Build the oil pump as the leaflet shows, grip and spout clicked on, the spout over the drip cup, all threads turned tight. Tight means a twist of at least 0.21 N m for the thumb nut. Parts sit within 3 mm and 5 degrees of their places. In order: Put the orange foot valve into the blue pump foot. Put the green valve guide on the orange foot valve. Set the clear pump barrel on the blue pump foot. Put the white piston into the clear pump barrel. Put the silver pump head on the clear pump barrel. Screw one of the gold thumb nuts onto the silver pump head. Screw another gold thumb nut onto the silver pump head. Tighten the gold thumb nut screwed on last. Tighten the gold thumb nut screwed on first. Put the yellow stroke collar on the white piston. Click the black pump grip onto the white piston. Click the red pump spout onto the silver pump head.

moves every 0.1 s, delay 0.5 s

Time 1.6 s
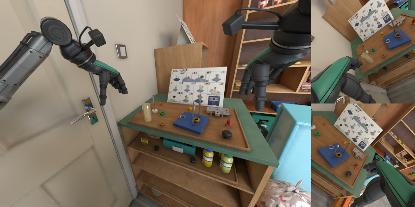C523 R566532317499600500539500592096t515488623i521606624m504606625r487607622l472604602e607520236 L460529342500600500461500408096t515512623i521394624m504394625r487393622l472396602e392534287 E524511

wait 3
R500501500e500497498 L500501500e498496497
Re500495497 Le496493495
Re501493496 Le495491493
Re501493495 Le495491493
Re501491495 Le495489492
Re500490494 L500501500e494487491
R500502500e500489494 Le494485490
Re500488493 L500501499e493484489
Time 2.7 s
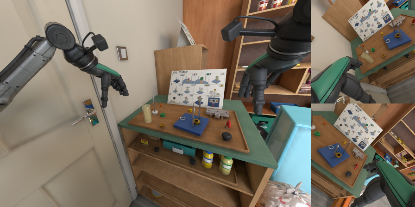C523 R566534318499600500539500592096t515488623i521606624m504606625r487607622l472604602e607521236 L460532344500600500461500408096t515512623i521394624m504394625r487393622l472396602e392535287 E524511

Re500487493 Le494483489
Re500487493 Le494483490
Re500487494 Le495483491
Re500489494 Le495485492
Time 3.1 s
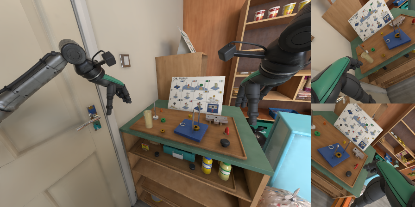C521 R568541322499600500540500592096t515488623i521606624m504606625r487607622l472604602e609525237 L462539347500600500461500408096t515512623i521394624m504394625r487393622l472396602e391538288 E524511

R500500499e500490495 Le496486493
R500500499e499490495 L500500499e496487493
Re499488495 Le496485493
Re499487495 Le496483492
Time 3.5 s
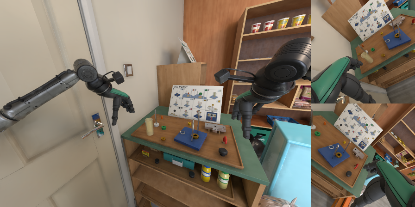C519 R570551326499600500540500592096t515488623i521606624m504606625r487607622l472604602e610529239 L464548351500600500461500408096t515512623i521394624m504394625r487393622l472396602e391540288 E524511

Re499487495 Le496482493
Re499487495 Le496483493
Re499487496 Le497483494
R500500500e499488496 L500500499e497483494
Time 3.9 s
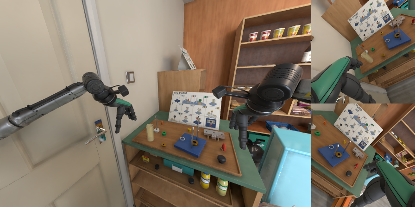C517 R572559329499600500540500592096t515488623i521606624m504606625r487607622l472604602e612532240 L466556355500600500461500408096t515512623i521394624m504394625r487393622l472396602e391542289 E524511

Re499488496 Le497484495
R499499499e499488496 Le498485495
Re499488497 Le498484496
Re499488497 L500499500e498484496
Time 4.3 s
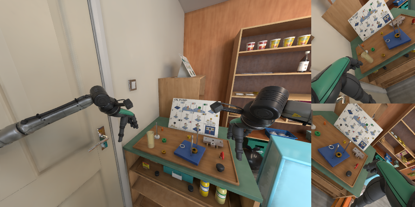C515 R573568332499600500540500591096t515488623i521606624m504606625r487607622l472604602e613536241 L467566358500600500461500408096t515512623i521394624m504394625r487393622l472396602e391544290 E524511

Re499489497 Le498485496
Re499490497 Le498486497
R500499500e499489497 L500499499e499485497
Re499488497 Le499484497
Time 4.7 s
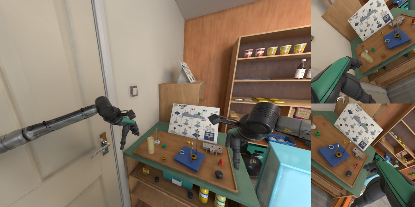C514 R574576335499600500541500591096t515488623i521606624m504606625r487607622l472604602e613539243 L469574361500600500461500408096t515512623i521394624m504394625r487393622l472396602e391546291 E524511

Re499487498 Le499483497
R500500499e499488498 Le499483498
Re499491498 Le499487498
R500499500e499494499 L500499500e500492499
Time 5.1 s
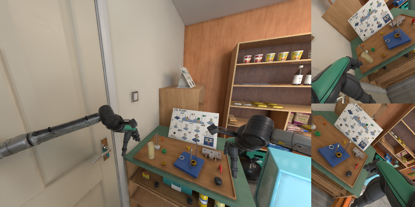C513 R576584337499600500541500591096t515488623i521606624m504606625r487607622l472604602e614542244 L470581364500600500461500408096t515512623i521394624m504394625r487393622l472396602e391547292 E524511

R500500500500499500500e500496499 Le500495499
R500499500
hold
hold
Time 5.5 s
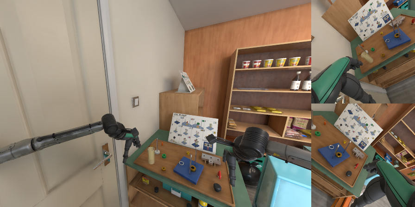C512 R576591339499600500541500591096t515488623i521606624m504606625r487607622l472604602e614544245 L471589366500600500461500408096t515512623i521394624m504394625r487393622l472396602e392548293 E524511

hold
hold
hold
B501501497
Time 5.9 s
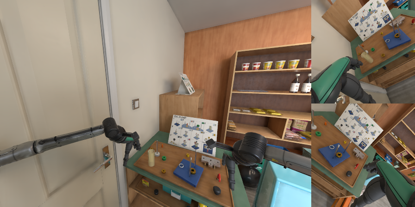C512 R577595340499600500540500592096t515488623i521606624m504606625r487607622l472604602e614545245 L471592366500600500461500408096t515512623i521394624m504394625r487393622l472396602e392548293 E524511

B506503488
B514505473
B523508458
L502502504499501500500 B530510446
B535512436
B538513428
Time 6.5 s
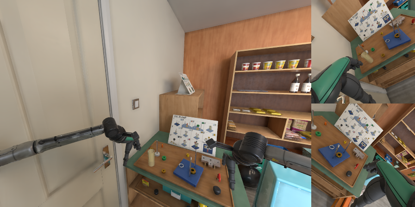C512 R577594340499600500540500592096t515488623i521606624m504606625r487607622l472604602e614545245 L471592366500600500461500408096t515512623i521394624m504394625r487393622l472396602e392548293 E524511

B540514424
B540513425
B538513430
L501499500 B534512437
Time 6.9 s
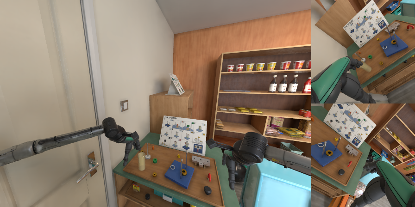C511 R577594340499600501540500592096t515488623i521606624m504606625r487607622l472604602e614545246 L471591366500600500460500408096t515512623i521394624m504394625r487393622l472396602e392548294 E524511

B528510447
B521507460
B513505475
hold
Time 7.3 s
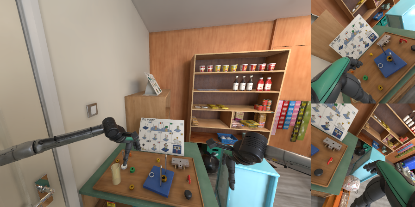C512 R577594340499600500540500592096t515488623i521606624m504606625r487607622l472604602e614545245 L471592366500600500460500408096t515512623i521394624m504394625r487393622l472396602e392548293 E524511

hold
hold
hold
hold
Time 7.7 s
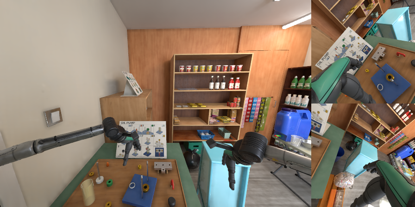C512 R577595340499600500540501592096t515488623i521606624m504606625r487607622l472604602e614545244 L471592366500600499460499408096t515512623i521394624m504394625r487393622l472396602e392548291 E524511

hold
hold
hold
hold
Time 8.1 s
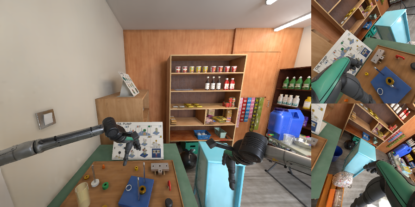C512 R577594340499600500540500592096t515488623i521606624m504606625r487607622l472604602e614545246 L471591366500600500460500408096t515512623i521394624m504394625r487393622l472396602e392548293 E524511

E505512
E517538
E531569
E540590
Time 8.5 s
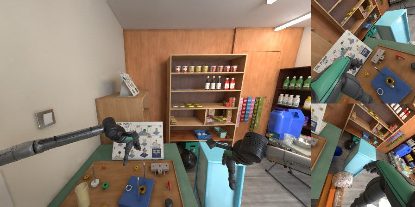C512 R577594340499600500540500592096t515488623i521606624m504606625r487607622l472604602e614545245 L471592366500600500460500408096t515512623i521394624m504394625r487393622l472396602e392548292 E524511

E540590
E530567
hold
hold
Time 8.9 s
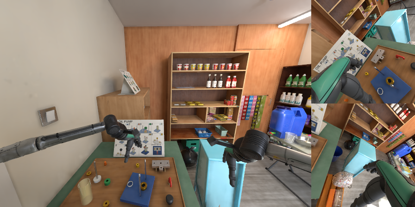C514 R579593338499600500542500591096t515488623i521606624m504606625r487607622l472604602e614544243 L473590366500600500458500409096t515512623i521394624m504394625r487393622l472396602e393547295 E525513

hold
hold
hold
hold
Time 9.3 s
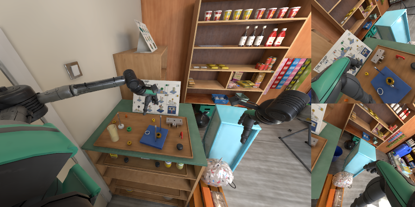C534 R595585326499600500555500583096t515488623i521606624m504606625r487607622l472604602e616536226 L496582370500600500445500417096t515512623i521394624m504394625r487393622l472396602e405539312 E534533

hold
Lm500503500
Li498500500m500520498r500513502l500503502
Li496500500m500547483r500546492l502524507
Li495500500m502556459r502561468l506556494
Lm502540454r503550450l507561465
Li498500500m502516467r502522454l505538452
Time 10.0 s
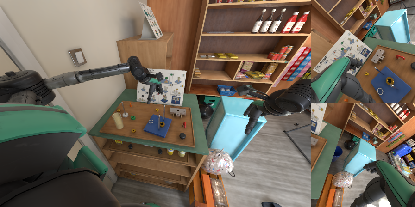C537 R598584324499600500557500582096t515488623i521606624m504606625r487607622l472604602e616535224 L499581371500600500442500418096t515512623i521394624m504394625r487393622l472396602e408538314 E535536

Lr501505475
Lm500500496r500500491
L500500500t500499500i500501500r500500497l500499496
R502500494 L496504504t500494501i500507501m500500499
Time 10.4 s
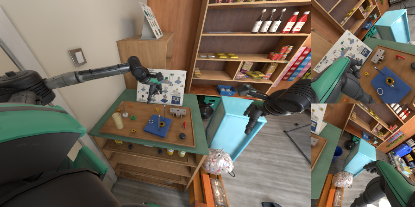C537 R598584324499600500557500582096t515488623i521606624m504606625r487607622l472604602e616535224 L499581371500600500442500418075t515512623i517395624m505449597r488449603l475438605e408538314 E535536

R506500486 L489509510501499501500t500488501i500511501
R510500474 L480517519502497502500t500485501i500514501
R514499465 L473523526502497502500t500487500i500514500
R517499459 L467529532502496502500t499488500i499513500
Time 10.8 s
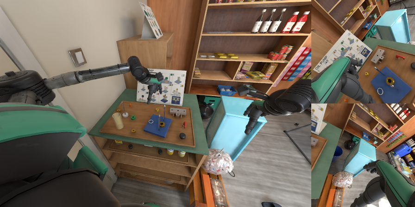C537 R598584324499600500557500582096t515488623i521606624m504606625r487607622l472604602e616535224 L499581371500600500442500418072t515512623i516395624m506456575r490460567l479461561e408538314 E535536

R517499459 L463532536503496503500t499486500i499513500
R515500463499500500500 L461534539504495504500t500486500i500513500
R512500469 L460535540504495504500t500489500i500512500
R509500477 L460535540503495503500t500491500i500510500
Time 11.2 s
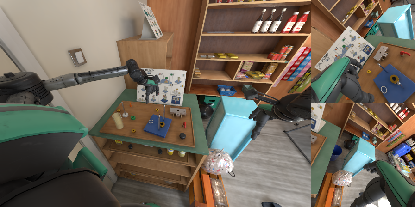C537 R601584317499600501557500582096t515488623i521606624m504606625r487607622l472604602e618535218 L494586376498600501444500417051t515499624i516409625m506456574r490460566l478461560e407538313 E535536

R507500485 L461535540503495503500t500492500i500505500
R504500492 L461535540504495504500t500501500i500502500
L461535540504495504500t502489498i502514497m500500499r500499498l501500498
R500500499 L463533538503496503500t501498500i500502500m500500501r500499500l501500500e519509515
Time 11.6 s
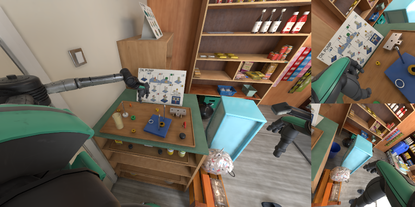C537 R607584301500600501557499582096t515488623i521606624m504606625r487607622l472604602e621535201 L478599392494600505450501414027t515483624i515425625m506456574r490460566l478461560e405540313 E535536

L466530535503496503500t501491498i501507498m500500499r500500499l500500499
L471524531503496503500t500502501i499494501m500500501r500500501
L476521525503497503500t499502501i499496501l500501500
L483515519502498502500
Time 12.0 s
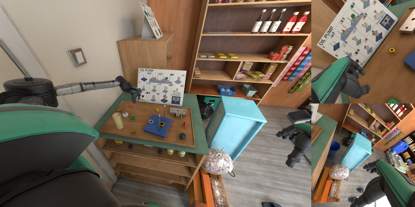C537 R610584295500600500557500582096t515488623i521606624m504606625r487607622l472604602e621536193 L462614408488599508455502410017t515477624i515432625m506456574r490460566l478461560e409543315 E535536

L488510512502498501500l501500501
L494505507
hold
hold
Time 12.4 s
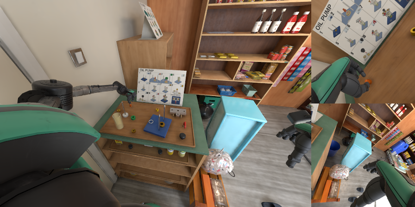C537 R610584295500600500557500582096t515488623i521606624m504606625r487607622l472604602e621536193 L448626421484598509460502408009t516471624i516437624m506456574r490460565l478461559e417547321 E535536

hold
hold
hold
L500500501
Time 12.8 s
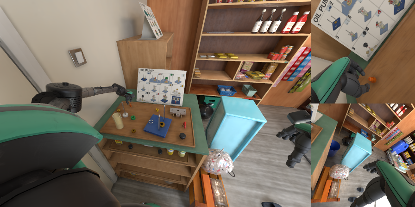C537 R610584295500600500557500582096t515488623i521606624m504606625r487607622l472604602e621536193 L444630426483598511462503407013t515473625i515434625m506456575r490460566l479461560e422551323 E535536

hold
hold
L500499500
hold
Le498506497
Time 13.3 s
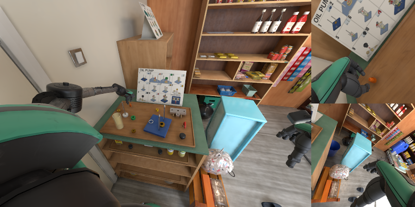C537 R610584295500600500557500582096t515488623i521606624m504606625r487607622l472604602e621536193 L444630426482598511462504408013t515473625i515434625m506456575r490460566l479461560e422551324 E535536

L500499500e498511497
L500500500e498512496
Le499511497
Le499512496
Le500512496
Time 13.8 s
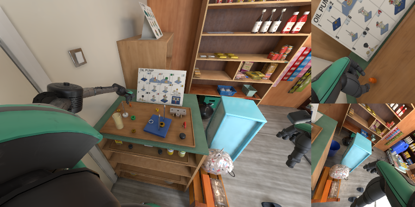C537 R610584295500600500557500582096t515488623i521606624m504606625r487607622l472604602e621536193 L444630426482598511462504408013t515473625i515434625m506456575r490460566l479461560e423551324 E535536

L500499500e500512496
Le501513496
Le502514496
L500499500e503514496
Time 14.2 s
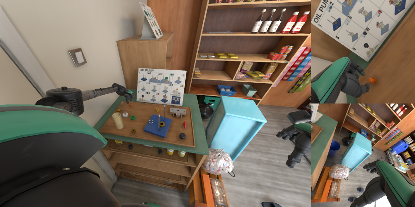C537 R610584295500600500557500582096t515488623i521606624m504606625r487607622l472604602e621536193 L444629426483598511462503407013t515473625i515434625m506456575r490460566l479461560e422555322 E535536

L500499501501500501500e504514496
Le505515496
Le506516496
L500499500e508516496
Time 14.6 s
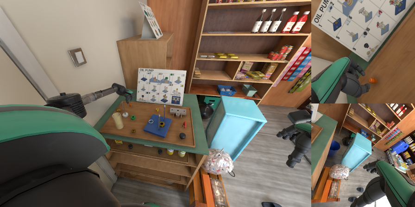C537 R610584295500600500557500582096t515488623i521606624m504606625r487607622l472604602e621536193 L444629426483598511462503408013t515473625i515434625m506456575r490460566l479461560e422560321 E535536

Le509516496
L499499500e511516496
L499500500e513517497
Le514516497
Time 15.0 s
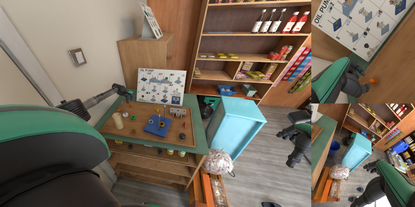C537 R610584295500600500557500582096t515488623i521606624m504606625r487607622l472604602e621536193 L444630427482598511462504408013t515473625i515434625m506456575r490460566l479461560e424566319 E535536

L500499500e514514498
Le509508499
hold
hold
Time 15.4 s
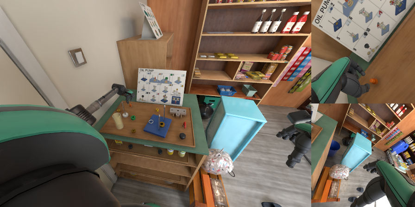C537 R610584295500600500557500582096t515488623i521606624m504606625r487607622l472604602e621536193 L444630426482598511462504408013t515473625i515434625m506456575r490460566l479461560e427573317 E535536

L500500500
hold
L500502499
L502508497
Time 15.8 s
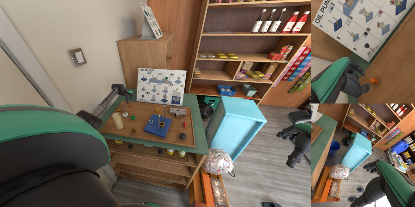C537 R610584295500600500557500582096t515488623i521606624m504606625r487607622l472604602e621536193 L444629426483598511462503408013t515473625i515434625m506456575r490460566l479461560e432578316 E535536

L504514495500499500500
L503515496
L501512499
L500506500
hold
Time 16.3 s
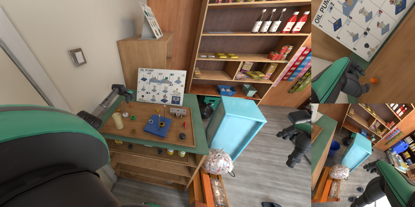C537 R610584295500600500557500582096t515488623i521606624m504606625r487607622l472604602e621536193 L444630426482598511462503408013t515473625i515434625m506456575r490460566l479461560e432578316 E535536

hold
hold
hold
Lt500494500i500505500
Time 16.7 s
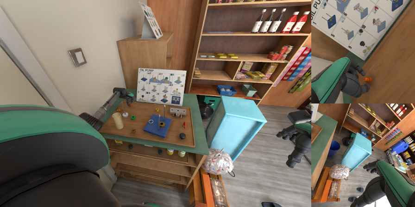C537 R610584295500600500557500582096t515488623i521606624m504606625r487607622l472604602e621536193 L445636425482598511463503407013t515473625i515434625m506456575r490460566l479461560e433580315 E535536

Lt500493500
Li500505500
Lt500494500i500506500
Lt500495500i500505500
L500500500t500495500i501506500
Lt501497499i501504499m500500499
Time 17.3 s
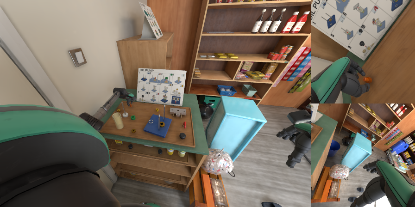C537 R610584295500600500557500582096t515488623i521606624m504606625r487607622l472604602e621536193 L445636425482598511463503407010t515471625i515436626m506456575r490460566l479461560e433580315 E535536

Lt501492497i501508497m500500498r500500498l500500498
L500497500t501490496i501509496m500500497r500500497l500500497
L501488499500501500500m500500497
L504480496500504500500t501489497i501509497m500500497r500500497l501500497
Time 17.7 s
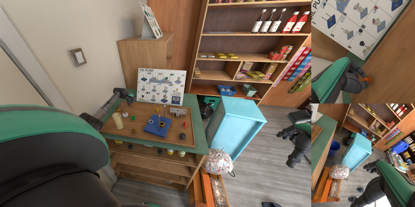C537 R610584295500600500557500582096t515488623i521606624m504606625r487607622l472604602e621536193 L445636425482598511463503407001t515465625i516441626m506456575r490460566l479461560e433580315 E535536

L511479489500509500500m500500497r500500497
L519482482500514500500t502490497m500500497l501499498
L526484475500520500500m500500497r500500497l500500498
L532485470500526500500
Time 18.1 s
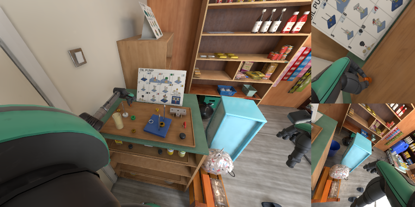C537 R610584295500600500557500582096t515488623i521606624m504606625r487607622l472604602e621536193 L445635425482598511462503407000t515464624i516442625m506456572r490460564l479461558e433580315 E535536

L536485466499529500500m500500497r500499497l500500498
L538485465499531500500
L539485464499532500500
L539484464499532500500m500500497r500499498l500499498
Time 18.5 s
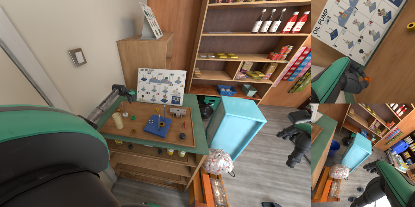C537 R610584295500600500557500582096t515488623i521606624m504606625r487607622l472604602e621536193 L451627420484598514449504414000t515464624i516442625m506456569r490460561l479460555e428581312 E535536

L539483464498532500500
L539484464498532500500
L539484464498532499500m500499499r499499499l500499499
L539484465499531499500
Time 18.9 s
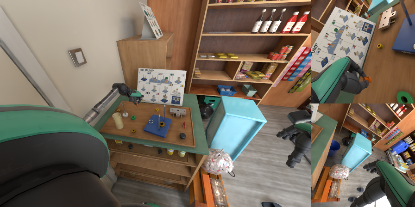C537 R610584295500600500557500582096t515488623i521606624m504606625r487607622l472604602e621536193 L466621407490597520419503442000t515464624i516442625m506456566r490459558l479460553e422582307 E535536

L539484465499531499500
L538485466499530500500
L535488469499528500500
L530493473499525500500
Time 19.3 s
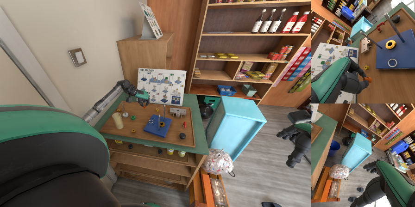C537 R610584295500600500557500582096t515488623i521606624m504606625r487607622l472604602e621536193 L482614392499598522402502483000t515464624i516442625m507456563r490458556l478459551e421581307 E535536

L525500478499520500500
L519506484499515500500
L513508489499511499500
L507507493499507499500
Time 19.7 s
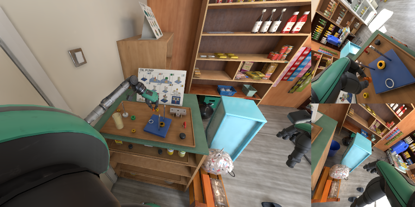C537 R610584295500600500557500582096t515488623i521606624m504606625r487607622l472604602e621536193 L498608378508598520403502525000t515464624i516442625m507455563r490458556l478458551e425580311 E535536

L503504496
L501501499
hold
hold
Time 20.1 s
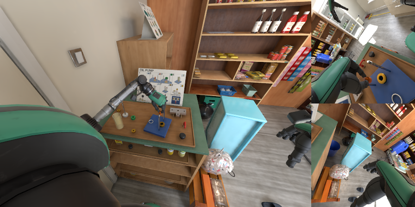C537 R610584295500600500557500582096t515488623i521606624m504606625r487607622l472604602e621536193 L507608370512598517413502550000t515464624i516442625m507455563r490458556l478458551e431581314 E535536

L500510500
L500520499499500498500
L500528499498500497500
L500528499
L500524499499500498500
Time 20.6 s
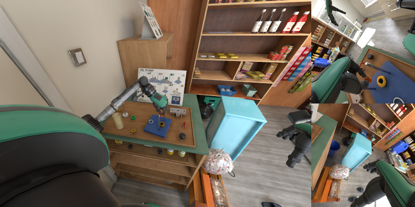C537 R610584295500600500557500582096t515488623i521606624m504606625r487607622l472604602e621536193 L509610368514598516416503554000t515464624i516442625m507455563r490458556l478458551e433582314 E535536

L500517499
L499508500
hold
hold
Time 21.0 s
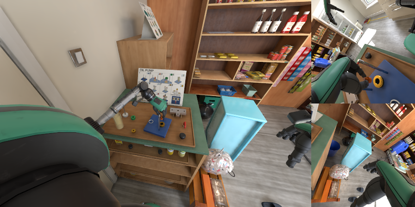C537 R610584295500600500557500582096t515488623i521606624m504606625r487607622l472604602e621536193 L509618368516598514416507553000t515464624i516442625m507455563r490458556l478458551e433584312 E535536

hold
L500500500
L500502499499500500500
L500505499
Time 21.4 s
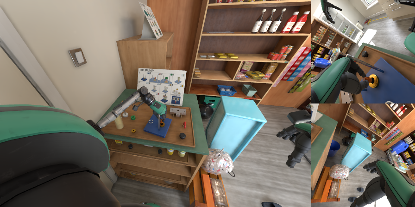C537 R610584295500600500557500582096t515488623i521606624m504606625r487607622l472604602e621536193 L509624368518597513416508554000t515464624i516442625m507455563r490458556l478458551e434586310 E535536

L501506499499500500500
L501506500
L500505500
L499505500
L500506500
L500506500
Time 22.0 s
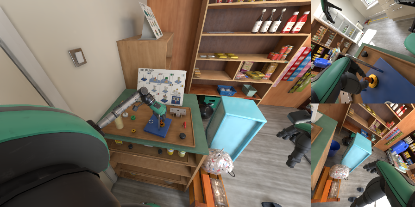C537 R610584295500600500557500582096t515488623i521606624m504606625r487607622l472604602e621536193 L509625368518598512416509553000t515464624i516442625m507455563r490458556l478458551e434586310 E535536

L500505500
L500505500
L500506499
L500506499
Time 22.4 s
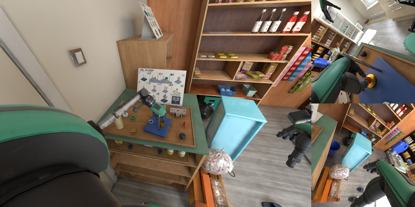C537 R610584295500600500557500582096t515488623i521606624m504606625r487607622l472604602e621536193 L509628367518598512416509553000t515464624i516442625m507455563r490458556l478458551e434587310 E535536

hold
L500500500t504491497r500499500
hold
L501500501
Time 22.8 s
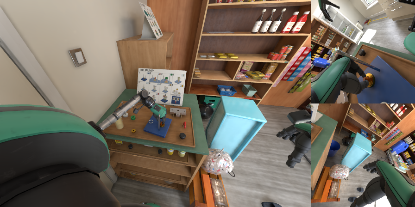C537 R610584295500600500557500582096t515488623i521606624m504606625r487607622l472604602e621536193 L509630368518598512416509553000t515464624i516442625m507455563r490458556l478458551e435587309 E535536

L500500500
hold
hold
L500500500t501495499i501505499
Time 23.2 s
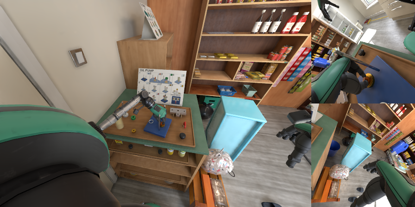C537 R610584295500600500557500582096t515488623i521606624m504606625r487607622l472604602e621536193 L509630368518598513416508553000t514464624i516442626m507455563r490458556l478458551e435587310 E535536

Lt501500500i500501500
L500499500t500501500i500499500
Lt500502500i500499500
Lt500502500i499498500
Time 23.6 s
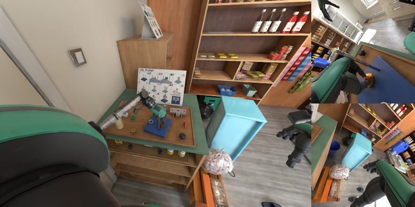C537 R610584295500600500557500582096t515488623i521606624m504606625r487607622l472604602e621536193 L509630368518598512416509553000t516464624i516442626m507455563r490457556l478458551e435587310 E535536

Lt500503500i499497500
Lt500509500i499492499m500502503r500502503l500501503
Lt500514500i500487499m500501503r500503504
Lt500516500i500485500m500501507r500501505l501502506
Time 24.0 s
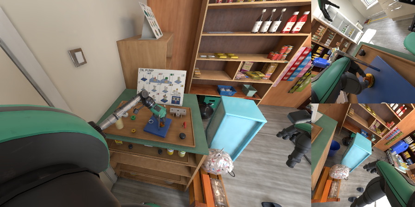C537 R610584295500600500557500582096t515488623i521606624m504606625r487607622l472604602e621536193 L509630367518598512416509553002t515465624i516440626m507455563r490457556l478458551e435587310 E535536

Lm500499505r500501503l501501503
Li500495500m500500506r500500502
Lm500500505r500500502l500500502
Lr500500502
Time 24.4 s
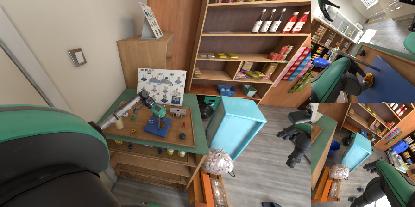C537 R610584295500600500557500582096t515488623i521606624m504606625r487607622l472604602e621536193 L509630367518598512416509553007t515469624i515437626m507455563r490457556l478459551e435587310 E535536

Lr500500502
Lr500500502l501500502
Lr500500502
Lr500500502
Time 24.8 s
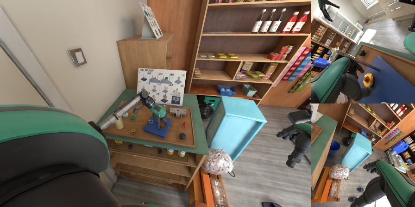C537 R610584295500600500557500582096t515488623i521606624m504606625r487607622l472604602e621536193 L509630367518598512416509553029t515484624i515422626m507456570r490460561l478460556e435587310 E535536

hold
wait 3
L499500499
hold
hold
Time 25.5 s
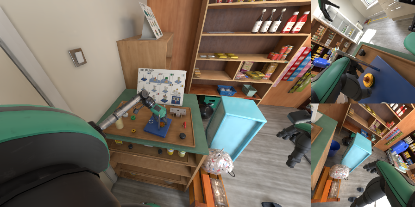C537 R610584295500600500557500582096t515488623i521606624m504606625r487607622l472604602e621536193 L509630367518598512416509553030t515485624i515422625m507456574r490459566l479461559e435587310 E535536

hold
L500489500
L500477500
L500464500
L499458500
L494460503499497500500
L487468506499493500500
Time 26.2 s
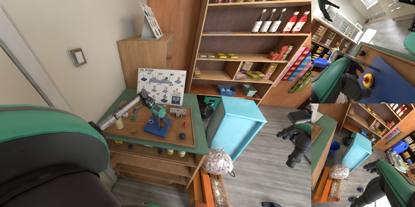C537 R610584295500600500557500582096t515488623i521606624m504606625r487607622l472604602e621536193 L509630367518598512416509553030t515485624i515422625m507456574r490459566l479461559e435587309 E535536

L476484509500488501500
L465499513501484501500
L455514517501479501500
L449523520501476502500
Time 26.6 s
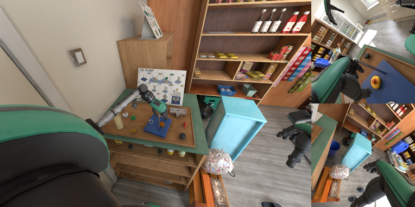C537 R610584295500600500557500582096t515488623i521606624m504606625r487607622l472604602e621536193 L509617367518598512416509553030t515485624i515422625m507456574r490459566l479461559e433584311 E535536

L446529521501474503500
L446529522501474502500
L448528521501475502500
L453525519500477502500
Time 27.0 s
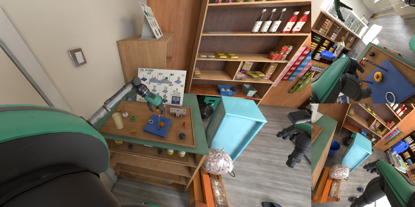C537 R610584295499600500557500582096t515488623i521606624m504606625r487607622l472604602e621536193 L499610371515598515409508540030t515485624i515422625m507456574r490459566l479461559e426582310 E535536

L461522516500480503500
L469519513500484502500
L478514509501489502500
L486510505501493501500
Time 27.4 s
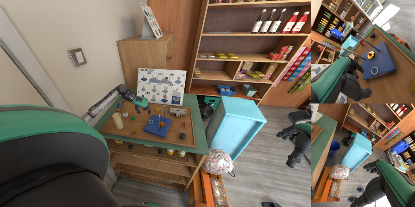C537 R610584295499600500557500582096t515488623i521606624m504606625r487607622l472604602e621536193 L478620380506598519400505505030t515485624i515422625m507456574r490459566l479461559e415582300 E535536

L493505502
hold
hold
hold
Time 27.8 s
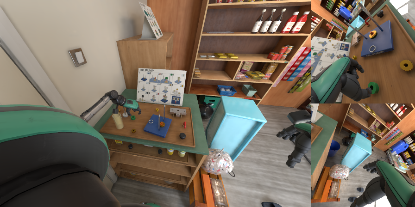C537 R610584295500600500557500582096t515488623i521606624m504606625r487607622l472604602e621536193 L460630387498598520403503476030t515485624i515422625m507456574r490459566l479461559e412583295 E535536

L501507500
L501515500
L501517500
L501513500
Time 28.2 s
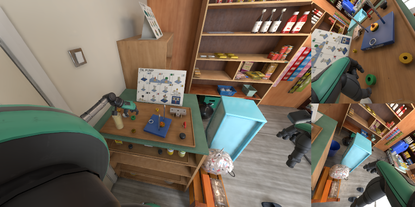C537 R610584295500600500557500582096t515488623i521606624m504606625r487607622l472604602e621536193 L456632388496598520405502470030t515485624i515422625m507456574r490459566l479461559e411584294 E535536

L501507500500500501500
hold
hold
hold
Lt500497500i500503500
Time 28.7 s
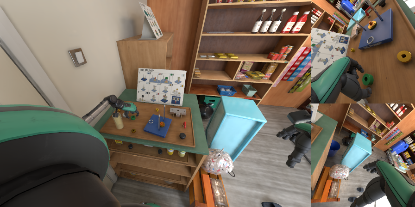C537 R610584295500600500557500582096t515488623i521606624m504606625r487607622l472604602e621536193 L457637388496598520405502470030t515485624i515422625m507456574r490459566l479461559e413585294 E535536

Lt500492500i500508500
Lt500488500i500512500
Lt500489500i500511500
Lt500497499i500504499
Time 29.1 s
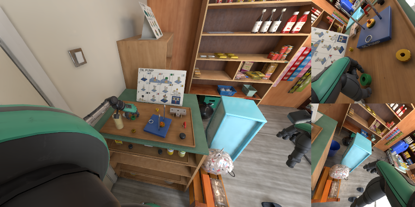C537 R610584295500600500557500582096t515488623i521606624m504606625r487607622l472604602e621536193 L457639388495598520405501470030t515485624i515422625m507456574r490459566l479461559e413586294 E535536

Lt500494498i501507498m500500498r500500498l500500498
L500498499t501490497i502511497m500500497r500500497
L501491499i502510498l501500497
L503482499500501500500t501489498i501510498m500500497r500500497
L511476495500505500500m500500497r500500497l501499498
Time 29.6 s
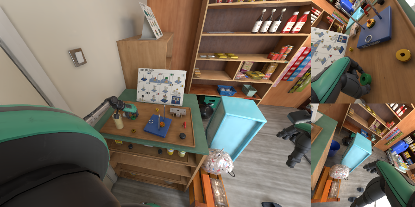C537 R610584295500600500557500582096t515488623i521606624m504606625r487607622l472604602e621536193 L457639388495598520405501470017t515476625i515431626m507456574r490459566l479461559e413586294 E535536

L522475491500511500500m500500497l500500498
L534474486500516500500m500500497r500500497l500500498
L543473483499520500500
L548473481499523500500m500500497r500499497l500499498
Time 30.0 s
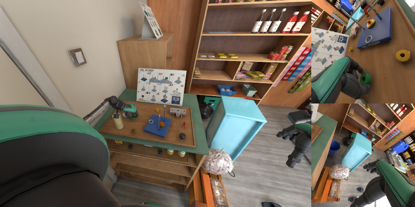C537 R610584295500600500557500582096t515488623i521606624m504606625r487607622l472604602e621536193 L457638388495598520404501470015t515475624i516433625m507456572r490460563l479461557e413585294 E535536

L550472481500524499500
L550472480500524499500m500500497r500499498l500499498
L549473480499524500500
L546476482499522500500
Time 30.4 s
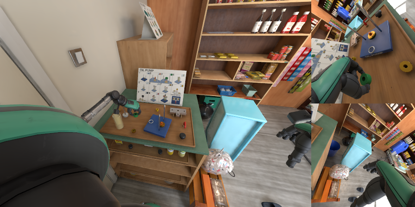C537 R610584295500600500557500582096t515488623i521606624m504606625r487607622l472604602e621536193 L466627385498598521401501484015t515475624i515433625m507456568r490460560l479460555e412583296 E535536

L541480484499520499500t501490498m500499499r500499499l500499499
L536489486500517499500
L529500489500514499500
L520514492500510500500
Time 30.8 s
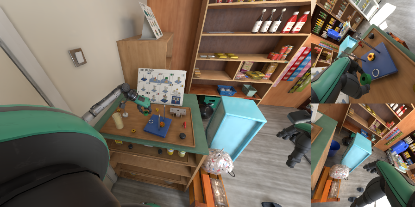C537 R610584295500600500557500582096t515488623i521606624m504606625r487607622l472604602e621536193 L486616377504598521401501517015t515475624i515433625m507456565r490459557l478459552e417581304 E535536

L512524495500506500500
L505529498
L501529499
L500523500
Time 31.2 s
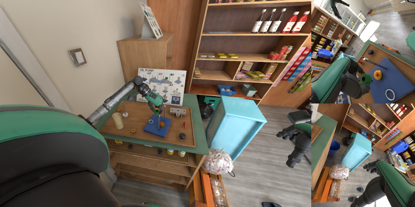C537 R610584295500600500557500582096t515488623i521606624m504606625r487607622l472604602e621536193 L503608370510598518410501544016t515475624i515433625m507455563r490458556l478458551e428580312 E535536

L500516500
L500507500
L500502499
hold
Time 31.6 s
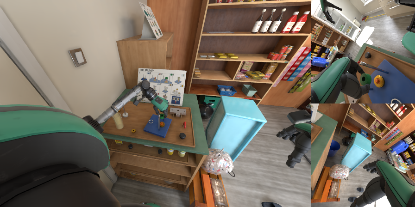C537 R610584295500600500557500582096t515488623i521606624m504606625r487607622l472604602e621536193 L510616368512598517415501553016t515475624i515433625m507455563r490458556l478458551e433583313 E535536

hold
hold
L499502500
L498504501499501499500
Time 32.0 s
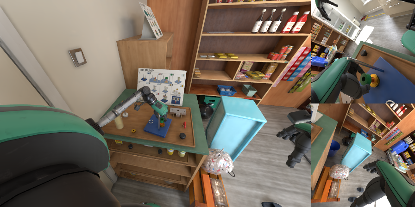C537 R610584295500600500557500582096t515488623i521606624m504606625r487607622l472604602e621536193 L510624368512598517415501553016t515475624i515433625m507455563r490458556l478458551e433585311 E535536

L498505500
L499505500
L500506500
L500506500
L500506500
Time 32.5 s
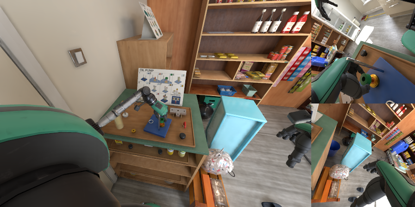C537 R610584295500600500557500582096t515488623i521606624m504606625r487607622l472604602e621536193 L509624367512598517415501553016t515475624i515433625m507455563r490458556l478458551e433585311 E535536

L499506499
L499506499
L500505500
L500506500
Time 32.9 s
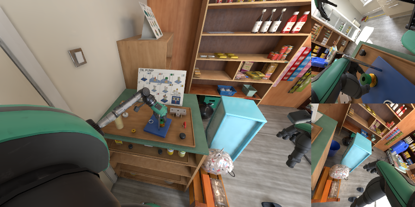C537 R610584295500600500557500582096t515488623i521606624m504606625r487607622l472604602e621536193 L509626368513598516416502554016t515475624i515433625m507455563r490458556l478458551e434585311 E535536

L500506500
L500505500
hold
hold
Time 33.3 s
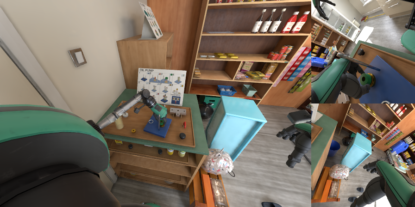C537 R610584295500600500557500582096t515488623i521606624m504606625r487607622l472604602e621536193 L509629367513598516416502554016t515475624i515433625m507455563r490458556l478458551e434586310 E535536

hold
L500501500t501495499i501505499
L499499500t499500500i500501500
Lt500501500i500499500
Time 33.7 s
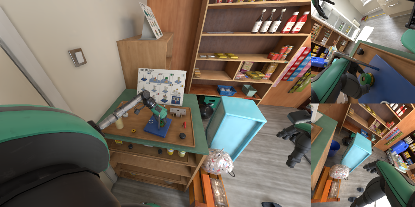C537 R610584295500600500557500582096t515488623i521606624m504606625r487607622l472604602e621536193 L509631368513598516416502554015t515474624i515432625m507455563r490458556l478458551e434587310 E535536

L500498500t500502500i500499500
L500492500500500499500t500502500i500498500
L500483500t500503500i500497500
L500474500t500506500i500494500m500501504r500500503l501502502
L500469500m500502507r500501504l501503503
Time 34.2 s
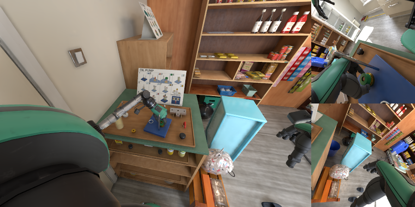C537 R610584295500600500557500582096t515488623i521606624m504606625r487607622l472604602e621536193 L509630368513598516416502554017t515475624i515431626m507455563r490458556l478458551e434586310 E535536

L500470500i500496500m500502508r500503505l501502506
L500474500m499500506r500501506l500501505
L500480500m499499504
L500486500m500499503r500499503l500500502
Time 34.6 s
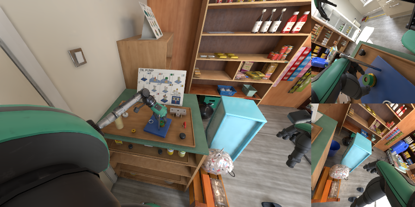C537 R610584295500600500557500582096t515488623i521606624m504606625r487607622l472604602e621536193 L509626368514598516416503554021t514478624i515428626m507455563r490458556l478458551e433586310 E535536

L500493500m500500502r500500502l500500502
hold
hold
L498490500t500503500i500498500
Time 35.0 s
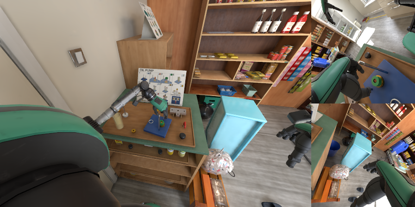C537 R610584295500600500557500582096t515488623i521606624m504606625r487607622l472604602e621536193 L509614368514598517416503554027t515482624i515424626m506457572r490460563l479461557e432583312 E535536

L494479500t500508500i500492500
L485468501500499500500t500511500i500490500
L477464501i500492500
L469469501500498501500
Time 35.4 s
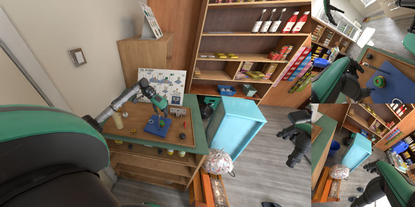C537 R610584295500600500557500582096t515488623i521606624m504606625r487607622l472604602e621536193 L509612368514598516416503554027t515483624i515423626m506457574r490460565l478461559e432582313 E535536

L463480501500497501500
L454494501500497500500
L446504501500497500500
L439510501499496501500
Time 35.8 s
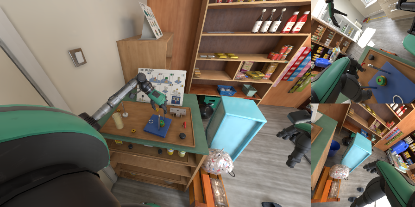C537 R610584295499600500557500582096t515488623i521606624m504606625r487607622l472604602e621536193 L505602368514598517415503553040t514491624i515415626m506457574r490460566l478461559e430580314 E535536

L436511502499496501500
L435512503500496501500
L436512502500496501500
L440512502500496502500
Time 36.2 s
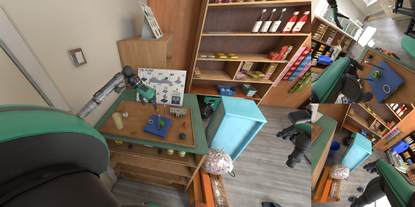C537 R610584295499600500557500582096t515488623i521606624m504606625r487607622l472604602e621536193 L488596368513598518413502550044t515494624i515413626m506457574r490460566l478461559e420575311 E535536

L445511502499496502500
L454511502499497501500
L464512501500497501500
L477513501
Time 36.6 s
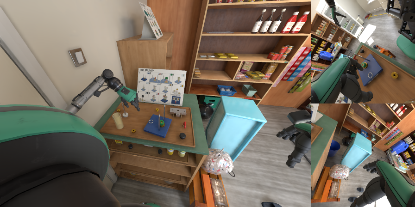C537 R610584295499600500557500582096t515488623i521606624m504606625r487607622l472604602e621536193 L462600369512598519411502545044t515494624i515413626m506457574r490460566l478461559e408574301 E535536

L487513500
L495508500
hold
hold
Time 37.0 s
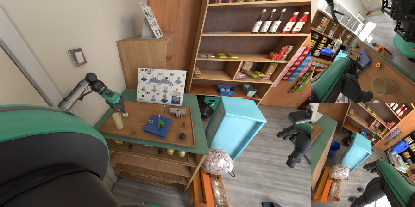C537 R610584295499600500557500582096t515488623i521606624m504606625r487607622l472604602e621536193 L441605370511598519408502540044t515494624i515413626m506457574r490460566l478461559e404575295 E535536

hold
L500509498
L500518497499499500500
L500520497
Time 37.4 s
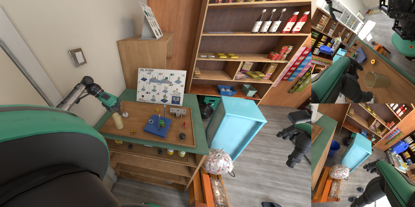C537 R610584295500600500557500582096t515488623i521606624m504606625r487607622l472604602e621536193 L436609370510598519408502539044t515494624i515413626m506457574r490460566l478461559e404576293 E535536

L501516499
L500509500
L500503500
hold
hold
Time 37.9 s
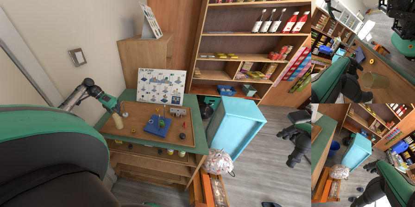C537 R610584295500600500557500582096t515488623i521606624m504606625r487607622l472604602e621536193 L436613369509598518408501539044t515494624i515413626m506457574r490460566l478461559e404577292 E535536

Lt500496500i500502500
Lt500490500i500507500
Lt500487500i500511500
Lt500489500i500511500
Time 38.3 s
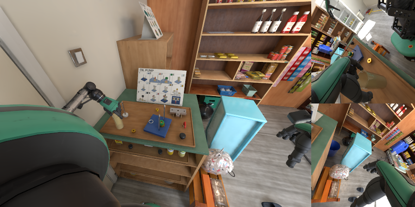C537 R610584295500600500557500582096t515488623i521606624m504606625r487607622l472604602e621536193 L436617369509598518408502538044t515494624i515413626m506457574r490460566l478461559e404578292 E535536

Lt501497500i501503500
Lt501492499i501509499m500500497r500500498l501500498
Lt502485498i502515498r500500497
Lt501484497i502516497m500500497l501499497
L500498500t501482497i502518497m500500497r500500497
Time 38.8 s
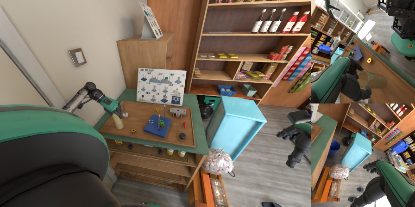C537 R610584295500600500557500582096t515488623i521606624m504606625r487607622l472604602e621536193 L436617369509598518408502538031t515485624i515420626m506457574r490460566l478461559e404578291 E535536

L502491500t501482497m500500497r500500497l500500498
L507482500i501518497m500500497l500500498
L519475499500502500500m500500497r499500497l500500498
L532473499500503500500
L544472499500503500500m500500497r500499497l500499498
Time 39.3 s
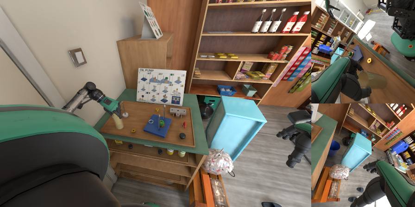C537 R610584295500600500557500582096t515488623i521606624m504606625r487607622l472604602e621536193 L436617369509598518408502538029t515483624i516422625m506457571r491460563l479460557e404578291 E535536

L552472499500503500500
L556471498500504500500m500500497r500499498l500499498
L557471498500504499500
L557470498500504499500
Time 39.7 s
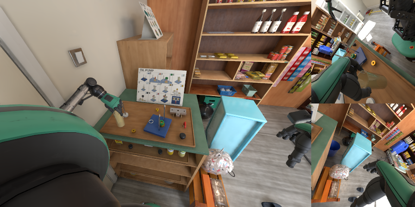C537 R610584295500600500557500582096t515488623i521606624m504606625r487607622l472604602e621536193 L442609369509598518408502540029t515483624i515422625m506456567r490460560l479460554e405577293 E535536

L557470498500504499500m500498499r500499499l500499499
L557470498500504499500
L556470499500504498500
L552472499500503498500
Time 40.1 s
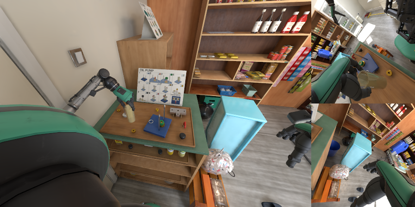C537 R610584295500600500557500582096t515488623i521606624m504606625r487607622l472604602e621536193 L463598368509598518410500544029t515483624i515422625m506456564r490459557l478459552e407574300 E535536

L547476499501503499500
L539483499501503499500
L533491499
L523505499500501499500
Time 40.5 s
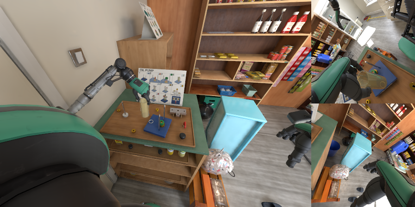C537 R610584295500600500557500582096t515488623i521606624m504606625r487607622l472604602e621536193 L486586367510598517413500550030t515483624i515422625m506455563r490458556l478458551e415569311 E535536

L514519499
L506534500
L502542500
L499540500
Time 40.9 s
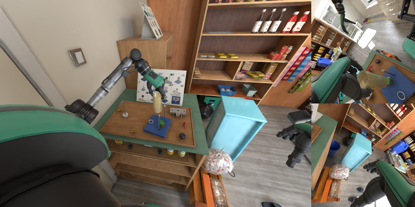C537 R610584295500600500557500582096t515488623i521606624m504606625r487607622l472604602e621536193 L504577367511598517415501553030t515483624i515422625m506455563r490458556l478458551e429568321 E535536

L499533499
L500524499
L500517500500501500500
L500508500
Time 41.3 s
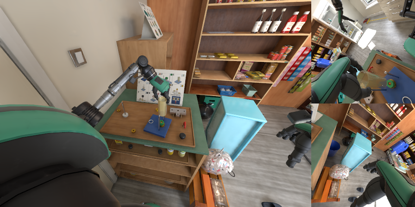C537 R610584295500600500557500582096t515488623i521606624m504606625r487607622l472604602e621536193 L509587367512598516416501554030t515483624i515422625m506455563r490458556l478458551e433571321 E535536

hold
hold
hold
L499500500
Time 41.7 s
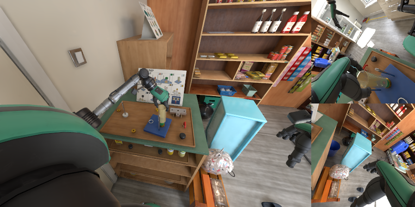C537 R610584295500600500557500582096t515488623i521606624m504606625r487607622l472604602e621536193 L509600367512598516416501554030t515483624i515422625m506455563r490458556l478458551e431576317 E535536

L499503500500500501500
L499505500
L500505500
L500505500
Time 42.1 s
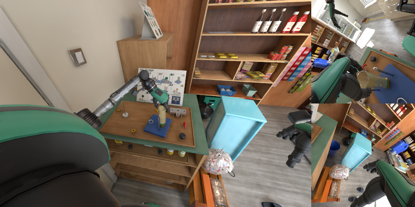C537 R610584295500600500557500582096t515488623i521606624m504606625r487607622l472604602e621536193 L509601367512598516416501554030t515483624i515422625m506455563r490458556l478458551e431577317 E535536

L500506500
L500506500
L500505500
L500505500
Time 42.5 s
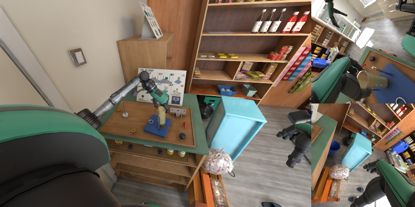C537 R610584295500600500557500582096t515488623i521606624m504606625r487607622l472604602e621536193 L509603367511598516416501554030t515483624i515422625m506455563r490458556l478458551e431577317 E535536

L499506500
L499506500
L500505500
L500505499
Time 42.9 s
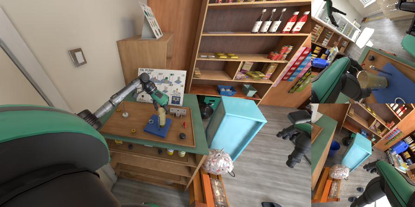C537 R610584295500600500557500582096t515488623i521606624m504606625r487607622l472604602e621536193 L509605367511598516416501554030t515483624i515422625m506455563r490458556l478458551e431577316 E535536

L500505499
L500505500
L500506500
L500506500
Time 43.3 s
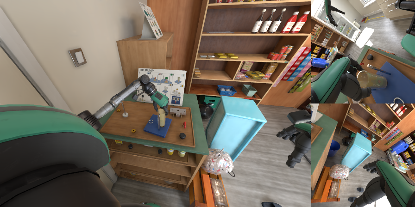C537 R610584295500600500557500582096t515488623i521606624m504606625r487607622l472604602e621536193 L509608367511598516416501554030t515483624i515422625m506455563r490458556l478458551e431578316 E535536

L500506500
L500505500
L499505499
hold
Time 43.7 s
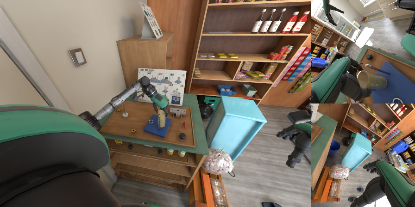C537 R610584295500600500557500582096t515488623i521606624m504606625r487607622l472604602e621536193 L509610367511598516416501554030t515483624i515422625m506455563r490458556l478458551e431579315 E535536

L500504500
hold
hold
L500501500500500500500t500490499i501510499r500499500
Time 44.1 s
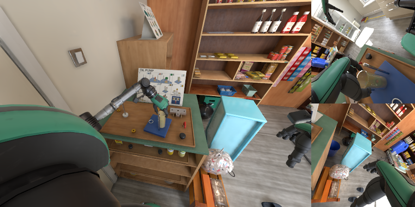C537 R610584295500600500557500582096t515488623i521606624m504606625r487607622l472604602e621536193 L509612368511598516416501554030t515483624i515422625m506455563r490458556l478458551e431579315 E535536

L499499500t500499500i500501500r500499500
Lt500501500i500499500r500501500
Lt500502500i500499500r500501500
Lt500502500i500499500
L500499499t500503500i500498500
Lt500507500i500492500m500501504r500500503l500501501
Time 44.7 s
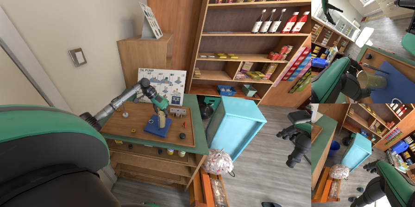C537 R610584295500600500557500582096t515488623i521606624m504606625r487607622l472604602e621536193 L509612367511598517416501554030t514483624i515422625m506455563r490458556l478458551e431580315 E535536

Lt501512500i501488500m500501506r500501504l501502505
Lt501510500i501491500r500501507l500501504
Lm500500506l501502504
Lm500500505r500500504l501502503
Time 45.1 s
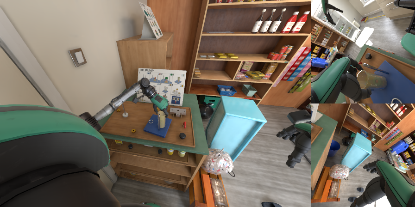C537 R610584295500600500557500582096t515488623i521606624m504606625r487607622l472604602e621536193 L509612367511598516416501554034t514486624i514420625m506455563r490458556l478458551e431579315 E535536

L500494500t500493500i500505500m500501505r499500504l501501504
L500484500t500488500i500511500
L498475501500498500500t500488500i500511500
L493472503499496500500t500489500i500511500l500500501
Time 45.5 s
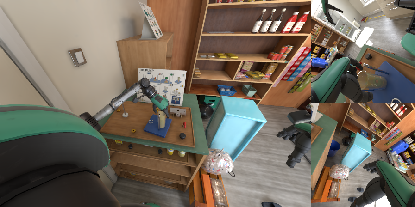C537 R610584295500600500557500582096t515488623i521606624m504606625r487607622l472604602e621536193 L509612367511598516416501554049t515497624i515409626m506456568r491460562l478460555e431579314 E535536

L484477507498492501500t500490500i500512500
L471487513496486502500t500491500i500512500
L458496519493479502500t500491500i500506500
L447501524491473502500t500498500i500506500
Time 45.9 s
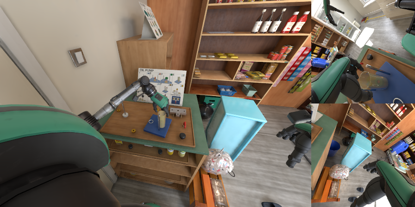C537 R610584295500600500557500582096t515488623i521606624m504606625r487607622l472604602e621536193 L509608367511598517416501554038t515490624i515416626m506457574r490460566l479461559e431579315 E535536

L441502527490470502500t500497500
L438502528489469501500i500503499
L438502528489469500500t501492498i501508498m500500499r500500498l500500499
L438503528490469499500t500499500i500501500m500500501r500500499l500499500
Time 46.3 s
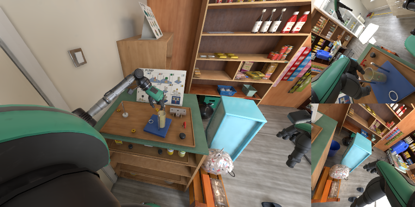C537 R610584295499600500557500582096t515488623i521606624m504606625r487607622l472604602e621536193 L500600371507599514409501540020t515478625i515430626m506457574r490460567l479461560e427575316 E535536

L439503527491470498500t500495499i500506499m500500499l500500499
L443503525492472497500t501491498i501509498m500500497r500500497l501500498
L450502522493475497500t500501500i499497500m500500501r500500501l500500501
L459502518494480497500m500500502l500500501
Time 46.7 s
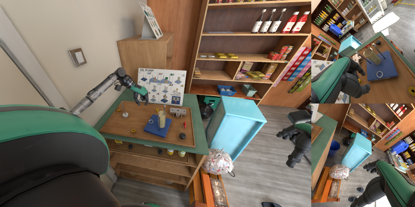C537 R610584295499600500557500582096t515488623i521606624m504606625r487607622l472604602e621536193 L476601381503600501400503499014t515474625i516434625m506457574r490460566l479461560e416571311 E535536

L469501514496485498500
L479501510498489499500
L487501505499494500500
hold
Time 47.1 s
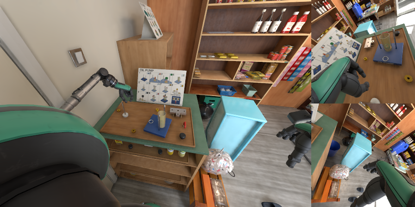C537 R610584295499600500557500582096t515488623i521606624m504606625r487607622l472604602e621536193 L452602391510599489409504458002t516467623i516443624m506457572r490460564l479461558e410567308 E535536

L499499500500499500500
hold
hold
L503509500500501500500
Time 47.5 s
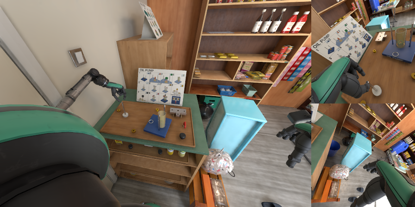C537 R610584295500600500557500582096t515488623i521606624m504606625r487607622l472604602e621536193 L440603396516598486420504440012t515472624i515434625m506457575r490460566l478461560e409566308 E535536

L504518500
L503520500
L501516500
L500509500
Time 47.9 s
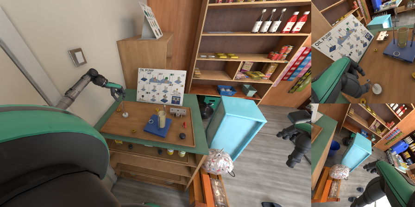C537 R610584295500600500557500582096t515488623i521606624m504606625r487607622l472604602e621536193 L439603397516598486421504439012t515473624i515434625m506457575r490460566l478461560e409566308 E535536

hold
hold
hold
Lt500496500i500503500
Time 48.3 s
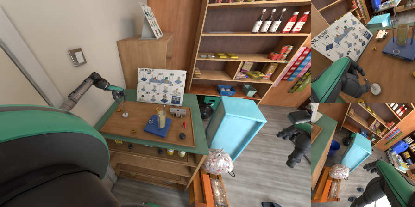C537 R610584295500600500557500582096t515488623i521606624m504606625r487607622l472604602e621536193 L440609397516598486421504439012t515473624i515434625m506457575r490460566l478461560e410568308 E535536

hold
Li500503500
Lt499497500i500503500
Lt499497500i500503500
Lt500497500i501504500
Lt500497500i500504500
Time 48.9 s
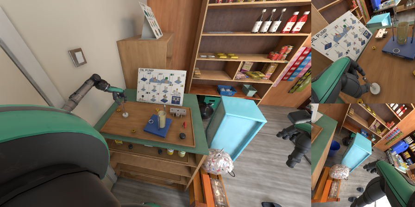C537 R610584295500600500557500582096t515488623i521606624m504606625r487607622l472604602e621536193 L440610397516598486421504439011t515472624i515435625m506457575r490460566l478461560e411569308 E535536

Lt500497500i500504500
Lt500497500i500504500
Lt500501500i500504500
Lt500498499i500502499m500500499
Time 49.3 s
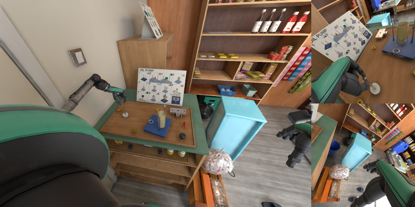C537 R610584295500600500557500582096t515488623i521606624m504606625r487607622l472604602e621536193 L440610397516598486421504439004t515467624i515439625m506457575r490460566l478461560e411569308 E535536

Lt501493498i501505498m500500498r500500498l501500498
Lt501489497i501508497m500500497r500500497
Lm500500497l501499497
L501494499m500500497r500500497
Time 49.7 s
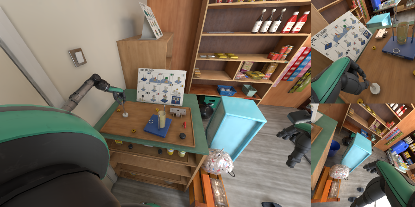C537 R610584295500600500557500582096t515488623i521606624m504606625r487607622l472604602e621536193 L440610397516598486421504439000t515465624i516443626m506457575r490460566l478461560e411569308 E535536

L503485498i501509497m500500497r500500497l501500497e494492500
L510477496m500500497l500500498
L521473491m500500497r500500497l500500498
L534472485m500500497l500500498
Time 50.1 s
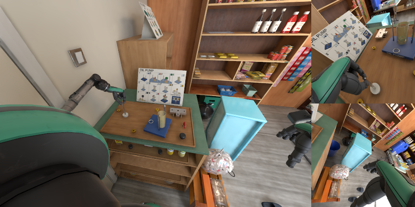C537 R610584295500600500557500582096t515488623i521606624m504606625r487607622l472604602e621536193 L440610397516598486421504439000t515464624i516444625m506457572r490460564l479461558e411569308 E535536

L546471481
L552471478m500500497r500499497l500499498
L554470477
L554470477
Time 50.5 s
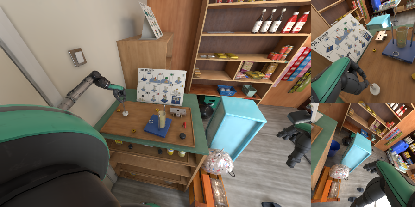C537 R610584295500600500557500582096t515488623i521606624m504606625r487607622l472604602e621536193 L443604396516598486421504439000t515464624i516444625m506456569r490460561l479460555e409566308 E535536

L554469478m500499498r500499499l500499499
L554469477
L554470477
L552473478r500499499
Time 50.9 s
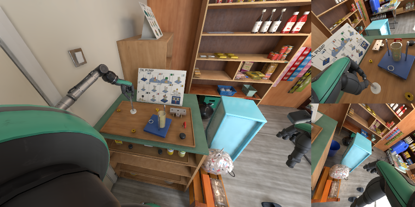C537 R610584295500600500557500582096t515488623i521606624m504606625r487607622l472604602e621536193 L462592388515598486421504439000t515464624i516444625m506456566r490459558l478460553e407566305 E535536

L549477480
L543485483
L536495485
L527503489
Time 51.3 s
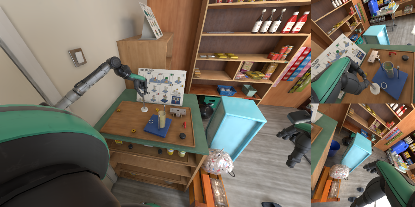C537 R610584295500600500557500582096t515488623i521606624m504606625r487607622l472604602e621536193 L484580379514598486421503439000t515464624i516444625m507455563r490458557l478458551e408563309 E535536

L517508493500500499500
L508507496
L502504498
hold
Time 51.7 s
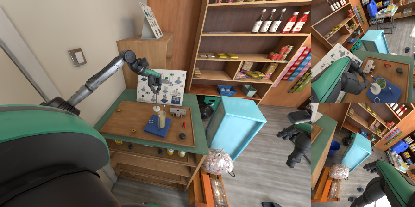C537 R610584295500600500557500582096t515488623i521606624m504606625r487607622l472604602e621536193 L503572371514598486421503439000t515464624i516444625m507455563r490458556l478458551e416562316 E535536

hold
L500499500
L500500500500500499500
L499502499
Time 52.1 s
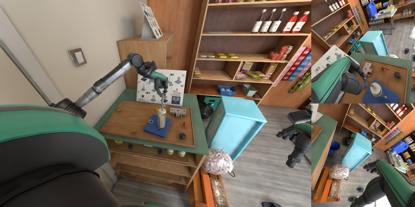C537 R610584295500600500557500582096t515488623i521606624m504606625r487607622l472604602e621536193 L509575368515598486421504439000t515464624i516444625m507455563r490458556l478458551e420565317 E535536

L498504498500500498500
L499505499
L499506499
L500506500
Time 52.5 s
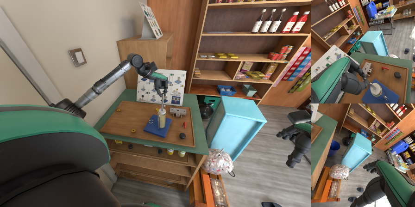C537 R610584295500600500557500582096t515488623i521606624m504606625r487607622l472604602e621536193 L509575368515598486421504439000t515464624i516444625m507455563r490457556l478458551e419565317 E535536

L500505500
L500506499
L500506500
L500506500
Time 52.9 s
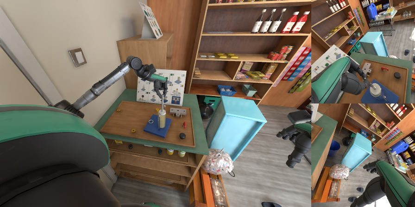C537 R610584295500600500557500582096t515488623i521606624m504606625r487607622l472604602e621536193 L509577368517597486421505439000t515464624i516444625m507455563r490457556l478458551e418565316 E535536

L500505500
L500505499
L500505500
L500505500
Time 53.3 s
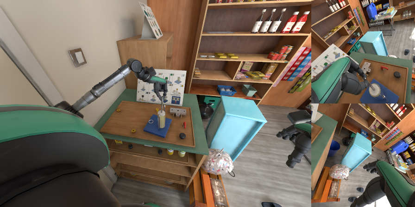C537 R610584295500600500557500582096t515488623i521606624m504606625r487607622l472604602e621536193 L509580368517597486421505439000t515464624i516444625m507455563r490458556l478458551e417566315 E535536

L500505500
L500506499t502491497m500500499
L500505499
L500505500
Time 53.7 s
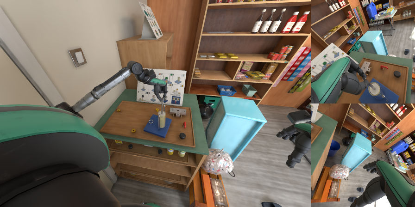C537 R610584295500600500557500582096t515488623i521606624m504606625r487607622l472604602e621536193 L509582368517597486421505439000t515464624i516444625m507455563r490458556l478458551e417567314 E535536

L499505500
L499506500
L500505499
L500505500
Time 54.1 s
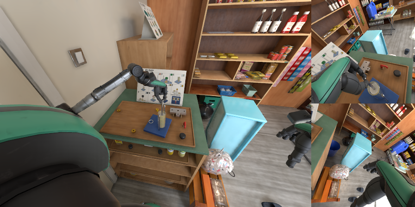C537 R610584295500600500557500582096t515488623i521606624m504606625r487607622l472604602e621536193 L509585368517597486421505439000t515464624i516444625m507455563r490458556l478458551e417567314 E535536

L500505500
L500506500
L500506499
L500505499
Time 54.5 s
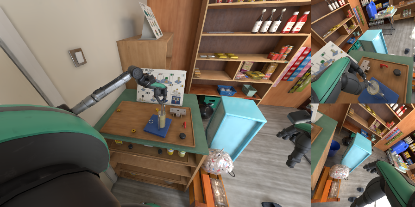C537 R610584295500600500557500582096t515488623i521606624m504606625r487607622l472604602e621536193 L509587368517597486421505439000t515464624i516444625m507455563r490458556l478458551e416568313 E535536

L500505500
L500505500
L500506500
L500505500
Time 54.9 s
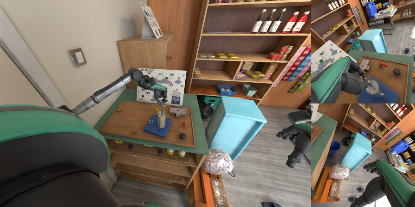C537 R610584295500600500557500582096t515488623i521606624m504606625r487607622l472604602e621536193 L509590368517597486421505439000t515464624i516444625m507455562r490457556l478458551e416569312 E535536

L500506500
L500505500
L500505499
L500505499
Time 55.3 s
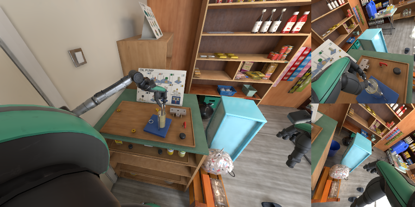C537 R610584295500600500557500582096t515488623i521606624m504606625r487607622l472604602e621536193 L509592368517597486421505439000t515464624i516444625m507455562r490458556l478458551e416569312 E535536

L500506500
L500506500
L500505500
L499505500
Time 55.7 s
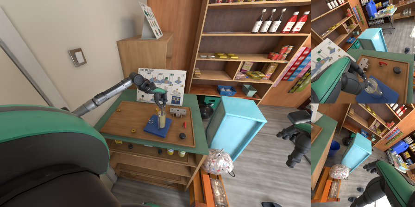C537 R610584295500600500557500582096t515488623i521606624m504606625r487607622l472604602e621536193 L509595368517597486421505439000t515464624i516444625m507455562r490458556l478458551e416570311 E535536

L499505500
hold
L500504499
hold
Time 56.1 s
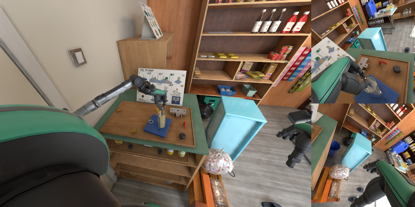C537 R610584295500600500557500582096t515488623i521606624m504606625r487607622l472604602e621536193 L509597368517597486421505439000t515464624i516444625m507455562r490457556l478458551e416571311 E535536

L500500501500500500500
hold
hold
hold
hold
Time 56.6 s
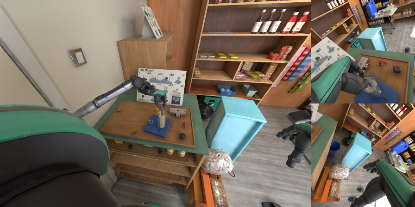C537 R610584295500600500557500582096t515488623i521606624m504606625r487607622l472604602e621536193 L509598368518597486421506439000t515463624i516444625m507455562r490458556l478458551e415571311 E535536

hold
L500501499t501495499i501506498
L500500499t500499500i500501500
Lt500501500i500499500
Lt500501500i500498500
Lt500502500i500498500
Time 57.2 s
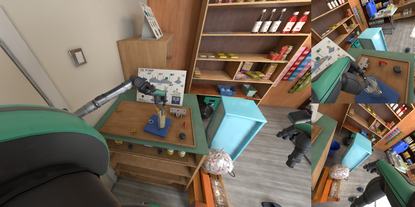C537 R610584295500600500557500582096t515488623i521606624m504606625r487607622l472604602e621536193 L509598368518597486421506439000t515464624i516444625m507455562r490457556l478458551e415571311 E535536

Lt500502500i499498500
Lt500507500i499492500m500500502r500501502l500501501
Lt500513500i499487500m500503504r500503503l500501504
Lt500516500i499484500m500500506r500502506l500501503
Lt500511500m500502506r500501504l501501505
Li500494500m500500506r500500503
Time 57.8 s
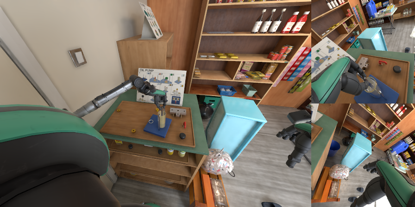C537 R610584295500600500557500582096t515488623i521606624m504606625r487607622l472604602e621536193 L509598368518597486421506439003t515466624i516441626m507455562r490458556l478458551e415571310 E535536

Lm500500506r500500502l500500503
Lr500500502l500500502
Lr500500502
Lr500500502
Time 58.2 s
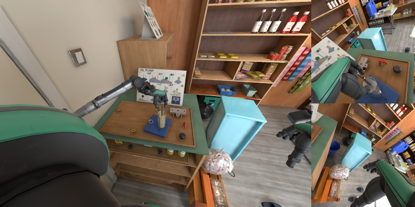C537 R610584295500600500557500582096t515488623i521606624m504606625r487607622l472604602e621536193 L509598368518597486421506439023t515480624i515427626m507456567r490460561l478460554e415571310 E535536

Lr500500502l501500501
hold
Ll500501501
hold
L501497501t500504500i500496500
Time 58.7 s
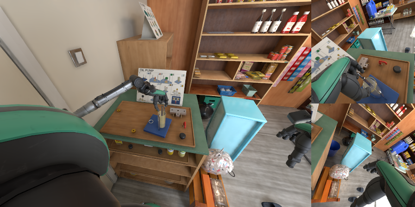C537 R610584295500600500557500582096t515488623i521606624m504606625r487607622l472604602e621536193 L509598368518597486421506439028t515483624i515423626m507456574r490460564l478460559e415571310 E535536

L504490503501498501500t500509500i500491500
L509482508501495502500t500514500i500486500
L516476514502490503500t500517500i500483500l501500500
L521474520502486503500t500518500i500485500
L525481522503485504500i500489499
L526494523503485504500
L525511522503485504500
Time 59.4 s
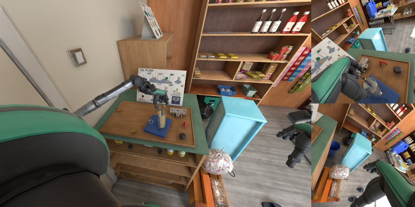C537 R610584295500600500557500582096t515488623i521606624m504606625r487607622l472604602e621536193 L510596368518598487421506438033t515486624i515420626m507456574r490460566l478461560e416571311 E535536

L524526522502485504500
L524540523502485504500
L525549523503484504500
L525553523503484505500
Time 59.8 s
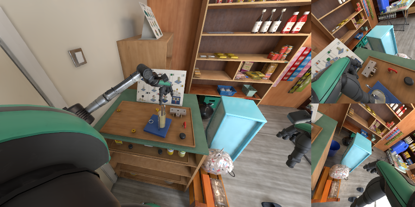C537 R610584295500600500557500582096t515488623i521606624m504606625r487607622l472604602e621536193 L517587376515599492433504426064t515507624i515400625m507456574r490460566l479461560e427571318 E535536

L525551522502485505500
L523547521501486504500
L519542518501488504500
L514536513502491503500
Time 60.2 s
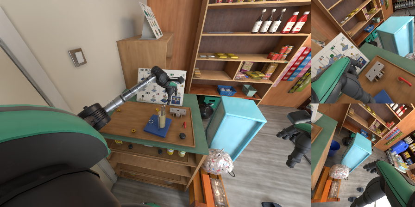C537 R610584295500600500557500582096t515488623i521606624m504606625r487607622l472604602e621536193 L527596385510599497450502414066t515509624i515398625m507456574r490460566l479461560e442574322 E535536

L510529509502494502500
L505522505501496501500
L502515502
L500508501
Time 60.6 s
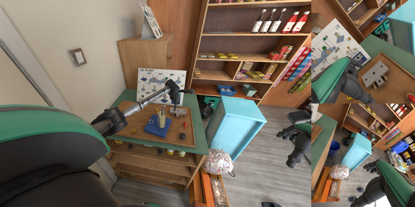C537 R610584295500600500557500582096t515488623i521606624m504606625r487607622l472604602e621536193 L537616395503600499469501405066t515509624i515398625m507456574r490460566l479461560e459578321 E535536

hold
hold
L500500499500499500500
Li501500500m499500502
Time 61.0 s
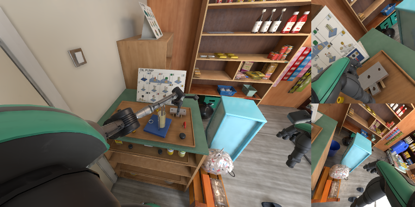C537 R610584295500600500557500582096t515488623i521606624m504606625r487607622l472604602e621536193 L542628399500600501479501402066t515509624i515398625m507456574r490460566l479461560e470578320 E535536

Lt500501500i503498500m499498516
Lt500502499i506497499m498485536
Lt500503499i507497499m499453546
Li506497499m501442533
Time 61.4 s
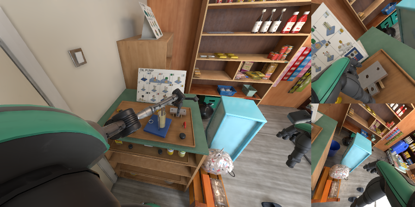C537 R610584295500600500557500582096t515488623i521606624m504606625r487607622l472604602e621536193 L542630400500600501479501402066t515509624i515398625m507456574r490460566l479461560e471578320 E535536

L500500500m502457514
Lm502477502
Li501496499
Lm500495500
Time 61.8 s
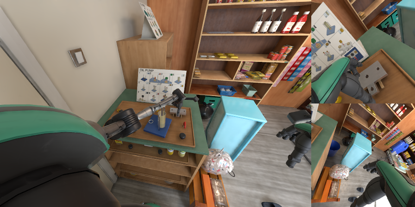C537 R610584295500600500557500582096t515488623i521606624m504606625r487607622l472604602e621536193 L542630399500600501480501402071t515510623i519398625m505450601r490460566l479461560e471578319 E535536

hold
Lt500497501i500501500m500500499
L500505501t500495502i500501500m500501500
L501511501t500497501i500502501m500504500
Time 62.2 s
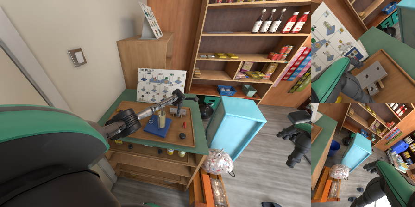C537 R610584295500600500557500582096t515488623i521606624m504606625r487607622l472604602e621536193 L542630399500600501480501402096t515512623i523398625m506397626r490460566l479461560e472578319 E535536

L501514501500499499500
L501513500i500502501
L501509500
hold
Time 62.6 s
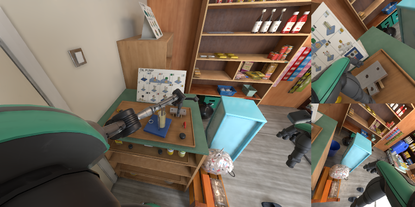C537 R610584295500600500557500582096t515488623i521606624m504606625r487607622l472604602e621536193 L542630399500600501480501402096t515511623i524396625m506394625r490460566l479461560e472578319 E535536

hold
Lt500499500i500499500m500501500
Lt500493500i500505500m500507500
Lt500488500i500510500m500512500
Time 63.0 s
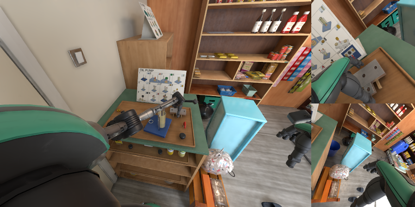C537 R610584295500600500557500582096t515488623i521606624m504606625r487607622l472604602e621536193 L543636400500600501481501402096t515508624i524397625m506397625r490460566l479461560e473579319 E535536

Lt500489500m500512500
Lt500499500m500505500
Lt500493501i500496500m500503500
Lt501481501i499502502m500508500r500499498l500500498
Lt501469499i499508502m500513499r500500497
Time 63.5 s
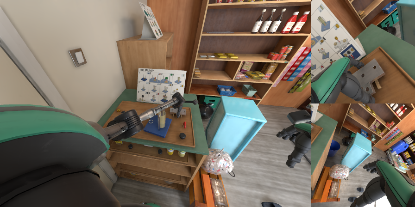C537 R610584295500600500557500582096t515488623i521606624m504606625r487607622l472604602e621536193 L543636400500600501481501402087t515504625i524402627m506402625r490460566l479461560e474579318 E535536

Lt501469498i499511501m500516498l501500497
L499493500m500517498r500500497
L499483499500501500500r500500497l501499497
L495470496501507500500i500510501r500500497e480497507
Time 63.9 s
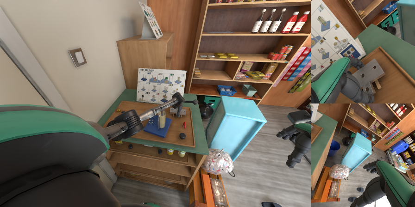C537 R610584295500600500557500582096t515488623i521606624m504606625r487607622l472604602e621536193 L543636400500600501481501402080t515500624i524404626m506407625r490460566l479461560e474579318 E535536

L490459491500514500500r500500497l500500498e468496509
L483451486500521500500r500500497l500500498e458495509
L480445483500527500500e455492508
L478443481500530501500e457487508
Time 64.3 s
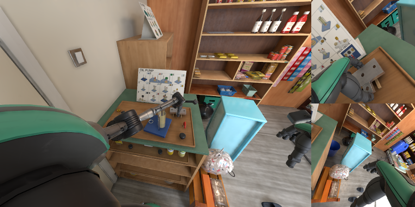C537 R610584295500600500557500582096t515488623i521606624m504606625r487607622l472604602e621536193 L542635400500600501481501402076t516497625i523405627m506406625r490460562l479461557e473579318 E535536

L478443481499531501500t500471498r499499498l500499498
L479450481499530500500
L480458482499529500500
L479469482499530500500r500498499l500499499
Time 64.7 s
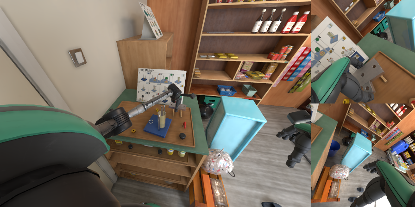C537 R610584295499600500557500582096t515488623i521606624m504606625r487607622l472604602e621536193 L538618396501600501460502408076t516497625i524405627m507406625r491460559l479460554e462578321 E535536

L478478482499531500500
L477484481499531500500
L478485481499531500500
L478486481499532500500
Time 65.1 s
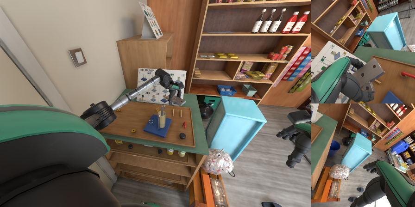C537 R610584295499600500557500582096t515488623i521606624m504606625r487607622l472604602e621536193 L529597388500600502426501433076t515497625i524405627m507406625r490459557l479459552e446572324 E535536

L477488481499532500500
L479492482499530500500
L481495484499527501500
L484499487499522500500
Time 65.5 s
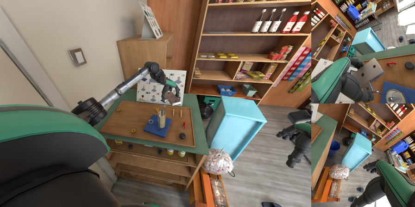C537 R610584295499600500557500582096t515488623i521606624m504606625r487607622l472604602e621536193 L520589380500600501404501471076t515497625i524405627m507406625r490458556l478459551e437568324 E535536

L487501489499518500500
L490506492499513500500
L494509495500509500500
L497508497
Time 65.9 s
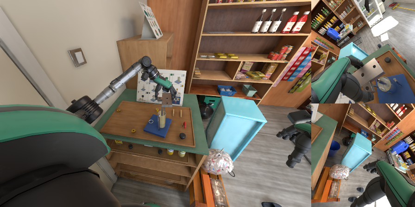C537 R610584295500600500557500582096t515488623i521606624m504606625r487607622l472604602e621536193 L512586373501600501401500514076t515497625i524405627m507406625r490458556l478459551e433566323 E535536

hold
hold
hold
L499499500
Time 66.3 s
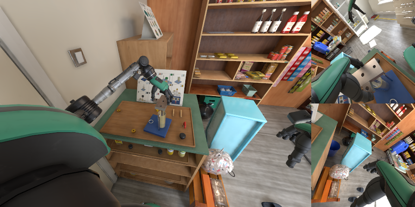C537 R610584295500600500557500582096t515488623i521606624m504606625r487607622l472604602e621536193 L507587369501600500407501536076t515497625i524405627m507406625r490458556l478459551e432566323 E535536

L499501500499501500500
L499503501499502500500
L500504501
L500505501
L500505500
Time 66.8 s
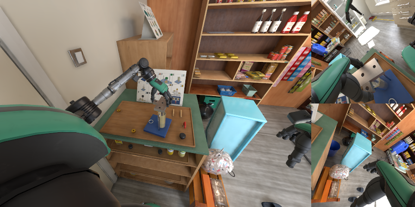C537 R610584295500600500557500582096t515488623i521606624m504606625r487607622l472604602e621536193 L506589368501600500408500538076t515497625i524405627m507406625r490458556l478459551e432567323 E535536

L499505499
L499504499
L500504499
L500505500
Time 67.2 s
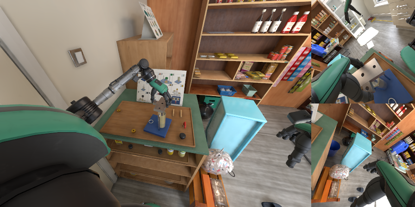C537 R610584295500600500557500582096t515488623i521606624m504606625r487607622l472604602e621536193 L506590369500600499408501540076t515497625i524405627m507406625r490458556l478459551e432567323 E535536

L500505500
L500505500
L500504499
L500504499
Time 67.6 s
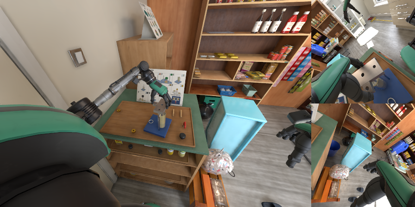C537 R610584295500600500557500582096t515488623i521606624m504606625r487607622l472604602e621536193 L506593369501600499408501540076t515497625i524405627m507406625r490458556l478459551e432568322 E535536

L500504499
L500505500
L500505500
L500505499t499472498
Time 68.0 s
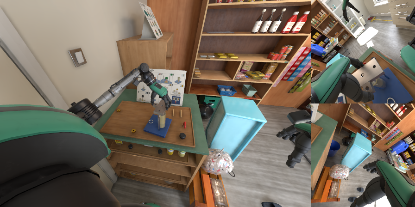C537 R610584295500600500557500582096t515488623i521606624m504606625r487607622l472604602e621536193 L506596369500600499408501540076t515497625i524405627m507406625r490458556l478459551e432568322 E535536

L500505499
L500504500
L500504500
L500505499
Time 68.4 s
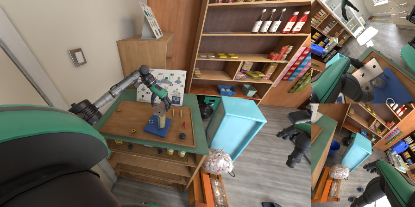C537 R610584295500600500557500582096t515488623i521606624m504606625r487607622l472604602e621536193 L506598369501600499408501540076t515497625i524405627m507406625r490458556l478459551e432569321 E535536

L499505499
L499504499
L499504500t502472498m499518498
L500505500
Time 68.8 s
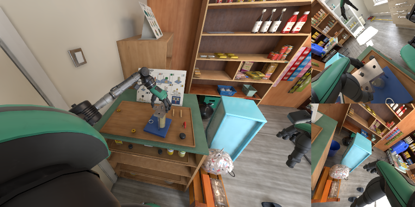C537 R610584295500600500557500582096t515488623i521606624m504606625r487607622l472604602e621536193 L506601369500600499408501540076t514497625i524405627m507406625r490458556l478459551e432570321 E535536

L500505500
L500505500
L500504500
L500504499
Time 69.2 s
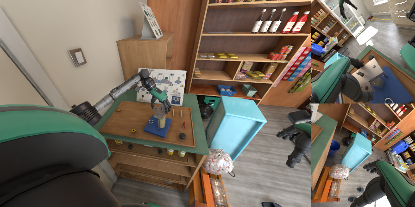C537 R610584295500600500557500582096t515488623i521606624m504606625r487607622l472604602e621536193 L506603369501600499408501540076t514497625i524405627m507406625r490458556l478459551e431571320 E535536

L500504499
hold
L500499500
hold
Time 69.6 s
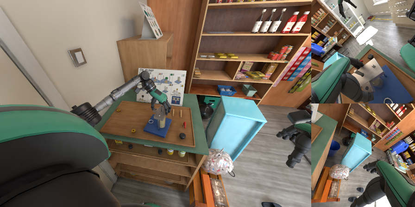C537 R610584295500600500557500582096t515488623i521606624m504606625r487607622l472604602e621536193 L506606369500600499408501540076t515497625i524405627m506406625r490458556l478459551e432572320 E535536

hold
hold
hold
hold
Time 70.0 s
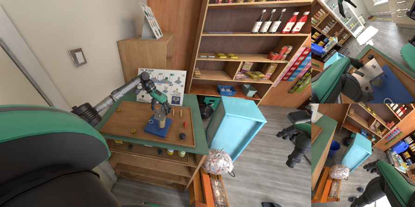C537 R610584295500600500557500582096t515488623i521606624m504606625r487607622l472604602e621536193 L506606369501600500408501540076t515498625i523406627m506407625r490458556l478459551e432572320 E535536

L500500500t500484500i500506501m500509500
Lt500499500i500501500m500501500
Lt500501500i500499500m500499500
Lt500501500i500498500m500499500
Lt500501500i500498500m500498500
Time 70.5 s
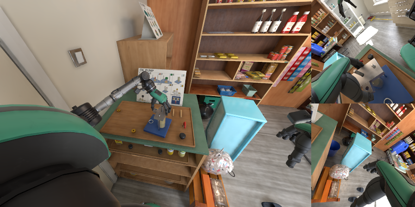C537 R610584295500600500557500582096t515488623i521606624m504606625r487607622l472604602e621536193 L506606369501600499408501540078t515498625i524405627m506406625r490458556l478459551e432572320 E535536

Lt500502500i500498500m500498500
Lt500503500i500498500m500496500
Lt500505500m500496500r500501502l500501501
Lr500501504l500501503
Lt500503500i500500499
Li500499499r500501507l501501506
Lr500501505l500500504
L500497500r500501505l500500503
L500493500l500500502
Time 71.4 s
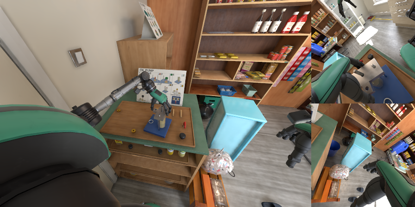C537 R610584295500600500557500582096t515488623i521606624m504606625r487607622l472604602e621536193 L506606369501600499408501540089t515505625i524401626m506400625r490458557l478459551e432572320 E535536

L500491500
L500491499r500500501
L500493499
Ll501501501
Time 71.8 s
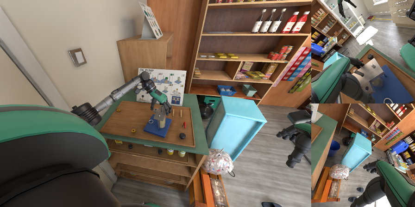C537 R610584295500600500557500582096t515488623i521606624m504606625r487607622l472604602e621536193 L506606369501600499408501540091t515507625i524400625m506400625r490460564l478460557e432572320 E535536

hold
hold
Li500499500
Lt500501500i498498500m499512500
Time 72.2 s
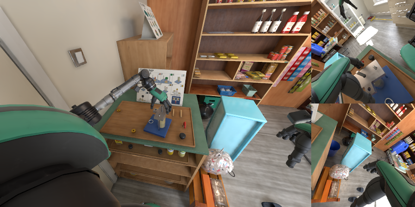C537 R610584295500600500557500582096t515488623i521606624m504606625r487607622l472604602e621536193 L506603369501600499408501540091t515507625i524400625m506400625r490460566l478460559e432571320 E535536

Lt500503499i495496499m498538487
Lt500505499i493496499m499552464
Li493497499m501540456
Lt500503499i496498499m501519466
Lm501505484
Lm501502493
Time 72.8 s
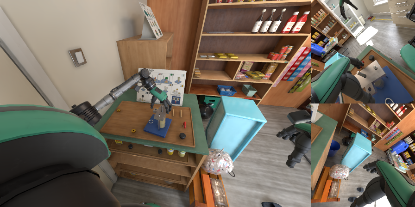C537 R610584295500600500557500582096t515488623i521606624m504606625r487607622l472604602e621536193 L506602369501600499408501540091t515507625i523399625m506402625r490460566l479461560e432571321 E535536

Lm501501494
Lm500501494
Lm500500495
hold
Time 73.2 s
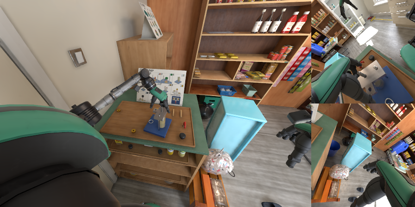C537 R610584295500600500557500582096t515488623i521606624m504606625r487607622l472604602e621536193 L506602369501600499408501540071t515511623i515395624m506455583r490460566l479461560e432571321 E535536

hold
L499500500
hold
hold
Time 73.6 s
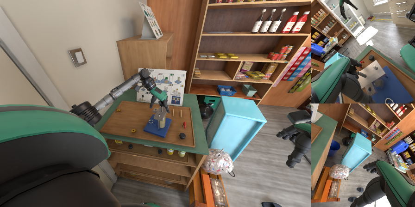C537 R610584295500600500557500582096t515488623i521606624m504606625r487607622l472604602e621536193 L506602369501600499408501540071t515512623i515396624m507457573r490460566l479461560e432571321 E535536

hold
L499490500t500491501i500504501m500500503
L497480499t500486501i500509501
L491473498t500484501i500512501m500500503
L484474496t500487500
L474482493t500486500
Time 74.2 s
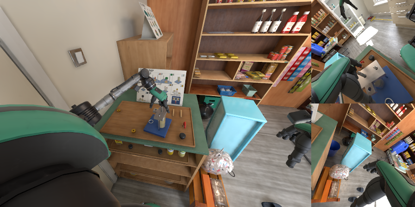C537 R610584295500600500557500582096t515488623i521606624m504606625r487607622l472604602e621536193 L506602369501600499408501540071t515512623i515396624m506456571r490460566l479461560e432571321 E535536

L465493491t500486500i500506499
L457508490500500499500t500494500i500509499
L454519489t500497500i500510499
L456531489499500500500t500498500i500510500
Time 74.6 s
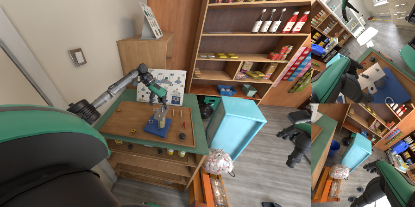C537 R610584295500600500557500582096t515488623i521606624m504606625r487607622l472604602e621536193 L503594368501600500408501540050t515497624i515409627m506457574r490460566l479461560e430569321 E535536

L462539490i500505500
L467547492i500504500
L471551493t500494499i500506499m500500499r500500499l500500499
L474549493500500500500t500499500i500501500m499500500r499500500l500499500
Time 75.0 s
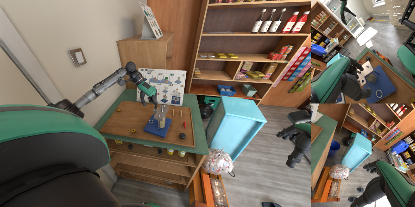C537 R610584295499600500557500582096t515488623i521606624m504606625r487607622l472604602e621536193 L489594365502600500408501540033t515484624i515417625m506457574r490460566l479461560e418565316 E535536

L476544494t500495500i500506500r500500499e494507489
L480536495t500502501i500498501m500500501r500500501l500500501e496506491
L485530496e499507494
L490522497t500503500
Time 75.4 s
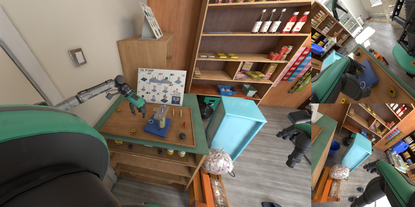C537 R610584295499600500557500582096t515488623i521606624m504606625r487607622l472604602e621536193 L473610361502600500408502539027t515483624i515424625m506457574r490460566l479461560e405560307 E535536

L493514499
L497507499r500500499
hold
hold
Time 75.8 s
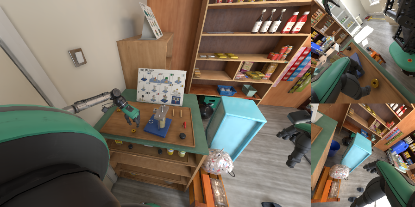C537 R610584295500600500557500582096t515488623i521606624m504606625r487607622l472604602e621536193 L464628359502600500408502539023t515480624i515427625m506457574r490460566l479461560e402563302 E535536

hold
L500506500
L501512500499499500500
L502514499
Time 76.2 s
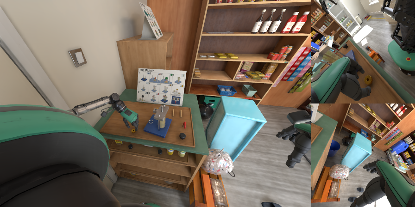C537 R610584295500600500557500582096t515488623i521606624m504606625r487607622l472604602e621536193 L462633358502600500408502539026t515482624i515425626m506457574r490460566l479461560e402566300 E535536

L502511500
hold
L500501500
hold
hold
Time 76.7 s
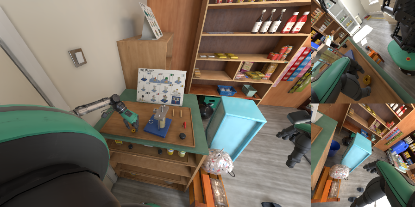C537 R610584295500600500557500582096t515488623i521606624m504606625r487607622l472604602e621536193 L462636358502600499408502539026t515482624i515425626m506457574r490460566l479461560e403567301 E535536

L500500500t500497500i500504500
Lt500492500i500509500
Lt500488500i500513500
Lt500489500i500507499
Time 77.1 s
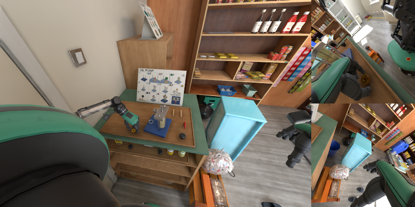C537 R610584295500600500557500582096t515488623i521606624m504606625r487607622l472604602e621536193 L463639358502600499408502538026t515482624i515425626m506457574r490460566l479461560e404569300 E535536

Lt500497500i500504499
Lt500498499i500506498l500500499
Lt501491497i502514496m500500497r500499498l500500498
Lt502484495i503519494r500500497l501500497
L500498500t502481494i503518494m500500497r500500497
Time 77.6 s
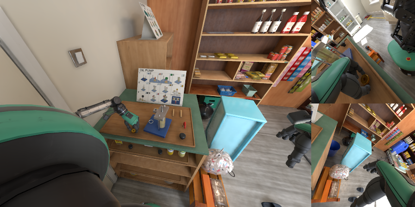C537 R610584295500600500557500582096t515488623i521606624m504606625r487607622l472604602e621536193 L463639358502600499408502538015t515475624i515433626m506457574r490460566l479461560e404569300 E535536

L501490500m500500497r500500497l501499497
L503480501m500500497r500500497
L511470504t501483495m500500497r500500497l500500498
L521463508m500500497r500500497l500500498
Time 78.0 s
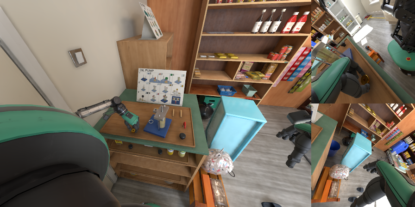C537 R610584295500600500557500582096t515488623i521606624m504606625r487607622l472604602e621536193 L463639358502600499408502538012t515474624i515436625m506456574r490460565l478461559e404569300 E535536

L530457512
L535453514m500500497r500499497l500499498
L538452515
L539452516m500500497l500499498
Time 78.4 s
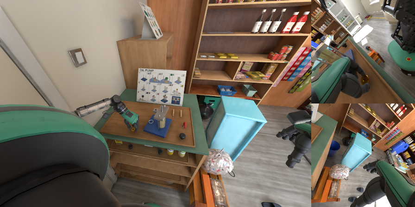C537 R610584295500600500557500582096t515488623i521606624m504606625r487607622l472604602e621536193 L463635358502600499408502539011t516472624i515437625m506456570r490460561l479460556e404567301 E535536

L539453516
L539454516m500499498r499499499l500499499
L539459516
L539466515
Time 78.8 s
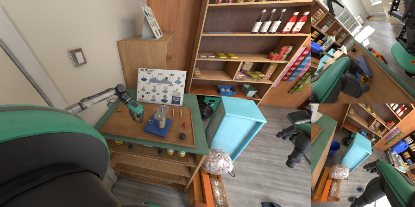C537 R610584295500600500557500582096t515488623i521606624m504606625r487607622l472604602e621536193 L474618363502600499408502539011t515472624i515437625m507456567r490460559l479460553e407565306 E535536

L538479515r500498499
L536491514501500499500
L532504513
L525512510
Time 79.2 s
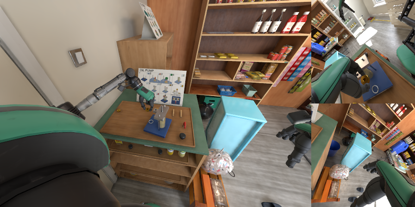C537 R610584295500600500557500582096t515488623i521606624m504606625r487607622l472604602e621536193 L490599369502600498408502539011t515472624i515437625m507456564r490459557l478459552e421567317 E535536

L517514507
L509512504
L503507501
hold
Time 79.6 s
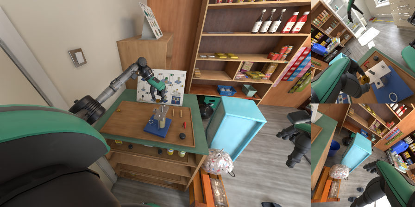C537 R610584295500600500557500582096t515488623i521606624m504606625r487607622l472604602e621536193 L505589375502600498408502539011t515472624i515437625m507455563r490457556l478458551e437566325 E535536

hold
L500500500
L500502500
L501505499
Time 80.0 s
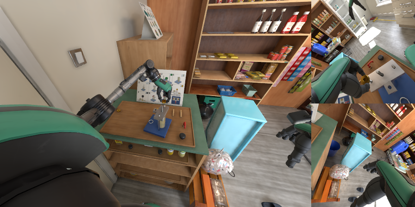C537 R610584295500600500557500582096t515488623i521606624m504606625r487607622l472604602e621536193 L513594378502600499408503539011t515472624i515437625m507455563r490457556l478458551e445567326 E535536

L501506498
L501505498
L500505499
L500505500
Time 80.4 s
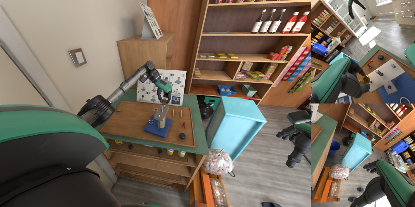C537 R610584295500600500557500582096t515488623i521606624m504606625r487607622l472604602e621536193 L514595378502600499408503539011t515472624i515437625m507455563r490457556l478458551e445567326 E535536

L499506500t500483495
L500506500
L499506500
L500506500
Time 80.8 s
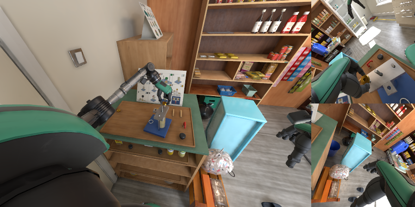C537 R610584295500600500557500582096t515488623i521606624m504606625r487607622l472604602e621536193 L514597378502600499408503539011t515472624i515437625m507455563r490457556l478458551e445568326 E535536

L500505500
L499505500
L500500500
hold
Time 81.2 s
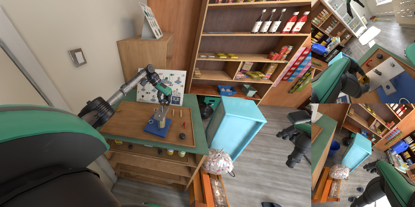C537 R610584295500600500557500582096t515488623i521606624m504606625r487607622l472604602e621536193 L514600378502600499408503539011t515472624i515437625m507455563r490457556l478458551e444569325 E535536

L500500500
hold
L499500500
hold
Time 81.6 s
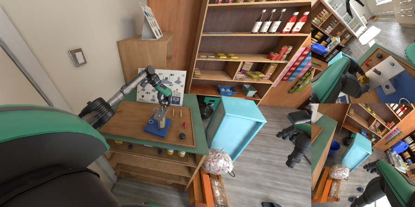C537 R610584295500600500557500582096t515488623i521606624m504606625r487607622l472604602e621536193 L514601378503600499408503539011t514472624i515437625m507455563r490457556l478458551e445570325 E535536

Lt502485496i503516495
L496501502501500501500t501493498i501507498
L491501505501499502500t500501500i499500500
L486501500501499503500i499500500
L482501493t499504500i500502499
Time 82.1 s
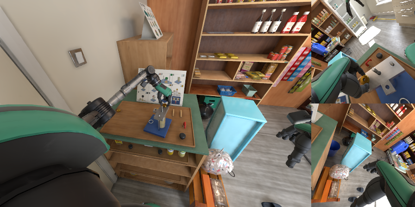C537 R610584295500600500557500582096t515488623i521606624m504606625r487607622l472604602e621536193 L514601378502600499408503539011t514472624i515436625m507455563r490457556l478458551e445570325 E535536

L496502487t500502500
L517501485500500500500
L523500495i501506499
L515499509i501500500m500501504r500501502l500501503
L510500519t499500500i500499500m500501505r500503503l500502504
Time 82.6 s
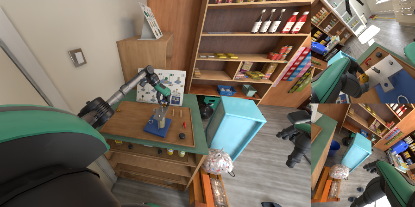C537 R610584295499600500557500582096t515488623i521606624m504606625r487607622l472604602e620536193 L512601379500600500408500538014t514471623i514428626m507455563r490457556l478458551e443569325 E535536

L512500520t495498500r500503503
L501500520t492494500r500501503l501501502
L482500518t494490499m500500502
L476499506t498494499m500500502r500499503l501500501
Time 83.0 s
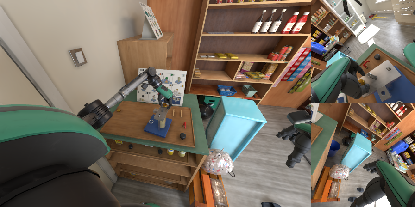C537 R610584295500600500557500582096t515488623i521606624m504606625r487607622l472604602e621536193 L516602374500600500408500538014t515474624i515434625m507455563r490457556l478458551e443571324 E535536

L485499489t501499500m500501503r500500503l500500502
L491500479t502501500m500501503r500500503
L487500477m500500502l500500502
L497500480t501502500i502509499m500499502r500500502
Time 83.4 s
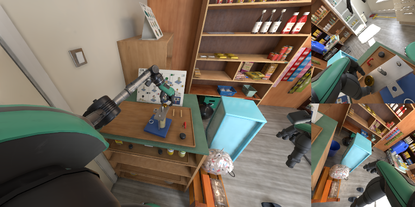C537 R610584295500600500557500582096t515488623i521606624m504606625r487607622l472604602e621536193 L518602381500600500408500538018t515477625i515433625m507456568r490460559l478460555e451568327 E535536

L517500483i502511499
L524501495i501508499
L515500511i500501500m499500501l501500501
L510499520i499498500r500500501
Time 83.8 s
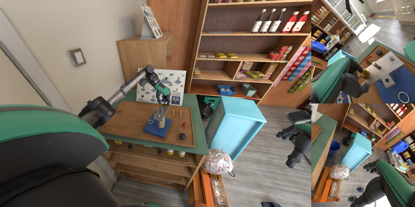C537 R610584295499600500557500582096t515488623i521606624m504606625r487607622l472604602e621536192 L511602380500600501407500538016t514473624i514425626m507457571r490459563l478461557e444569325 E535536

L512500520t495498500
L501500519t493494499m500500501
L482500517t495491499
L476499506t499495499
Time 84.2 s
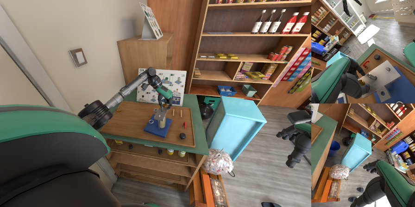C537 R610584295500600500557500582096t515488623i521606624m504606625r487607622l472604602e621536193 L516602374500600501408500538014t515474624i516435625m507456573r490459565l478461558e443571324 E535536

L485499489t501499500
L490499480
L487501477t501502501i501505500e473506491
L498500480t501501500i502509499
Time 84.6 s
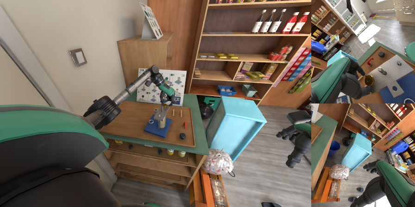C537 R610584295500600500557500582096t515488623i521606624m504606625r487607622l472604602e621536193 L518602381500600500408500538017t515477625i515433625m506456573r490459565l479461559e451568327 E535536

L518500483i502512499
L524500495
L515500510i500501500
L509500519i499498500
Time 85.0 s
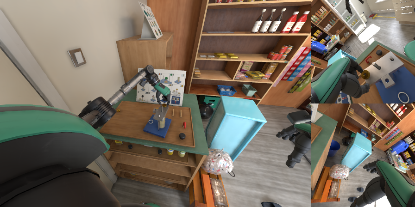C537 R610584295499600500557500582096t515488623i521606624m504606625r487607622l472604602e621536192 L511602380500600501408500538017t514473624i514424626m506457574r490459565l479461559e444569325 E535536

L512500520t494499500
L501500520t492495499
L482500518t493491499
L476500506t498494499
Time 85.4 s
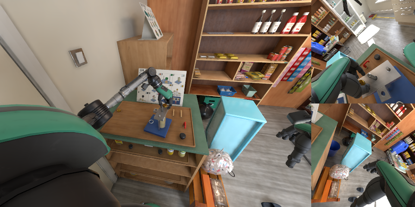C537 R610584295500600500557500582096t515488623i521606624m504606625r487607622l472604602e621536193 L516602374500600501408500538013t516474624i516434625m506457574r490459566l479461559e443571324 E535536

L485500489t501499500
L491500480
L487500477
L498500480t501501500i502509499
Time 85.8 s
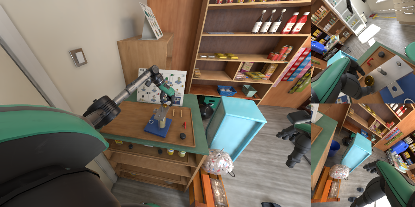C537 R610584295500600500557500582096t515488623i521606624m504606625r487607622l472604602e621536193 L518602381500600500408500538018t515478625i515433625m506456574r490459566l479461559e451568327 E535536

L518500483i502512499
L524500495
L515500510i500501500
L509500520i499498500
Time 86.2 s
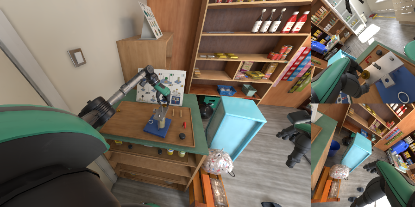C537 R610584295499600500557500582096t515488623i521606624m504606625r487607622l472604602e621536192 L511602380500600501408500538018t514473624i514424626m506456574r490459566l479461559e444569325 E535536

L512500520t494499500
L501500519t492495499
L482500517t493491499i500499500
L476500506t498494499
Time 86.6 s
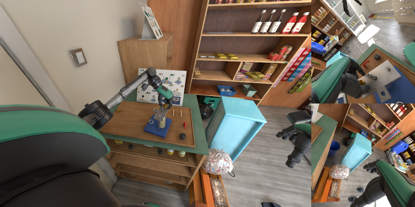C537 R610584295500600500557500582096t515488623i521606624m504606625r487607622l472604602e621536193 L516602374500600500408500538013t516474624i516434625m506457574r490459566l479461559e444571324 E535536

L485499489t501499500
L490499480
L487500478e474505492
L498500480i502510499
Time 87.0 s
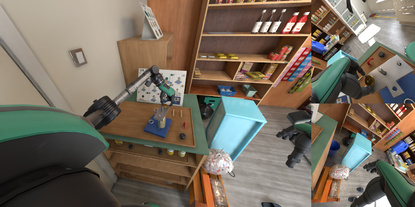C537 R610584295500600500557500582096t515488623i521606624m504606625r487607622l472604602e621536193 L518602381500600500408500538018t515478625i515433625m506456574r490459566l479461559e451568327 E535536

L518500483i502512499
L524501495i501508499
L515500511i500501500
L509500519i499498500
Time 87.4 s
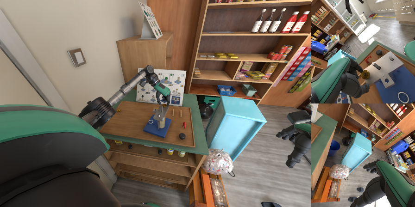C537 R610584295499600500557500582096t515488623i521606624m504606625r487607622l472604602e621536192 L511602379500600501408500538018t514473624i513424626m506456574r490459566l479461559e444570324 E535536

L512500520
L501500519t493495499
L482500518t494491499
L476500506t498495499
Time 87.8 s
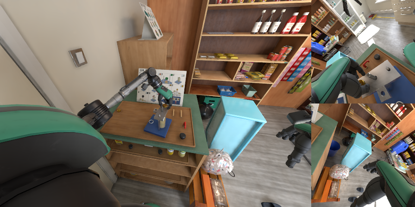C537 R610584295500600500557500582096t515488623i521606624m504606625r487607622l472604602e621536193 L516602374500600501408499538013t515474624i516434625m506457574r490459566l479461559e443571324 E535536

L485499489t501499500
L491499479t502501500
L488500477
L498500480i502509499
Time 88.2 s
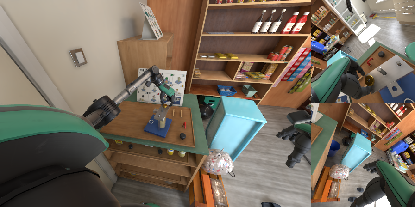C537 R610584295500600500557500582096t515488623i521606624m504606625r487607622l472604602e621536193 L518602381500600500408500538018t515478625i515433625m506456574r490459566l479461559e451568327 E535536

L517500483i502511499
L524500495i501507499
L515500511i500501500
L509500520
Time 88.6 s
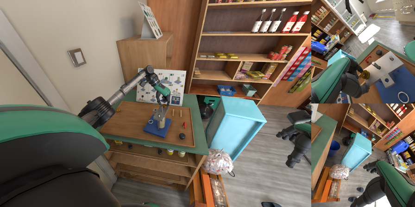C537 R610584295499600500557500582096t515488623i521606624m504606625r487607622l472604602e621536192 L511602379500600501408500538018t514473624i513424626m506456574r490459566l479461559e443569325 E535536

L512500520t494498500i499498501
L501500519t492494499i499499500
L482500517t494491499
L476500506t499495499
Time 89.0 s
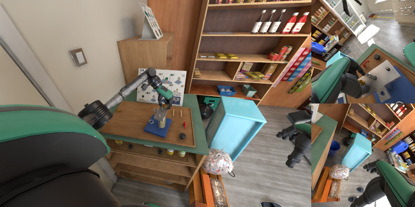C537 R610584295500600500557500582096t515488623i521606624m504606625r487607622l472604602e621536193 L516602374500600501408500538014t515474624i516434625m506457574r490459566l479461559e443571324 E535536

L485500489t501500500
L498499483t502501500
L506500485
L506500493i502507499
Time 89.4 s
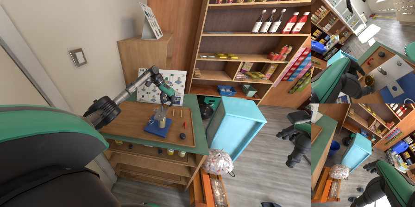C537 R610584295500600500557500582096t515488623i521606624m504606625r487607622l472604602e621536193 L518602381500600500408500538018t515477625i515432626m506457574r490459566l479461559e451568327 E535536

L504500497i502507499
hold
hold
L495500503
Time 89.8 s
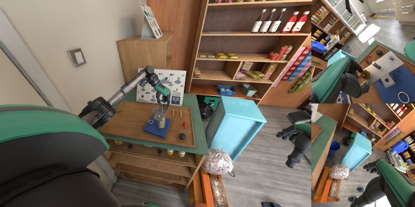C537 R610584295499600500557500582096t515488623i521606624m504606625r487607622l472604602e621536192 L512602380500600501408500538017t514473624i514426626m506457574r490459566l479461559e445569325 E535536

L490499504
L485499498i499504499
L486500490500500500500e480501495
L502501485i500511498
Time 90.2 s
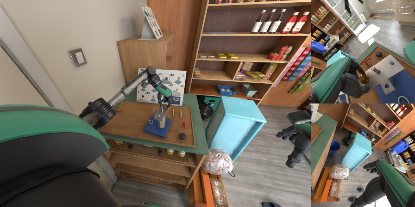C537 R610584295500600500557500582096t515488623i521606624m504606625r487607622l472604602e621536193 L514602378500600500408500538014t515474624i516432625m506457574r490459566l479461559e445570325 E535536

L520500486i501511498
L522500499
L513499513i500498501
L510500520i500496501
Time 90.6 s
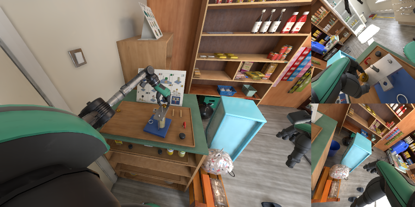C537 R610584295499600500557500582096t515488623i521606624m504606625r487607622l472604602e620536193 L511602379500600500408500539017t515474624i515426626m506457574r490459566l479461559e443570325 E535536

L511500520t493497499
L496500519t493493499
L478500515t495491498
L477500501t499497500
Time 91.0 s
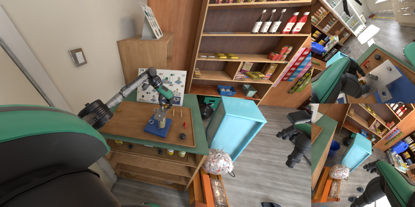C537 R610584295500600500557500582096t515488623i521606624m504606625r487607622l472604602e621536193 L516602374500600500408500539013t517475625i515437624m506457574r490459566l479461559e444571324 E535536

L487499486t501500500
L490499479
L489500478t502501500
L504500480i502510499
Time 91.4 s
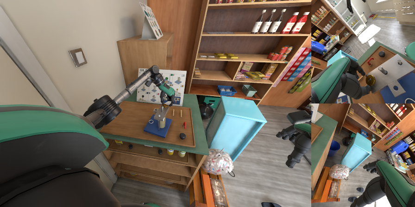C537 R610584295500600500557500582096t515488623i521606624m504606625r487607622l472604602e621536193 L518602382500600500408500539016t514476624i515433625m506456574r490459566l479461559e451568327 E535536

L521500485i501512498
L522500499i500505499
L511500513i499500500
L499500516
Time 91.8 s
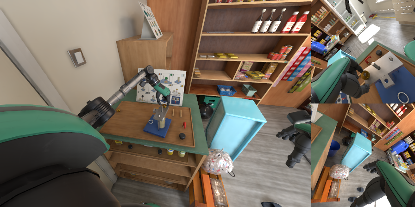C537 R610584295499600500557500582096t515488623i521606624m504606625r487607622l472604602e621536192 L511602379500600501408500538018t514474624i514424626m506456574r490459566l479461559e443569324 E535536

L493500511t493497500i500498501
L493500505t493496499
Lt496496500
Lt500499500
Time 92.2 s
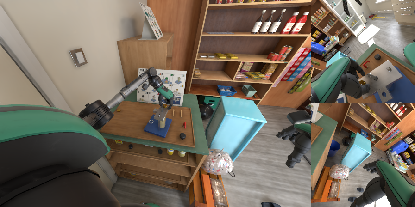C537 R610584295500600500557500582096t515488623i521606624m504606625r487607622l472604602e621536193 L516602374500600500408500538014t517475624i515435625m506457574r490459566l479461559e444571324 E535536

hold
Lt502503500i500498499
L500499501t501508500i499493500
Lt501508500i500493500
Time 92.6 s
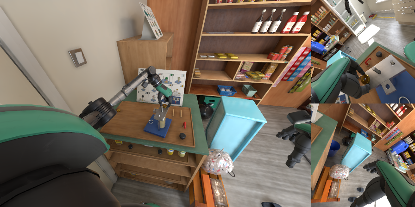C537 R610584295500600500557500582096t515488623i521606624m504606625r487607622l472604602e621536193 L514602379500600500408500539015t514475624i515432626m506457574r490459566l479461559e446570325 E535536

hold
hold
hold
hold
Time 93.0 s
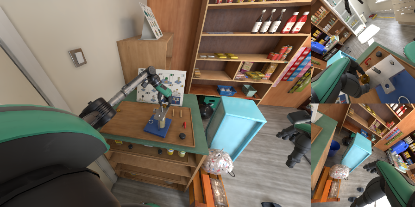C537 R610584295500600500557500582096t515488623i521606624m504606625r487607622l472604602e621536193 L514602379500600500408500539015t514474624i515432626m506457574r490459566l479461559e445570325 E535536

hold
L499490500
L498480500500499500500
L490475503500496499500
L481480506501492499500
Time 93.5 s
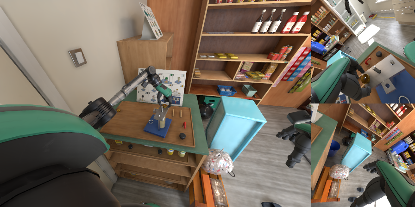C537 R610584295500600500557500582096t515488623i521606624m504606625r487607622l472604602e621536193 L514602379500600500408500539026t515482624i515425626m506457574r490459566l479461559e446570325 E535536

L468491510502486499500e468496494
L457504513502482499500
L448515516503478499500
L444523518504476499500
L443526518504475500500
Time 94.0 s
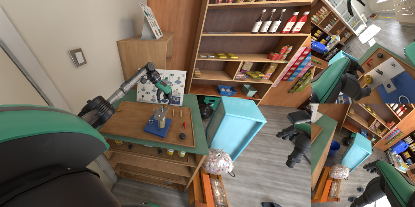C537 R610584295500600500557500582096t515488623i521606624m504606625r487607622l472604602e621536193 L512596379500600500407500536026t515482624i515425626m506457574r490459566l479461559e444568326 E535536

L443526518504475500500
L443526518504475500500
L443526518504475501500
L443527519504474501500
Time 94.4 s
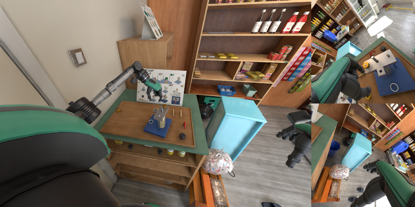C537 R610584295499600500557500582096t515488623i521606624m504606625r487607622l472604602e621536193 L496596385501600504401501513026t515482624i515425626m506457574r490459566l479461559e429567321 E535536

L443527519504474502500
L443527519503475502500
L444526519503475503500e492498492
L447526518503476503500e495499494
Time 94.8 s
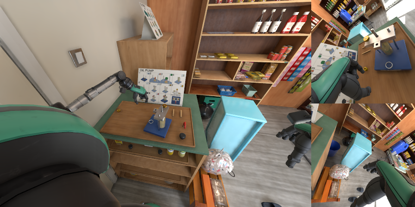C537 R610584295499600500557500582096t515488623i521606624m504606625r487607622l472604602e621536193 L473607393499600509403502477026t515482624i515425626m506457574r490459566l479461559e412565311 E535536

L452524516503479503500
L461522513503483502500
L470520510502486502500
L481517506501491502500
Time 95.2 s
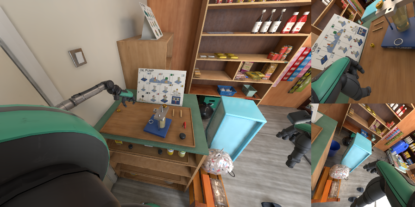C537 R610584295499600500557500582096t515488623i521606624m504606625r487607622l472604602e621536193 L449618401493599513418502443026t515482624i515425626m506457574r490459566l479461559e404562304 E535536

L490513503500495501500
L497508501
L499503500
hold
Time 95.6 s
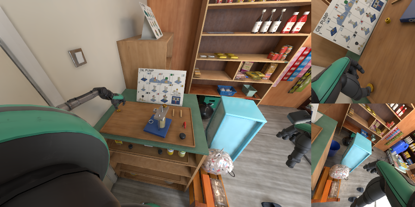C537 R610584295500600500557500582096t515488623i521606624m504606625r487607622l472604602e621536193 L429628407487598513438502421026t515482624i515425626m506457574r490459566l479461559e403563303 E535536

hold
hold
Le503508498
Le507518495
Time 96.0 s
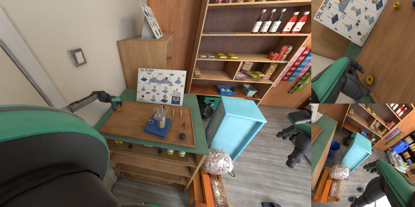C537 R610584295500600500557500582096t515488623i521606624m504606625r487607622l472604602e621536193 L423633409485598512446502416026t515482624i515425626m506457574r490459566l479461559e405566303 E535536

L500500501501500500500e510524494
Le513524495
Le512519497
hold
hold
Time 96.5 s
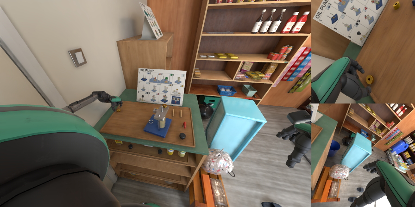C537 R610584295500600500557500582096t515488623i521606624m504606625r487607622l472604602e621536193 L423633409484598512445502416026t515482624i515425626m506457574r490459566l479461559e405567303 E535536

hold
L501506498500500501500
L502512497500499501500
L502514498
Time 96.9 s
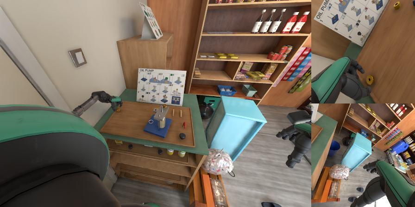C537 R610584295500600500557500582096t515488623i521606624m504606625r487607622l472604602e621536193 L423634409485598513445503416026t515482624i515425626m506457574r490459566l479461559e410576301 E535536

L501510500
L500506500
hold
hold
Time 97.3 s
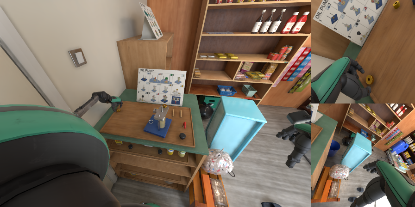C537 R610584295500600500557500582096t515488623i521606624m504606625r487607622l472604602e621536193 L423635409484598513445502416026t515482624i515425626m506457574r490459566l479461559e410577301 E535536

hold
L500499500t500494500i500506500
Lt500488500i500512500
Lt500488500i500513500
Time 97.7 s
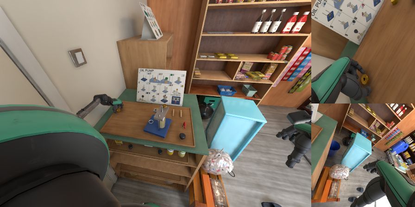C537 R610584295500600500557500582096t515488623i521606624m504606625r487607622l472604602e621536193 L424639408483598513446502416026t515482624i515425626m506457574r490459566l479461559e412579301 E535536

Lt500498499i500503499
Lt501494498i501507497m500500499r500500499l500500499
Lt501487496i502513495m500500497r500500497l500500497
Lt501482495i502516495
Lm500500497r500500497
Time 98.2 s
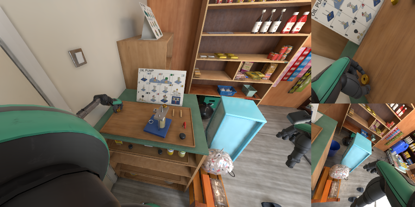C537 R610584295500600500557500582096t515488623i521606624m504606625r487607622l472604602e621536193 L424639408483598513446502416015t515474624i515432626m506457574r490459566l479461559e412579301 E535536

L501494499m500500497r500500497l501499498
L503485498500501501500i502516495m500500497l501499498
L508478494500503501500m500500497r500500497l501499498
L518476488500506500500m500500497l500500498
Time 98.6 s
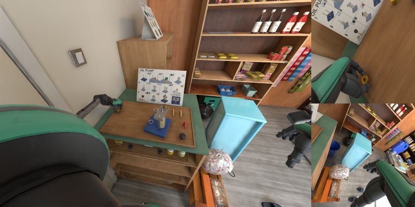C537 R610584295500600500557500582096t515488623i521606624m504606625r487607622l472604602e621536193 L424639408483598513446502416011t516472624i516436624m506456572r490459564l479461557e412579301 E535536

L529476480499509499500m500500497r500499497l500500498
L539475474499512500500
L546475470499514500500m500500497l500499498
L549475468499515500500r499499498
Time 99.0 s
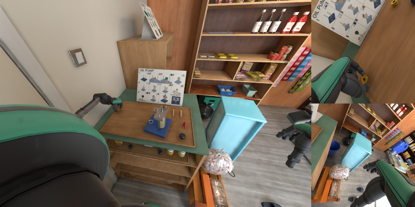C537 R610584295500600500557500582096t515488623i521606624m504606625r487607622l472604602e621536193 L424635408483598513445502416010t515471624i515436625m506456569r490459560l479460555e410578300 E535536

L549474468499516499500
L549474468499516499500m500499499r499499499
L549474467499516499500
L549474467499515499500
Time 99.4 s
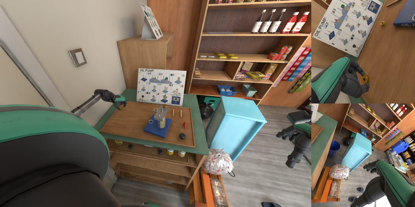C537 R610584295500600500557500582096t515488623i521606624m504606625r487607622l472604602e621536193 L437625400484598515434501425010t515471624i515436625m506456565r490459558l479460553e405576295 E535536

L549474467499515499500
L549474468499516500500
L549474468499516500500
L549474468499515499500
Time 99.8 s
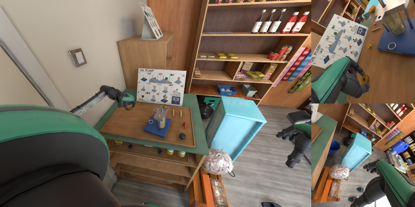C537 R610584295500600500557500582096t515488623i521606624m504606625r487607622l472604602e621536193 L457615387488598518419501441010t515471624i515436625m506456563r490458556l478459551e403575292 E535536

L546476469500514499500
L542479472500514499500
L536485476499512499500
L530491481499510499500
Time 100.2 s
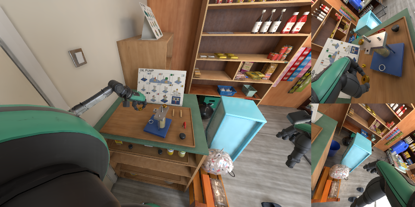C537 R610584295500600500557500582096t515488623i521606624m504606625r487607622l472604602e621536193 L477604374492598520409501460011t515471624i515436625m506455563r490458556l478459551e403573295 E535536

L522498486500507499500
L515504491500505499500
L508506495
L503504498
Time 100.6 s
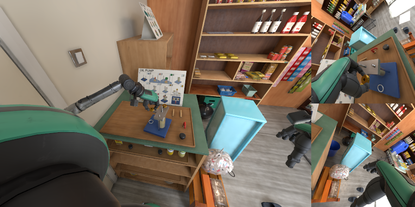C537 R610584295500600500557500582096t515488623i521606624m504606625r487607622l472604602e621536193 L496595362496598521402501479011t515471624i515436625m506455563r490458556l478459551e405567303 E535536

hold
hold
hold
L500500501
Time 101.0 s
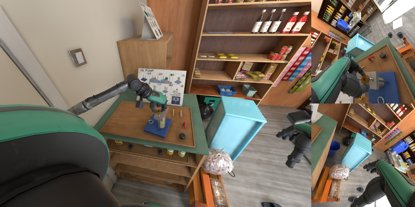C537 R610584295500600500557500582096t515488623i521606624m504606625r487607622l472604602e621536193 L504595356499598521401501488011t515471624i515436625m506455563r490458556l478459551e409568307 E535536

L500503502
L500505502501500499500
L500505501
L500505500
L500505499
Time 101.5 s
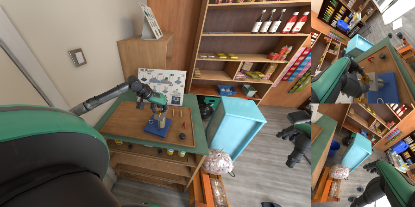C537 R610584295500600500557500582096t515488623i521606624m504606625r487607622l472604602e621536193 L505596356499598521401502488011t515471624i515436625m506455563r490458556l478459551e409568307 E535536

L500506499
L500505500
L500506500
L500506500
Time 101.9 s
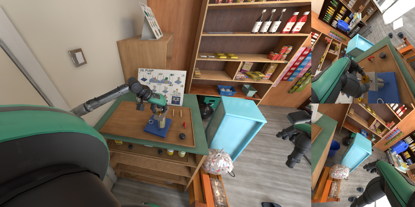C537 R610584295500600500557500582096t515488623i521606624m504606625r487607622l472604602e621536193 L505598357500598522401503488011t515471624i515436625m506455563r490458556l478459551e409569306 E535536

L500506500
L499505500
L500499500
hold
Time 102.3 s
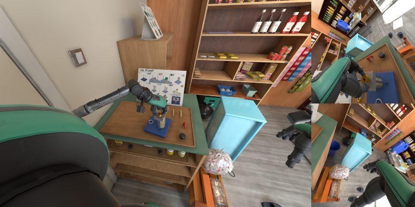C537 R610584295500600500557500582096t515488623i521606624m504606625r487607622l472604602e621536193 L505600357500598522401503488011t515471624i515436625m506455563r490458556l478459551e409570305 E535536

hold
hold
hold
hold
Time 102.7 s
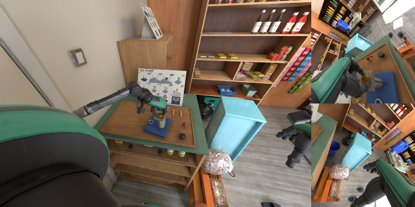C537 R610584295500600500557500582096t515488623i521606624m504606625r487607622l472604602e621536193 L505602357500597522401503488010t515471623i515435625m506455563r490458556l478459551e409570305 E535536

L494501500500500502500t500490498i501510498
L489501498499500503500t500498500i500502500
L488502491t500502500i500501499
L492502485i501504499
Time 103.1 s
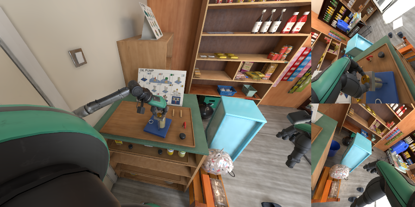C537 R610584295500600500557500582096t515488623i521606624m504606625r487607622l472604602e621536193 L505601357500598522401502488010t515471624i515435625m506455563r490458556l478459551e409570305 E535536

L509502489
L524501499
L520499511t500501500m500500501r500500501l500500501
L505500517t500502501m500501505r500500503
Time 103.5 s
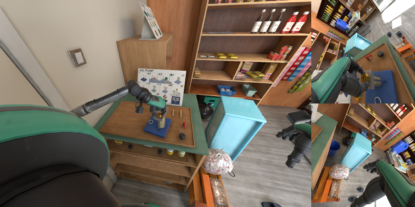C537 R610584295499600500557500582096t515488623i521606624m504606625r487607622l472604602e620536193 L502601356498598521401501488010t515467623i514428626m506455563r490458556l478459551e407569305 E535536

L499500522i500499500m500501506r500500503l500501502
L497501524t492498500m500500502r500500503
L484501518m500500502
L473501505t492489498l500500502
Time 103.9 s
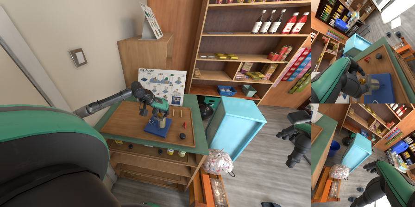C537 R610584295500600500557500582096t515488623i521606624m504606625r487607622l472604602e621536193 L508602353497598521401500488012t515472623i515434625m506455563r490458556l478459551e410570307 E535536

L481500490t498495499m500500502r500502503l500500502
L497499480t501500500m500500502r500502503l500500503
L503499475m500500502r500502503
L502499475m500500502r500500502
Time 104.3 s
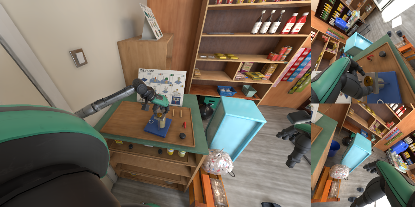C537 R610584295500600500557500582096t515488623i521606624m504606625r487607622l472604602e621536194 L507602361497598521401500488020t517480625i515433625m507456567r490458560l478459553e414571310 E535536

L513500485i502512499m500500502l501500501
L525500498i502512498m500500502
L519500511i500504499m500500502r500500501
L504500519i500499500m500500502r500500501l500500501
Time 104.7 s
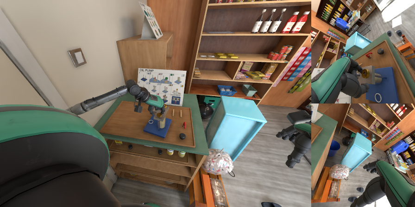C537 R610584295500600500557500582096t515488623i521606624m504606625r487607622l472604602e621536192 L501602357497598521401500487017t514473624i513424626m507456570r490460563l478460556e407566305 E535536

L498500523r500500501
L498501524l500501501
L486502515t492493499
L473501503t495491499
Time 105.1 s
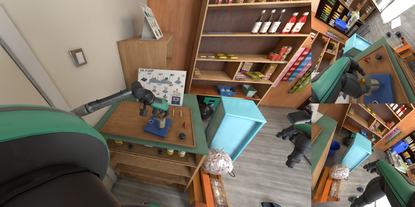C537 R610584295500600500557500582096t515488623i521606624m504606625r487607622l472604602e621536193 L508602353497598521401500488013t515474624i516435625m507457572r490460564l478460557e409568307 E535536

L480500489t499497499l501500501
L497499481t501500500r500500501l501500501
L503499475i500502500
L502500475i501508499
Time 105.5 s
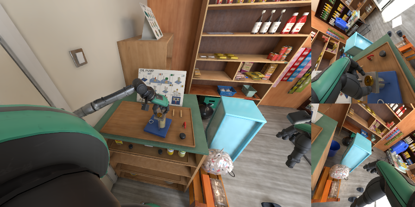C537 R610584295500600500557500582096t515488623i521606624m504606625r487607622l472604602e621536193 L507602361497598521401500488019t516479625i516433625m507457573r490460565l478460558e413570310 E535536

L511500485i502512499e506508502
L524500498t501500500i502513498e524525511
L521499509i501504499
L506500517i500499500m499500501
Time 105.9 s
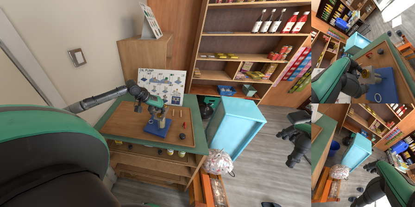C537 R610584295500600500557500582096t515488623i521606624m504606625r487607622l472604602e621536192 L501602357497598521401500487018t514473624i513424626m507457573r490460566l479461559e406564305 E535536

L498500522
L499501524t494498500
L489501517t492493499i500499500
L474501505t494491499
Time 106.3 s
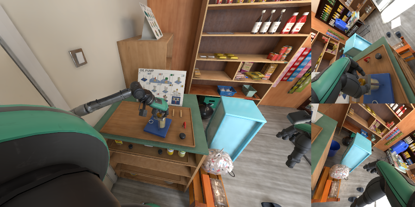C537 R610584295500600500557500582096t515488623i521606624m504606625r487607622l472604602e621536193 L508602353497598521401500488013t515474624i515435625m507457573r490460566l479461559e409567307 E535536

L478500492t498495499
L495499482t501500500
L503499476i500501500
L501499474i501506500
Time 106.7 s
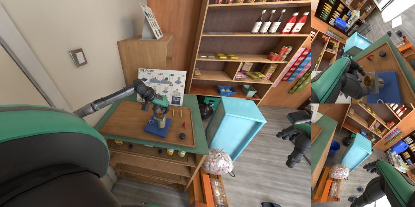C537 R610584295500600500557500582096t515488623i521606624m504606625r487607622l472604602e621536193 L508602361497598521401500488020t516480625i515433625m506457574r490460566l479461559e413570310 E535536

L509500482t501501500i502512499e503507499
L524500495i502513499e523526509
L523499508i501507499
L508500517i499500500
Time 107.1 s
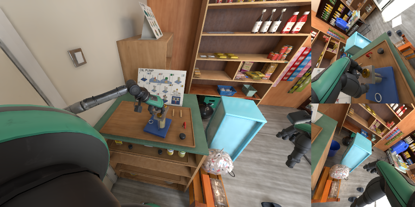C537 R610584295500600500557500582096t515488623i521606624m504606625r487607622l472604602e621536192 L501602358497598521401500487017t514473624i514425626m506457574r490460566l479461559e406564305 E535536

L498501522i499498500
L500501524t495498500i499497500
L491501518t493494499
L475501507t494490499i500499500
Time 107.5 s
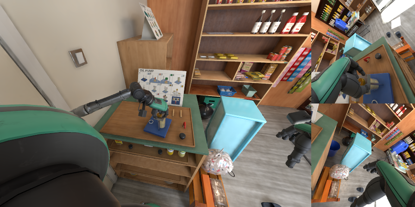C537 R610584295500600500557500582096t515488623i521606624m504606625r487607622l472604602e621536193 L508602353497598521401500488013t515474624i516434625m506457574r490460566l479461559e409568307 E535536

L476500493t498494499
L493499483t501499500
L502499477
L501499474i501506499
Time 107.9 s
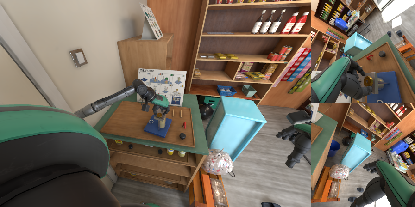C537 R610584295500600500557500582096t515488623i521606624m504606625r487607622l472604602e621536193 L508602361497598521401499488021t517481625i515433625m506457574r490460566l479461559e414571309 E535536

L508500482i502511499e502506499
L524500494t500501500i502513498e523525509
L523499508i501508499
L508499517i500501500
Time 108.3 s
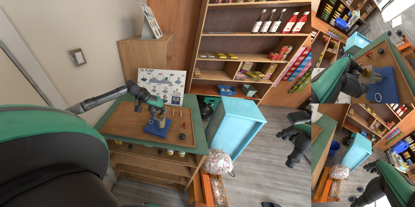C537 R610584295500600500557500582096t515488623i521606624m504606625r487607622l472604602e621536192 L501602358497598521401500487017t514473624i514425626m506457574r490460566l479461559e407565305 E535536

L499501522i499498501
L499501524
L490501518t492493499
L475501507t494490499
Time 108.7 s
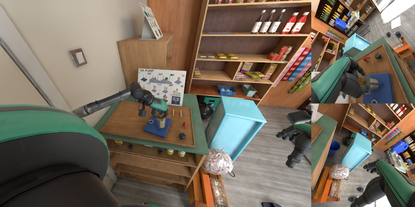C537 R610584295500600500557500582096t515488623i521606624m504606625r487607622l472604602e621536193 L508602353497598521401500488013t515474624i516434625m506457574r490460566l479461559e409569306 E535536

L477500493t498495499
L493499482t501499500
L502499477t502501500
L501500474
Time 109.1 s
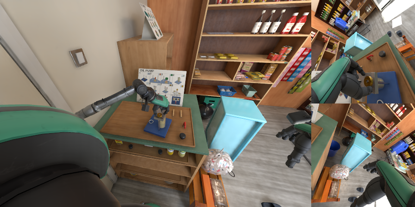C537 R610584295500600500557500582096t515488623i521606624m504606625r487607622l472604602e621536193 L508602361497598521401500488021t517481625i515433626m506457574r490460566l479461559e414572309 E535536

L509500482i502511498
L524500494i502513497
L523499508
L508500517i500501500
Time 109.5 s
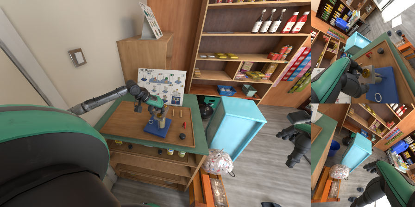C537 R610584295500600500557500582096t515488623i521606624m504606625r487607622l472604602e621536192 L501602358497598521401500487017t514473624i513425627m506457574r490460566l479461559e407567305 E535536

L498501521i499498501
L499501524t494498500
L490501519t492494499
L475501507t493490498
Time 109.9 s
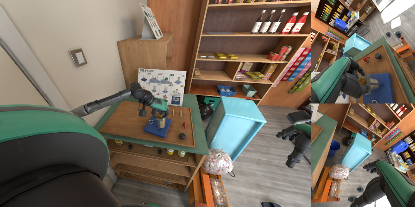C537 R610584295500600500557500582096t515488623i521606624m504606625r487607622l472604602e621536193 L508602353497598521401500488013t515474624i516434624m506457574r490460566l479461559e409568307 E535536

L477501493t498494499
L493499483t501499500
L507499484t502501501
L513500490
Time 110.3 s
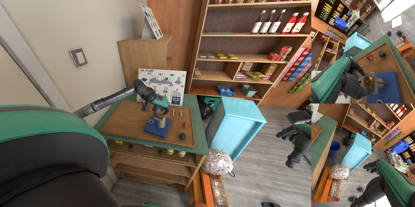C537 R610584295500600500557500582096t515488623i521606624m504606625r487607622l472604602e621536193 L508602361497598521401499488021t517481625i515433625m506457574r490460566l479461559e413570310 E535536

L510499496t501501500i502509499
L504499500i501507499
hold
Li500504499
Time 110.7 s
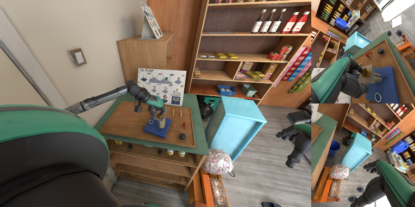C537 R610584295500600500557500582096t515488623i521606624m504606625r487607622l472604602e621536192 L501603358497598522401500487016t514473624i514425626m506457574r490460566l479461559e406564305 E535536

hold
L496500499
L491500498499500499500
L489500492
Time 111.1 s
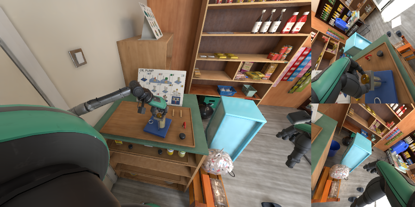C537 R610584295500600500557500582096t515488623i521606624m504606625r487607622l472604602e621536193 L504603357497598521401500488014t515474624i515432625m506457574r490460566l479461559e408566307 E535536

L490500484i501507499
L503500486i501511499
L520500496i501513498e519520509
L524499507
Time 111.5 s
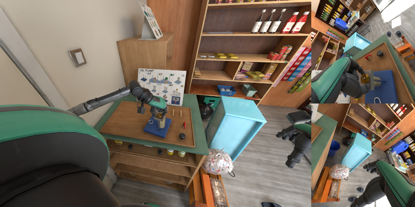C537 R610584295499600500557500582096t515488623i521606624m504606625r487607622l472604602e621536193 L504603357497598521401500488015t515474624i515430625m506457574r490460566l479461559e408566307 E535536

L512500514i500499500
L500500520i499495501
L499500523501500500500
L492501520t491494500
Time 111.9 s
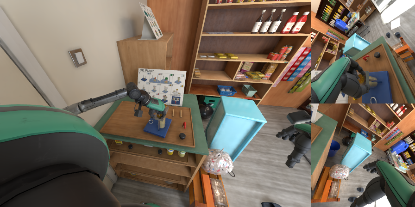C537 R610584295500600500557500582096t515488623i521606624m504606625r487607622l472604602e621536193 L504603353498598520401501488014t515474624i515434625m506457574r490460566l479461559e405563305 E535536

L477501510t492490499i500498500
L475501496t496492499
L490499484t500499499
L501499478t502501500
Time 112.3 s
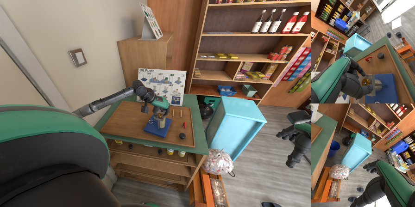C537 R610584295500600500557500582096t515488623i521606624m504606625r487607622l472604602e621536193 L508602358497598520401500488020t522481625i515435625m506457574r490460566l479461559e412569309 E535536

L501499474
L505499480i502510499e498501497
L520500492i502513499e518520507
L525500505i501510499e527526513
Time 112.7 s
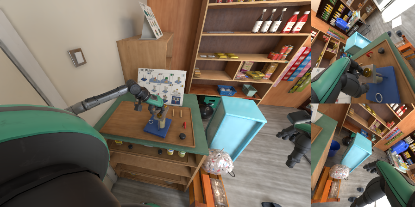C537 R610584295499600500557500582096t515488623i521606624m504606625r487607622l472604602e621536192 L500603360498598521401501487014t513472624i515430626m506457574r490460566l479461559e407565306 E535536

L513500514i500501500
L500500520i499498500
L499499523
L494501521t492495499
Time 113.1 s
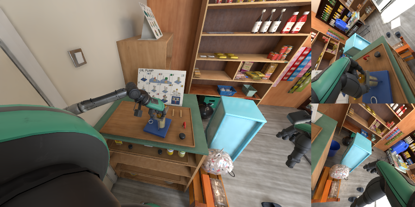C537 R610584295499600500557500582096t515488623i521606624m504606625r487607622l472604602e621536193 L503603353498598521401500488015t515474624i515430626m506457574r490460566l479461559e404563305 E535536

L479501511t492491498
L474500498t496491498i500499500
L488499485t500498500
L501499478t502501501
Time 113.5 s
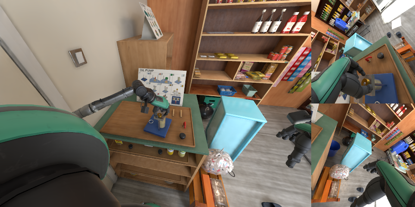C537 R610584295500600500557500582096t515488623i521606624m504606625r487607622l472604602e621536193 L507602358497598520401500488020t521480625i516434625m506457574r490460566l479461559e412570308 E535536

L502499474
L505500478i502510499e498501496
L519500491i502513499e517520506
L525499505i501509499e527526512
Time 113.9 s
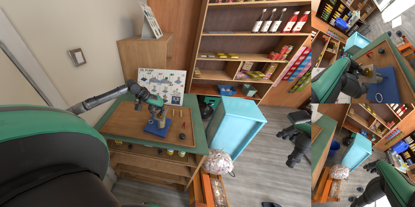C537 R610584295499600500557500582096t515488623i521606624m504606625r487607622l472604602e621536192 L500602360498598521401501488014t513472623i515430626m506457574r490460566l479461559e407566306 E535536

L514500515i500501500
L501500520i499498500
L499500523
L494501521t493494499
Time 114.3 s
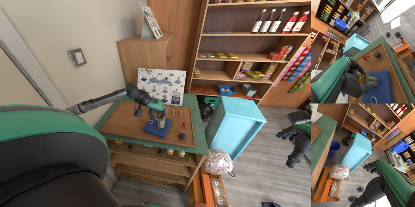C537 R610584295499600500557500582096t515488623i521606624m504606625r487607622l472604602e621536193 L503603352498598521401500488015t515474625i515430626m506457574r490460566l479461559e404565304 E535536

L479501511t493490498
L474501497t497492498
L488499485t501499500
L500499478
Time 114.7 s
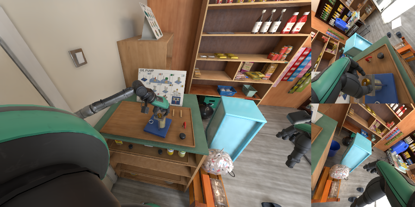C537 R610584295500600500557500582096t515488623i521606624m504606625r487607622l472604602e621536193 L508602358497598520401500488021t520481626i516433625m506457574r490460566l479461559e412571308 E535536

L502499474
L506499478i502510499
L519500489i502514498
L525499503i501510498
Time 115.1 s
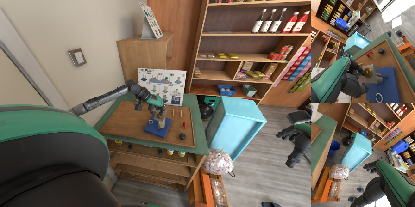C537 R610584295499600500557500582096t515488623i521606624m504606625r487607622l472604602e621536192 L500603360498598521401501488014t513472624i515430626m506457574r490460566l479461559e408567305 E535536

L513500515i500501500
L501501521
L499500524i499497501
L493501522
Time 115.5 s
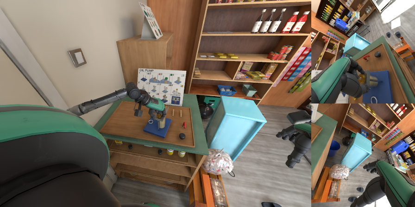C537 R610584295499600500557500582096t515488623i521606624m504606625r487607622l472604602e621536193 L503603353498598521401500488015t515474625i515430626m506457574r490460566l479461559e405566304 E535536

L477502515
L472502505t484494499
L487502489t493497499
L504499484t498499500
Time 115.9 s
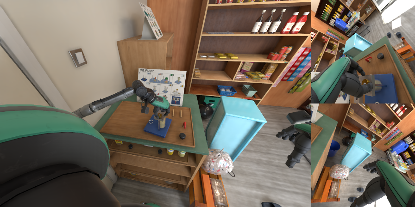C537 R610584295500600500557500582096t515488623i521606624m504606625r487607622l472604602e621536193 L508602357498598520401500488016t526476625i515433625m506457574r490460566l479461559e412570309 E535536

L512499488t501501500i501504499
L512499492i502507499
Li501507499
hold
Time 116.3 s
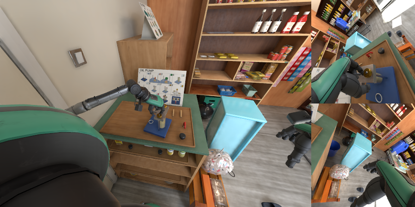C537 R610584295500600500557500582096t515488623i521606624m504606625r487607622l472604602e621536192 L501603360498598520401501487015t515474624i514430626m506457574r490460566l479461559e407565306 E535536

Li500502499
L500500501
hold
Li500501500
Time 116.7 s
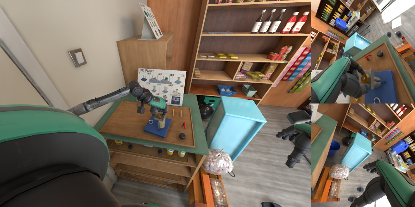C537 R610584295499600500557500582096t515488623i521606624m504606625r487607622l472604602e621536193 L504602357498598521401500488015t515474624i515432625m506457574r490460566l479461559e408566307 E535536

Li500498501
Lt500508502i500490503m500499510
Lt500521502i500477502m499490530
Lt500531500i507469499m499464547
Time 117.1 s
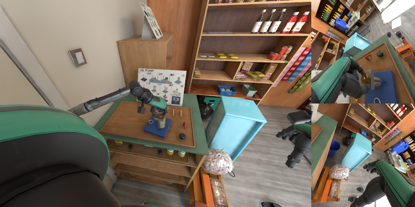C537 R610584295500600500557500582096t515488623i521606624m504606625r487607622l472604602e621536193 L505603357498598520401500488015t515474624i515432625m506457574r490460566l479461559e408566307 E535536

Lt500530497i506475497m500442539
Li507484497m501455521
Lm502471503
Lm501487499
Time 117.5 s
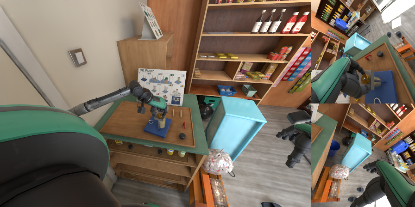C537 R610584295500600500557500582096t515488623i521606624m504606625r487607622l472604602e621536193 L504603357498598520401500488022t515478625i515426627m506457580r490460566l479461559e408566307 E535536

hold
hold
hold
hold
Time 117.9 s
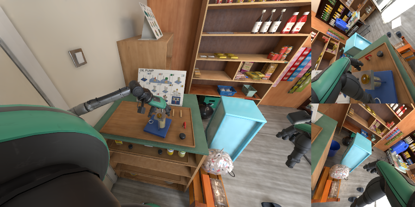C537 R610584295500600500557500582096t515488623i521606624m504606625r487607622l472604602e621536193 L504603357498598520401500488096t515511623i522396625m506404626r490460566l479461559e408566307 E535536

hold
L500492500499496500500t500497501i500506501m500505500
L500485501498491499500t500491501i500512501m500510500
L501482501497485498500t500489501i500514500m500513500
L501483501497482498500t500488500i500512500m500513500
L501485501497482497500t500489500i500512500m500513500
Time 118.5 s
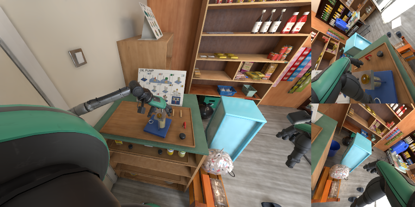C537 R610584295500600500557500582096t515488623i521606624m504606625r487607622l472604602e621536193 L504603357498598520401500488096t515512623i524394624m506394625r490460566l479461559e408566307 E535536

L500489501497484497500t500488500i500513500m500512500e500497502
L500498500498488498500t500486500i500512500m500512500
L500503500499492499500t500488500i500511500m500512500
L500504500499496500500t500489500i500505500m500510500
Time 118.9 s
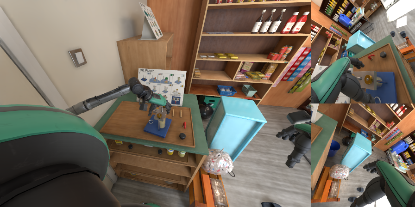C537 R610584295500600500557500582096t515488623i521606624m504606625r487607622l472604602e621536193 L505598357497598518403501476084t515504624i523406625m506403625r490460566l479461559e408566307 E535536

Lt500492500i500504500m500504500
Lt500497500m500503500
Lt500501500i501500500m500499500
Lt501497500i500502500m500503500r500500499
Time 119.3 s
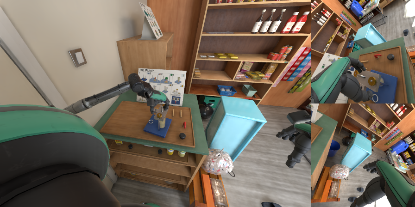C537 R610584295500600500557500582096t515488623i521606624m504606625r487607622l472604602e621536193 L505594357497599513411503455055t515490624i523421625m506419625r490460566l479461559e409565308 E535536

Lt500498500i500501500m500501500r501500500
Lt500496500i500502500r500500499
Lt499500500i500499500r500500501
Lt500501500r499500500
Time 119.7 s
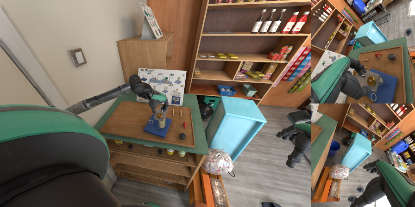C537 R610584295500600500557500582096t515488623i521606624m504606625r487607622l472604602e621536193 L505595357497599512413503451037t515480624i524428625m506427625r490460566l479461559e409565308 E535536

Lt500501500i500499500
hold
L500501499
L500509499
L500516500
L500518500r501500500
L500515500
L500509499
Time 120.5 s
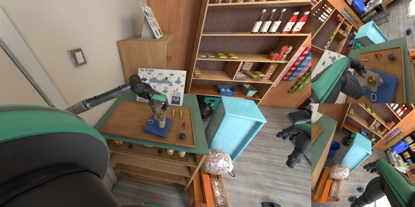C537 R610584295500600500557500582096t515488623i521606624m504606625r487607622l472604602e621536193 L505595357497599512413503452034t515478624i524428625m506429625r490460566l479461559e409565308 E535536

hold
hold
hold
L499499500t500494500i500505500m500505500
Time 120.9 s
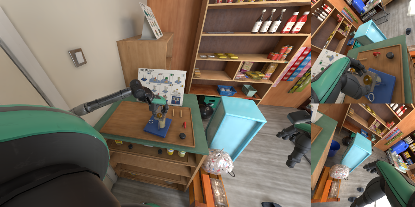C537 R610584295500600500557500582096t515488623i521606624m504606625r487607622l472604602e621536193 L505601357497599512413503452034t515478624i524428625m506429625r490460566l479461559e409567307 E535536

Lt500489500i500511500m500511500
L499499500500502500500t500488500i500512500m500511500
L500499500500506499500t501491498i499504499m500503499r500500499
L500500500500510500500t502480493i498508497m500507496r500500497l500500498
L499500500500513500500t504469486i497513494m499512493
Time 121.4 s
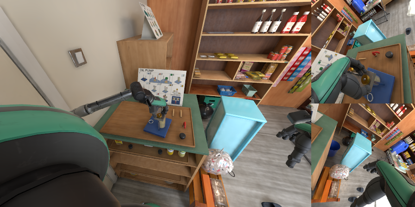C537 R610584295500600500557500582096t515488623i521606624m504606625r487607622l472604602e621536193 L505602357497599512413503452034t515478624i524428625m506429625r491460566l479461559e408567306 E535536

L500499500500516500500t504468485i498516494m499514493r500500497l501500497
L500499500500518500500t503466485i498519493m499516493r499500497
L501499499500519500500i498521493m500516493l501500498
L501499499500520500500t501466484r500500497l500500498
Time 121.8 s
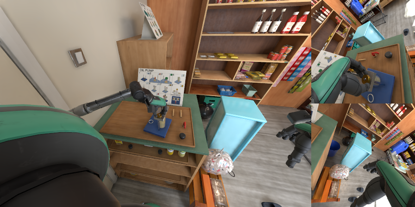C537 R610584295500600500557500582096t515488623i521606624m504606625r487607622l472604602e621536193 L504602357498599512410503456020t515471625i524435626m506436625r491460566l479461559e408567306 E535536

L500499499500520500500l500500498
L500499499500519499500t500465484r500499497l500500498
L500499499500519500500
L500500498500520500500t497466484r500499498l500499498
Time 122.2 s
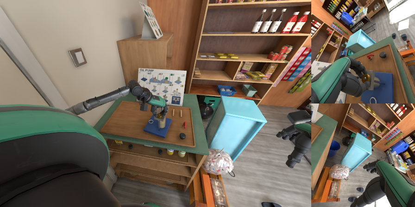C537 R610584295500600500557500582096t515488623i521606624m504606625r487607622l472604602e621536193 L504602357500599513402503478017t518468624i524434625m505438624r490460562l479460556e408565307 E535536

L500500498500520500500
L500500498500519500500t495467484r500499498l500499498
L500500498500515501500
L500500498500510501500
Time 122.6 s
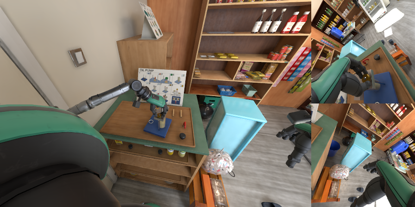C537 R610584295500600500557500582096t515488623i521606624m504606625r487607622l472604602e621536192 L504602357504599512400504505016t520468624i525435625m505438624r490459559l479460554e410566308 E535536

L500499498500507500500t494467484r499499499l500499499
L500500498500507500500
L500500498500507500500t493468485i496521492
L500500498500507501500
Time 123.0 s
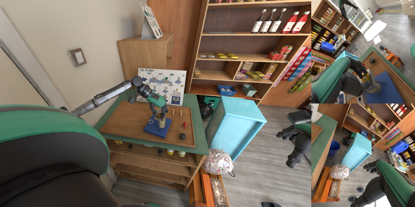C537 R610584295500600500557500582096t515488623i521606624m504606625r487607622l472604602e621536192 L504602357508599511405504531016t520468624i525435626m505438624r490458557l478459552e414569311 E535536

L500500498500507501500
L500500498500507501500t492467484r500499500
L499500498500507500500
L499500498500507500500
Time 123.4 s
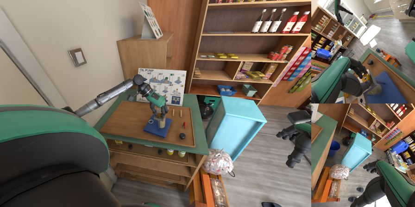C537 R610584295500600500557500582096t515488623i521606624m504606625r487607622l472604602e621536193 L505602357509599510409504541016t520467624i525435626m505438624r490458556l478458551e417570312 E535536

L499500498500507501500
L500499499500498500500t493468485
L500499499500495500500
hold
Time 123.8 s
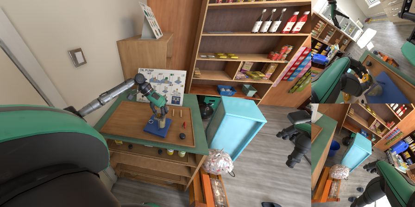C537 R610584295500600500557500582096t515488623i521606624m504606625r487607622l472604602e621536193 L505602357509599510413503549016t519468624i525435626m505438624r490457556l478458551e419571314 E535536

hold
hold
hold
Lt497483494i497510497m500508497
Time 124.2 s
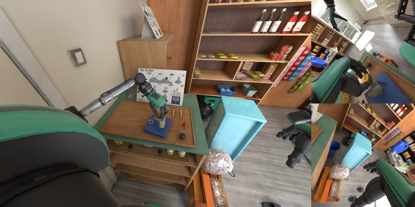C537 R610584295500600500557500582096t515488623i521606624m504606625r487607622l472604602e621536192 L505602357510599509414504550016t516468624i526435625m505438625r490457556l478458551e420571314 E535536

Lt501500500i499500500m500501500
Lt500501500i500499500m500499500
Lt500501500i500499500m500498500
Lt499501500i500498500m500498500
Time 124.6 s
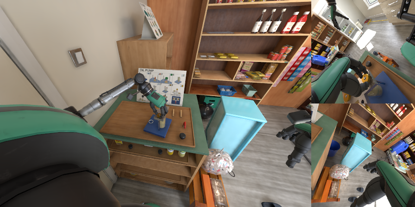C537 R610584295500600500557500582096t515488623i521606624m504606625r487607622l472604602e621536193 L505602357510599510413504549016t514468624i526435625m505438625r490457556l478458551e420571314 E535536

Lt499502500i500498500m500497500
Lt500509500i499492500m501491500r500502504l500501503
Lt500511500i499492500m501489500
Lt501508500i499495500m501493500r500502507l501502506
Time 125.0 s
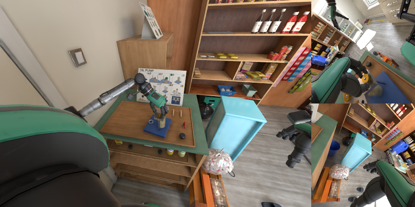C537 R610584295500600500557500582096t515488623i521606624m504606625r487607622l472604602e621536193 L505602358510599510413504550020t515470624i526433626m505436625r490457556l478458551e420571314 E535536

Lr500500504l501501503
Li499501500r500500504l501502503
Lr500500502l501501503
L500495500r500500502
L500486500r500500502
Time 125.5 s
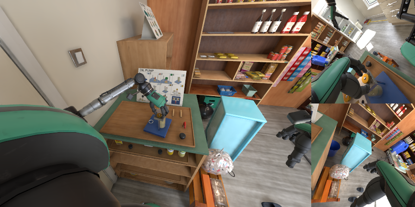C537 R610584295500600500557500582096t515488623i521606624m504606625r487607622l472604602e621536193 L505602357510599510413504550036t515478624i525426626m505428625r490459559l478459553e420571314 E535536

L501477501500498500500l500500501
L502474503500495500500r500501501
L503477507499489501500
L505483511498483501500
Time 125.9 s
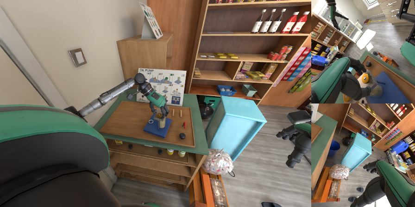C537 R610584295500600500557500582096t515488623i521606624m504606625r487607622l472604602e621536193 L505602357510599510413504550041t515481624i524426626m506425625r490459564l479461558e420571314 E535536

L506487514498478500500
L508489517498473500500
L508492518497470500500
L509496519497469500500
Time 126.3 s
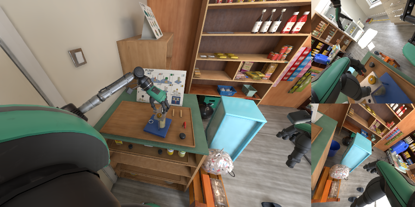C537 R610584295500600500557500582096t515488623i521606624m504606625r487607622l472604602e621536193 L505593358509599510411503546041t515481624i524426626m506425625r490460566l479461559e420569315 E535536

L509499519497469500500
L509501519497469499500
L508503518497470499500
L507505517498473499500
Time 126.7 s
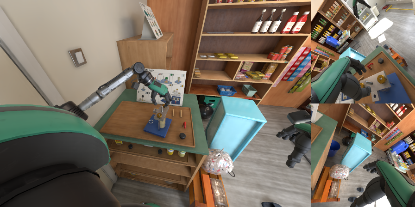C537 R610584295500600500557500582096t515488623i521606624m504606625r487607622l472604602e621536193 L508588365505600509401503513041t515481624i524426626m506425625r490460566l479461559e421567317 E535536

L506508514499477499500
L505514511499482499500
L504520508499487499500
L502526505500492499500
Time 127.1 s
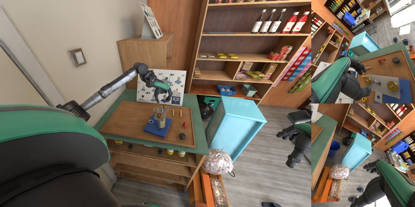C537 R610584295500600500557500582096t515488623i521606624m504606625r487607622l472604602e621536193 L511588372502600504405503469041t515481624i524426626m506425625r490460566l479461559e422567318 E535536

L501526502500495500500
L500520500
L500512500
hold
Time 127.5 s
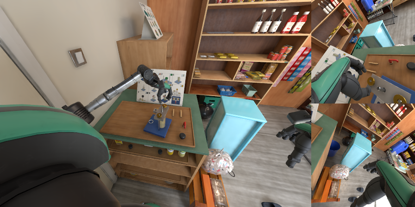C537 R610584295500600500557500582096t515488623i521606624m504606625r487607622l472604602e621536193 L513592378502600502419503442041t515481624i524426626m506425625r490460566l479461559e425569318 E535536

hold
hold
L500499499t500495500i500507500m500506500
L500499499500501500500t500489500i500513500m500511500
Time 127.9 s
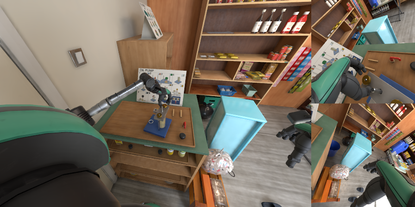C537 R610584295500600500557500582096t515488623i521606624m504606625r487607622l472604602e621536193 L514601379502600502423503437041t515481624i524426626m506425625r490460566l479461559e426573316 E535536

L500500499500503500500t500488500i500514500m500512500
L500500500500506500500t500489500i500507499m500511500
L500499500500510500500t500501500i500502499m500502500
L499500500500513500500t501488496i499509497m500506497r500500499l500499499
L499500500500516500500t502474490i497516495m500512494r500500497l501499498
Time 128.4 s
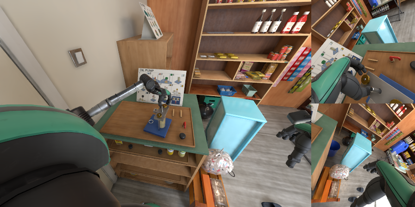C537 R610584295500600500557500582096t515488623i521606624m504606625r487607622l472604602e621536193 L514602379502600502422503437035t515479624i524429626m506428625r490460566l479461559e425573316 E535536

L499500500500518500500t501472489i497517494m500513493l501500497
L499499500500519500500t501472489i497517494r500500497l501500497
L499499500500519500500t501469487i497519493m499514493r500500497
L499499501500519500500t501466485i496520492m499516492r500500497l500500498
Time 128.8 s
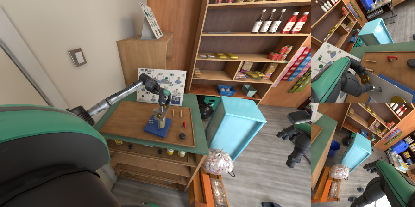C537 R610584295500600500557500582096t515488623i521606624m504606625r487607622l472604602e621536193 L514602379502600502416503446021t516473625i524437626m506436626r490460566l479461559e425573316 E535536

L500500501500520500500i496520492r500500497l500500498
L500499501500520500500l500499498
L499499501500519500500t500467485r500499497l500499498
L499500501500519500500
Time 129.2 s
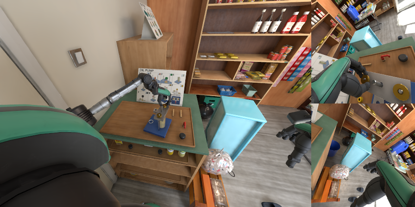C537 R610584295500600500557500582096t515488623i521606624m504606625r487607622l472604602e621536193 L514602378503600501405503469018t517470624i524438626m506437625r490460562l479461556e427572318 E535536

L499500501501519500500
L499499501501519500500t499468485m500515493r500499499l500499499
L500500501500519501500
L500500501500520501500
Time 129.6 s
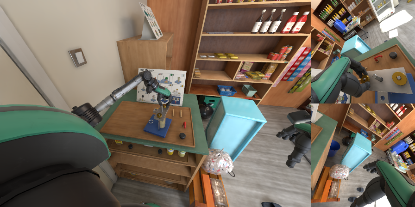C537 R610584295500600500557500582096t515488623i521606624m504606625r487607622l472604602e621536193 L514602378503600500400503496017t518470624i523438626m506437625r490460559l479460554e432572320 E535536

L499500501500520501500t498468486r499499499l500499499
L499500501500519501500
L499500501500519501500
L499500501500519500500
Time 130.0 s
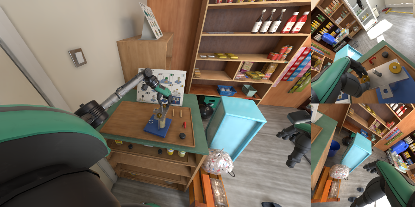C537 R610584295500600500557500582096t515488623i521606624m504606625r487607622l472604602e621536193 L514602378504600500403504523017t518470624i523438626m506437625r490459557l478459552e438571323 E535536

L499500501500518500500
L500499501500512501500
Lt497469486i497519492r500499499
hold
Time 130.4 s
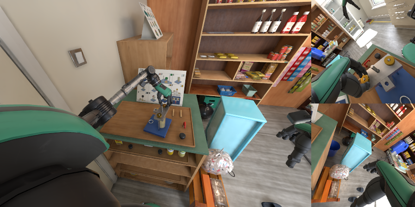C537 R610584295500600500557500582096t515488623i521606624m504606625r487607622l472604602e621536193 L514602378503600499413503549017t518470624i523438626m506437625r490458556l478458551e446568326 E535536

L499500501
L499500501501499500500t497476491i499515495m500511495
L500500501501495500500t499492498i500505499m500504499
L500500501500490500500t500501500i500499500m500499500
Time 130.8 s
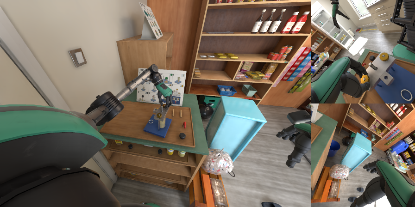C537 R610584295500600500557500582096t515488623i521606624m504606625r487607622l472604602e621536193 L514602378503600498425504565017t517470624i523438626m506437625r490458556l478458551e453565328 E535536

L499500501500486500500t500501500
L499500501500483500500t500501500i499498500m500499500
L500501500500470500500t500502500i499498500m500499500e467510490
L500500500500456500500t500505500i499494500m500495500r500501502l500501501
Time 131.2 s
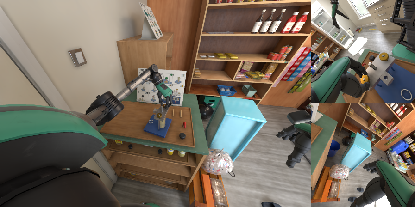C537 R610584295500600500557500582096t515488623i521606624m504606625r487607622l472604602e621536193 L514602378503600498424503565018t517470624i524438626m506437625r490457556l478458551e454565328 E535536

L499500499500449499500t499506500i500493499m500493499
L499499499501448499500t499504500m500495499r500501505l500501504
L500499498501450499500t499502500i501498499m500498500l501502506
L502499498501455498500i501501500r500501507
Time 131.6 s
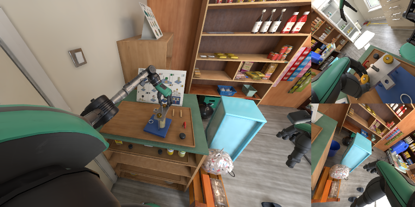C537 R610584295499600500557500582096t515488623i521606624m504606625r487607622l472604602e621536193 L514602379503600499412503547023t517472624i523434626m506434626r490457556l478458551e448568327 E535536

L502500499500466498500l500500503
L501500500500477499500m500501500r500502503l500500502
L500500500500488500500r500500502
hold
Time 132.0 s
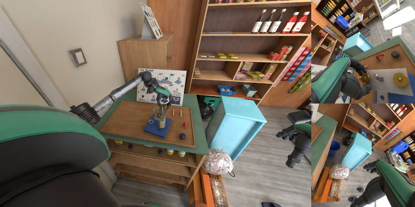C537 R610584295500600500557500582096t515488623i521606624m504606625r487607622l472604602e621536193 L514602379502600502403503478035t516478624i523427625m506428625r490459559l478459553e431571320 E535536

Ll501500501
hold
Lt499498500i500503500m500503500
L500499499t499493500i500508500m500508500
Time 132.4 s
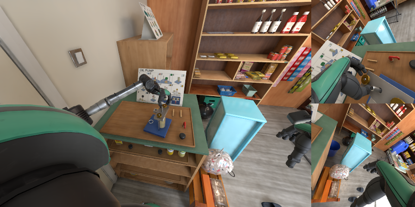C537 R610584295499600500557500582096t515488623i521606624m504606625r487607622l472604602e621536193 L514602379503600503422504438034t516478624i524429625m506428625r490460565l478460558e424571317 E535536

Lt499489500i500512500m500512500
L500500499500503500500t500490500i500505500m500505500
L500500500500506500500t500499500i499501499m500501499
L500500500500510500500t502488496i498507497m500506496r500500499l500500499
L500500500500513500500t503475490i497514495m499513494r500500497l500500497
L500500500500516500500t504466484i497519493m499517492
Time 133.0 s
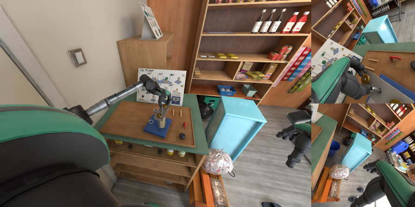C537 R610584295500600500557500582096t515488623i521606624m504606625r487607622l472604602e621536193 L514602379503600503422504437029t515476624i524432625m506432625r490459566l479460559e424571316 E535536

L500499499500518500500t503467485r500500497
L500499500500519500500t502467485i498520493m500517493r500500497l501499498
L500499500500519500500t500471488i498519494m500515494l501499498
L501499499500520500500t499469486i497519493m500515493r500500497l501499498
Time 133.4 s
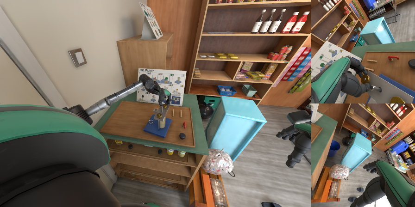C537 R610584295500600500557500582096t515488623i521606624m504606625r487607622l472604602e621536193 L514602379503600503418504443021t515472624i524435625m506436625r490459566l479460559e424571317 E535536

L500499499500520500500t498467485i496519493m500516492r500500497l500500498
L500500499500519500500l500500498
L500500499500519500500t497467485r500499497l500500498
L500500499500519500500
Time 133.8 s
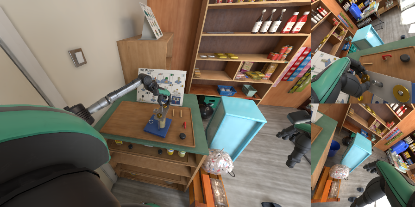C537 R610584295500600500557500582096t515488623i521606624m504606625r487607622l472604602e621536193 L514602379503600502406504465017t519469623i524436625m505438624r490460562l479460556e426571318 E535536

L500500499500520500500
L500500499500520501500t497467485r500499499l500499499
L500499499500519501500
L500500499500514501500
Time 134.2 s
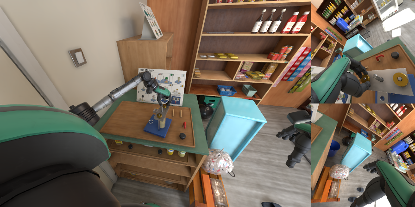C537 R610584295500600500557500582096t515488623i521606624m504606625r487607622l472604602e621536193 L514602379504600501400504492016t519469624i524437625m505439625r490460559l479459553e430571320 E535536

L499500499500509500500t496467485r499499499
L499500499500507500500
L499500500500507500500
L499500500500507501500
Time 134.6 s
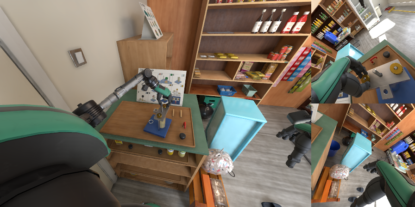C537 R610584295500600500557500582096t515488623i521606624m504606625r487607622l472604602e621536193 L514602379505600500402504519016t518469624i524437625m505438625r490459557l478459552e437570323 E535536

L500500499500507501500
L499500500500506500500t495467485m501515493
L499500500500506500500
L499500499500507500500
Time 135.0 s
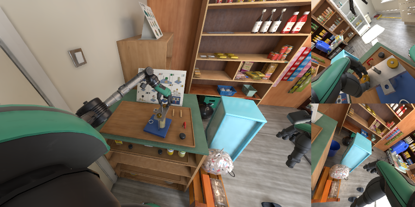C537 R610584295500600500557500582096t515488623i521606624m504606625r487607622l472604602e621536193 L514602379505600500406505535016t518469624i524437625m505438625r490458556l478458551e442569325 E535536

L499500499500507501500
L499500500500507501500
L499500500500507500500t497468486i496518493
L499500500500507500500
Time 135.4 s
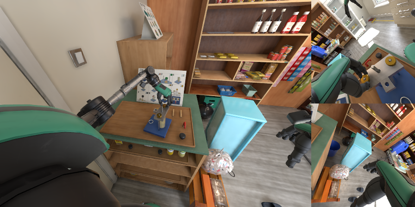C537 R610584295500600500557500582096t515488623i521606624m504606625r487607622l472604602e621536193 L514602379504600499410504543016t518469624i524437625m505438625r489457556l478458551e445568326 E535536

L499500500500507500500
L499500500500507500500
L499500500500507500500
L499500500500507501500
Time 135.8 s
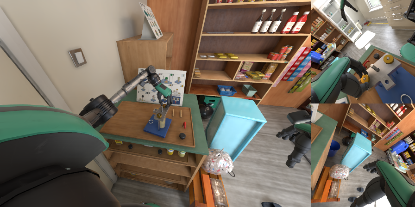C537 R610584295500600500557500582096t515488623i521606624m504606625r487607622l472604602e621536193 L514602379504600499414504551017t515469624i525437625m507437625r489457556l478458551e448567327 E535536

L499500500500506501500t499469486
L499500500500504500500
hold
hold
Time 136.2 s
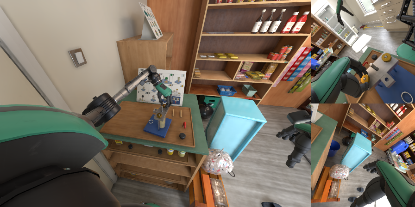C537 R610584295500600500557500582096t515488623i521606624m504606625r487607622l472604602e621536193 L514602379504600498419505559017t514469624i525437625m507437625r489457556l478458551e451566328 E535536

Lt499476491i497514495m499512495
Lt499492498i499505499m500504499
Lt500501500i500499500m500499500
Lt500501500i500499500m501499500
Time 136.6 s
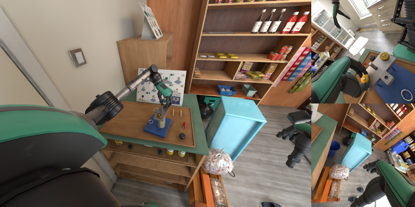C537 R610584295499600500557500582096t515488623i521606624m504606625r487607622l472604602e621536193 L514602379504600498424504565017t514469624i525437625m507437625r489457556l478458551e453564328 E535536

Lt500502500i500498500m501498500
Lt500502500i500498500m501498500
Lt500506500i499495500m500495500r500501501l500501501
Lt500508500i499491499m500491499r501503503l500500503
Lt501507500i499494499m500491499r500502506l500501504
Lt501503500i499497500m500496500l501503504
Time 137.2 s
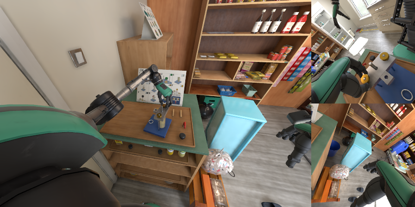C537 R610584295500600500557500582096t515488623i521606624m504606625r487607622l472604602e621536193 L514602379504600498424505565021t514471624i525435626m506435625r489457556l478458551e453564329 E535536

Lm500501500r500500503l501502504
Lr500500502l501501504
L500498500r500500502
L500495500r500500502
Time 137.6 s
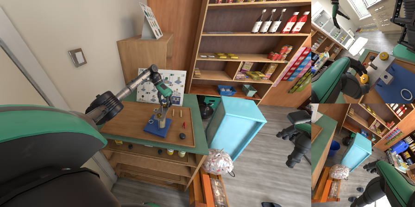C537 R610584295500600500557500582096t515488623i521606624m504606625r487607622l472604602e621536193 L514602379504600498424504565032t514476624i524430626m507430625r490459557l478459552e454564329 E535536

L500491500r500500502l500500501
L500491500r500500502
L500492499
hold
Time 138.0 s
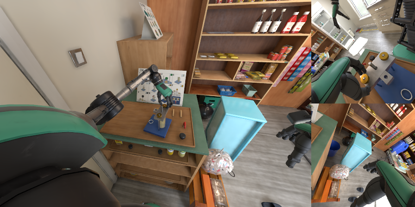C537 R610584295500600500557500582096t515488623i521606624m504606625r487607622l472604602e621536193 L514602379504600498424504565038t515480624i523427625m507426625r490460562l479461557e453564328 E535536

L500498500
hold
hold
hold
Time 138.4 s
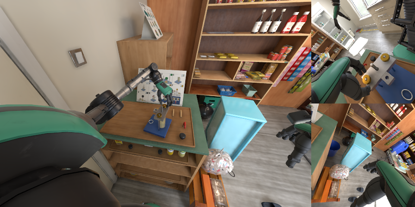C537 R610584295500600500557500582096t515488623i521606624m504606625r487607622l472604602e621536193 L514599379504600498424504565038t515479624i523427625m507427625r490460565l478461559e454563329 E535536

Lt500504501i499495501m499504498
Lt500513502i497485502m498517488
Lt500524501i495476500m499529468
Lt501527499i495476498m500524458
Lt501521497i495482496m501512464
Lm501503484
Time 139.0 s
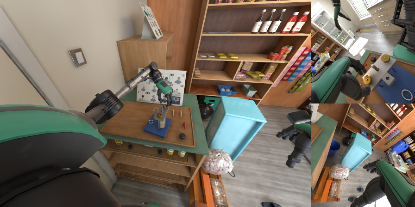C537 R610584295500600500557500582096t515488623i521606624m504606625r487607622l472604602e621536193 L514598379504600498424505565038t515479624i523427625m507427625r490460566l478461559e453563329 E535536

Li498497499m501501494
Lm500499497
Lt499497501i499503501m500499497
L499500503500495501500t499492501i499511501
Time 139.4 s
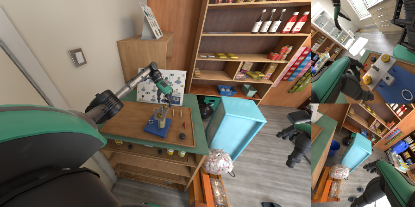C537 R610584295500600500557500582096t515488623i521606624m504606625r487607622l472604602e621536193 L514598379504600498424505565058t515502626i519403626m505455594r490460566l478461559e454563329 E535536

L497501507499489501500t500489501
L495502511498481501500t500489501i500512500
L494504515498475501500t500488500i500511500
L494507517498471502500t500488500i500512500
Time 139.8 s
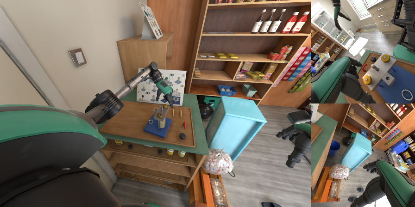C537 R610584295500600500557500582096t515488623i521606624m504606625r487607622l472604602e621536193 L514598379504600498424505565071t515513623i516395624m506457576r490460566l478461559e454563329 E535536

L493511519497468501500t500489500i500512500
L493517520497466501500t500489500i500512500
L492521520497466500500t500489500i500505500e481510492
L492524520497466500500t500491500i500505500e482509492
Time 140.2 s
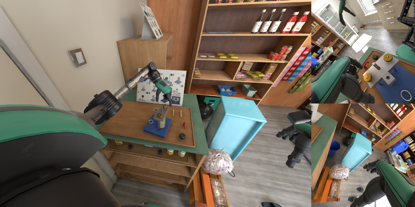C537 R610584295500600500557500582096t515488623i521606624m504606625r487607622l472604602e621536193 L513599381503600497416504553054t515502624i515407625m506456575r490460566l478461559e451564329 E535536

L492524520497466499500t501494499i501510498m500500499r500500499e484509492
L493524520497467499500t500501500i500503500m500499500r500500501
L492524520497467498500t500499500i500502500m500499500
L492524520498466498500t500486498i501511498m500500498r500499499l501500499
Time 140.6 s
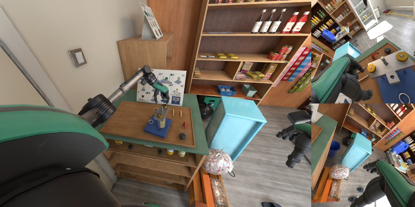C537 R610584295500600500557500582096t515488623i521606624m504606625r487607622l472604602e621536193 L510603389503600493401503512033t515488625i515423625m506456575r490460566l478461559e445567326 E535536

L492524519498466498500t500498500i500498500m500501500r500499500l501500500
L493522517498469498500
L494521516498472498500r500500501l500500501
L495518514499476498500
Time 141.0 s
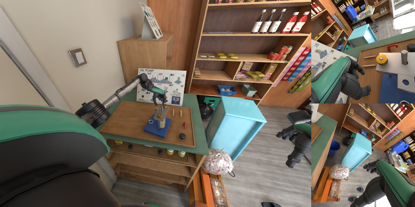C537 R610584295500600500557500582096t515488623i521606624m504606625r487607622l472604602e621536193 L507613397507599490407503464020t515479624i516431625m506456574r490460565l478461559e439571323 E535536

L496516511500480498500
L497514507500486499500m500499500
L498513504500491499500
L499509502500495500500
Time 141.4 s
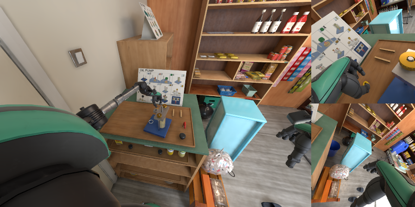C537 R610584295500600500557500582096t515488623i521606624m504606625r487607622l472604602e621536193 L504623405514598490433502426017t515476624i516431625m506457574r490459566l479461559e437574320 E535536

hold
hold
hold
L500507500
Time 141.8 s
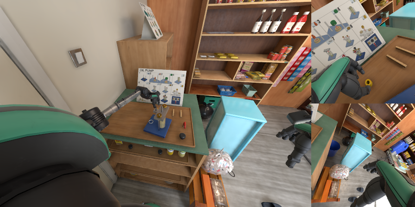C537 R610584295500600500557500582096t515488623i521606624m504606625r487607622l472604602e621536193 L502630410519598493457502410021t515478624i515428625m506457574r490459566l479461560e438577319 E535536

L500514499
L500516499
L500513499
L501507500
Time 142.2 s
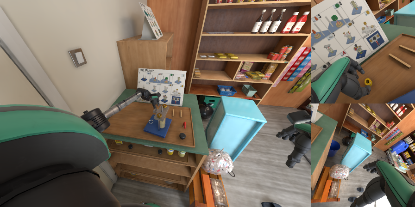C537 R610584295500600500557500582096t515488623i521606624m504606625r487607622l472604602e621536193 L502632411520598494461502408022t515479624i515427625m506456574r490459566l479461560e439578319 E535536

hold
L500499500
hold
Lt500497500i500502500
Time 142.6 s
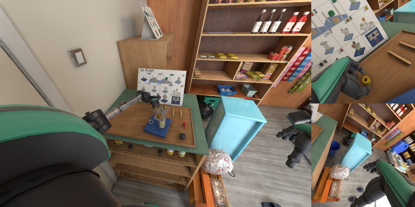C537 R610584295500600500557500582096t515488623i521606624m504606625r487607622l472604602e621536193 L502637410520598494461502408022t515479624i515427625m506456574r490459566l479461560e440579318 E535536

Lt500492500i500507500
Lt500488500i500511500
Lt500489500i500511500
Lt500498499i500502499
Lt501495498i501505498m500500499r500500498l500500498
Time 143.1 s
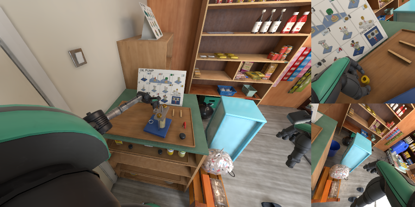C537 R610584295500600500557500582096t515488623i521606624m504606625r487607622l472604602e621536193 L502639410520598494461502408022t515479624i515427625m506456574r490459566l479461560e441579318 E535536

Lt501491497i502509497m500500497r500500497
Lt501490497l501500497
L500498500500499499500i501509497m500500497r500500497l501499497
L500490499t501490497m500500497r500500497
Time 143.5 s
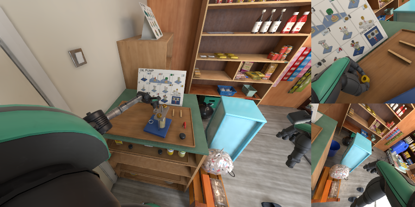C537 R610584295500600500557500582096t515488623i521606624m504606625r487607622l472604602e621536193 L502638410520598494461502408008t515469625i515436626m506456574r490459566l479461560e441579318 E535536

L500480497m500500497r500500497l500500498
L501467490500497500500i501509498m500500497r500500497l500500498e479491500
L503458482500494500500
L504451474500491500500t500491498m500500497r500499497l500499498
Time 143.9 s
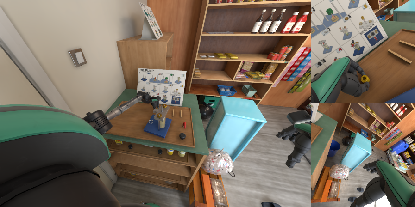C537 R610584295500600500557500582096t515488623i521606624m504606625r487607622l472604602e621536193 L502638410520598494461502408007t515469624i516437625m506456571r490460564l479461557e441579318 E535536

L505446469499490500500
L506444466499489500500i501510497m500500497r500499498l500499498
L506445465499488500500
L507449461499487500500m500499498r500499498l500499498
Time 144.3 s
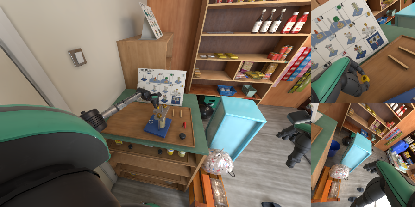C537 R610584295499600500557500582096t515488623i521606624m504606625r487607622l472604602e621536193 L503628408520598496465503406007t516468624i516436625m507456568r490460560l479460554e436578318 E535536

L507455457499486500500
L507463457499485500500
L506471459499486500500
L506482464499488500500
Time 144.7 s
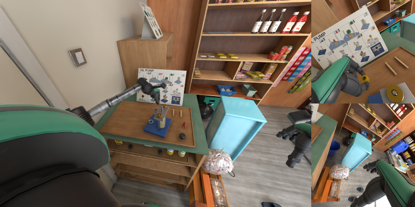C537 R610584295500600500557500582096t515488623i521606624m504606625r487607622l472604602e621536193 L505607396521598499479504402007t516468624i515437625m507456565r490459558l478459552e426573316 E535536

L505493470499490500500
L504503479499493500500
L503508488499496501500e502502500
L501506495
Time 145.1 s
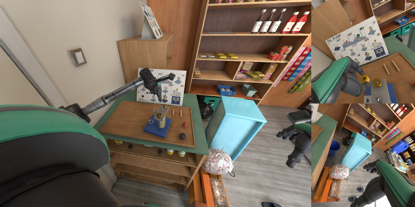C537 R610584295500600500557500582096t515488623i521606624m504606625r487607622l472604602e621536193 L507589379521598503500504400007t516469624i515437625m507455563r490458556l478458551e422570317 E535536

L500502498499499500500
hold
hold
hold
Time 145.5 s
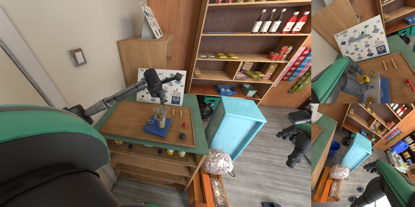C537 R610584295500600500557500582096t515488623i521606624m504606625r487607622l472604602e621536193 L509587368521598506512503401007t516469624i515437625m507455563r490458556l478458551e424571317 E535536

L501502500
L501504500
L500506500
L500506500
L500506500
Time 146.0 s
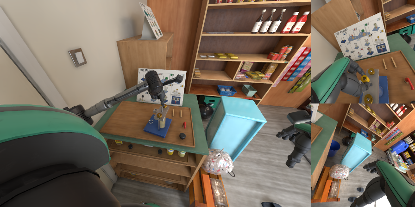C537 R610584295500600500557500582096t515488623i521606624m504606625r487607622l472604602e621536193 L509589367520598505514502401007t516469624i515437625m507455563r490458556l478458551e425571317 E535536

L500506499t499490497r499499500
L500506499
L500506500
L500508500
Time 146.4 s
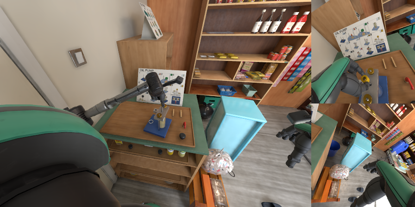C537 R610584295500600500557500582096t515488623i521606624m504606625r487607622l472604602e621536193 L509591367520598505514502401007t516469624i515437625m507455563r490458556l478458551e425572316 E535536

L500499500500500500500
hold
hold
hold
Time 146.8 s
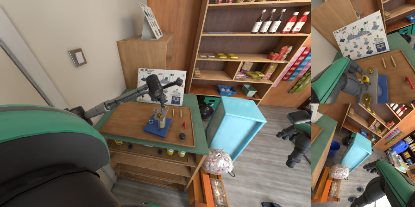C537 R610584295500600500557500582096t515488623i521606624m504606625r487607622l472604602e621536193 L509592367521598505514503401007t515468624i515437625m507455563r490457556l478458551e424572316 E535536

L500499500
hold
hold
L499498500
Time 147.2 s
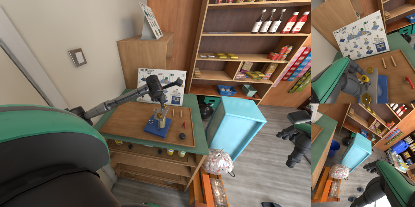C537 R610584295500600500557500582096t515488623i521606624m504606625r487607622l472604602e621536193 L509593367520598505514503401007t514468624i515437625m507455563r490457556l478458551e424572316 E535536

L499497500
L499497501501500500500
L499499502501500499500
L499502501
L499505500t502491498
L500506500
L500506500
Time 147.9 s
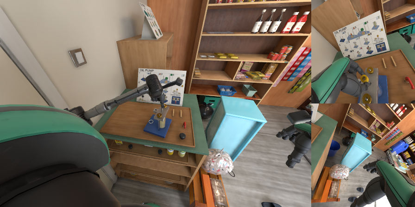C537 R610584295500600500557500582096t515488623i521606624m504606625r487607622l472604602e621536193 L509592367521598505514503401007t514468624i515437625m507455563r490457556l478458551e424572316 E535536

L500506500
L500506499
L500505499
L500505500
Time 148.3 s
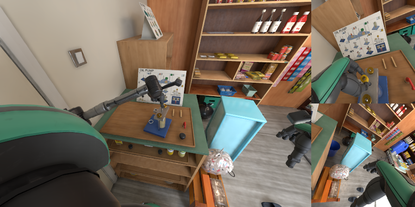C537 R610584295500600500557500582096t515488623i521606624m504606625r487607622l472604602e621536193 L509593368521597506513503401007t514468624i515437625m507455563r490457556l478458551e423572315 E535536

L500506500
L500506500
L500506500
L500506500
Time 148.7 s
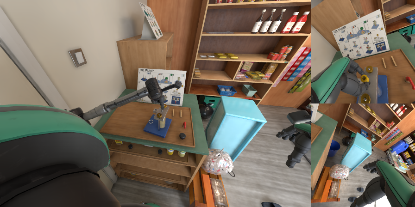C537 R610584295500600500557500582096t515488623i521606624m504606625r487607622l472604602e621536193 L509596368521597506514503401007t515468624i515437625m507455563r490457556l478458551e423573315 E535536

L500506499
L500505499
L500505500
L500506500
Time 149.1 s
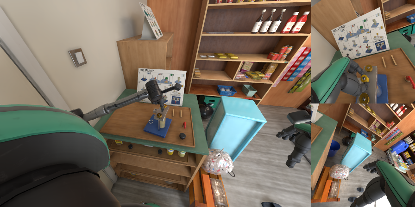C537 R610584295500600500557500582096t515488623i521606624m504606625r487607622l472604602e621536193 L509598368521598506514503401007t515468624i515437625m507455563r490457556l478458551e423573314 E535536

L500506500
L500506500
L500505500
L499505499
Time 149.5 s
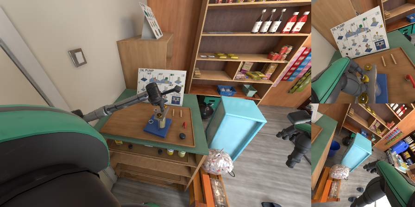C537 R610584295500600500557500582096t515488623i521606624m504606625r487607622l472604602e621536193 L509600368521597506514503401007t515468624i515437625m507455563r490457556l478458551e422574314 E535536

L500500500
hold
hold
hold
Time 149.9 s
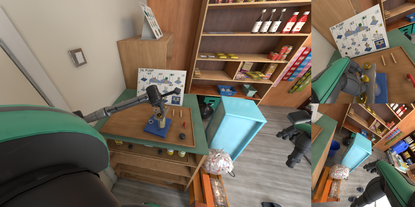C537 R610584295500600500557500582096t515488623i521606624m504606625r487607622l472604602e621536193 L509603368521597506514504401007t515468624i515437625m507455563r490457556l478458551e422575313 E535536

hold
hold
Lt500495499i501505499
Lt500499500i500501500
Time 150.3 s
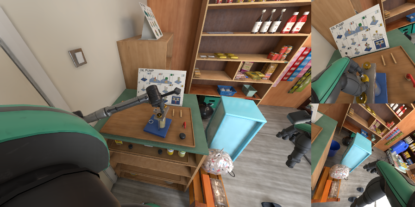C537 R610584295500600500557500582096t515488623i521606624m504606625r487607622l472604602e621536193 L509603368521598506514503401007t516468624i515437625m507455563r490457556l478458551e422575313 E535536

Lt500501500i500499500
Lt500502500i500499500
Lt500503500i500498500
Lt500504500i500498500
L500499500t500508500i500495500m500500502r500502502l500501501
Lt500509500i500496500m500502507r501503504l501502506
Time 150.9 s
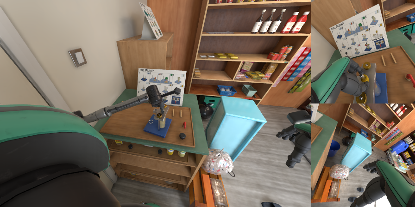C537 R610584295500600500557500582096t515488623i521606624m504606625r487607622l472604602e621536193 L509603368521597506514503401007t516468624i515436625m507455563r490457556l478458551e422575313 E535536

Lt499508500i500498500m500502508r500502506l500501504
Lt500502500m500501507l500501503
Lt500499500m500500505r500500502l501502503
Lm500500502r500500502l501502503
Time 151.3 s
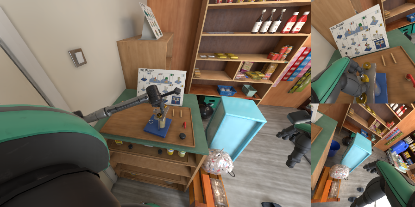C537 R610584295500600500557500582096t515488623i521606624m504606625r487607622l472604602e621536193 L509603368521598506514503401010t516470624i515434625m507455563r490457556l478458551e422575313 E535536

L499497500m500500502r500500502
L500490500r500500502
L500486500r500500502l500499501
L500486500i500499500r500500502
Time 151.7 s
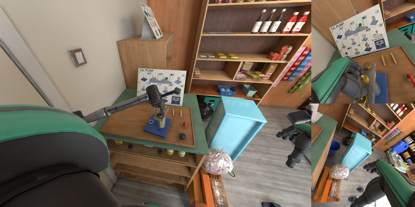C537 R610584295500600500557500582096t515488623i521606624m504606625r487607622l472604602e621536193 L509603368521598506514503401020t515479624i515430625m507457571r490460561l478460555e422575313 E535536

L500491499l500499501
L500495500
L500498500
Li500501500
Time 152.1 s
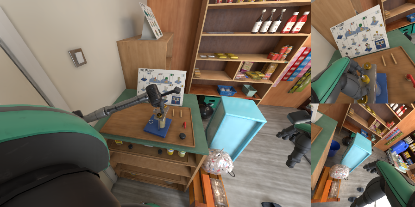C537 R610584295500600500557500582096t515488623i521606624m504606625r487607622l472604602e621536193 L509601368521598506514503401018t515477624i515430625m507457574r490460564l479462558e422574313 E535536

hold
L501496499t500506500i500494500
L502487498t500510500i500490500
L506481495
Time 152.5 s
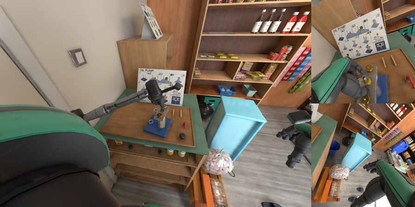C537 R610584295500600500557500582096t515488623i521606624m504606625r487607622l472604602e621536193 L509597368521597506514503401019t515477624i515429625m507457574r490460566l478461559e423574314 E535536

L513480491
L520489486
L525503483
L529518480
L532531477
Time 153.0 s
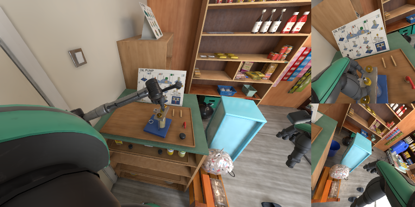C537 R610584295500600500557500582096t515488623i521606624m504606625r487607622l472604602e621536193 L509595367521597506514503401026t515481624i515424625m507457574r490460566l478461559e424573315 E535536

L534541476499500500500e525519494
L533547477e523519492
L529546479
L524545482500500500500
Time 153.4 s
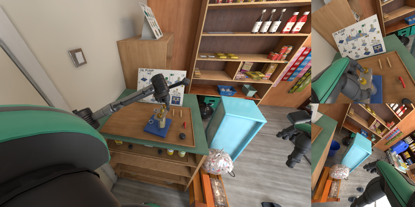C537 R610584295500600500557500582096t515488623i521606624m504606625r487607622l472604602e621536193 L517591362521598506514503401033t515487624i515420625m507457574r490460566l478461559e431576317 E535536

L518540486
L513535490
L509527493
L505520495
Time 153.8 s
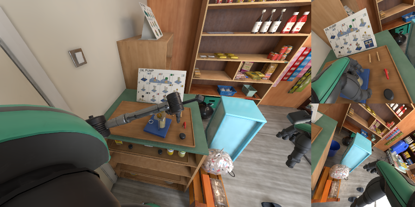C537 R610584295500600500557500582096t515488623i521606624m504606625r487607622l472604602e621536193 L530606353521598505514503401033t515487624i515420625m507457574r490460566l478461559e441584315 E535536

L502511498500500500500
L501505499
hold
hold
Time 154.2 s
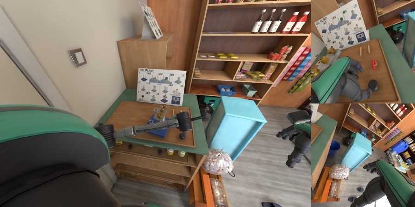C537 R610584295500600500557500582096t515488623i521606624m504606625r487607622l472604602e621536193 L538623347520598505514503401033t515487624i515420625m507457574r490460566l478461559e447590310 E535536

hold
L500508501499500500500
L500516501e499500499
L500518500
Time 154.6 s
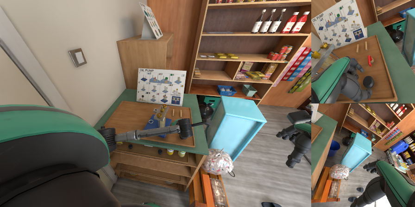C537 R610584295500600500557500582096t515488623i521606624m504606625r487607622l472604602e621536193 L540629346520598505514503401033t515487624i515420625m507457574r490460566l478461559e448592309 E535536

L500514501
L500508500
hold
hold
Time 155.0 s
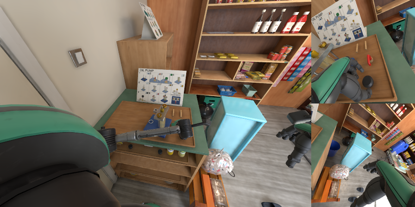C537 R610584295500600500557500582096t515488623i521606624m504606625r487607622l472604602e621536193 L540631346520598505514502401033t515487624i515420625m507457574r490460566l478461559e448592308 E535536

hold
Lt500494500i500505500
Lt500488500i500511500
Lt500488500i500512500
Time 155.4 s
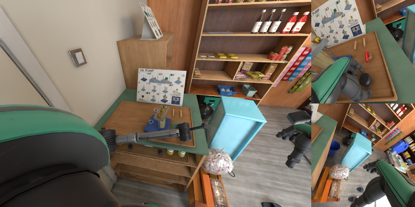C537 R610584295500600500557500582096t515488623i521606624m504606625r487607622l472604602e621536193 L540636346520598504514502401033t515487624i515420625m507457574r490460566l478461559e448593308 E535536

Lt500499500i500502500
L500500500t500491498i501510498m500500498r500500499l501500499
Lt501480495i502520494m500500497r500500497l501500497
Lt502473492i503526491m500500497
Li504525492m500500497r500500497
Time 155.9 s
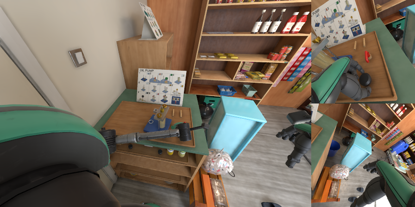C537 R610584295500600500557500582096t515488623i521606624m504606625r487607622l472604602e621536193 L540636346520598505514502401022t515479624i515427625m507457574r490460566l478461559e448593308 E535536

L499495500t503472491i505526491m500500497r500500497l501500498
L499486501m500500497l501499498
L496474503m500500497r500500497l500499498
L492463507i502527491m500500497r500500497l500500498
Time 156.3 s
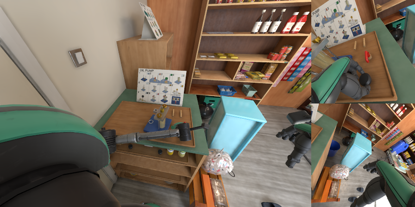C537 R610584295500600500557500582096t515488623i521606624m504606625r487607622l472604602e621536193 L540636346520598505514502401018t515477624i515430625m507457572r490460564l479461557e448593308 E535536

L486455510e490486514
L481448514m500500497r500499498l500499498e487482516
L476446517
L473447520
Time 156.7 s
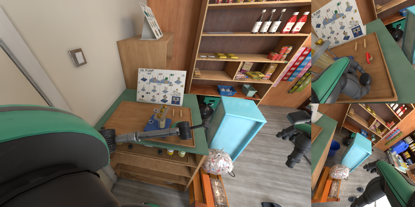C537 R610584295500600500557500582096t515488623i521606624m504606625r487607622l472604602e621536193 L540633346520598505514502401018t515476624i517430625m507457568r490460561l479460555e448593308 E535536

L470450521m500499499r500499499l500499499
L469452521
L471457521
L473464519m500499499r499499499e483480507
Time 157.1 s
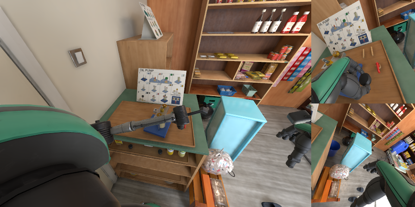C537 R610584295499600500557500582096t515488623i521606624m504606625r487607622l472604602e621536193 L534613351521598505514502401018t516476624i514430625m507457565r490460558l479460552e444587313 E535536

L475474518e483482504
L477487516
L482499513
L488506508
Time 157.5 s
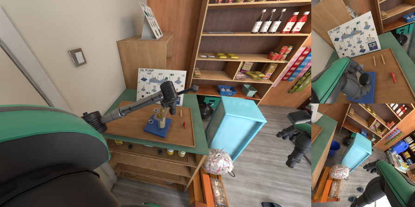C537 R610584295499600500557500582096t515488623i521606624m504606625r487607622l472604602e621536193 L521593359521598504514502401018t516476624i514430625m507456563r490459557l478458551e437579317 E535536

L493507504
hold
hold
hold
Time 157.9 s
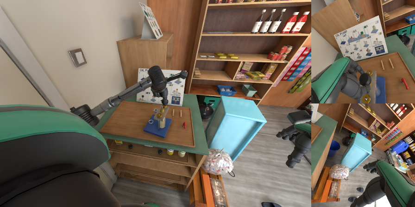C537 R610584295500600500557500582096t515488623i521606624m504606625r487607622l472604602e621536193 L511584366521598504513501401018t516476624i514430625m507455563r490458556l478458551e430573319 E535536

L500501500t502473491r500499499
L501503499
L501505499499500500500
L501506499
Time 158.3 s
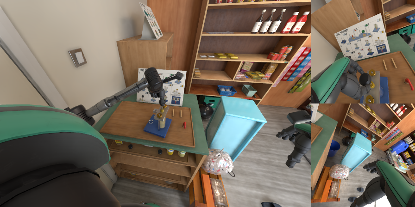C537 R610584295500600500557500582096t515488623i521606624m504606625r487607622l472604602e621536193 L509587368521598504514501401018t516476624i514430625m507455563r490458556l478458551e426572317 E535536

L500506499
L500506499
L499505500
L499507500
L500509500t501473492
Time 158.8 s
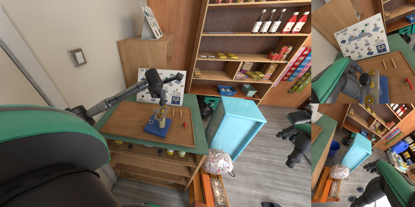C537 R610584295500600500557500582096t515488623i521606624m504606625r487607622l472604602e621536193 L509588368521598504514501401018t516476624i514430625m507455563r490457556l478458551e426572317 E535536

L500500501500500500500
L500500501499500500500
L500501501
hold
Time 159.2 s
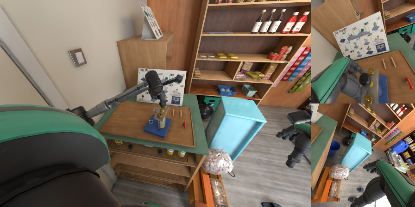C537 R610584295500600500557500582096t515488623i521606624m504606625r487607622l472604602e621536193 L509590368521598504514501401018t516476624i514430625m507455563r490457556l478458551e425573317 E535536

hold
hold
hold
hold
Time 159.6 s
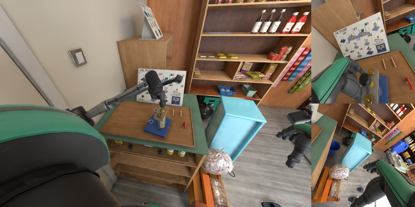C537 R610584295500600500557500582096t515488623i521606624m504606625r487607622l472604602e621536193 L509589368521598504514501401018t515476624i514430625m507455563r490457556l478458551e425573316 E535536

hold
hold
hold
hold
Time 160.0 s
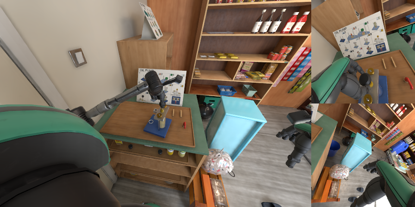C537 R610584295500600500557500582096t515488623i521606624m504606625r487607622l472604602e621536193 L509590368521598504514501401018t515476624i514430625m507455563r490457556l478458551e425573316 E535536

hold
L500500499
L500502499
hold
L500502500
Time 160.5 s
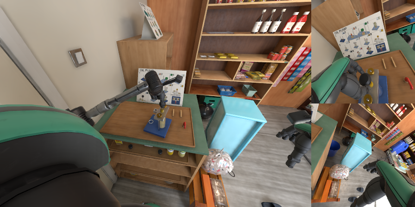C537 R610584295500600500557500582096t515488623i521606624m504606625r487607622l472604602e621536193 L509590368521598504514501401019t515476624i514430625m507455563r490457556l478458551e425573316 E535536

L500502500
L500503500
L500502500
L500502500
L500502500
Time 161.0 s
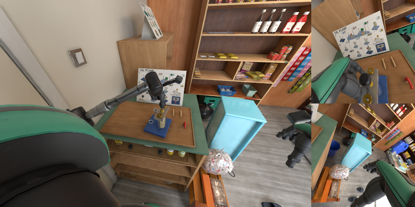C537 R610584295500600500557500582096t515488623i521606624m504606625r487607622l472604602e621536193 L509590367521598504514501401019t515476624i514430625m507455563r490457556l478458551e425573316 E535536

L500503500
hold
L499503499
hold
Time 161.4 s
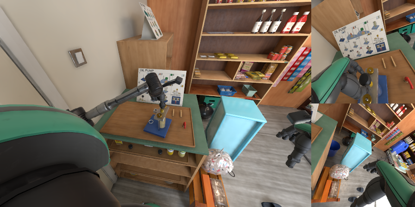C537 R610584295500600500557500582096t515488623i521606624m504606625r487607622l472604602e621536193 L509591367521598504514501401019t515476624i514430625m507455563r490457556l478458551e425573316 E535536

L500502500
L500501501
L500500501
hold
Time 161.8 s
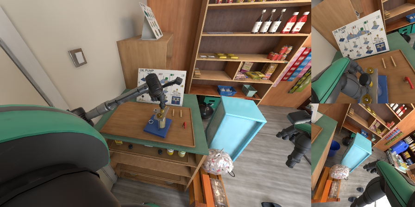C537 R610584295500600500557500582096t515488623i521606624m504606625r487607622l472604602e621536193 L509592368521598504514501401018t515476624i514430625m507455563r490457556l478458551e425573316 E535536

L501500500
L502499499
L501500499
L500501500
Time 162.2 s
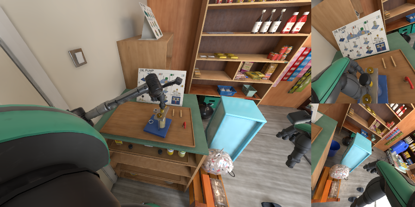C537 R610584295500600500557500582096t515488623i521606624m504606625r487607622l472604602e621536193 L509592368521598504514501401018t515476624i514430625m507455563r490457556l478458551e425573316 E535536

L500502501
L500502500
hold
hold
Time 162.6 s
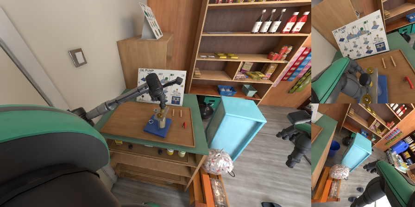C537 R610584295500600500557500582096t515488623i521606624m504606625r487607622l472604602e621536193 L510592367521598503514501401018t514476624i514430625m507455563r490457556l478458551e425574316 E535536

L499500499
hold
hold
L499499500
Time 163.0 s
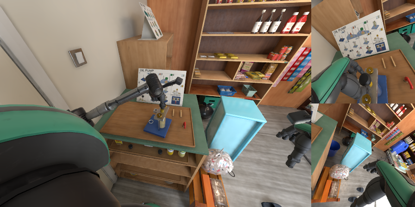C537 R610584295500600500557500582096t515488623i521606624m504606625r487607622l472604602e621536193 L510592368521598504514501401018t514476624i514430625m507455563r490457556l478458551e425574316 E535536

L498500500
hold
L500501500
L501502500
hold
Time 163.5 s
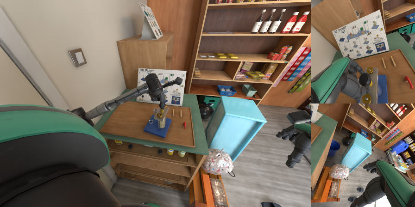C537 R610584295500600500557500582096t515488623i521606624m504606625r487607622l472604602e621536193 L509592367521598504514501401018t514476624i514430625m507455563r490457556l478458551e425574316 E535536

L500502500
hold
L499500502
hold
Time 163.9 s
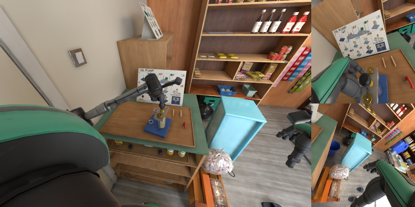C537 R610584295500600500557500582096t515488623i521606624m504606625r487607622l472604602e621536193 L509592367521598504514501401018t514476624i514430625m507455563r490457556l478458551e424573315 E535536

L500500501
L501499501
hold
L501501500
hold
L500502500
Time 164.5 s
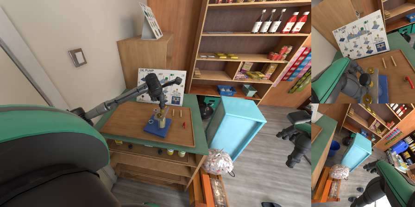C537 R610584295500600500557500582096t515488623i521606624m504606625r487607622l472604602e621536193 L509592368521598504514501401018t514476624i514430625m507455563r490457556l478458551e425573316 E535536

L500503500
L499502500
hold
L501501501
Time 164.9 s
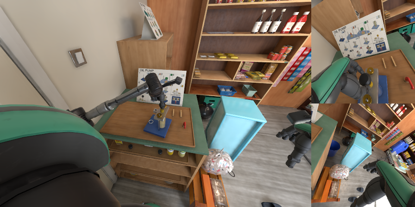C537 R610584295500600500557500582096t515488623i521606624m504606625r487607622l472604602e621536193 L509592368521598504514501401018t514476624i514430625m507455563r490457556l478458551e425573316 E535536

L502500501
hold
L501499499
L501499499
L501500500
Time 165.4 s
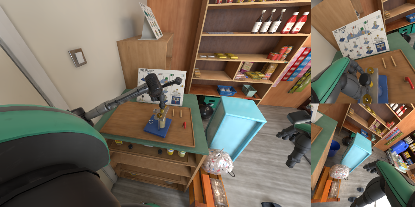C537 R610584295500600500557500582096t515488623i521606624m504606625r487607622l472604602e621536193 L509592368521598504514501401018t514476624i514430625m507455563r490457556l478458551e425574316 E535536

L501501500
L501502500
L500503500
hold
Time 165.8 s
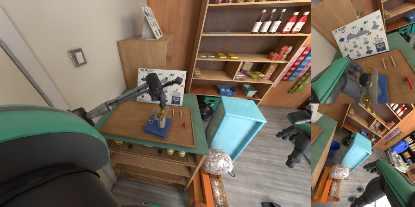C537 R610584295500600500557500582096t515488623i521606624m504606625r487607622l472604602e621536193 L510592368521598503514501401019t514476624i514430625m507455563r490457556l478458551e425574316 E535536

L501502499
L501501499
L501500498
hold
L500499498
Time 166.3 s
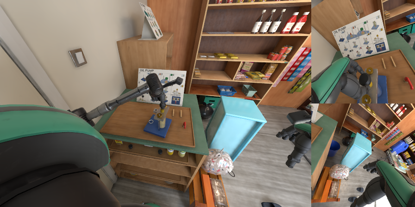C537 R610584295500600500557500582096t515488623i521606624m504606625r487607622l472604602e621536193 L510592368521598504514501401018t514476624i514430625m507455563r490457556l478458551e426574316 E535536

L500499497
L501500498
L501502499
hold
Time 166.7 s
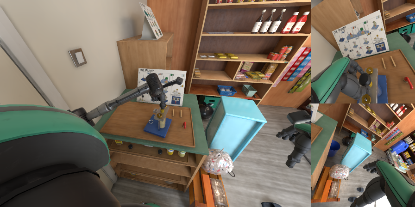C537 R610584295500600500557500582096t515488623i521606624m504606625r487607622l472604602e621536193 L510592367521598504514501401018t514476624i514430625m507455563r490457556l478458551e426574316 E535536

L500503500
L500503500499500500500
L500504500t504473491
hold
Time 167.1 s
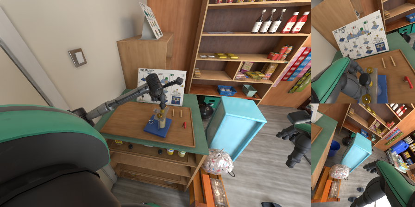C537 R610584295500600500557500582096t515488623i521606624m504606625r487607622l472604602e621536193 L510592367521598504514501401018t514476624i514430625m507455563r490457556l478458551e426574316 E535536

L500503500
L500502499
L499501499
hold
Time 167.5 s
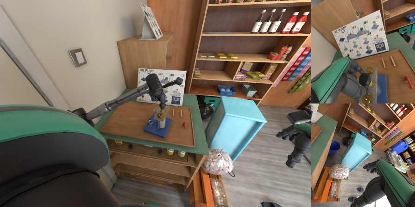C537 R610584295500600500557500582096t515488623i521606624m504606625r487607622l472604602e621536193 L510592367521598504514501401018t514476624i514430625m507455563r490457556l478458551e425574316 E535536

L499500500
L498499500
L497500500
L497499500
hold
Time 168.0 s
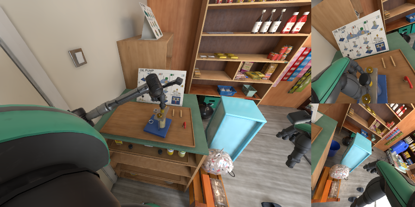C537 R610584295500600500557500582096t515488623i521606624m504606625r487607622l472604602e621536193 L510592367521598503514501401018t514476624i514430625m507455563r490457556l478458551e425574315 E535536

L499500500
L500501500
L500502500
L500502500
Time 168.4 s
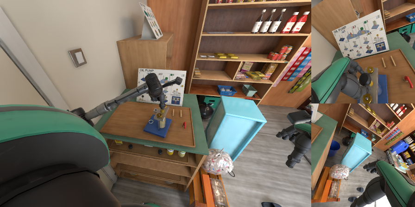C537 R610584295500600500557500582096t515488623i521606624m504606625r487607622l472604602e621536193 L509592367521598503514500401018t515476624i514430625m507455563r490457556l478458551e425574315 E535536

L500502500
hold
hold
L500500501
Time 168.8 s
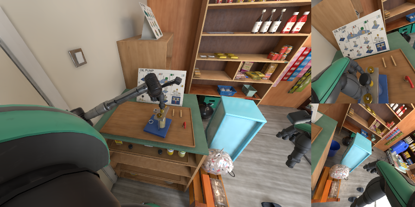C537 R610584295500600500557500582096t515488623i521606624m504606625r487607622l472604602e621536193 L509592367521598503514500401018t515476624i514430625m507455563r490457556l478458551e424573315 E535536

hold
L501500502
L501499502
L500500501
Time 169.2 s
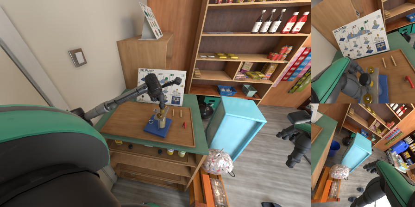C537 R610584295500600500557500582096t515488623i521606624m504606625r487607622l472604602e621536193 L509592367521598503514500401018t515476624i514430625m507455563r490457556l478458551e424574315 E535536

L499501500
hold
L499502499
L500502500
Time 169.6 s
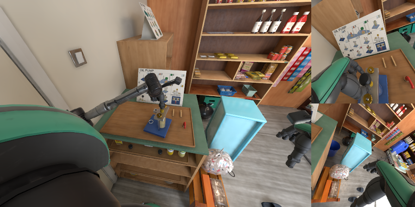C537 R610584295500600500557500582096t515488623i521606624m504606625r487607622l472604602e621536193 L509592368521598503514500401018t515476624i514430625m507455563r490457556l478458551e425574315 E535536

hold
hold
L501500501
L501500502
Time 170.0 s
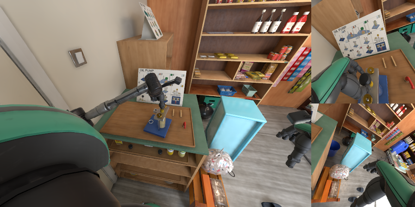C537 R610584295500600500557500582096t515488623i521606624m504606625r487607622l472604602e621536193 L509592368521598503514500401018t515476624i514430625m507455563r490457556l478458551e425574315 E535536

L501500501
L501499501
hold
L501501501
hold
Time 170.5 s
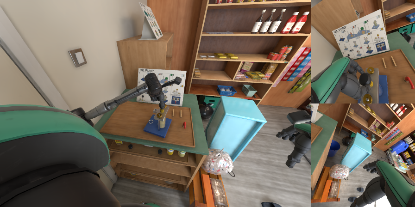C537 R610584295500600500557500582096t515488623i521606624m504606625r487607622l472604602e621536193 L509592368521598503514500401018t515476624i514430625m507455563r490457556l478458551e425574316 E535536

L500502501
L500503500
L500503500
L500504500
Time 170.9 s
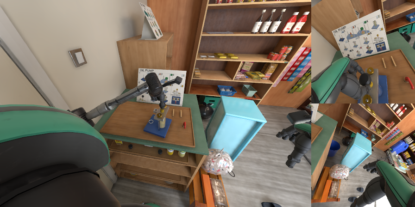C537 R610584295500600500557500582096t515488623i521606624m504606625r487607622l472604602e621536193 L509592368521598503514500401018t515476624i514430625m507455563r490457556l478458551e425574316 E535536

L500503501
hold
L500503500t501472491
L500502501
L501501501
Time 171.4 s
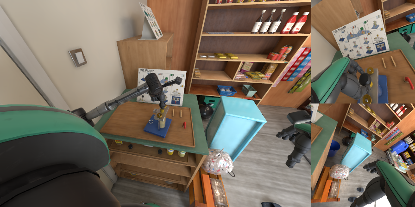C537 R610584295500600500557500582096t515488623i521606624m504606625r487607622l472604602e621536193 L509592368521598503514500401018t515476624i514430625m507455563r490457556l478458551e425574316 E535536

L502501501
L502500501
L502499500
L501500500
L500501500
L500502500
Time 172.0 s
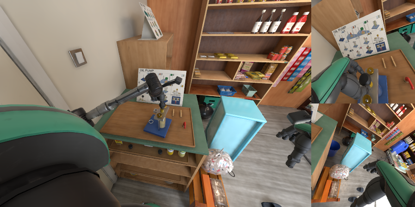C537 R610584295500600500557500582096t515488623i521606624m504606625r487607622l472604602e621536193 L509592368521598503514500401018t515476624i514430625m507455563r490457556l478458551e425574316 E535536

L500502500
L500503500
L501503501
L502501500
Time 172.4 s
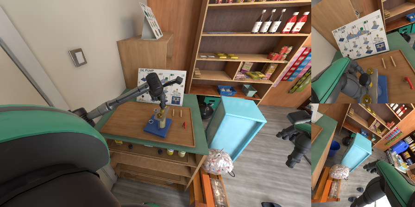C537 R610584295500600500557500582096t515488623i521606624m504606625r487607622l472604602e621536193 L510592368521598503514500401018t514476624i514430625m507455563r490457556l478458551e426574316 E535536

L502500499
hold
L501500499
L501499498
hold
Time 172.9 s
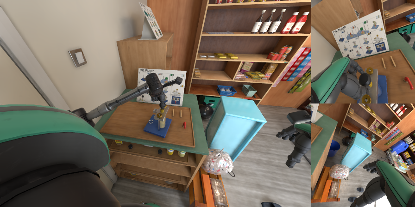C537 R610584295500600500557500582096t515488623i521606624m504606625r487607622l472604602e621536193 L510592368521598503514500401018t514476624i514430625m507455563r490457556l478458551e426574316 E535536

L501499498
L501499497t505473491i505527491
L501500498
L501501501
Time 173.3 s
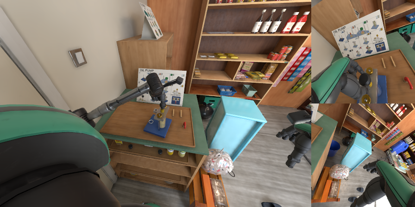C537 R610584295500600500557500582096t515488623i521606624m504606625r487607622l472604602e621536193 L510592368521598503514500401018t513476624i514430625m507455563r490457556l478458551e426574316 E535536

L501502501
L501502500
L501503500
L501503500
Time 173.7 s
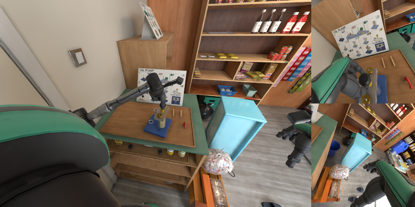C537 R610584295500600500557500582096t515488623i521606624m504606625r487607622l472604602e621536193 L510592367521598503514500401018t513476624i515429625m507455563r490457556l478458551e426574316 E535536

L500503500
hold
Lt506473491i502527491
hold
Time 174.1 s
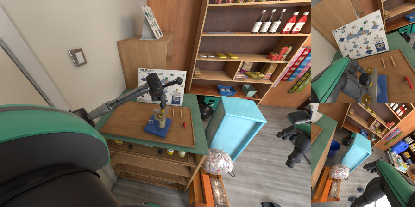C537 R610584295500600500557500582096t515488623i521606624m504606625r487607622l472604602e621536193 L510592368521598503514500401018t513475624i517429625m507455563r490457556l478458551e426574316 E535536

L501502499
L500501498
hold
L500502499
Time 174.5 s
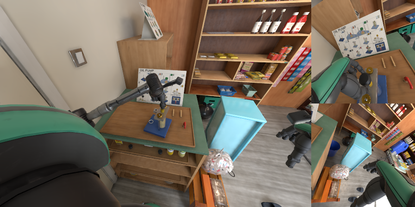C537 R610584295500600500557500582096t515488623i521606624m504606625r487607622l472604602e621536193 L510592368521598503514500401018t514475624i517429625m507455563r490457556l478458551e426574316 E535536

hold
L500503499
hold
L500502498
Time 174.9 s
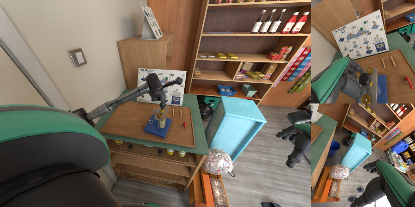C537 R610584295500600500557500582096t515488623i521606624m504606625r487607622l472604602e621536193 L510592367521598503514501401018t516476624i514430625m507455563r490457556l478458551e426574316 E535536

L500501498
L499501499
L499502500
L500503500
hold
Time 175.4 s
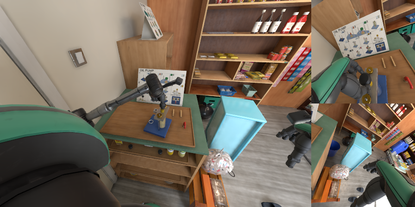C537 R610584295500600500557500582096t515488623i521606624m504606625r487607622l472604602e621536193 L510592367521598504514501401018t516476624i514430625m507455563r490457556l478458551e426574315 E535536

L500503499
L499502498t501473491
L499501497
L499501498
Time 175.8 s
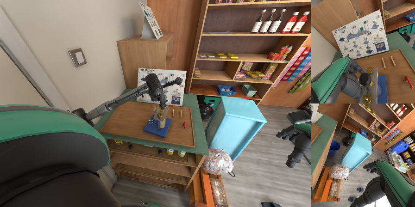C537 R610584295500600500557500582096t515488623i521606624m504606625r487607622l472604602e621536193 L509592367521598503514501401018t517476624i514430625m507455563r490457556l478458551e425574315 E535536

L499500499
L499500500
L499501500
L499502500
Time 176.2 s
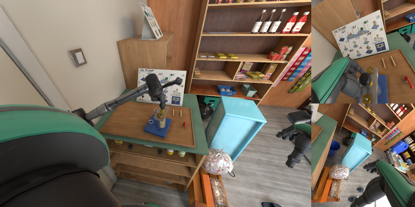C537 R610584295500600500557500582096t515488623i521606624m504606625r487607622l472604602e621536193 L509592367521598504514501401018t517476624i514430625m507455563r490457556l478458551e425574315 E535536

hold
L500503499
L499502499
L497501500
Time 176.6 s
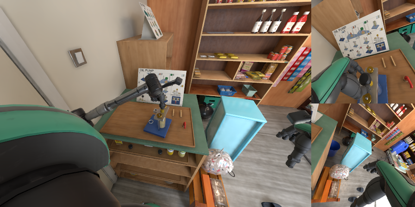C537 R610584295500600500557500582096t515488623i521606624m504606625r487607622l472604602e621536193 L509592367521598503514501401018t516476624i514430625m507455563r490457556l478458551e425574315 E535536

L498501500
L501501498
L502502498
L501503499
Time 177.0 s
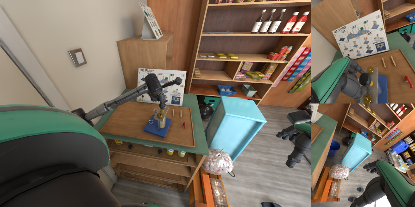C537 R610584295500600500557500582096t515488623i521606624m504606625r487607622l472604602e621536193 L509592367521598504514501401018t516476624i514430625m507455563r490457556l478458551e425574315 E535536

Lt501473491
L500503500
L499502500
L498501500
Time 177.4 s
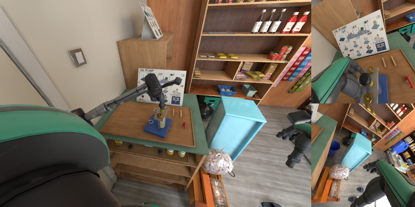C537 R610584295500600500557500582096t515488623i521606624m504606625r487607622l472604602e621536193 L509592367521598503514501401018t516476624i514429625m507455563r490457556l478458551e425574315 E535536

hold
hold
hold
L500503500
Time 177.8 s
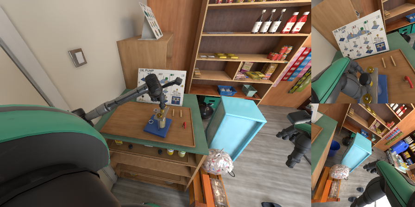C537 R610584295500600500557500582096t515488623i521606624m504606625r487607622l472604602e621536193 L509592367521598504514501401018t516476624i514430625m507455563r490457556l478458551e425574315 E535536

L500505500t500473491
L500507499
L499509499
L499511499
L499514500
L500516500
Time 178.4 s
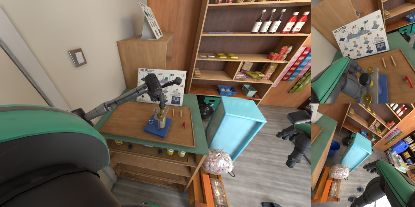C537 R610584295500600500557500582096t515488623i521606624m504606625r487607622l472604602e621536193 L509592367521598504514501401018t516476624i514430625m507455563r490457556l478458551e424574315 E535536

L500517499t502474492
L499518499
L500500503500500500500
Lt502477492i504524491
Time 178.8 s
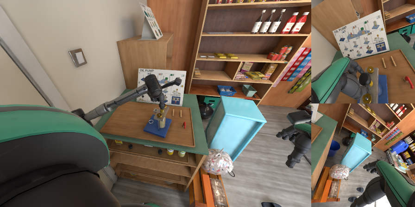C537 R610584295500600500557500582096t515488623i521606624m504606625r487607622l472604602e621536193 L509593367522597504514501401018t515475624i514429625m507455563r490457556l478458551e424574315 E535536

hold
hold
hold
hold
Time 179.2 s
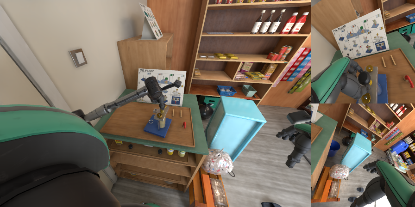C537 R610584295500600500557500582096t515488623i521606624m504606625r487607622l472604602e621536193 L509596367521598503514500401010t516470623i515435624m507455563r490457556l478458551e424575314 E535536

Lt503481494i503519494
Lt503484495i503517495
Lt502488497i502512497
Lt501496499i501505499
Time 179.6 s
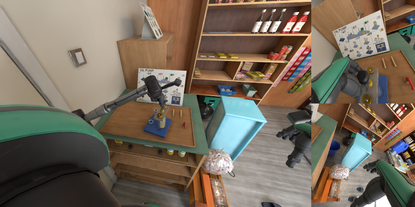C537 R610584295500600500557500582096t515488623i521606624m504606625r487607622l472604602e621536193 L509593368522597505514502401008t515469623i515436624m507455563r490457556l478458551e424575314 E535536

L500499500t499500500i500500499
Lt500501500i500499500
Lt500501500i500499500
Lt500502500i500499500
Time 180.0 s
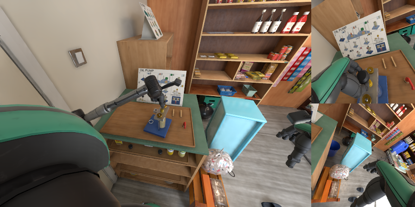C537 R610584295500600500557500582096t515488623i521606624m504606625r487607622l472604602e621536193 L509593368522597505514502401009t515469623i515435624m507455563r490457556l478458551e424575314 E535536

Lt500507500i500495500m500501502r500501501l500501501
Lt500516501i500485501m500501506r500501502l500500503
Lt501521500i500479500m500502507r500502506l501502505
Lt500518500i500481500m500501507r500501504l500501503
Lt500506500i500495500m499500506l501503504
Lt500499501i500503501r500500502
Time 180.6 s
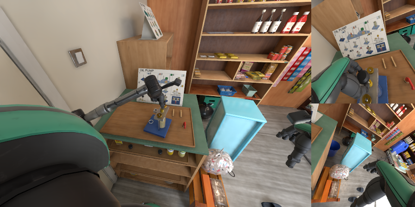C537 R610584295500600500557500582096t515488623i521606624m504606625r487607622l472604602e621536193 L509593368522597505514502401014t515473623i515433624m507455563r490457556l478458551e424574314 E535536

Ll501501503
Lm500500501r500500502
Lt500499500i500501500r500500502
Lr500500502l500499501
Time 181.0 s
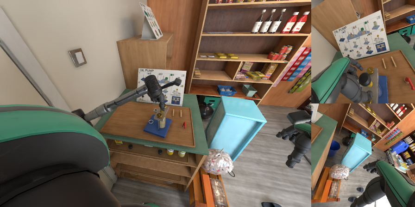C537 R610584295500600500557500582096t515488623i521606624m504606625r487607622l472604602e621536193 L509593368522597505514502401045t515494624i515411625m507457571r490459561l478460555e424574314 E535536

Lr500500502
Lr500500502
hold
L500498500t500498500i500502500
L500490500t500492500i500507500
L501482500t500489500i500511500
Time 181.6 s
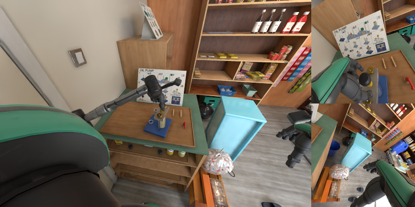C537 R610584295500600500557500582096t515488623i521606624m504606625r487607622l472604602e621536193 L509593368522597505514502401039t515491624i515416626m506457574r490459564l479461559e424574314 E535536

L505477499500497500500t500489500i500512500
L511479499500493500500t500490500i500506500
L521488500500488500500t500498500i500506500
L530500499501483500500t500497500
L539511499501477500500t500498499i500505499
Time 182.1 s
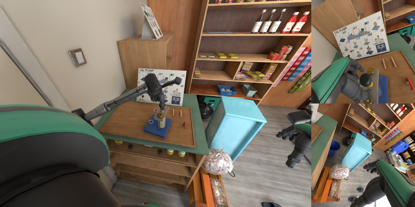C537 R610584295500600500557500582096t515488623i521606624m504606625r487607622l472604602e621536193 L509591368522597505514502401033t515487625i515420626m506457574r490460566l479461559e424574315 E535536

L545520497501474500500t501489498i501512497m500500498r500500498l500500499e560503509
L546529496501474500500t500499500i500502500m500500501r500501500l501500500e550483515
L542536497502475500500t500494499i500507499m500500499r500500499l500500499e543474515
L535543499502477500500t499503501i499494501m500500501r500500501l500500501e544487504
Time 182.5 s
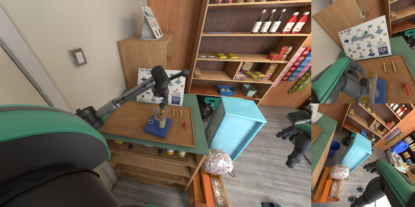C537 R610584295500600500557500582096t515488623i521606624m504606625r487607622l472604602e621536193 L515584368522597508526502403019t515477625i515430626m506457574r490460566l479461559e434575319 E535536

L532547499501480499500e547504490
L530546498501483499500r500500501e546511483
L527542498501485500500e543508482
L521536498501487500500t500501500
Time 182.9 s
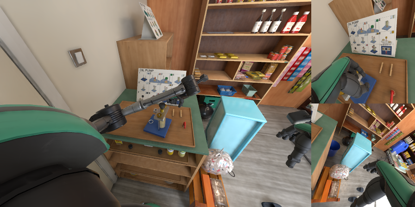C537 R610584295500600500557500582096t515488623i521606624m504606625r487607622l472604602e621536193 L532593367517597516558504419010t515472624i516437625m506457573r490460565l479461559e456575323 E535536

L516529499500490499500
L510521499500494499500
L506514499500497500500
L502507499
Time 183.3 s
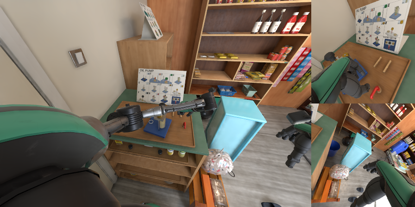C537 R610584295500600500557500582096t515488623i521606624m504606625r487607622l472604602e621536193 L546612367511597522578505438014t515473624i515433625m506457574r490460566l478461560e475574322 E535536

L501503500
hold
hold
L493503504500499499500
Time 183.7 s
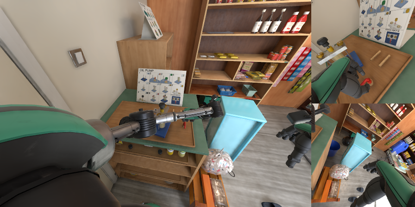C537 R610584295500600500557500582096t515488623i521606624m504606625r487607622l472604602e621536193 L551623366508597524586506449014t515474624i515432625m506457574r490460566l478461560e488575315 E535536

L487508508499498499500
L489517507
L495522503500499500500
L499522500
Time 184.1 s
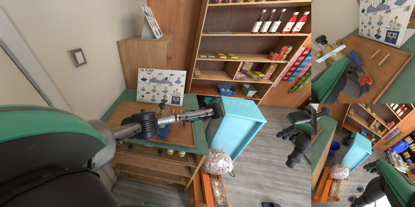C537 R610584295500600500557500582096t515488623i521606624m504606625r487607622l472604602e621536193 L552624366508597524586506449014t515474624i515432625m506457574r490460566l478461560e490575314 E535536

L500516500
L501508500
hold
hold
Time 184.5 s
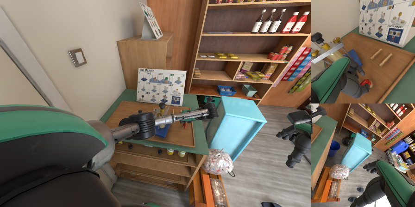C537 R610584295500600500557500582096t515488623i521606624m504606625r487607622l472604602e621536193 L549629369508597523587504451014t515474624i515432625m506457574r490460566l478461560e488576315 E535536

L499500500
Lt500497500i500502500
Lt500495500i500504500
hold
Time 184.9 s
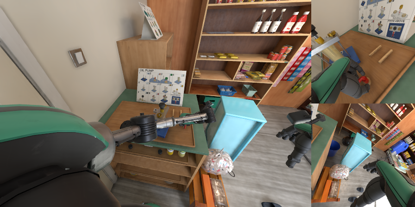C537 R610584295500600500557500582096t515488623i521606624m504606625r487607622l472604602e621536193 L548635369508597524587505451014t515474624i515432625m506457574r490460566l478461560e489578313 E535536

Lt500496500i500504500
Lt500496500i500504500
Lt500496500i500504500
Lt500496500i500505500
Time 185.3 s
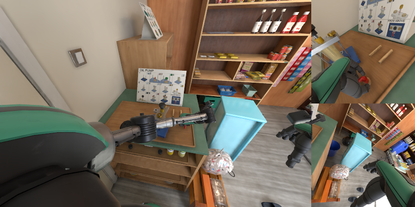C537 R610584295500600500557500582096t515488623i521606624m504606625r487607622l472604602e621536193 L548635369508597524587505451013t515473624i515433625m506457574r490460566l478461560e489578313 E535536

Lt500500499i500501500
Lt501494498i501506498r500500499l501500499
Lt501487496i502512496m500500497r500500497l501500497
L500498500t502483494i503516494
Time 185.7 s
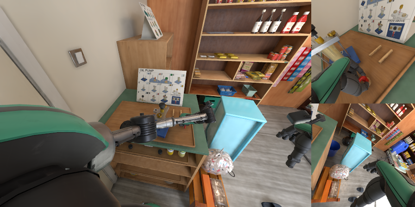C537 R610584295500600500557500582096t515488623i521606624m504606625r487607622l472604602e621536193 L548635369508597524587505451005t515468624i515438625m506457574r490460566l478461560e489578313 E535536

L500489500m500500497r500500497
L499477500500501500500t502484494m500500497r500500497l501500498
L493463500500507500500i502516494m500500497l501500498e478493516
L486452501499514500500t502485495m500500497r500500497l500500498e464492522
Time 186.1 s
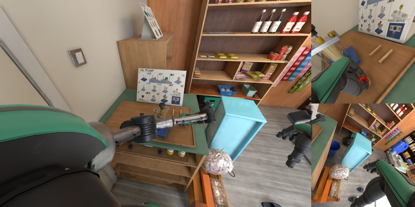C537 R610584295500600500557500582096t515488623i521606624m504606625r487607622l472604602e621536193 L548635369508597524587505451003t515467624i516440625m506457574r490460565l479461559e489578313 E535536

L478444502499521500500m500500497r500500497l500500498e451489525
L473441502499526500500e445486524
L471441502500528501500t502484495m500500497r500499498l500499498e443481520
L472444502499528501500e446479515
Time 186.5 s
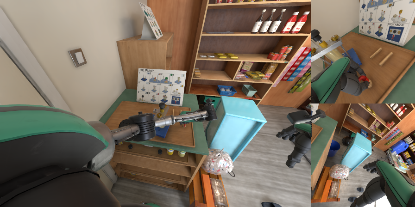C537 R610584295499600500557500582096t515488623i521606624m504606625r487607622l472604602e621536193 L548629369508597524586505450001t515465624i516440625m506457570r490460562l479461556e487577314 E535536

L472452502499530501500e444478510
L469462502499531501500m500499498r499499498l500499498
L467468503499533501500
L467472503499534500500
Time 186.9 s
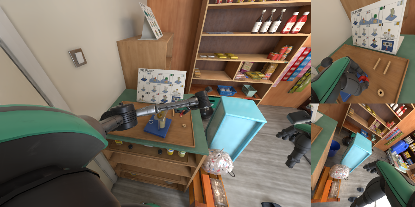C537 R610584295499600500557500582096t515488623i521606624m504606625r487607622l472604602e621536193 L540606369516597520567504426002t515465624i516440625m506456566r490460559l479460554e469573323 E535536

L467475503499534500500m500499499r500498499
L467479502499534500500
L468486503499534500500
L469494503499534500500
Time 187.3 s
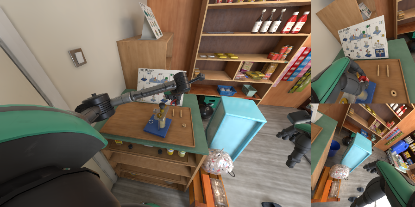C537 R610584295499600500557500582096t515488623i521606624m504606625r487607622l472604602e621536193 L528588370521597511530504405002t515465624i516440625m506456564r490459557l478459552e446564328 E535536

L471501503499530500500
L474506503500526500500
L479515503500521500500
L484525503500516500500
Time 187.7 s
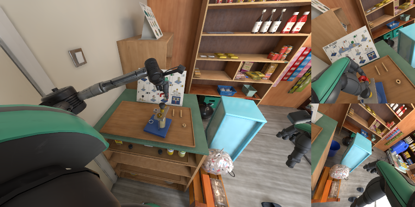C537 R610584295499600500557500582096t515488623i521606624m504606625r487607622l472604602e621536193 L514578371523597499482503402003t515465624i516440625m507455563r490457556l478459551e422555322 E535536

L491532502499510499500
L496533501500505499500
L498528500
L499519499
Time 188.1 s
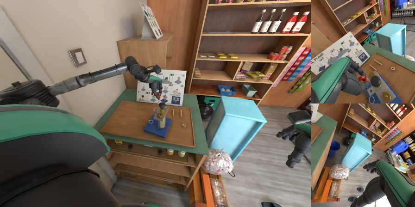C537 R610584295499600500557500582096t515488623i521606624m504606625r487607622l472604602e621536193 L503579371519598491444503417003t515465624i516440625m507455563r490457556l478459551e407545314 E535536

L500509499
L500503499
hold
hold
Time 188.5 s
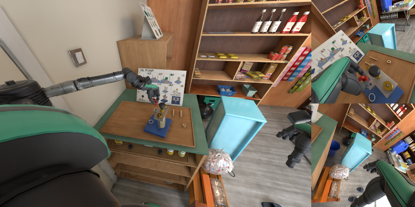C537 R610584295500600500557500582096t515488623i521606624m504606625r487607622l472604602e621536193 L500592372519598488434503425003t515465624i516440625m507455563r490457556l478459551e405543311 E535536

hold
L500502500499499501500
L500504501499497501500
L501505501499496501500
L501506500500497501500
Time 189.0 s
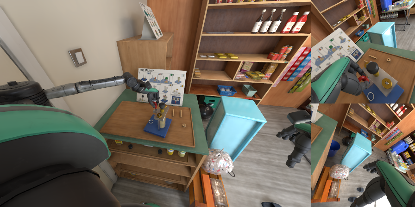C537 R610584295500600500557500582096t515488623i521606624m504606625r487607622l472604602e621536193 L499596372519598488434503425003t515465624i516440625m507455563r490457556l478459551e404544311 E535536

L500506500
L499506500
L499505500
L500506499
L500507499
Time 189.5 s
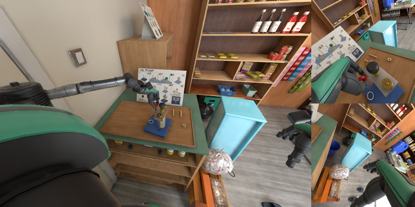C537 R610584295500600500557500582096t515488623i521606624m504606625r487607622l472604602e621536193 L500597372518598487436502423003t515465624i516440625m507455563r490457556l478459551e405545311 E535536

L500506500
L500506500
L499505499
hold
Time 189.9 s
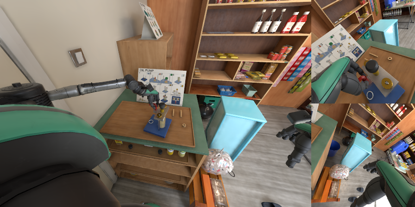C537 R610584295500600500557500582096t515488623i521606624m504606625r487607622l472604602e621536193 L499599372518598488437502422003t515465624i516440625m507455563r490457556l478459551e405545312 E535536

hold
hold
hold
L500505500
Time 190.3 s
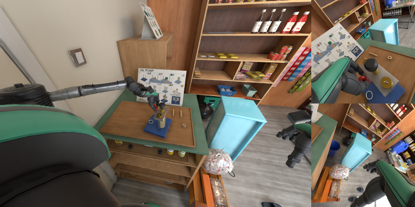C537 R610584295500600500557500582096t515488623i521606624m504606625r487607622l472604602e621536193 L500601372518598488437502422003t515465624i516441625m507455563r490457556l478459551e405546312 E535536

L500507500
L500510500
L499512499
L499514499
L499515499
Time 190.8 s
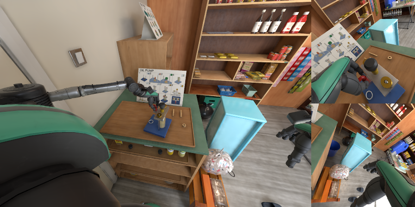C537 R610584295500600500557500582096t515488623i521606624m504606625r487607622l472604602e621536193 L500602372518598488437502422002t515465624i516440625m507455563r490457556l478459551e405546312 E535536

L499516499
L499518499
L500519499
L500520500
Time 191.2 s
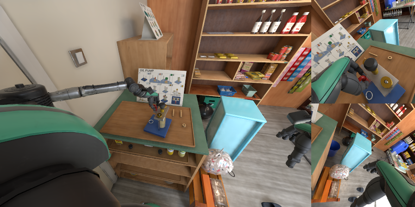C537 R610584295500600500557500582096t515488623i521606624m504606625r487607622l472604602e621536193 L500602373518598489437503422002t515465624i516441625m507455563r490457556l478459551e406546312 E535536

L500502503500500500500
hold
hold
Li502513495
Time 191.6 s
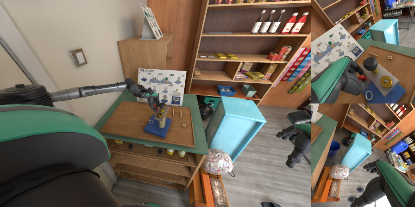C537 R610584295500600500557500582096t515488623i521606624m504606625r487607622l472604602e621536194 L500603373519598489437504422002t516465624i516440625m507455563r490457556l478459551e406546313 E535536

hold
hold
hold
hold
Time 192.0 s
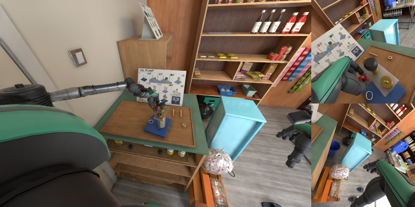C537 R610584295500600500557500582096t515488623i521606624m504606625r487607622l472604602e621536193 L500602373518598489437503422003t516466624i516442625m507455563r490457556l478459551e405546312 E535536

L500500502499500501500
L500497502498499501500
hold
Lt501482493
L500497501500500500500
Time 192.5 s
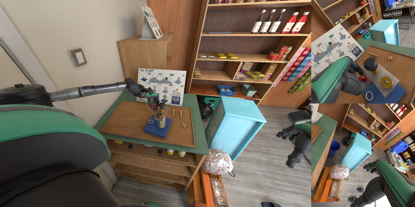C537 R610584295500600500557500582096t515488623i521606624m504606625r487607622l472604602e621536193 L500602373519598490437504422003t516466624i516441625m507455562r490457556l478459551e405546312 E535536

hold
hold
hold
hold
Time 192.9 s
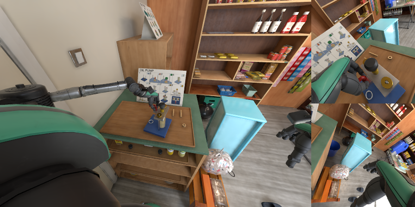C537 R610584295500600500557500582096t515488623i521606624m504606625r487607622l472604602e621536193 L500602372518598488438501422003t516466624i516441625m507455562r490457556l478459551e406546312 E535536

hold
L500500502500500500500t501491498i501507498
L500502501t500501500i500501500
L500502501i500499500
L500501501t500501500i500498500
L500495501t500501500i500497500
L500487500t500502500i500497500
L500480500t500505499i500495500m500501504r500502504l500500502
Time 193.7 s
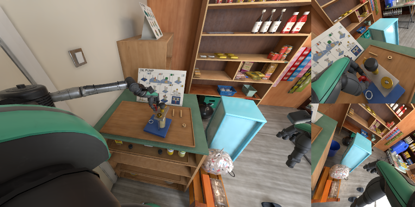C537 R610584295500600500557500582096t515488623i521606624m504606625r487607622l472604602e621536193 L500602373518598487438501422004t516467624i516441625m507455562r490457556l478459551e406547312 E535536

L500479500t499505499i499496500l500501503
L500483500t499503500m500501507r500502507l501502506
L500488500t500501501m500500504r500501505l500501504
Li500499501r500501504
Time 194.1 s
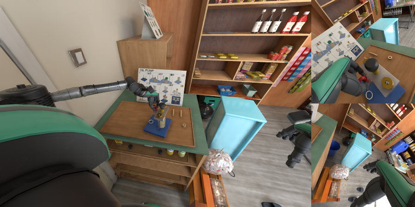C537 R610584295500600500557500582096t515488623i521606624m504606625r487607622l472604602e621536193 L500601373518598487438501422008t515469624i516438625m507455562r490457556l478459551e406547312 E535536

L500498500m500500502r500500502l500500502
Lr500500502
Lm500500502r500500502
Lm500500502l501500501
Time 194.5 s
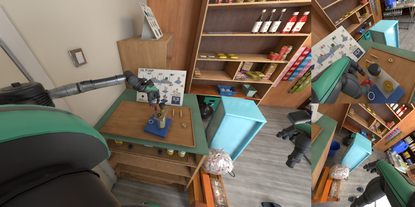C537 R610584295500600500557500582096t515488623i521606624m504606625r487607622l472604602e621536193 L500594373518598487438501422014t515474624i515434625m507456568r490459561l478460555e405545312 E535536

Lm500500502l501500501
Lm499500502
Lm499500502l500500501
hold
Lm500500501
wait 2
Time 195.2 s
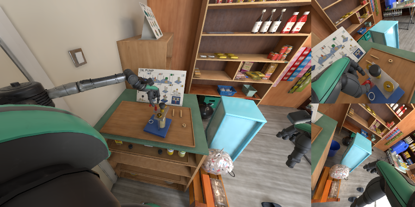C537 R610584295500600500557500582096t515488623i521606624m504606625r487607622l472604602e621536193 L500593373518598487438501422014t515474625i515433626m507456572r490460566l479461559e405545312 E535536

hold
Le500507499
hold
L500500500e502515499
Le504520499
Le504523498
L501499500e505525497
Le508530497
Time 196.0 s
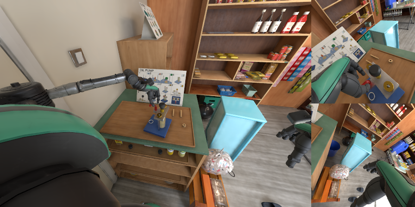C537 R610584295500600500557500582096t515488623i521606624m504606625r487607622l472604602e621536193 L500593373518598487438501422014t515474625i515433626m506456574r490460566l479461559e406545312 E535536

L500499500e511535495
Le514537495
Le512527496
hold
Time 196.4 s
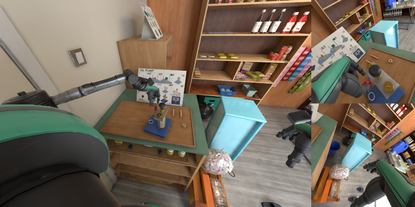C537 R610584295500600500557500582096t515488623i521606624m504606625r487607622l472604602e621536193 L500593373518598487438501422014t515474625i515433626m506456574r490460566l479461559e406553311 E535536

hold
hold
L497492496501500501500t500501500i500500499
L493485490502500503500t500506500i500494500
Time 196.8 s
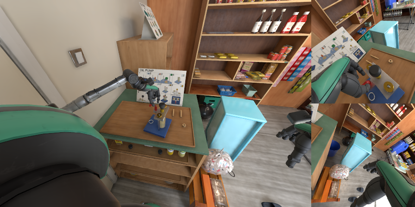C537 R610584295500600500557500582096t515488623i521606624m504606625r487607622l472604602e621536193 L500593373518597487438501422014t515474625i515433626m506456574r490460566l479461559e410566309 E535536

L487479480504500505500t500512500i500488500
L482478471505500506500e481487487
L479478465505500507500e483497482
L478481465505500508500
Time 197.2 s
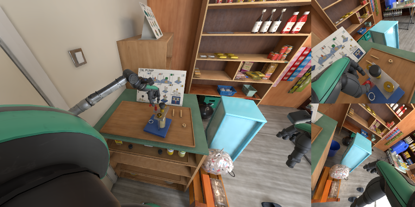C537 R610584295500600500557500582096t515488623i521606624m504606625r487607622l472604602e621536193 L500593373518598487438501422014t515474625i515433626m506456574r490460566l479461559e412569309 E535536

L481484469504500507500
L485487475503500506500
L489491482502500505500
L492494488501500504500
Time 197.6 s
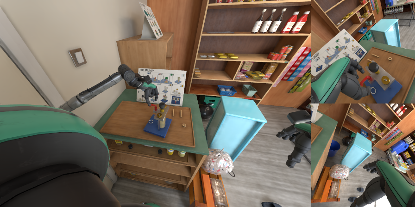C537 R610584295499600500557500582096t515488623i521606624m504606625r487607622l472604602e621536193 L495585365512599492438501422028t515483625i515423626m506456574r490460566l479461559e406564306 E535536

L495497494
hold
hold
hold
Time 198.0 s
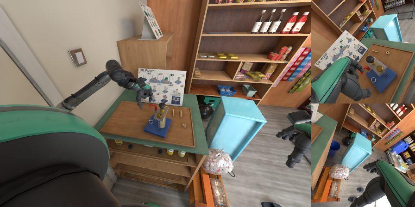C537 R610584295499600500557500582096t515488623i521606624m504606625r487607622l472604602e621536193 L487579353503600499438501421032t515486625i515421626m506456574r490460566l479461559e403568299 E535536

hold
hold
hold
hold
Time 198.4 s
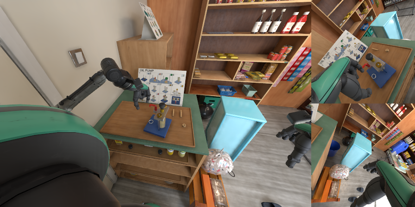C537 R610584295500600500557500582096t515488623i521606624m504606625r487607622l472604602e621536193 L484577350500600500438500421032t515486625i515421626m506456574r490460566l479461559e402569297 E535536

hold
hold
hold
hold
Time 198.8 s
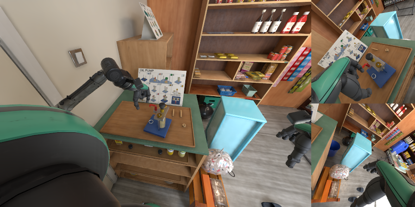C537 R610584295500600500557500582096t515488623i521606624m504606625r487607622l472604602e621536193 L484577350500600500438500421032t515486625i515421626m506456574r490460566l479461559e402569297 E535536

hold
hold
hold
hold
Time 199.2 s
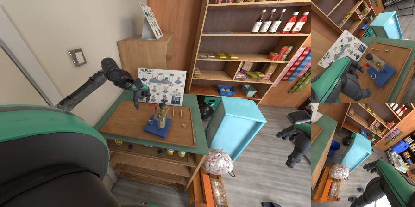C537 R610584295500600500557500582096t515488623i521606624m504606625r487607622l472604602e621536193 L484577350500600500438500421032t515486625i515421626m506456574r490460566l479461559e402569297 E535536

done
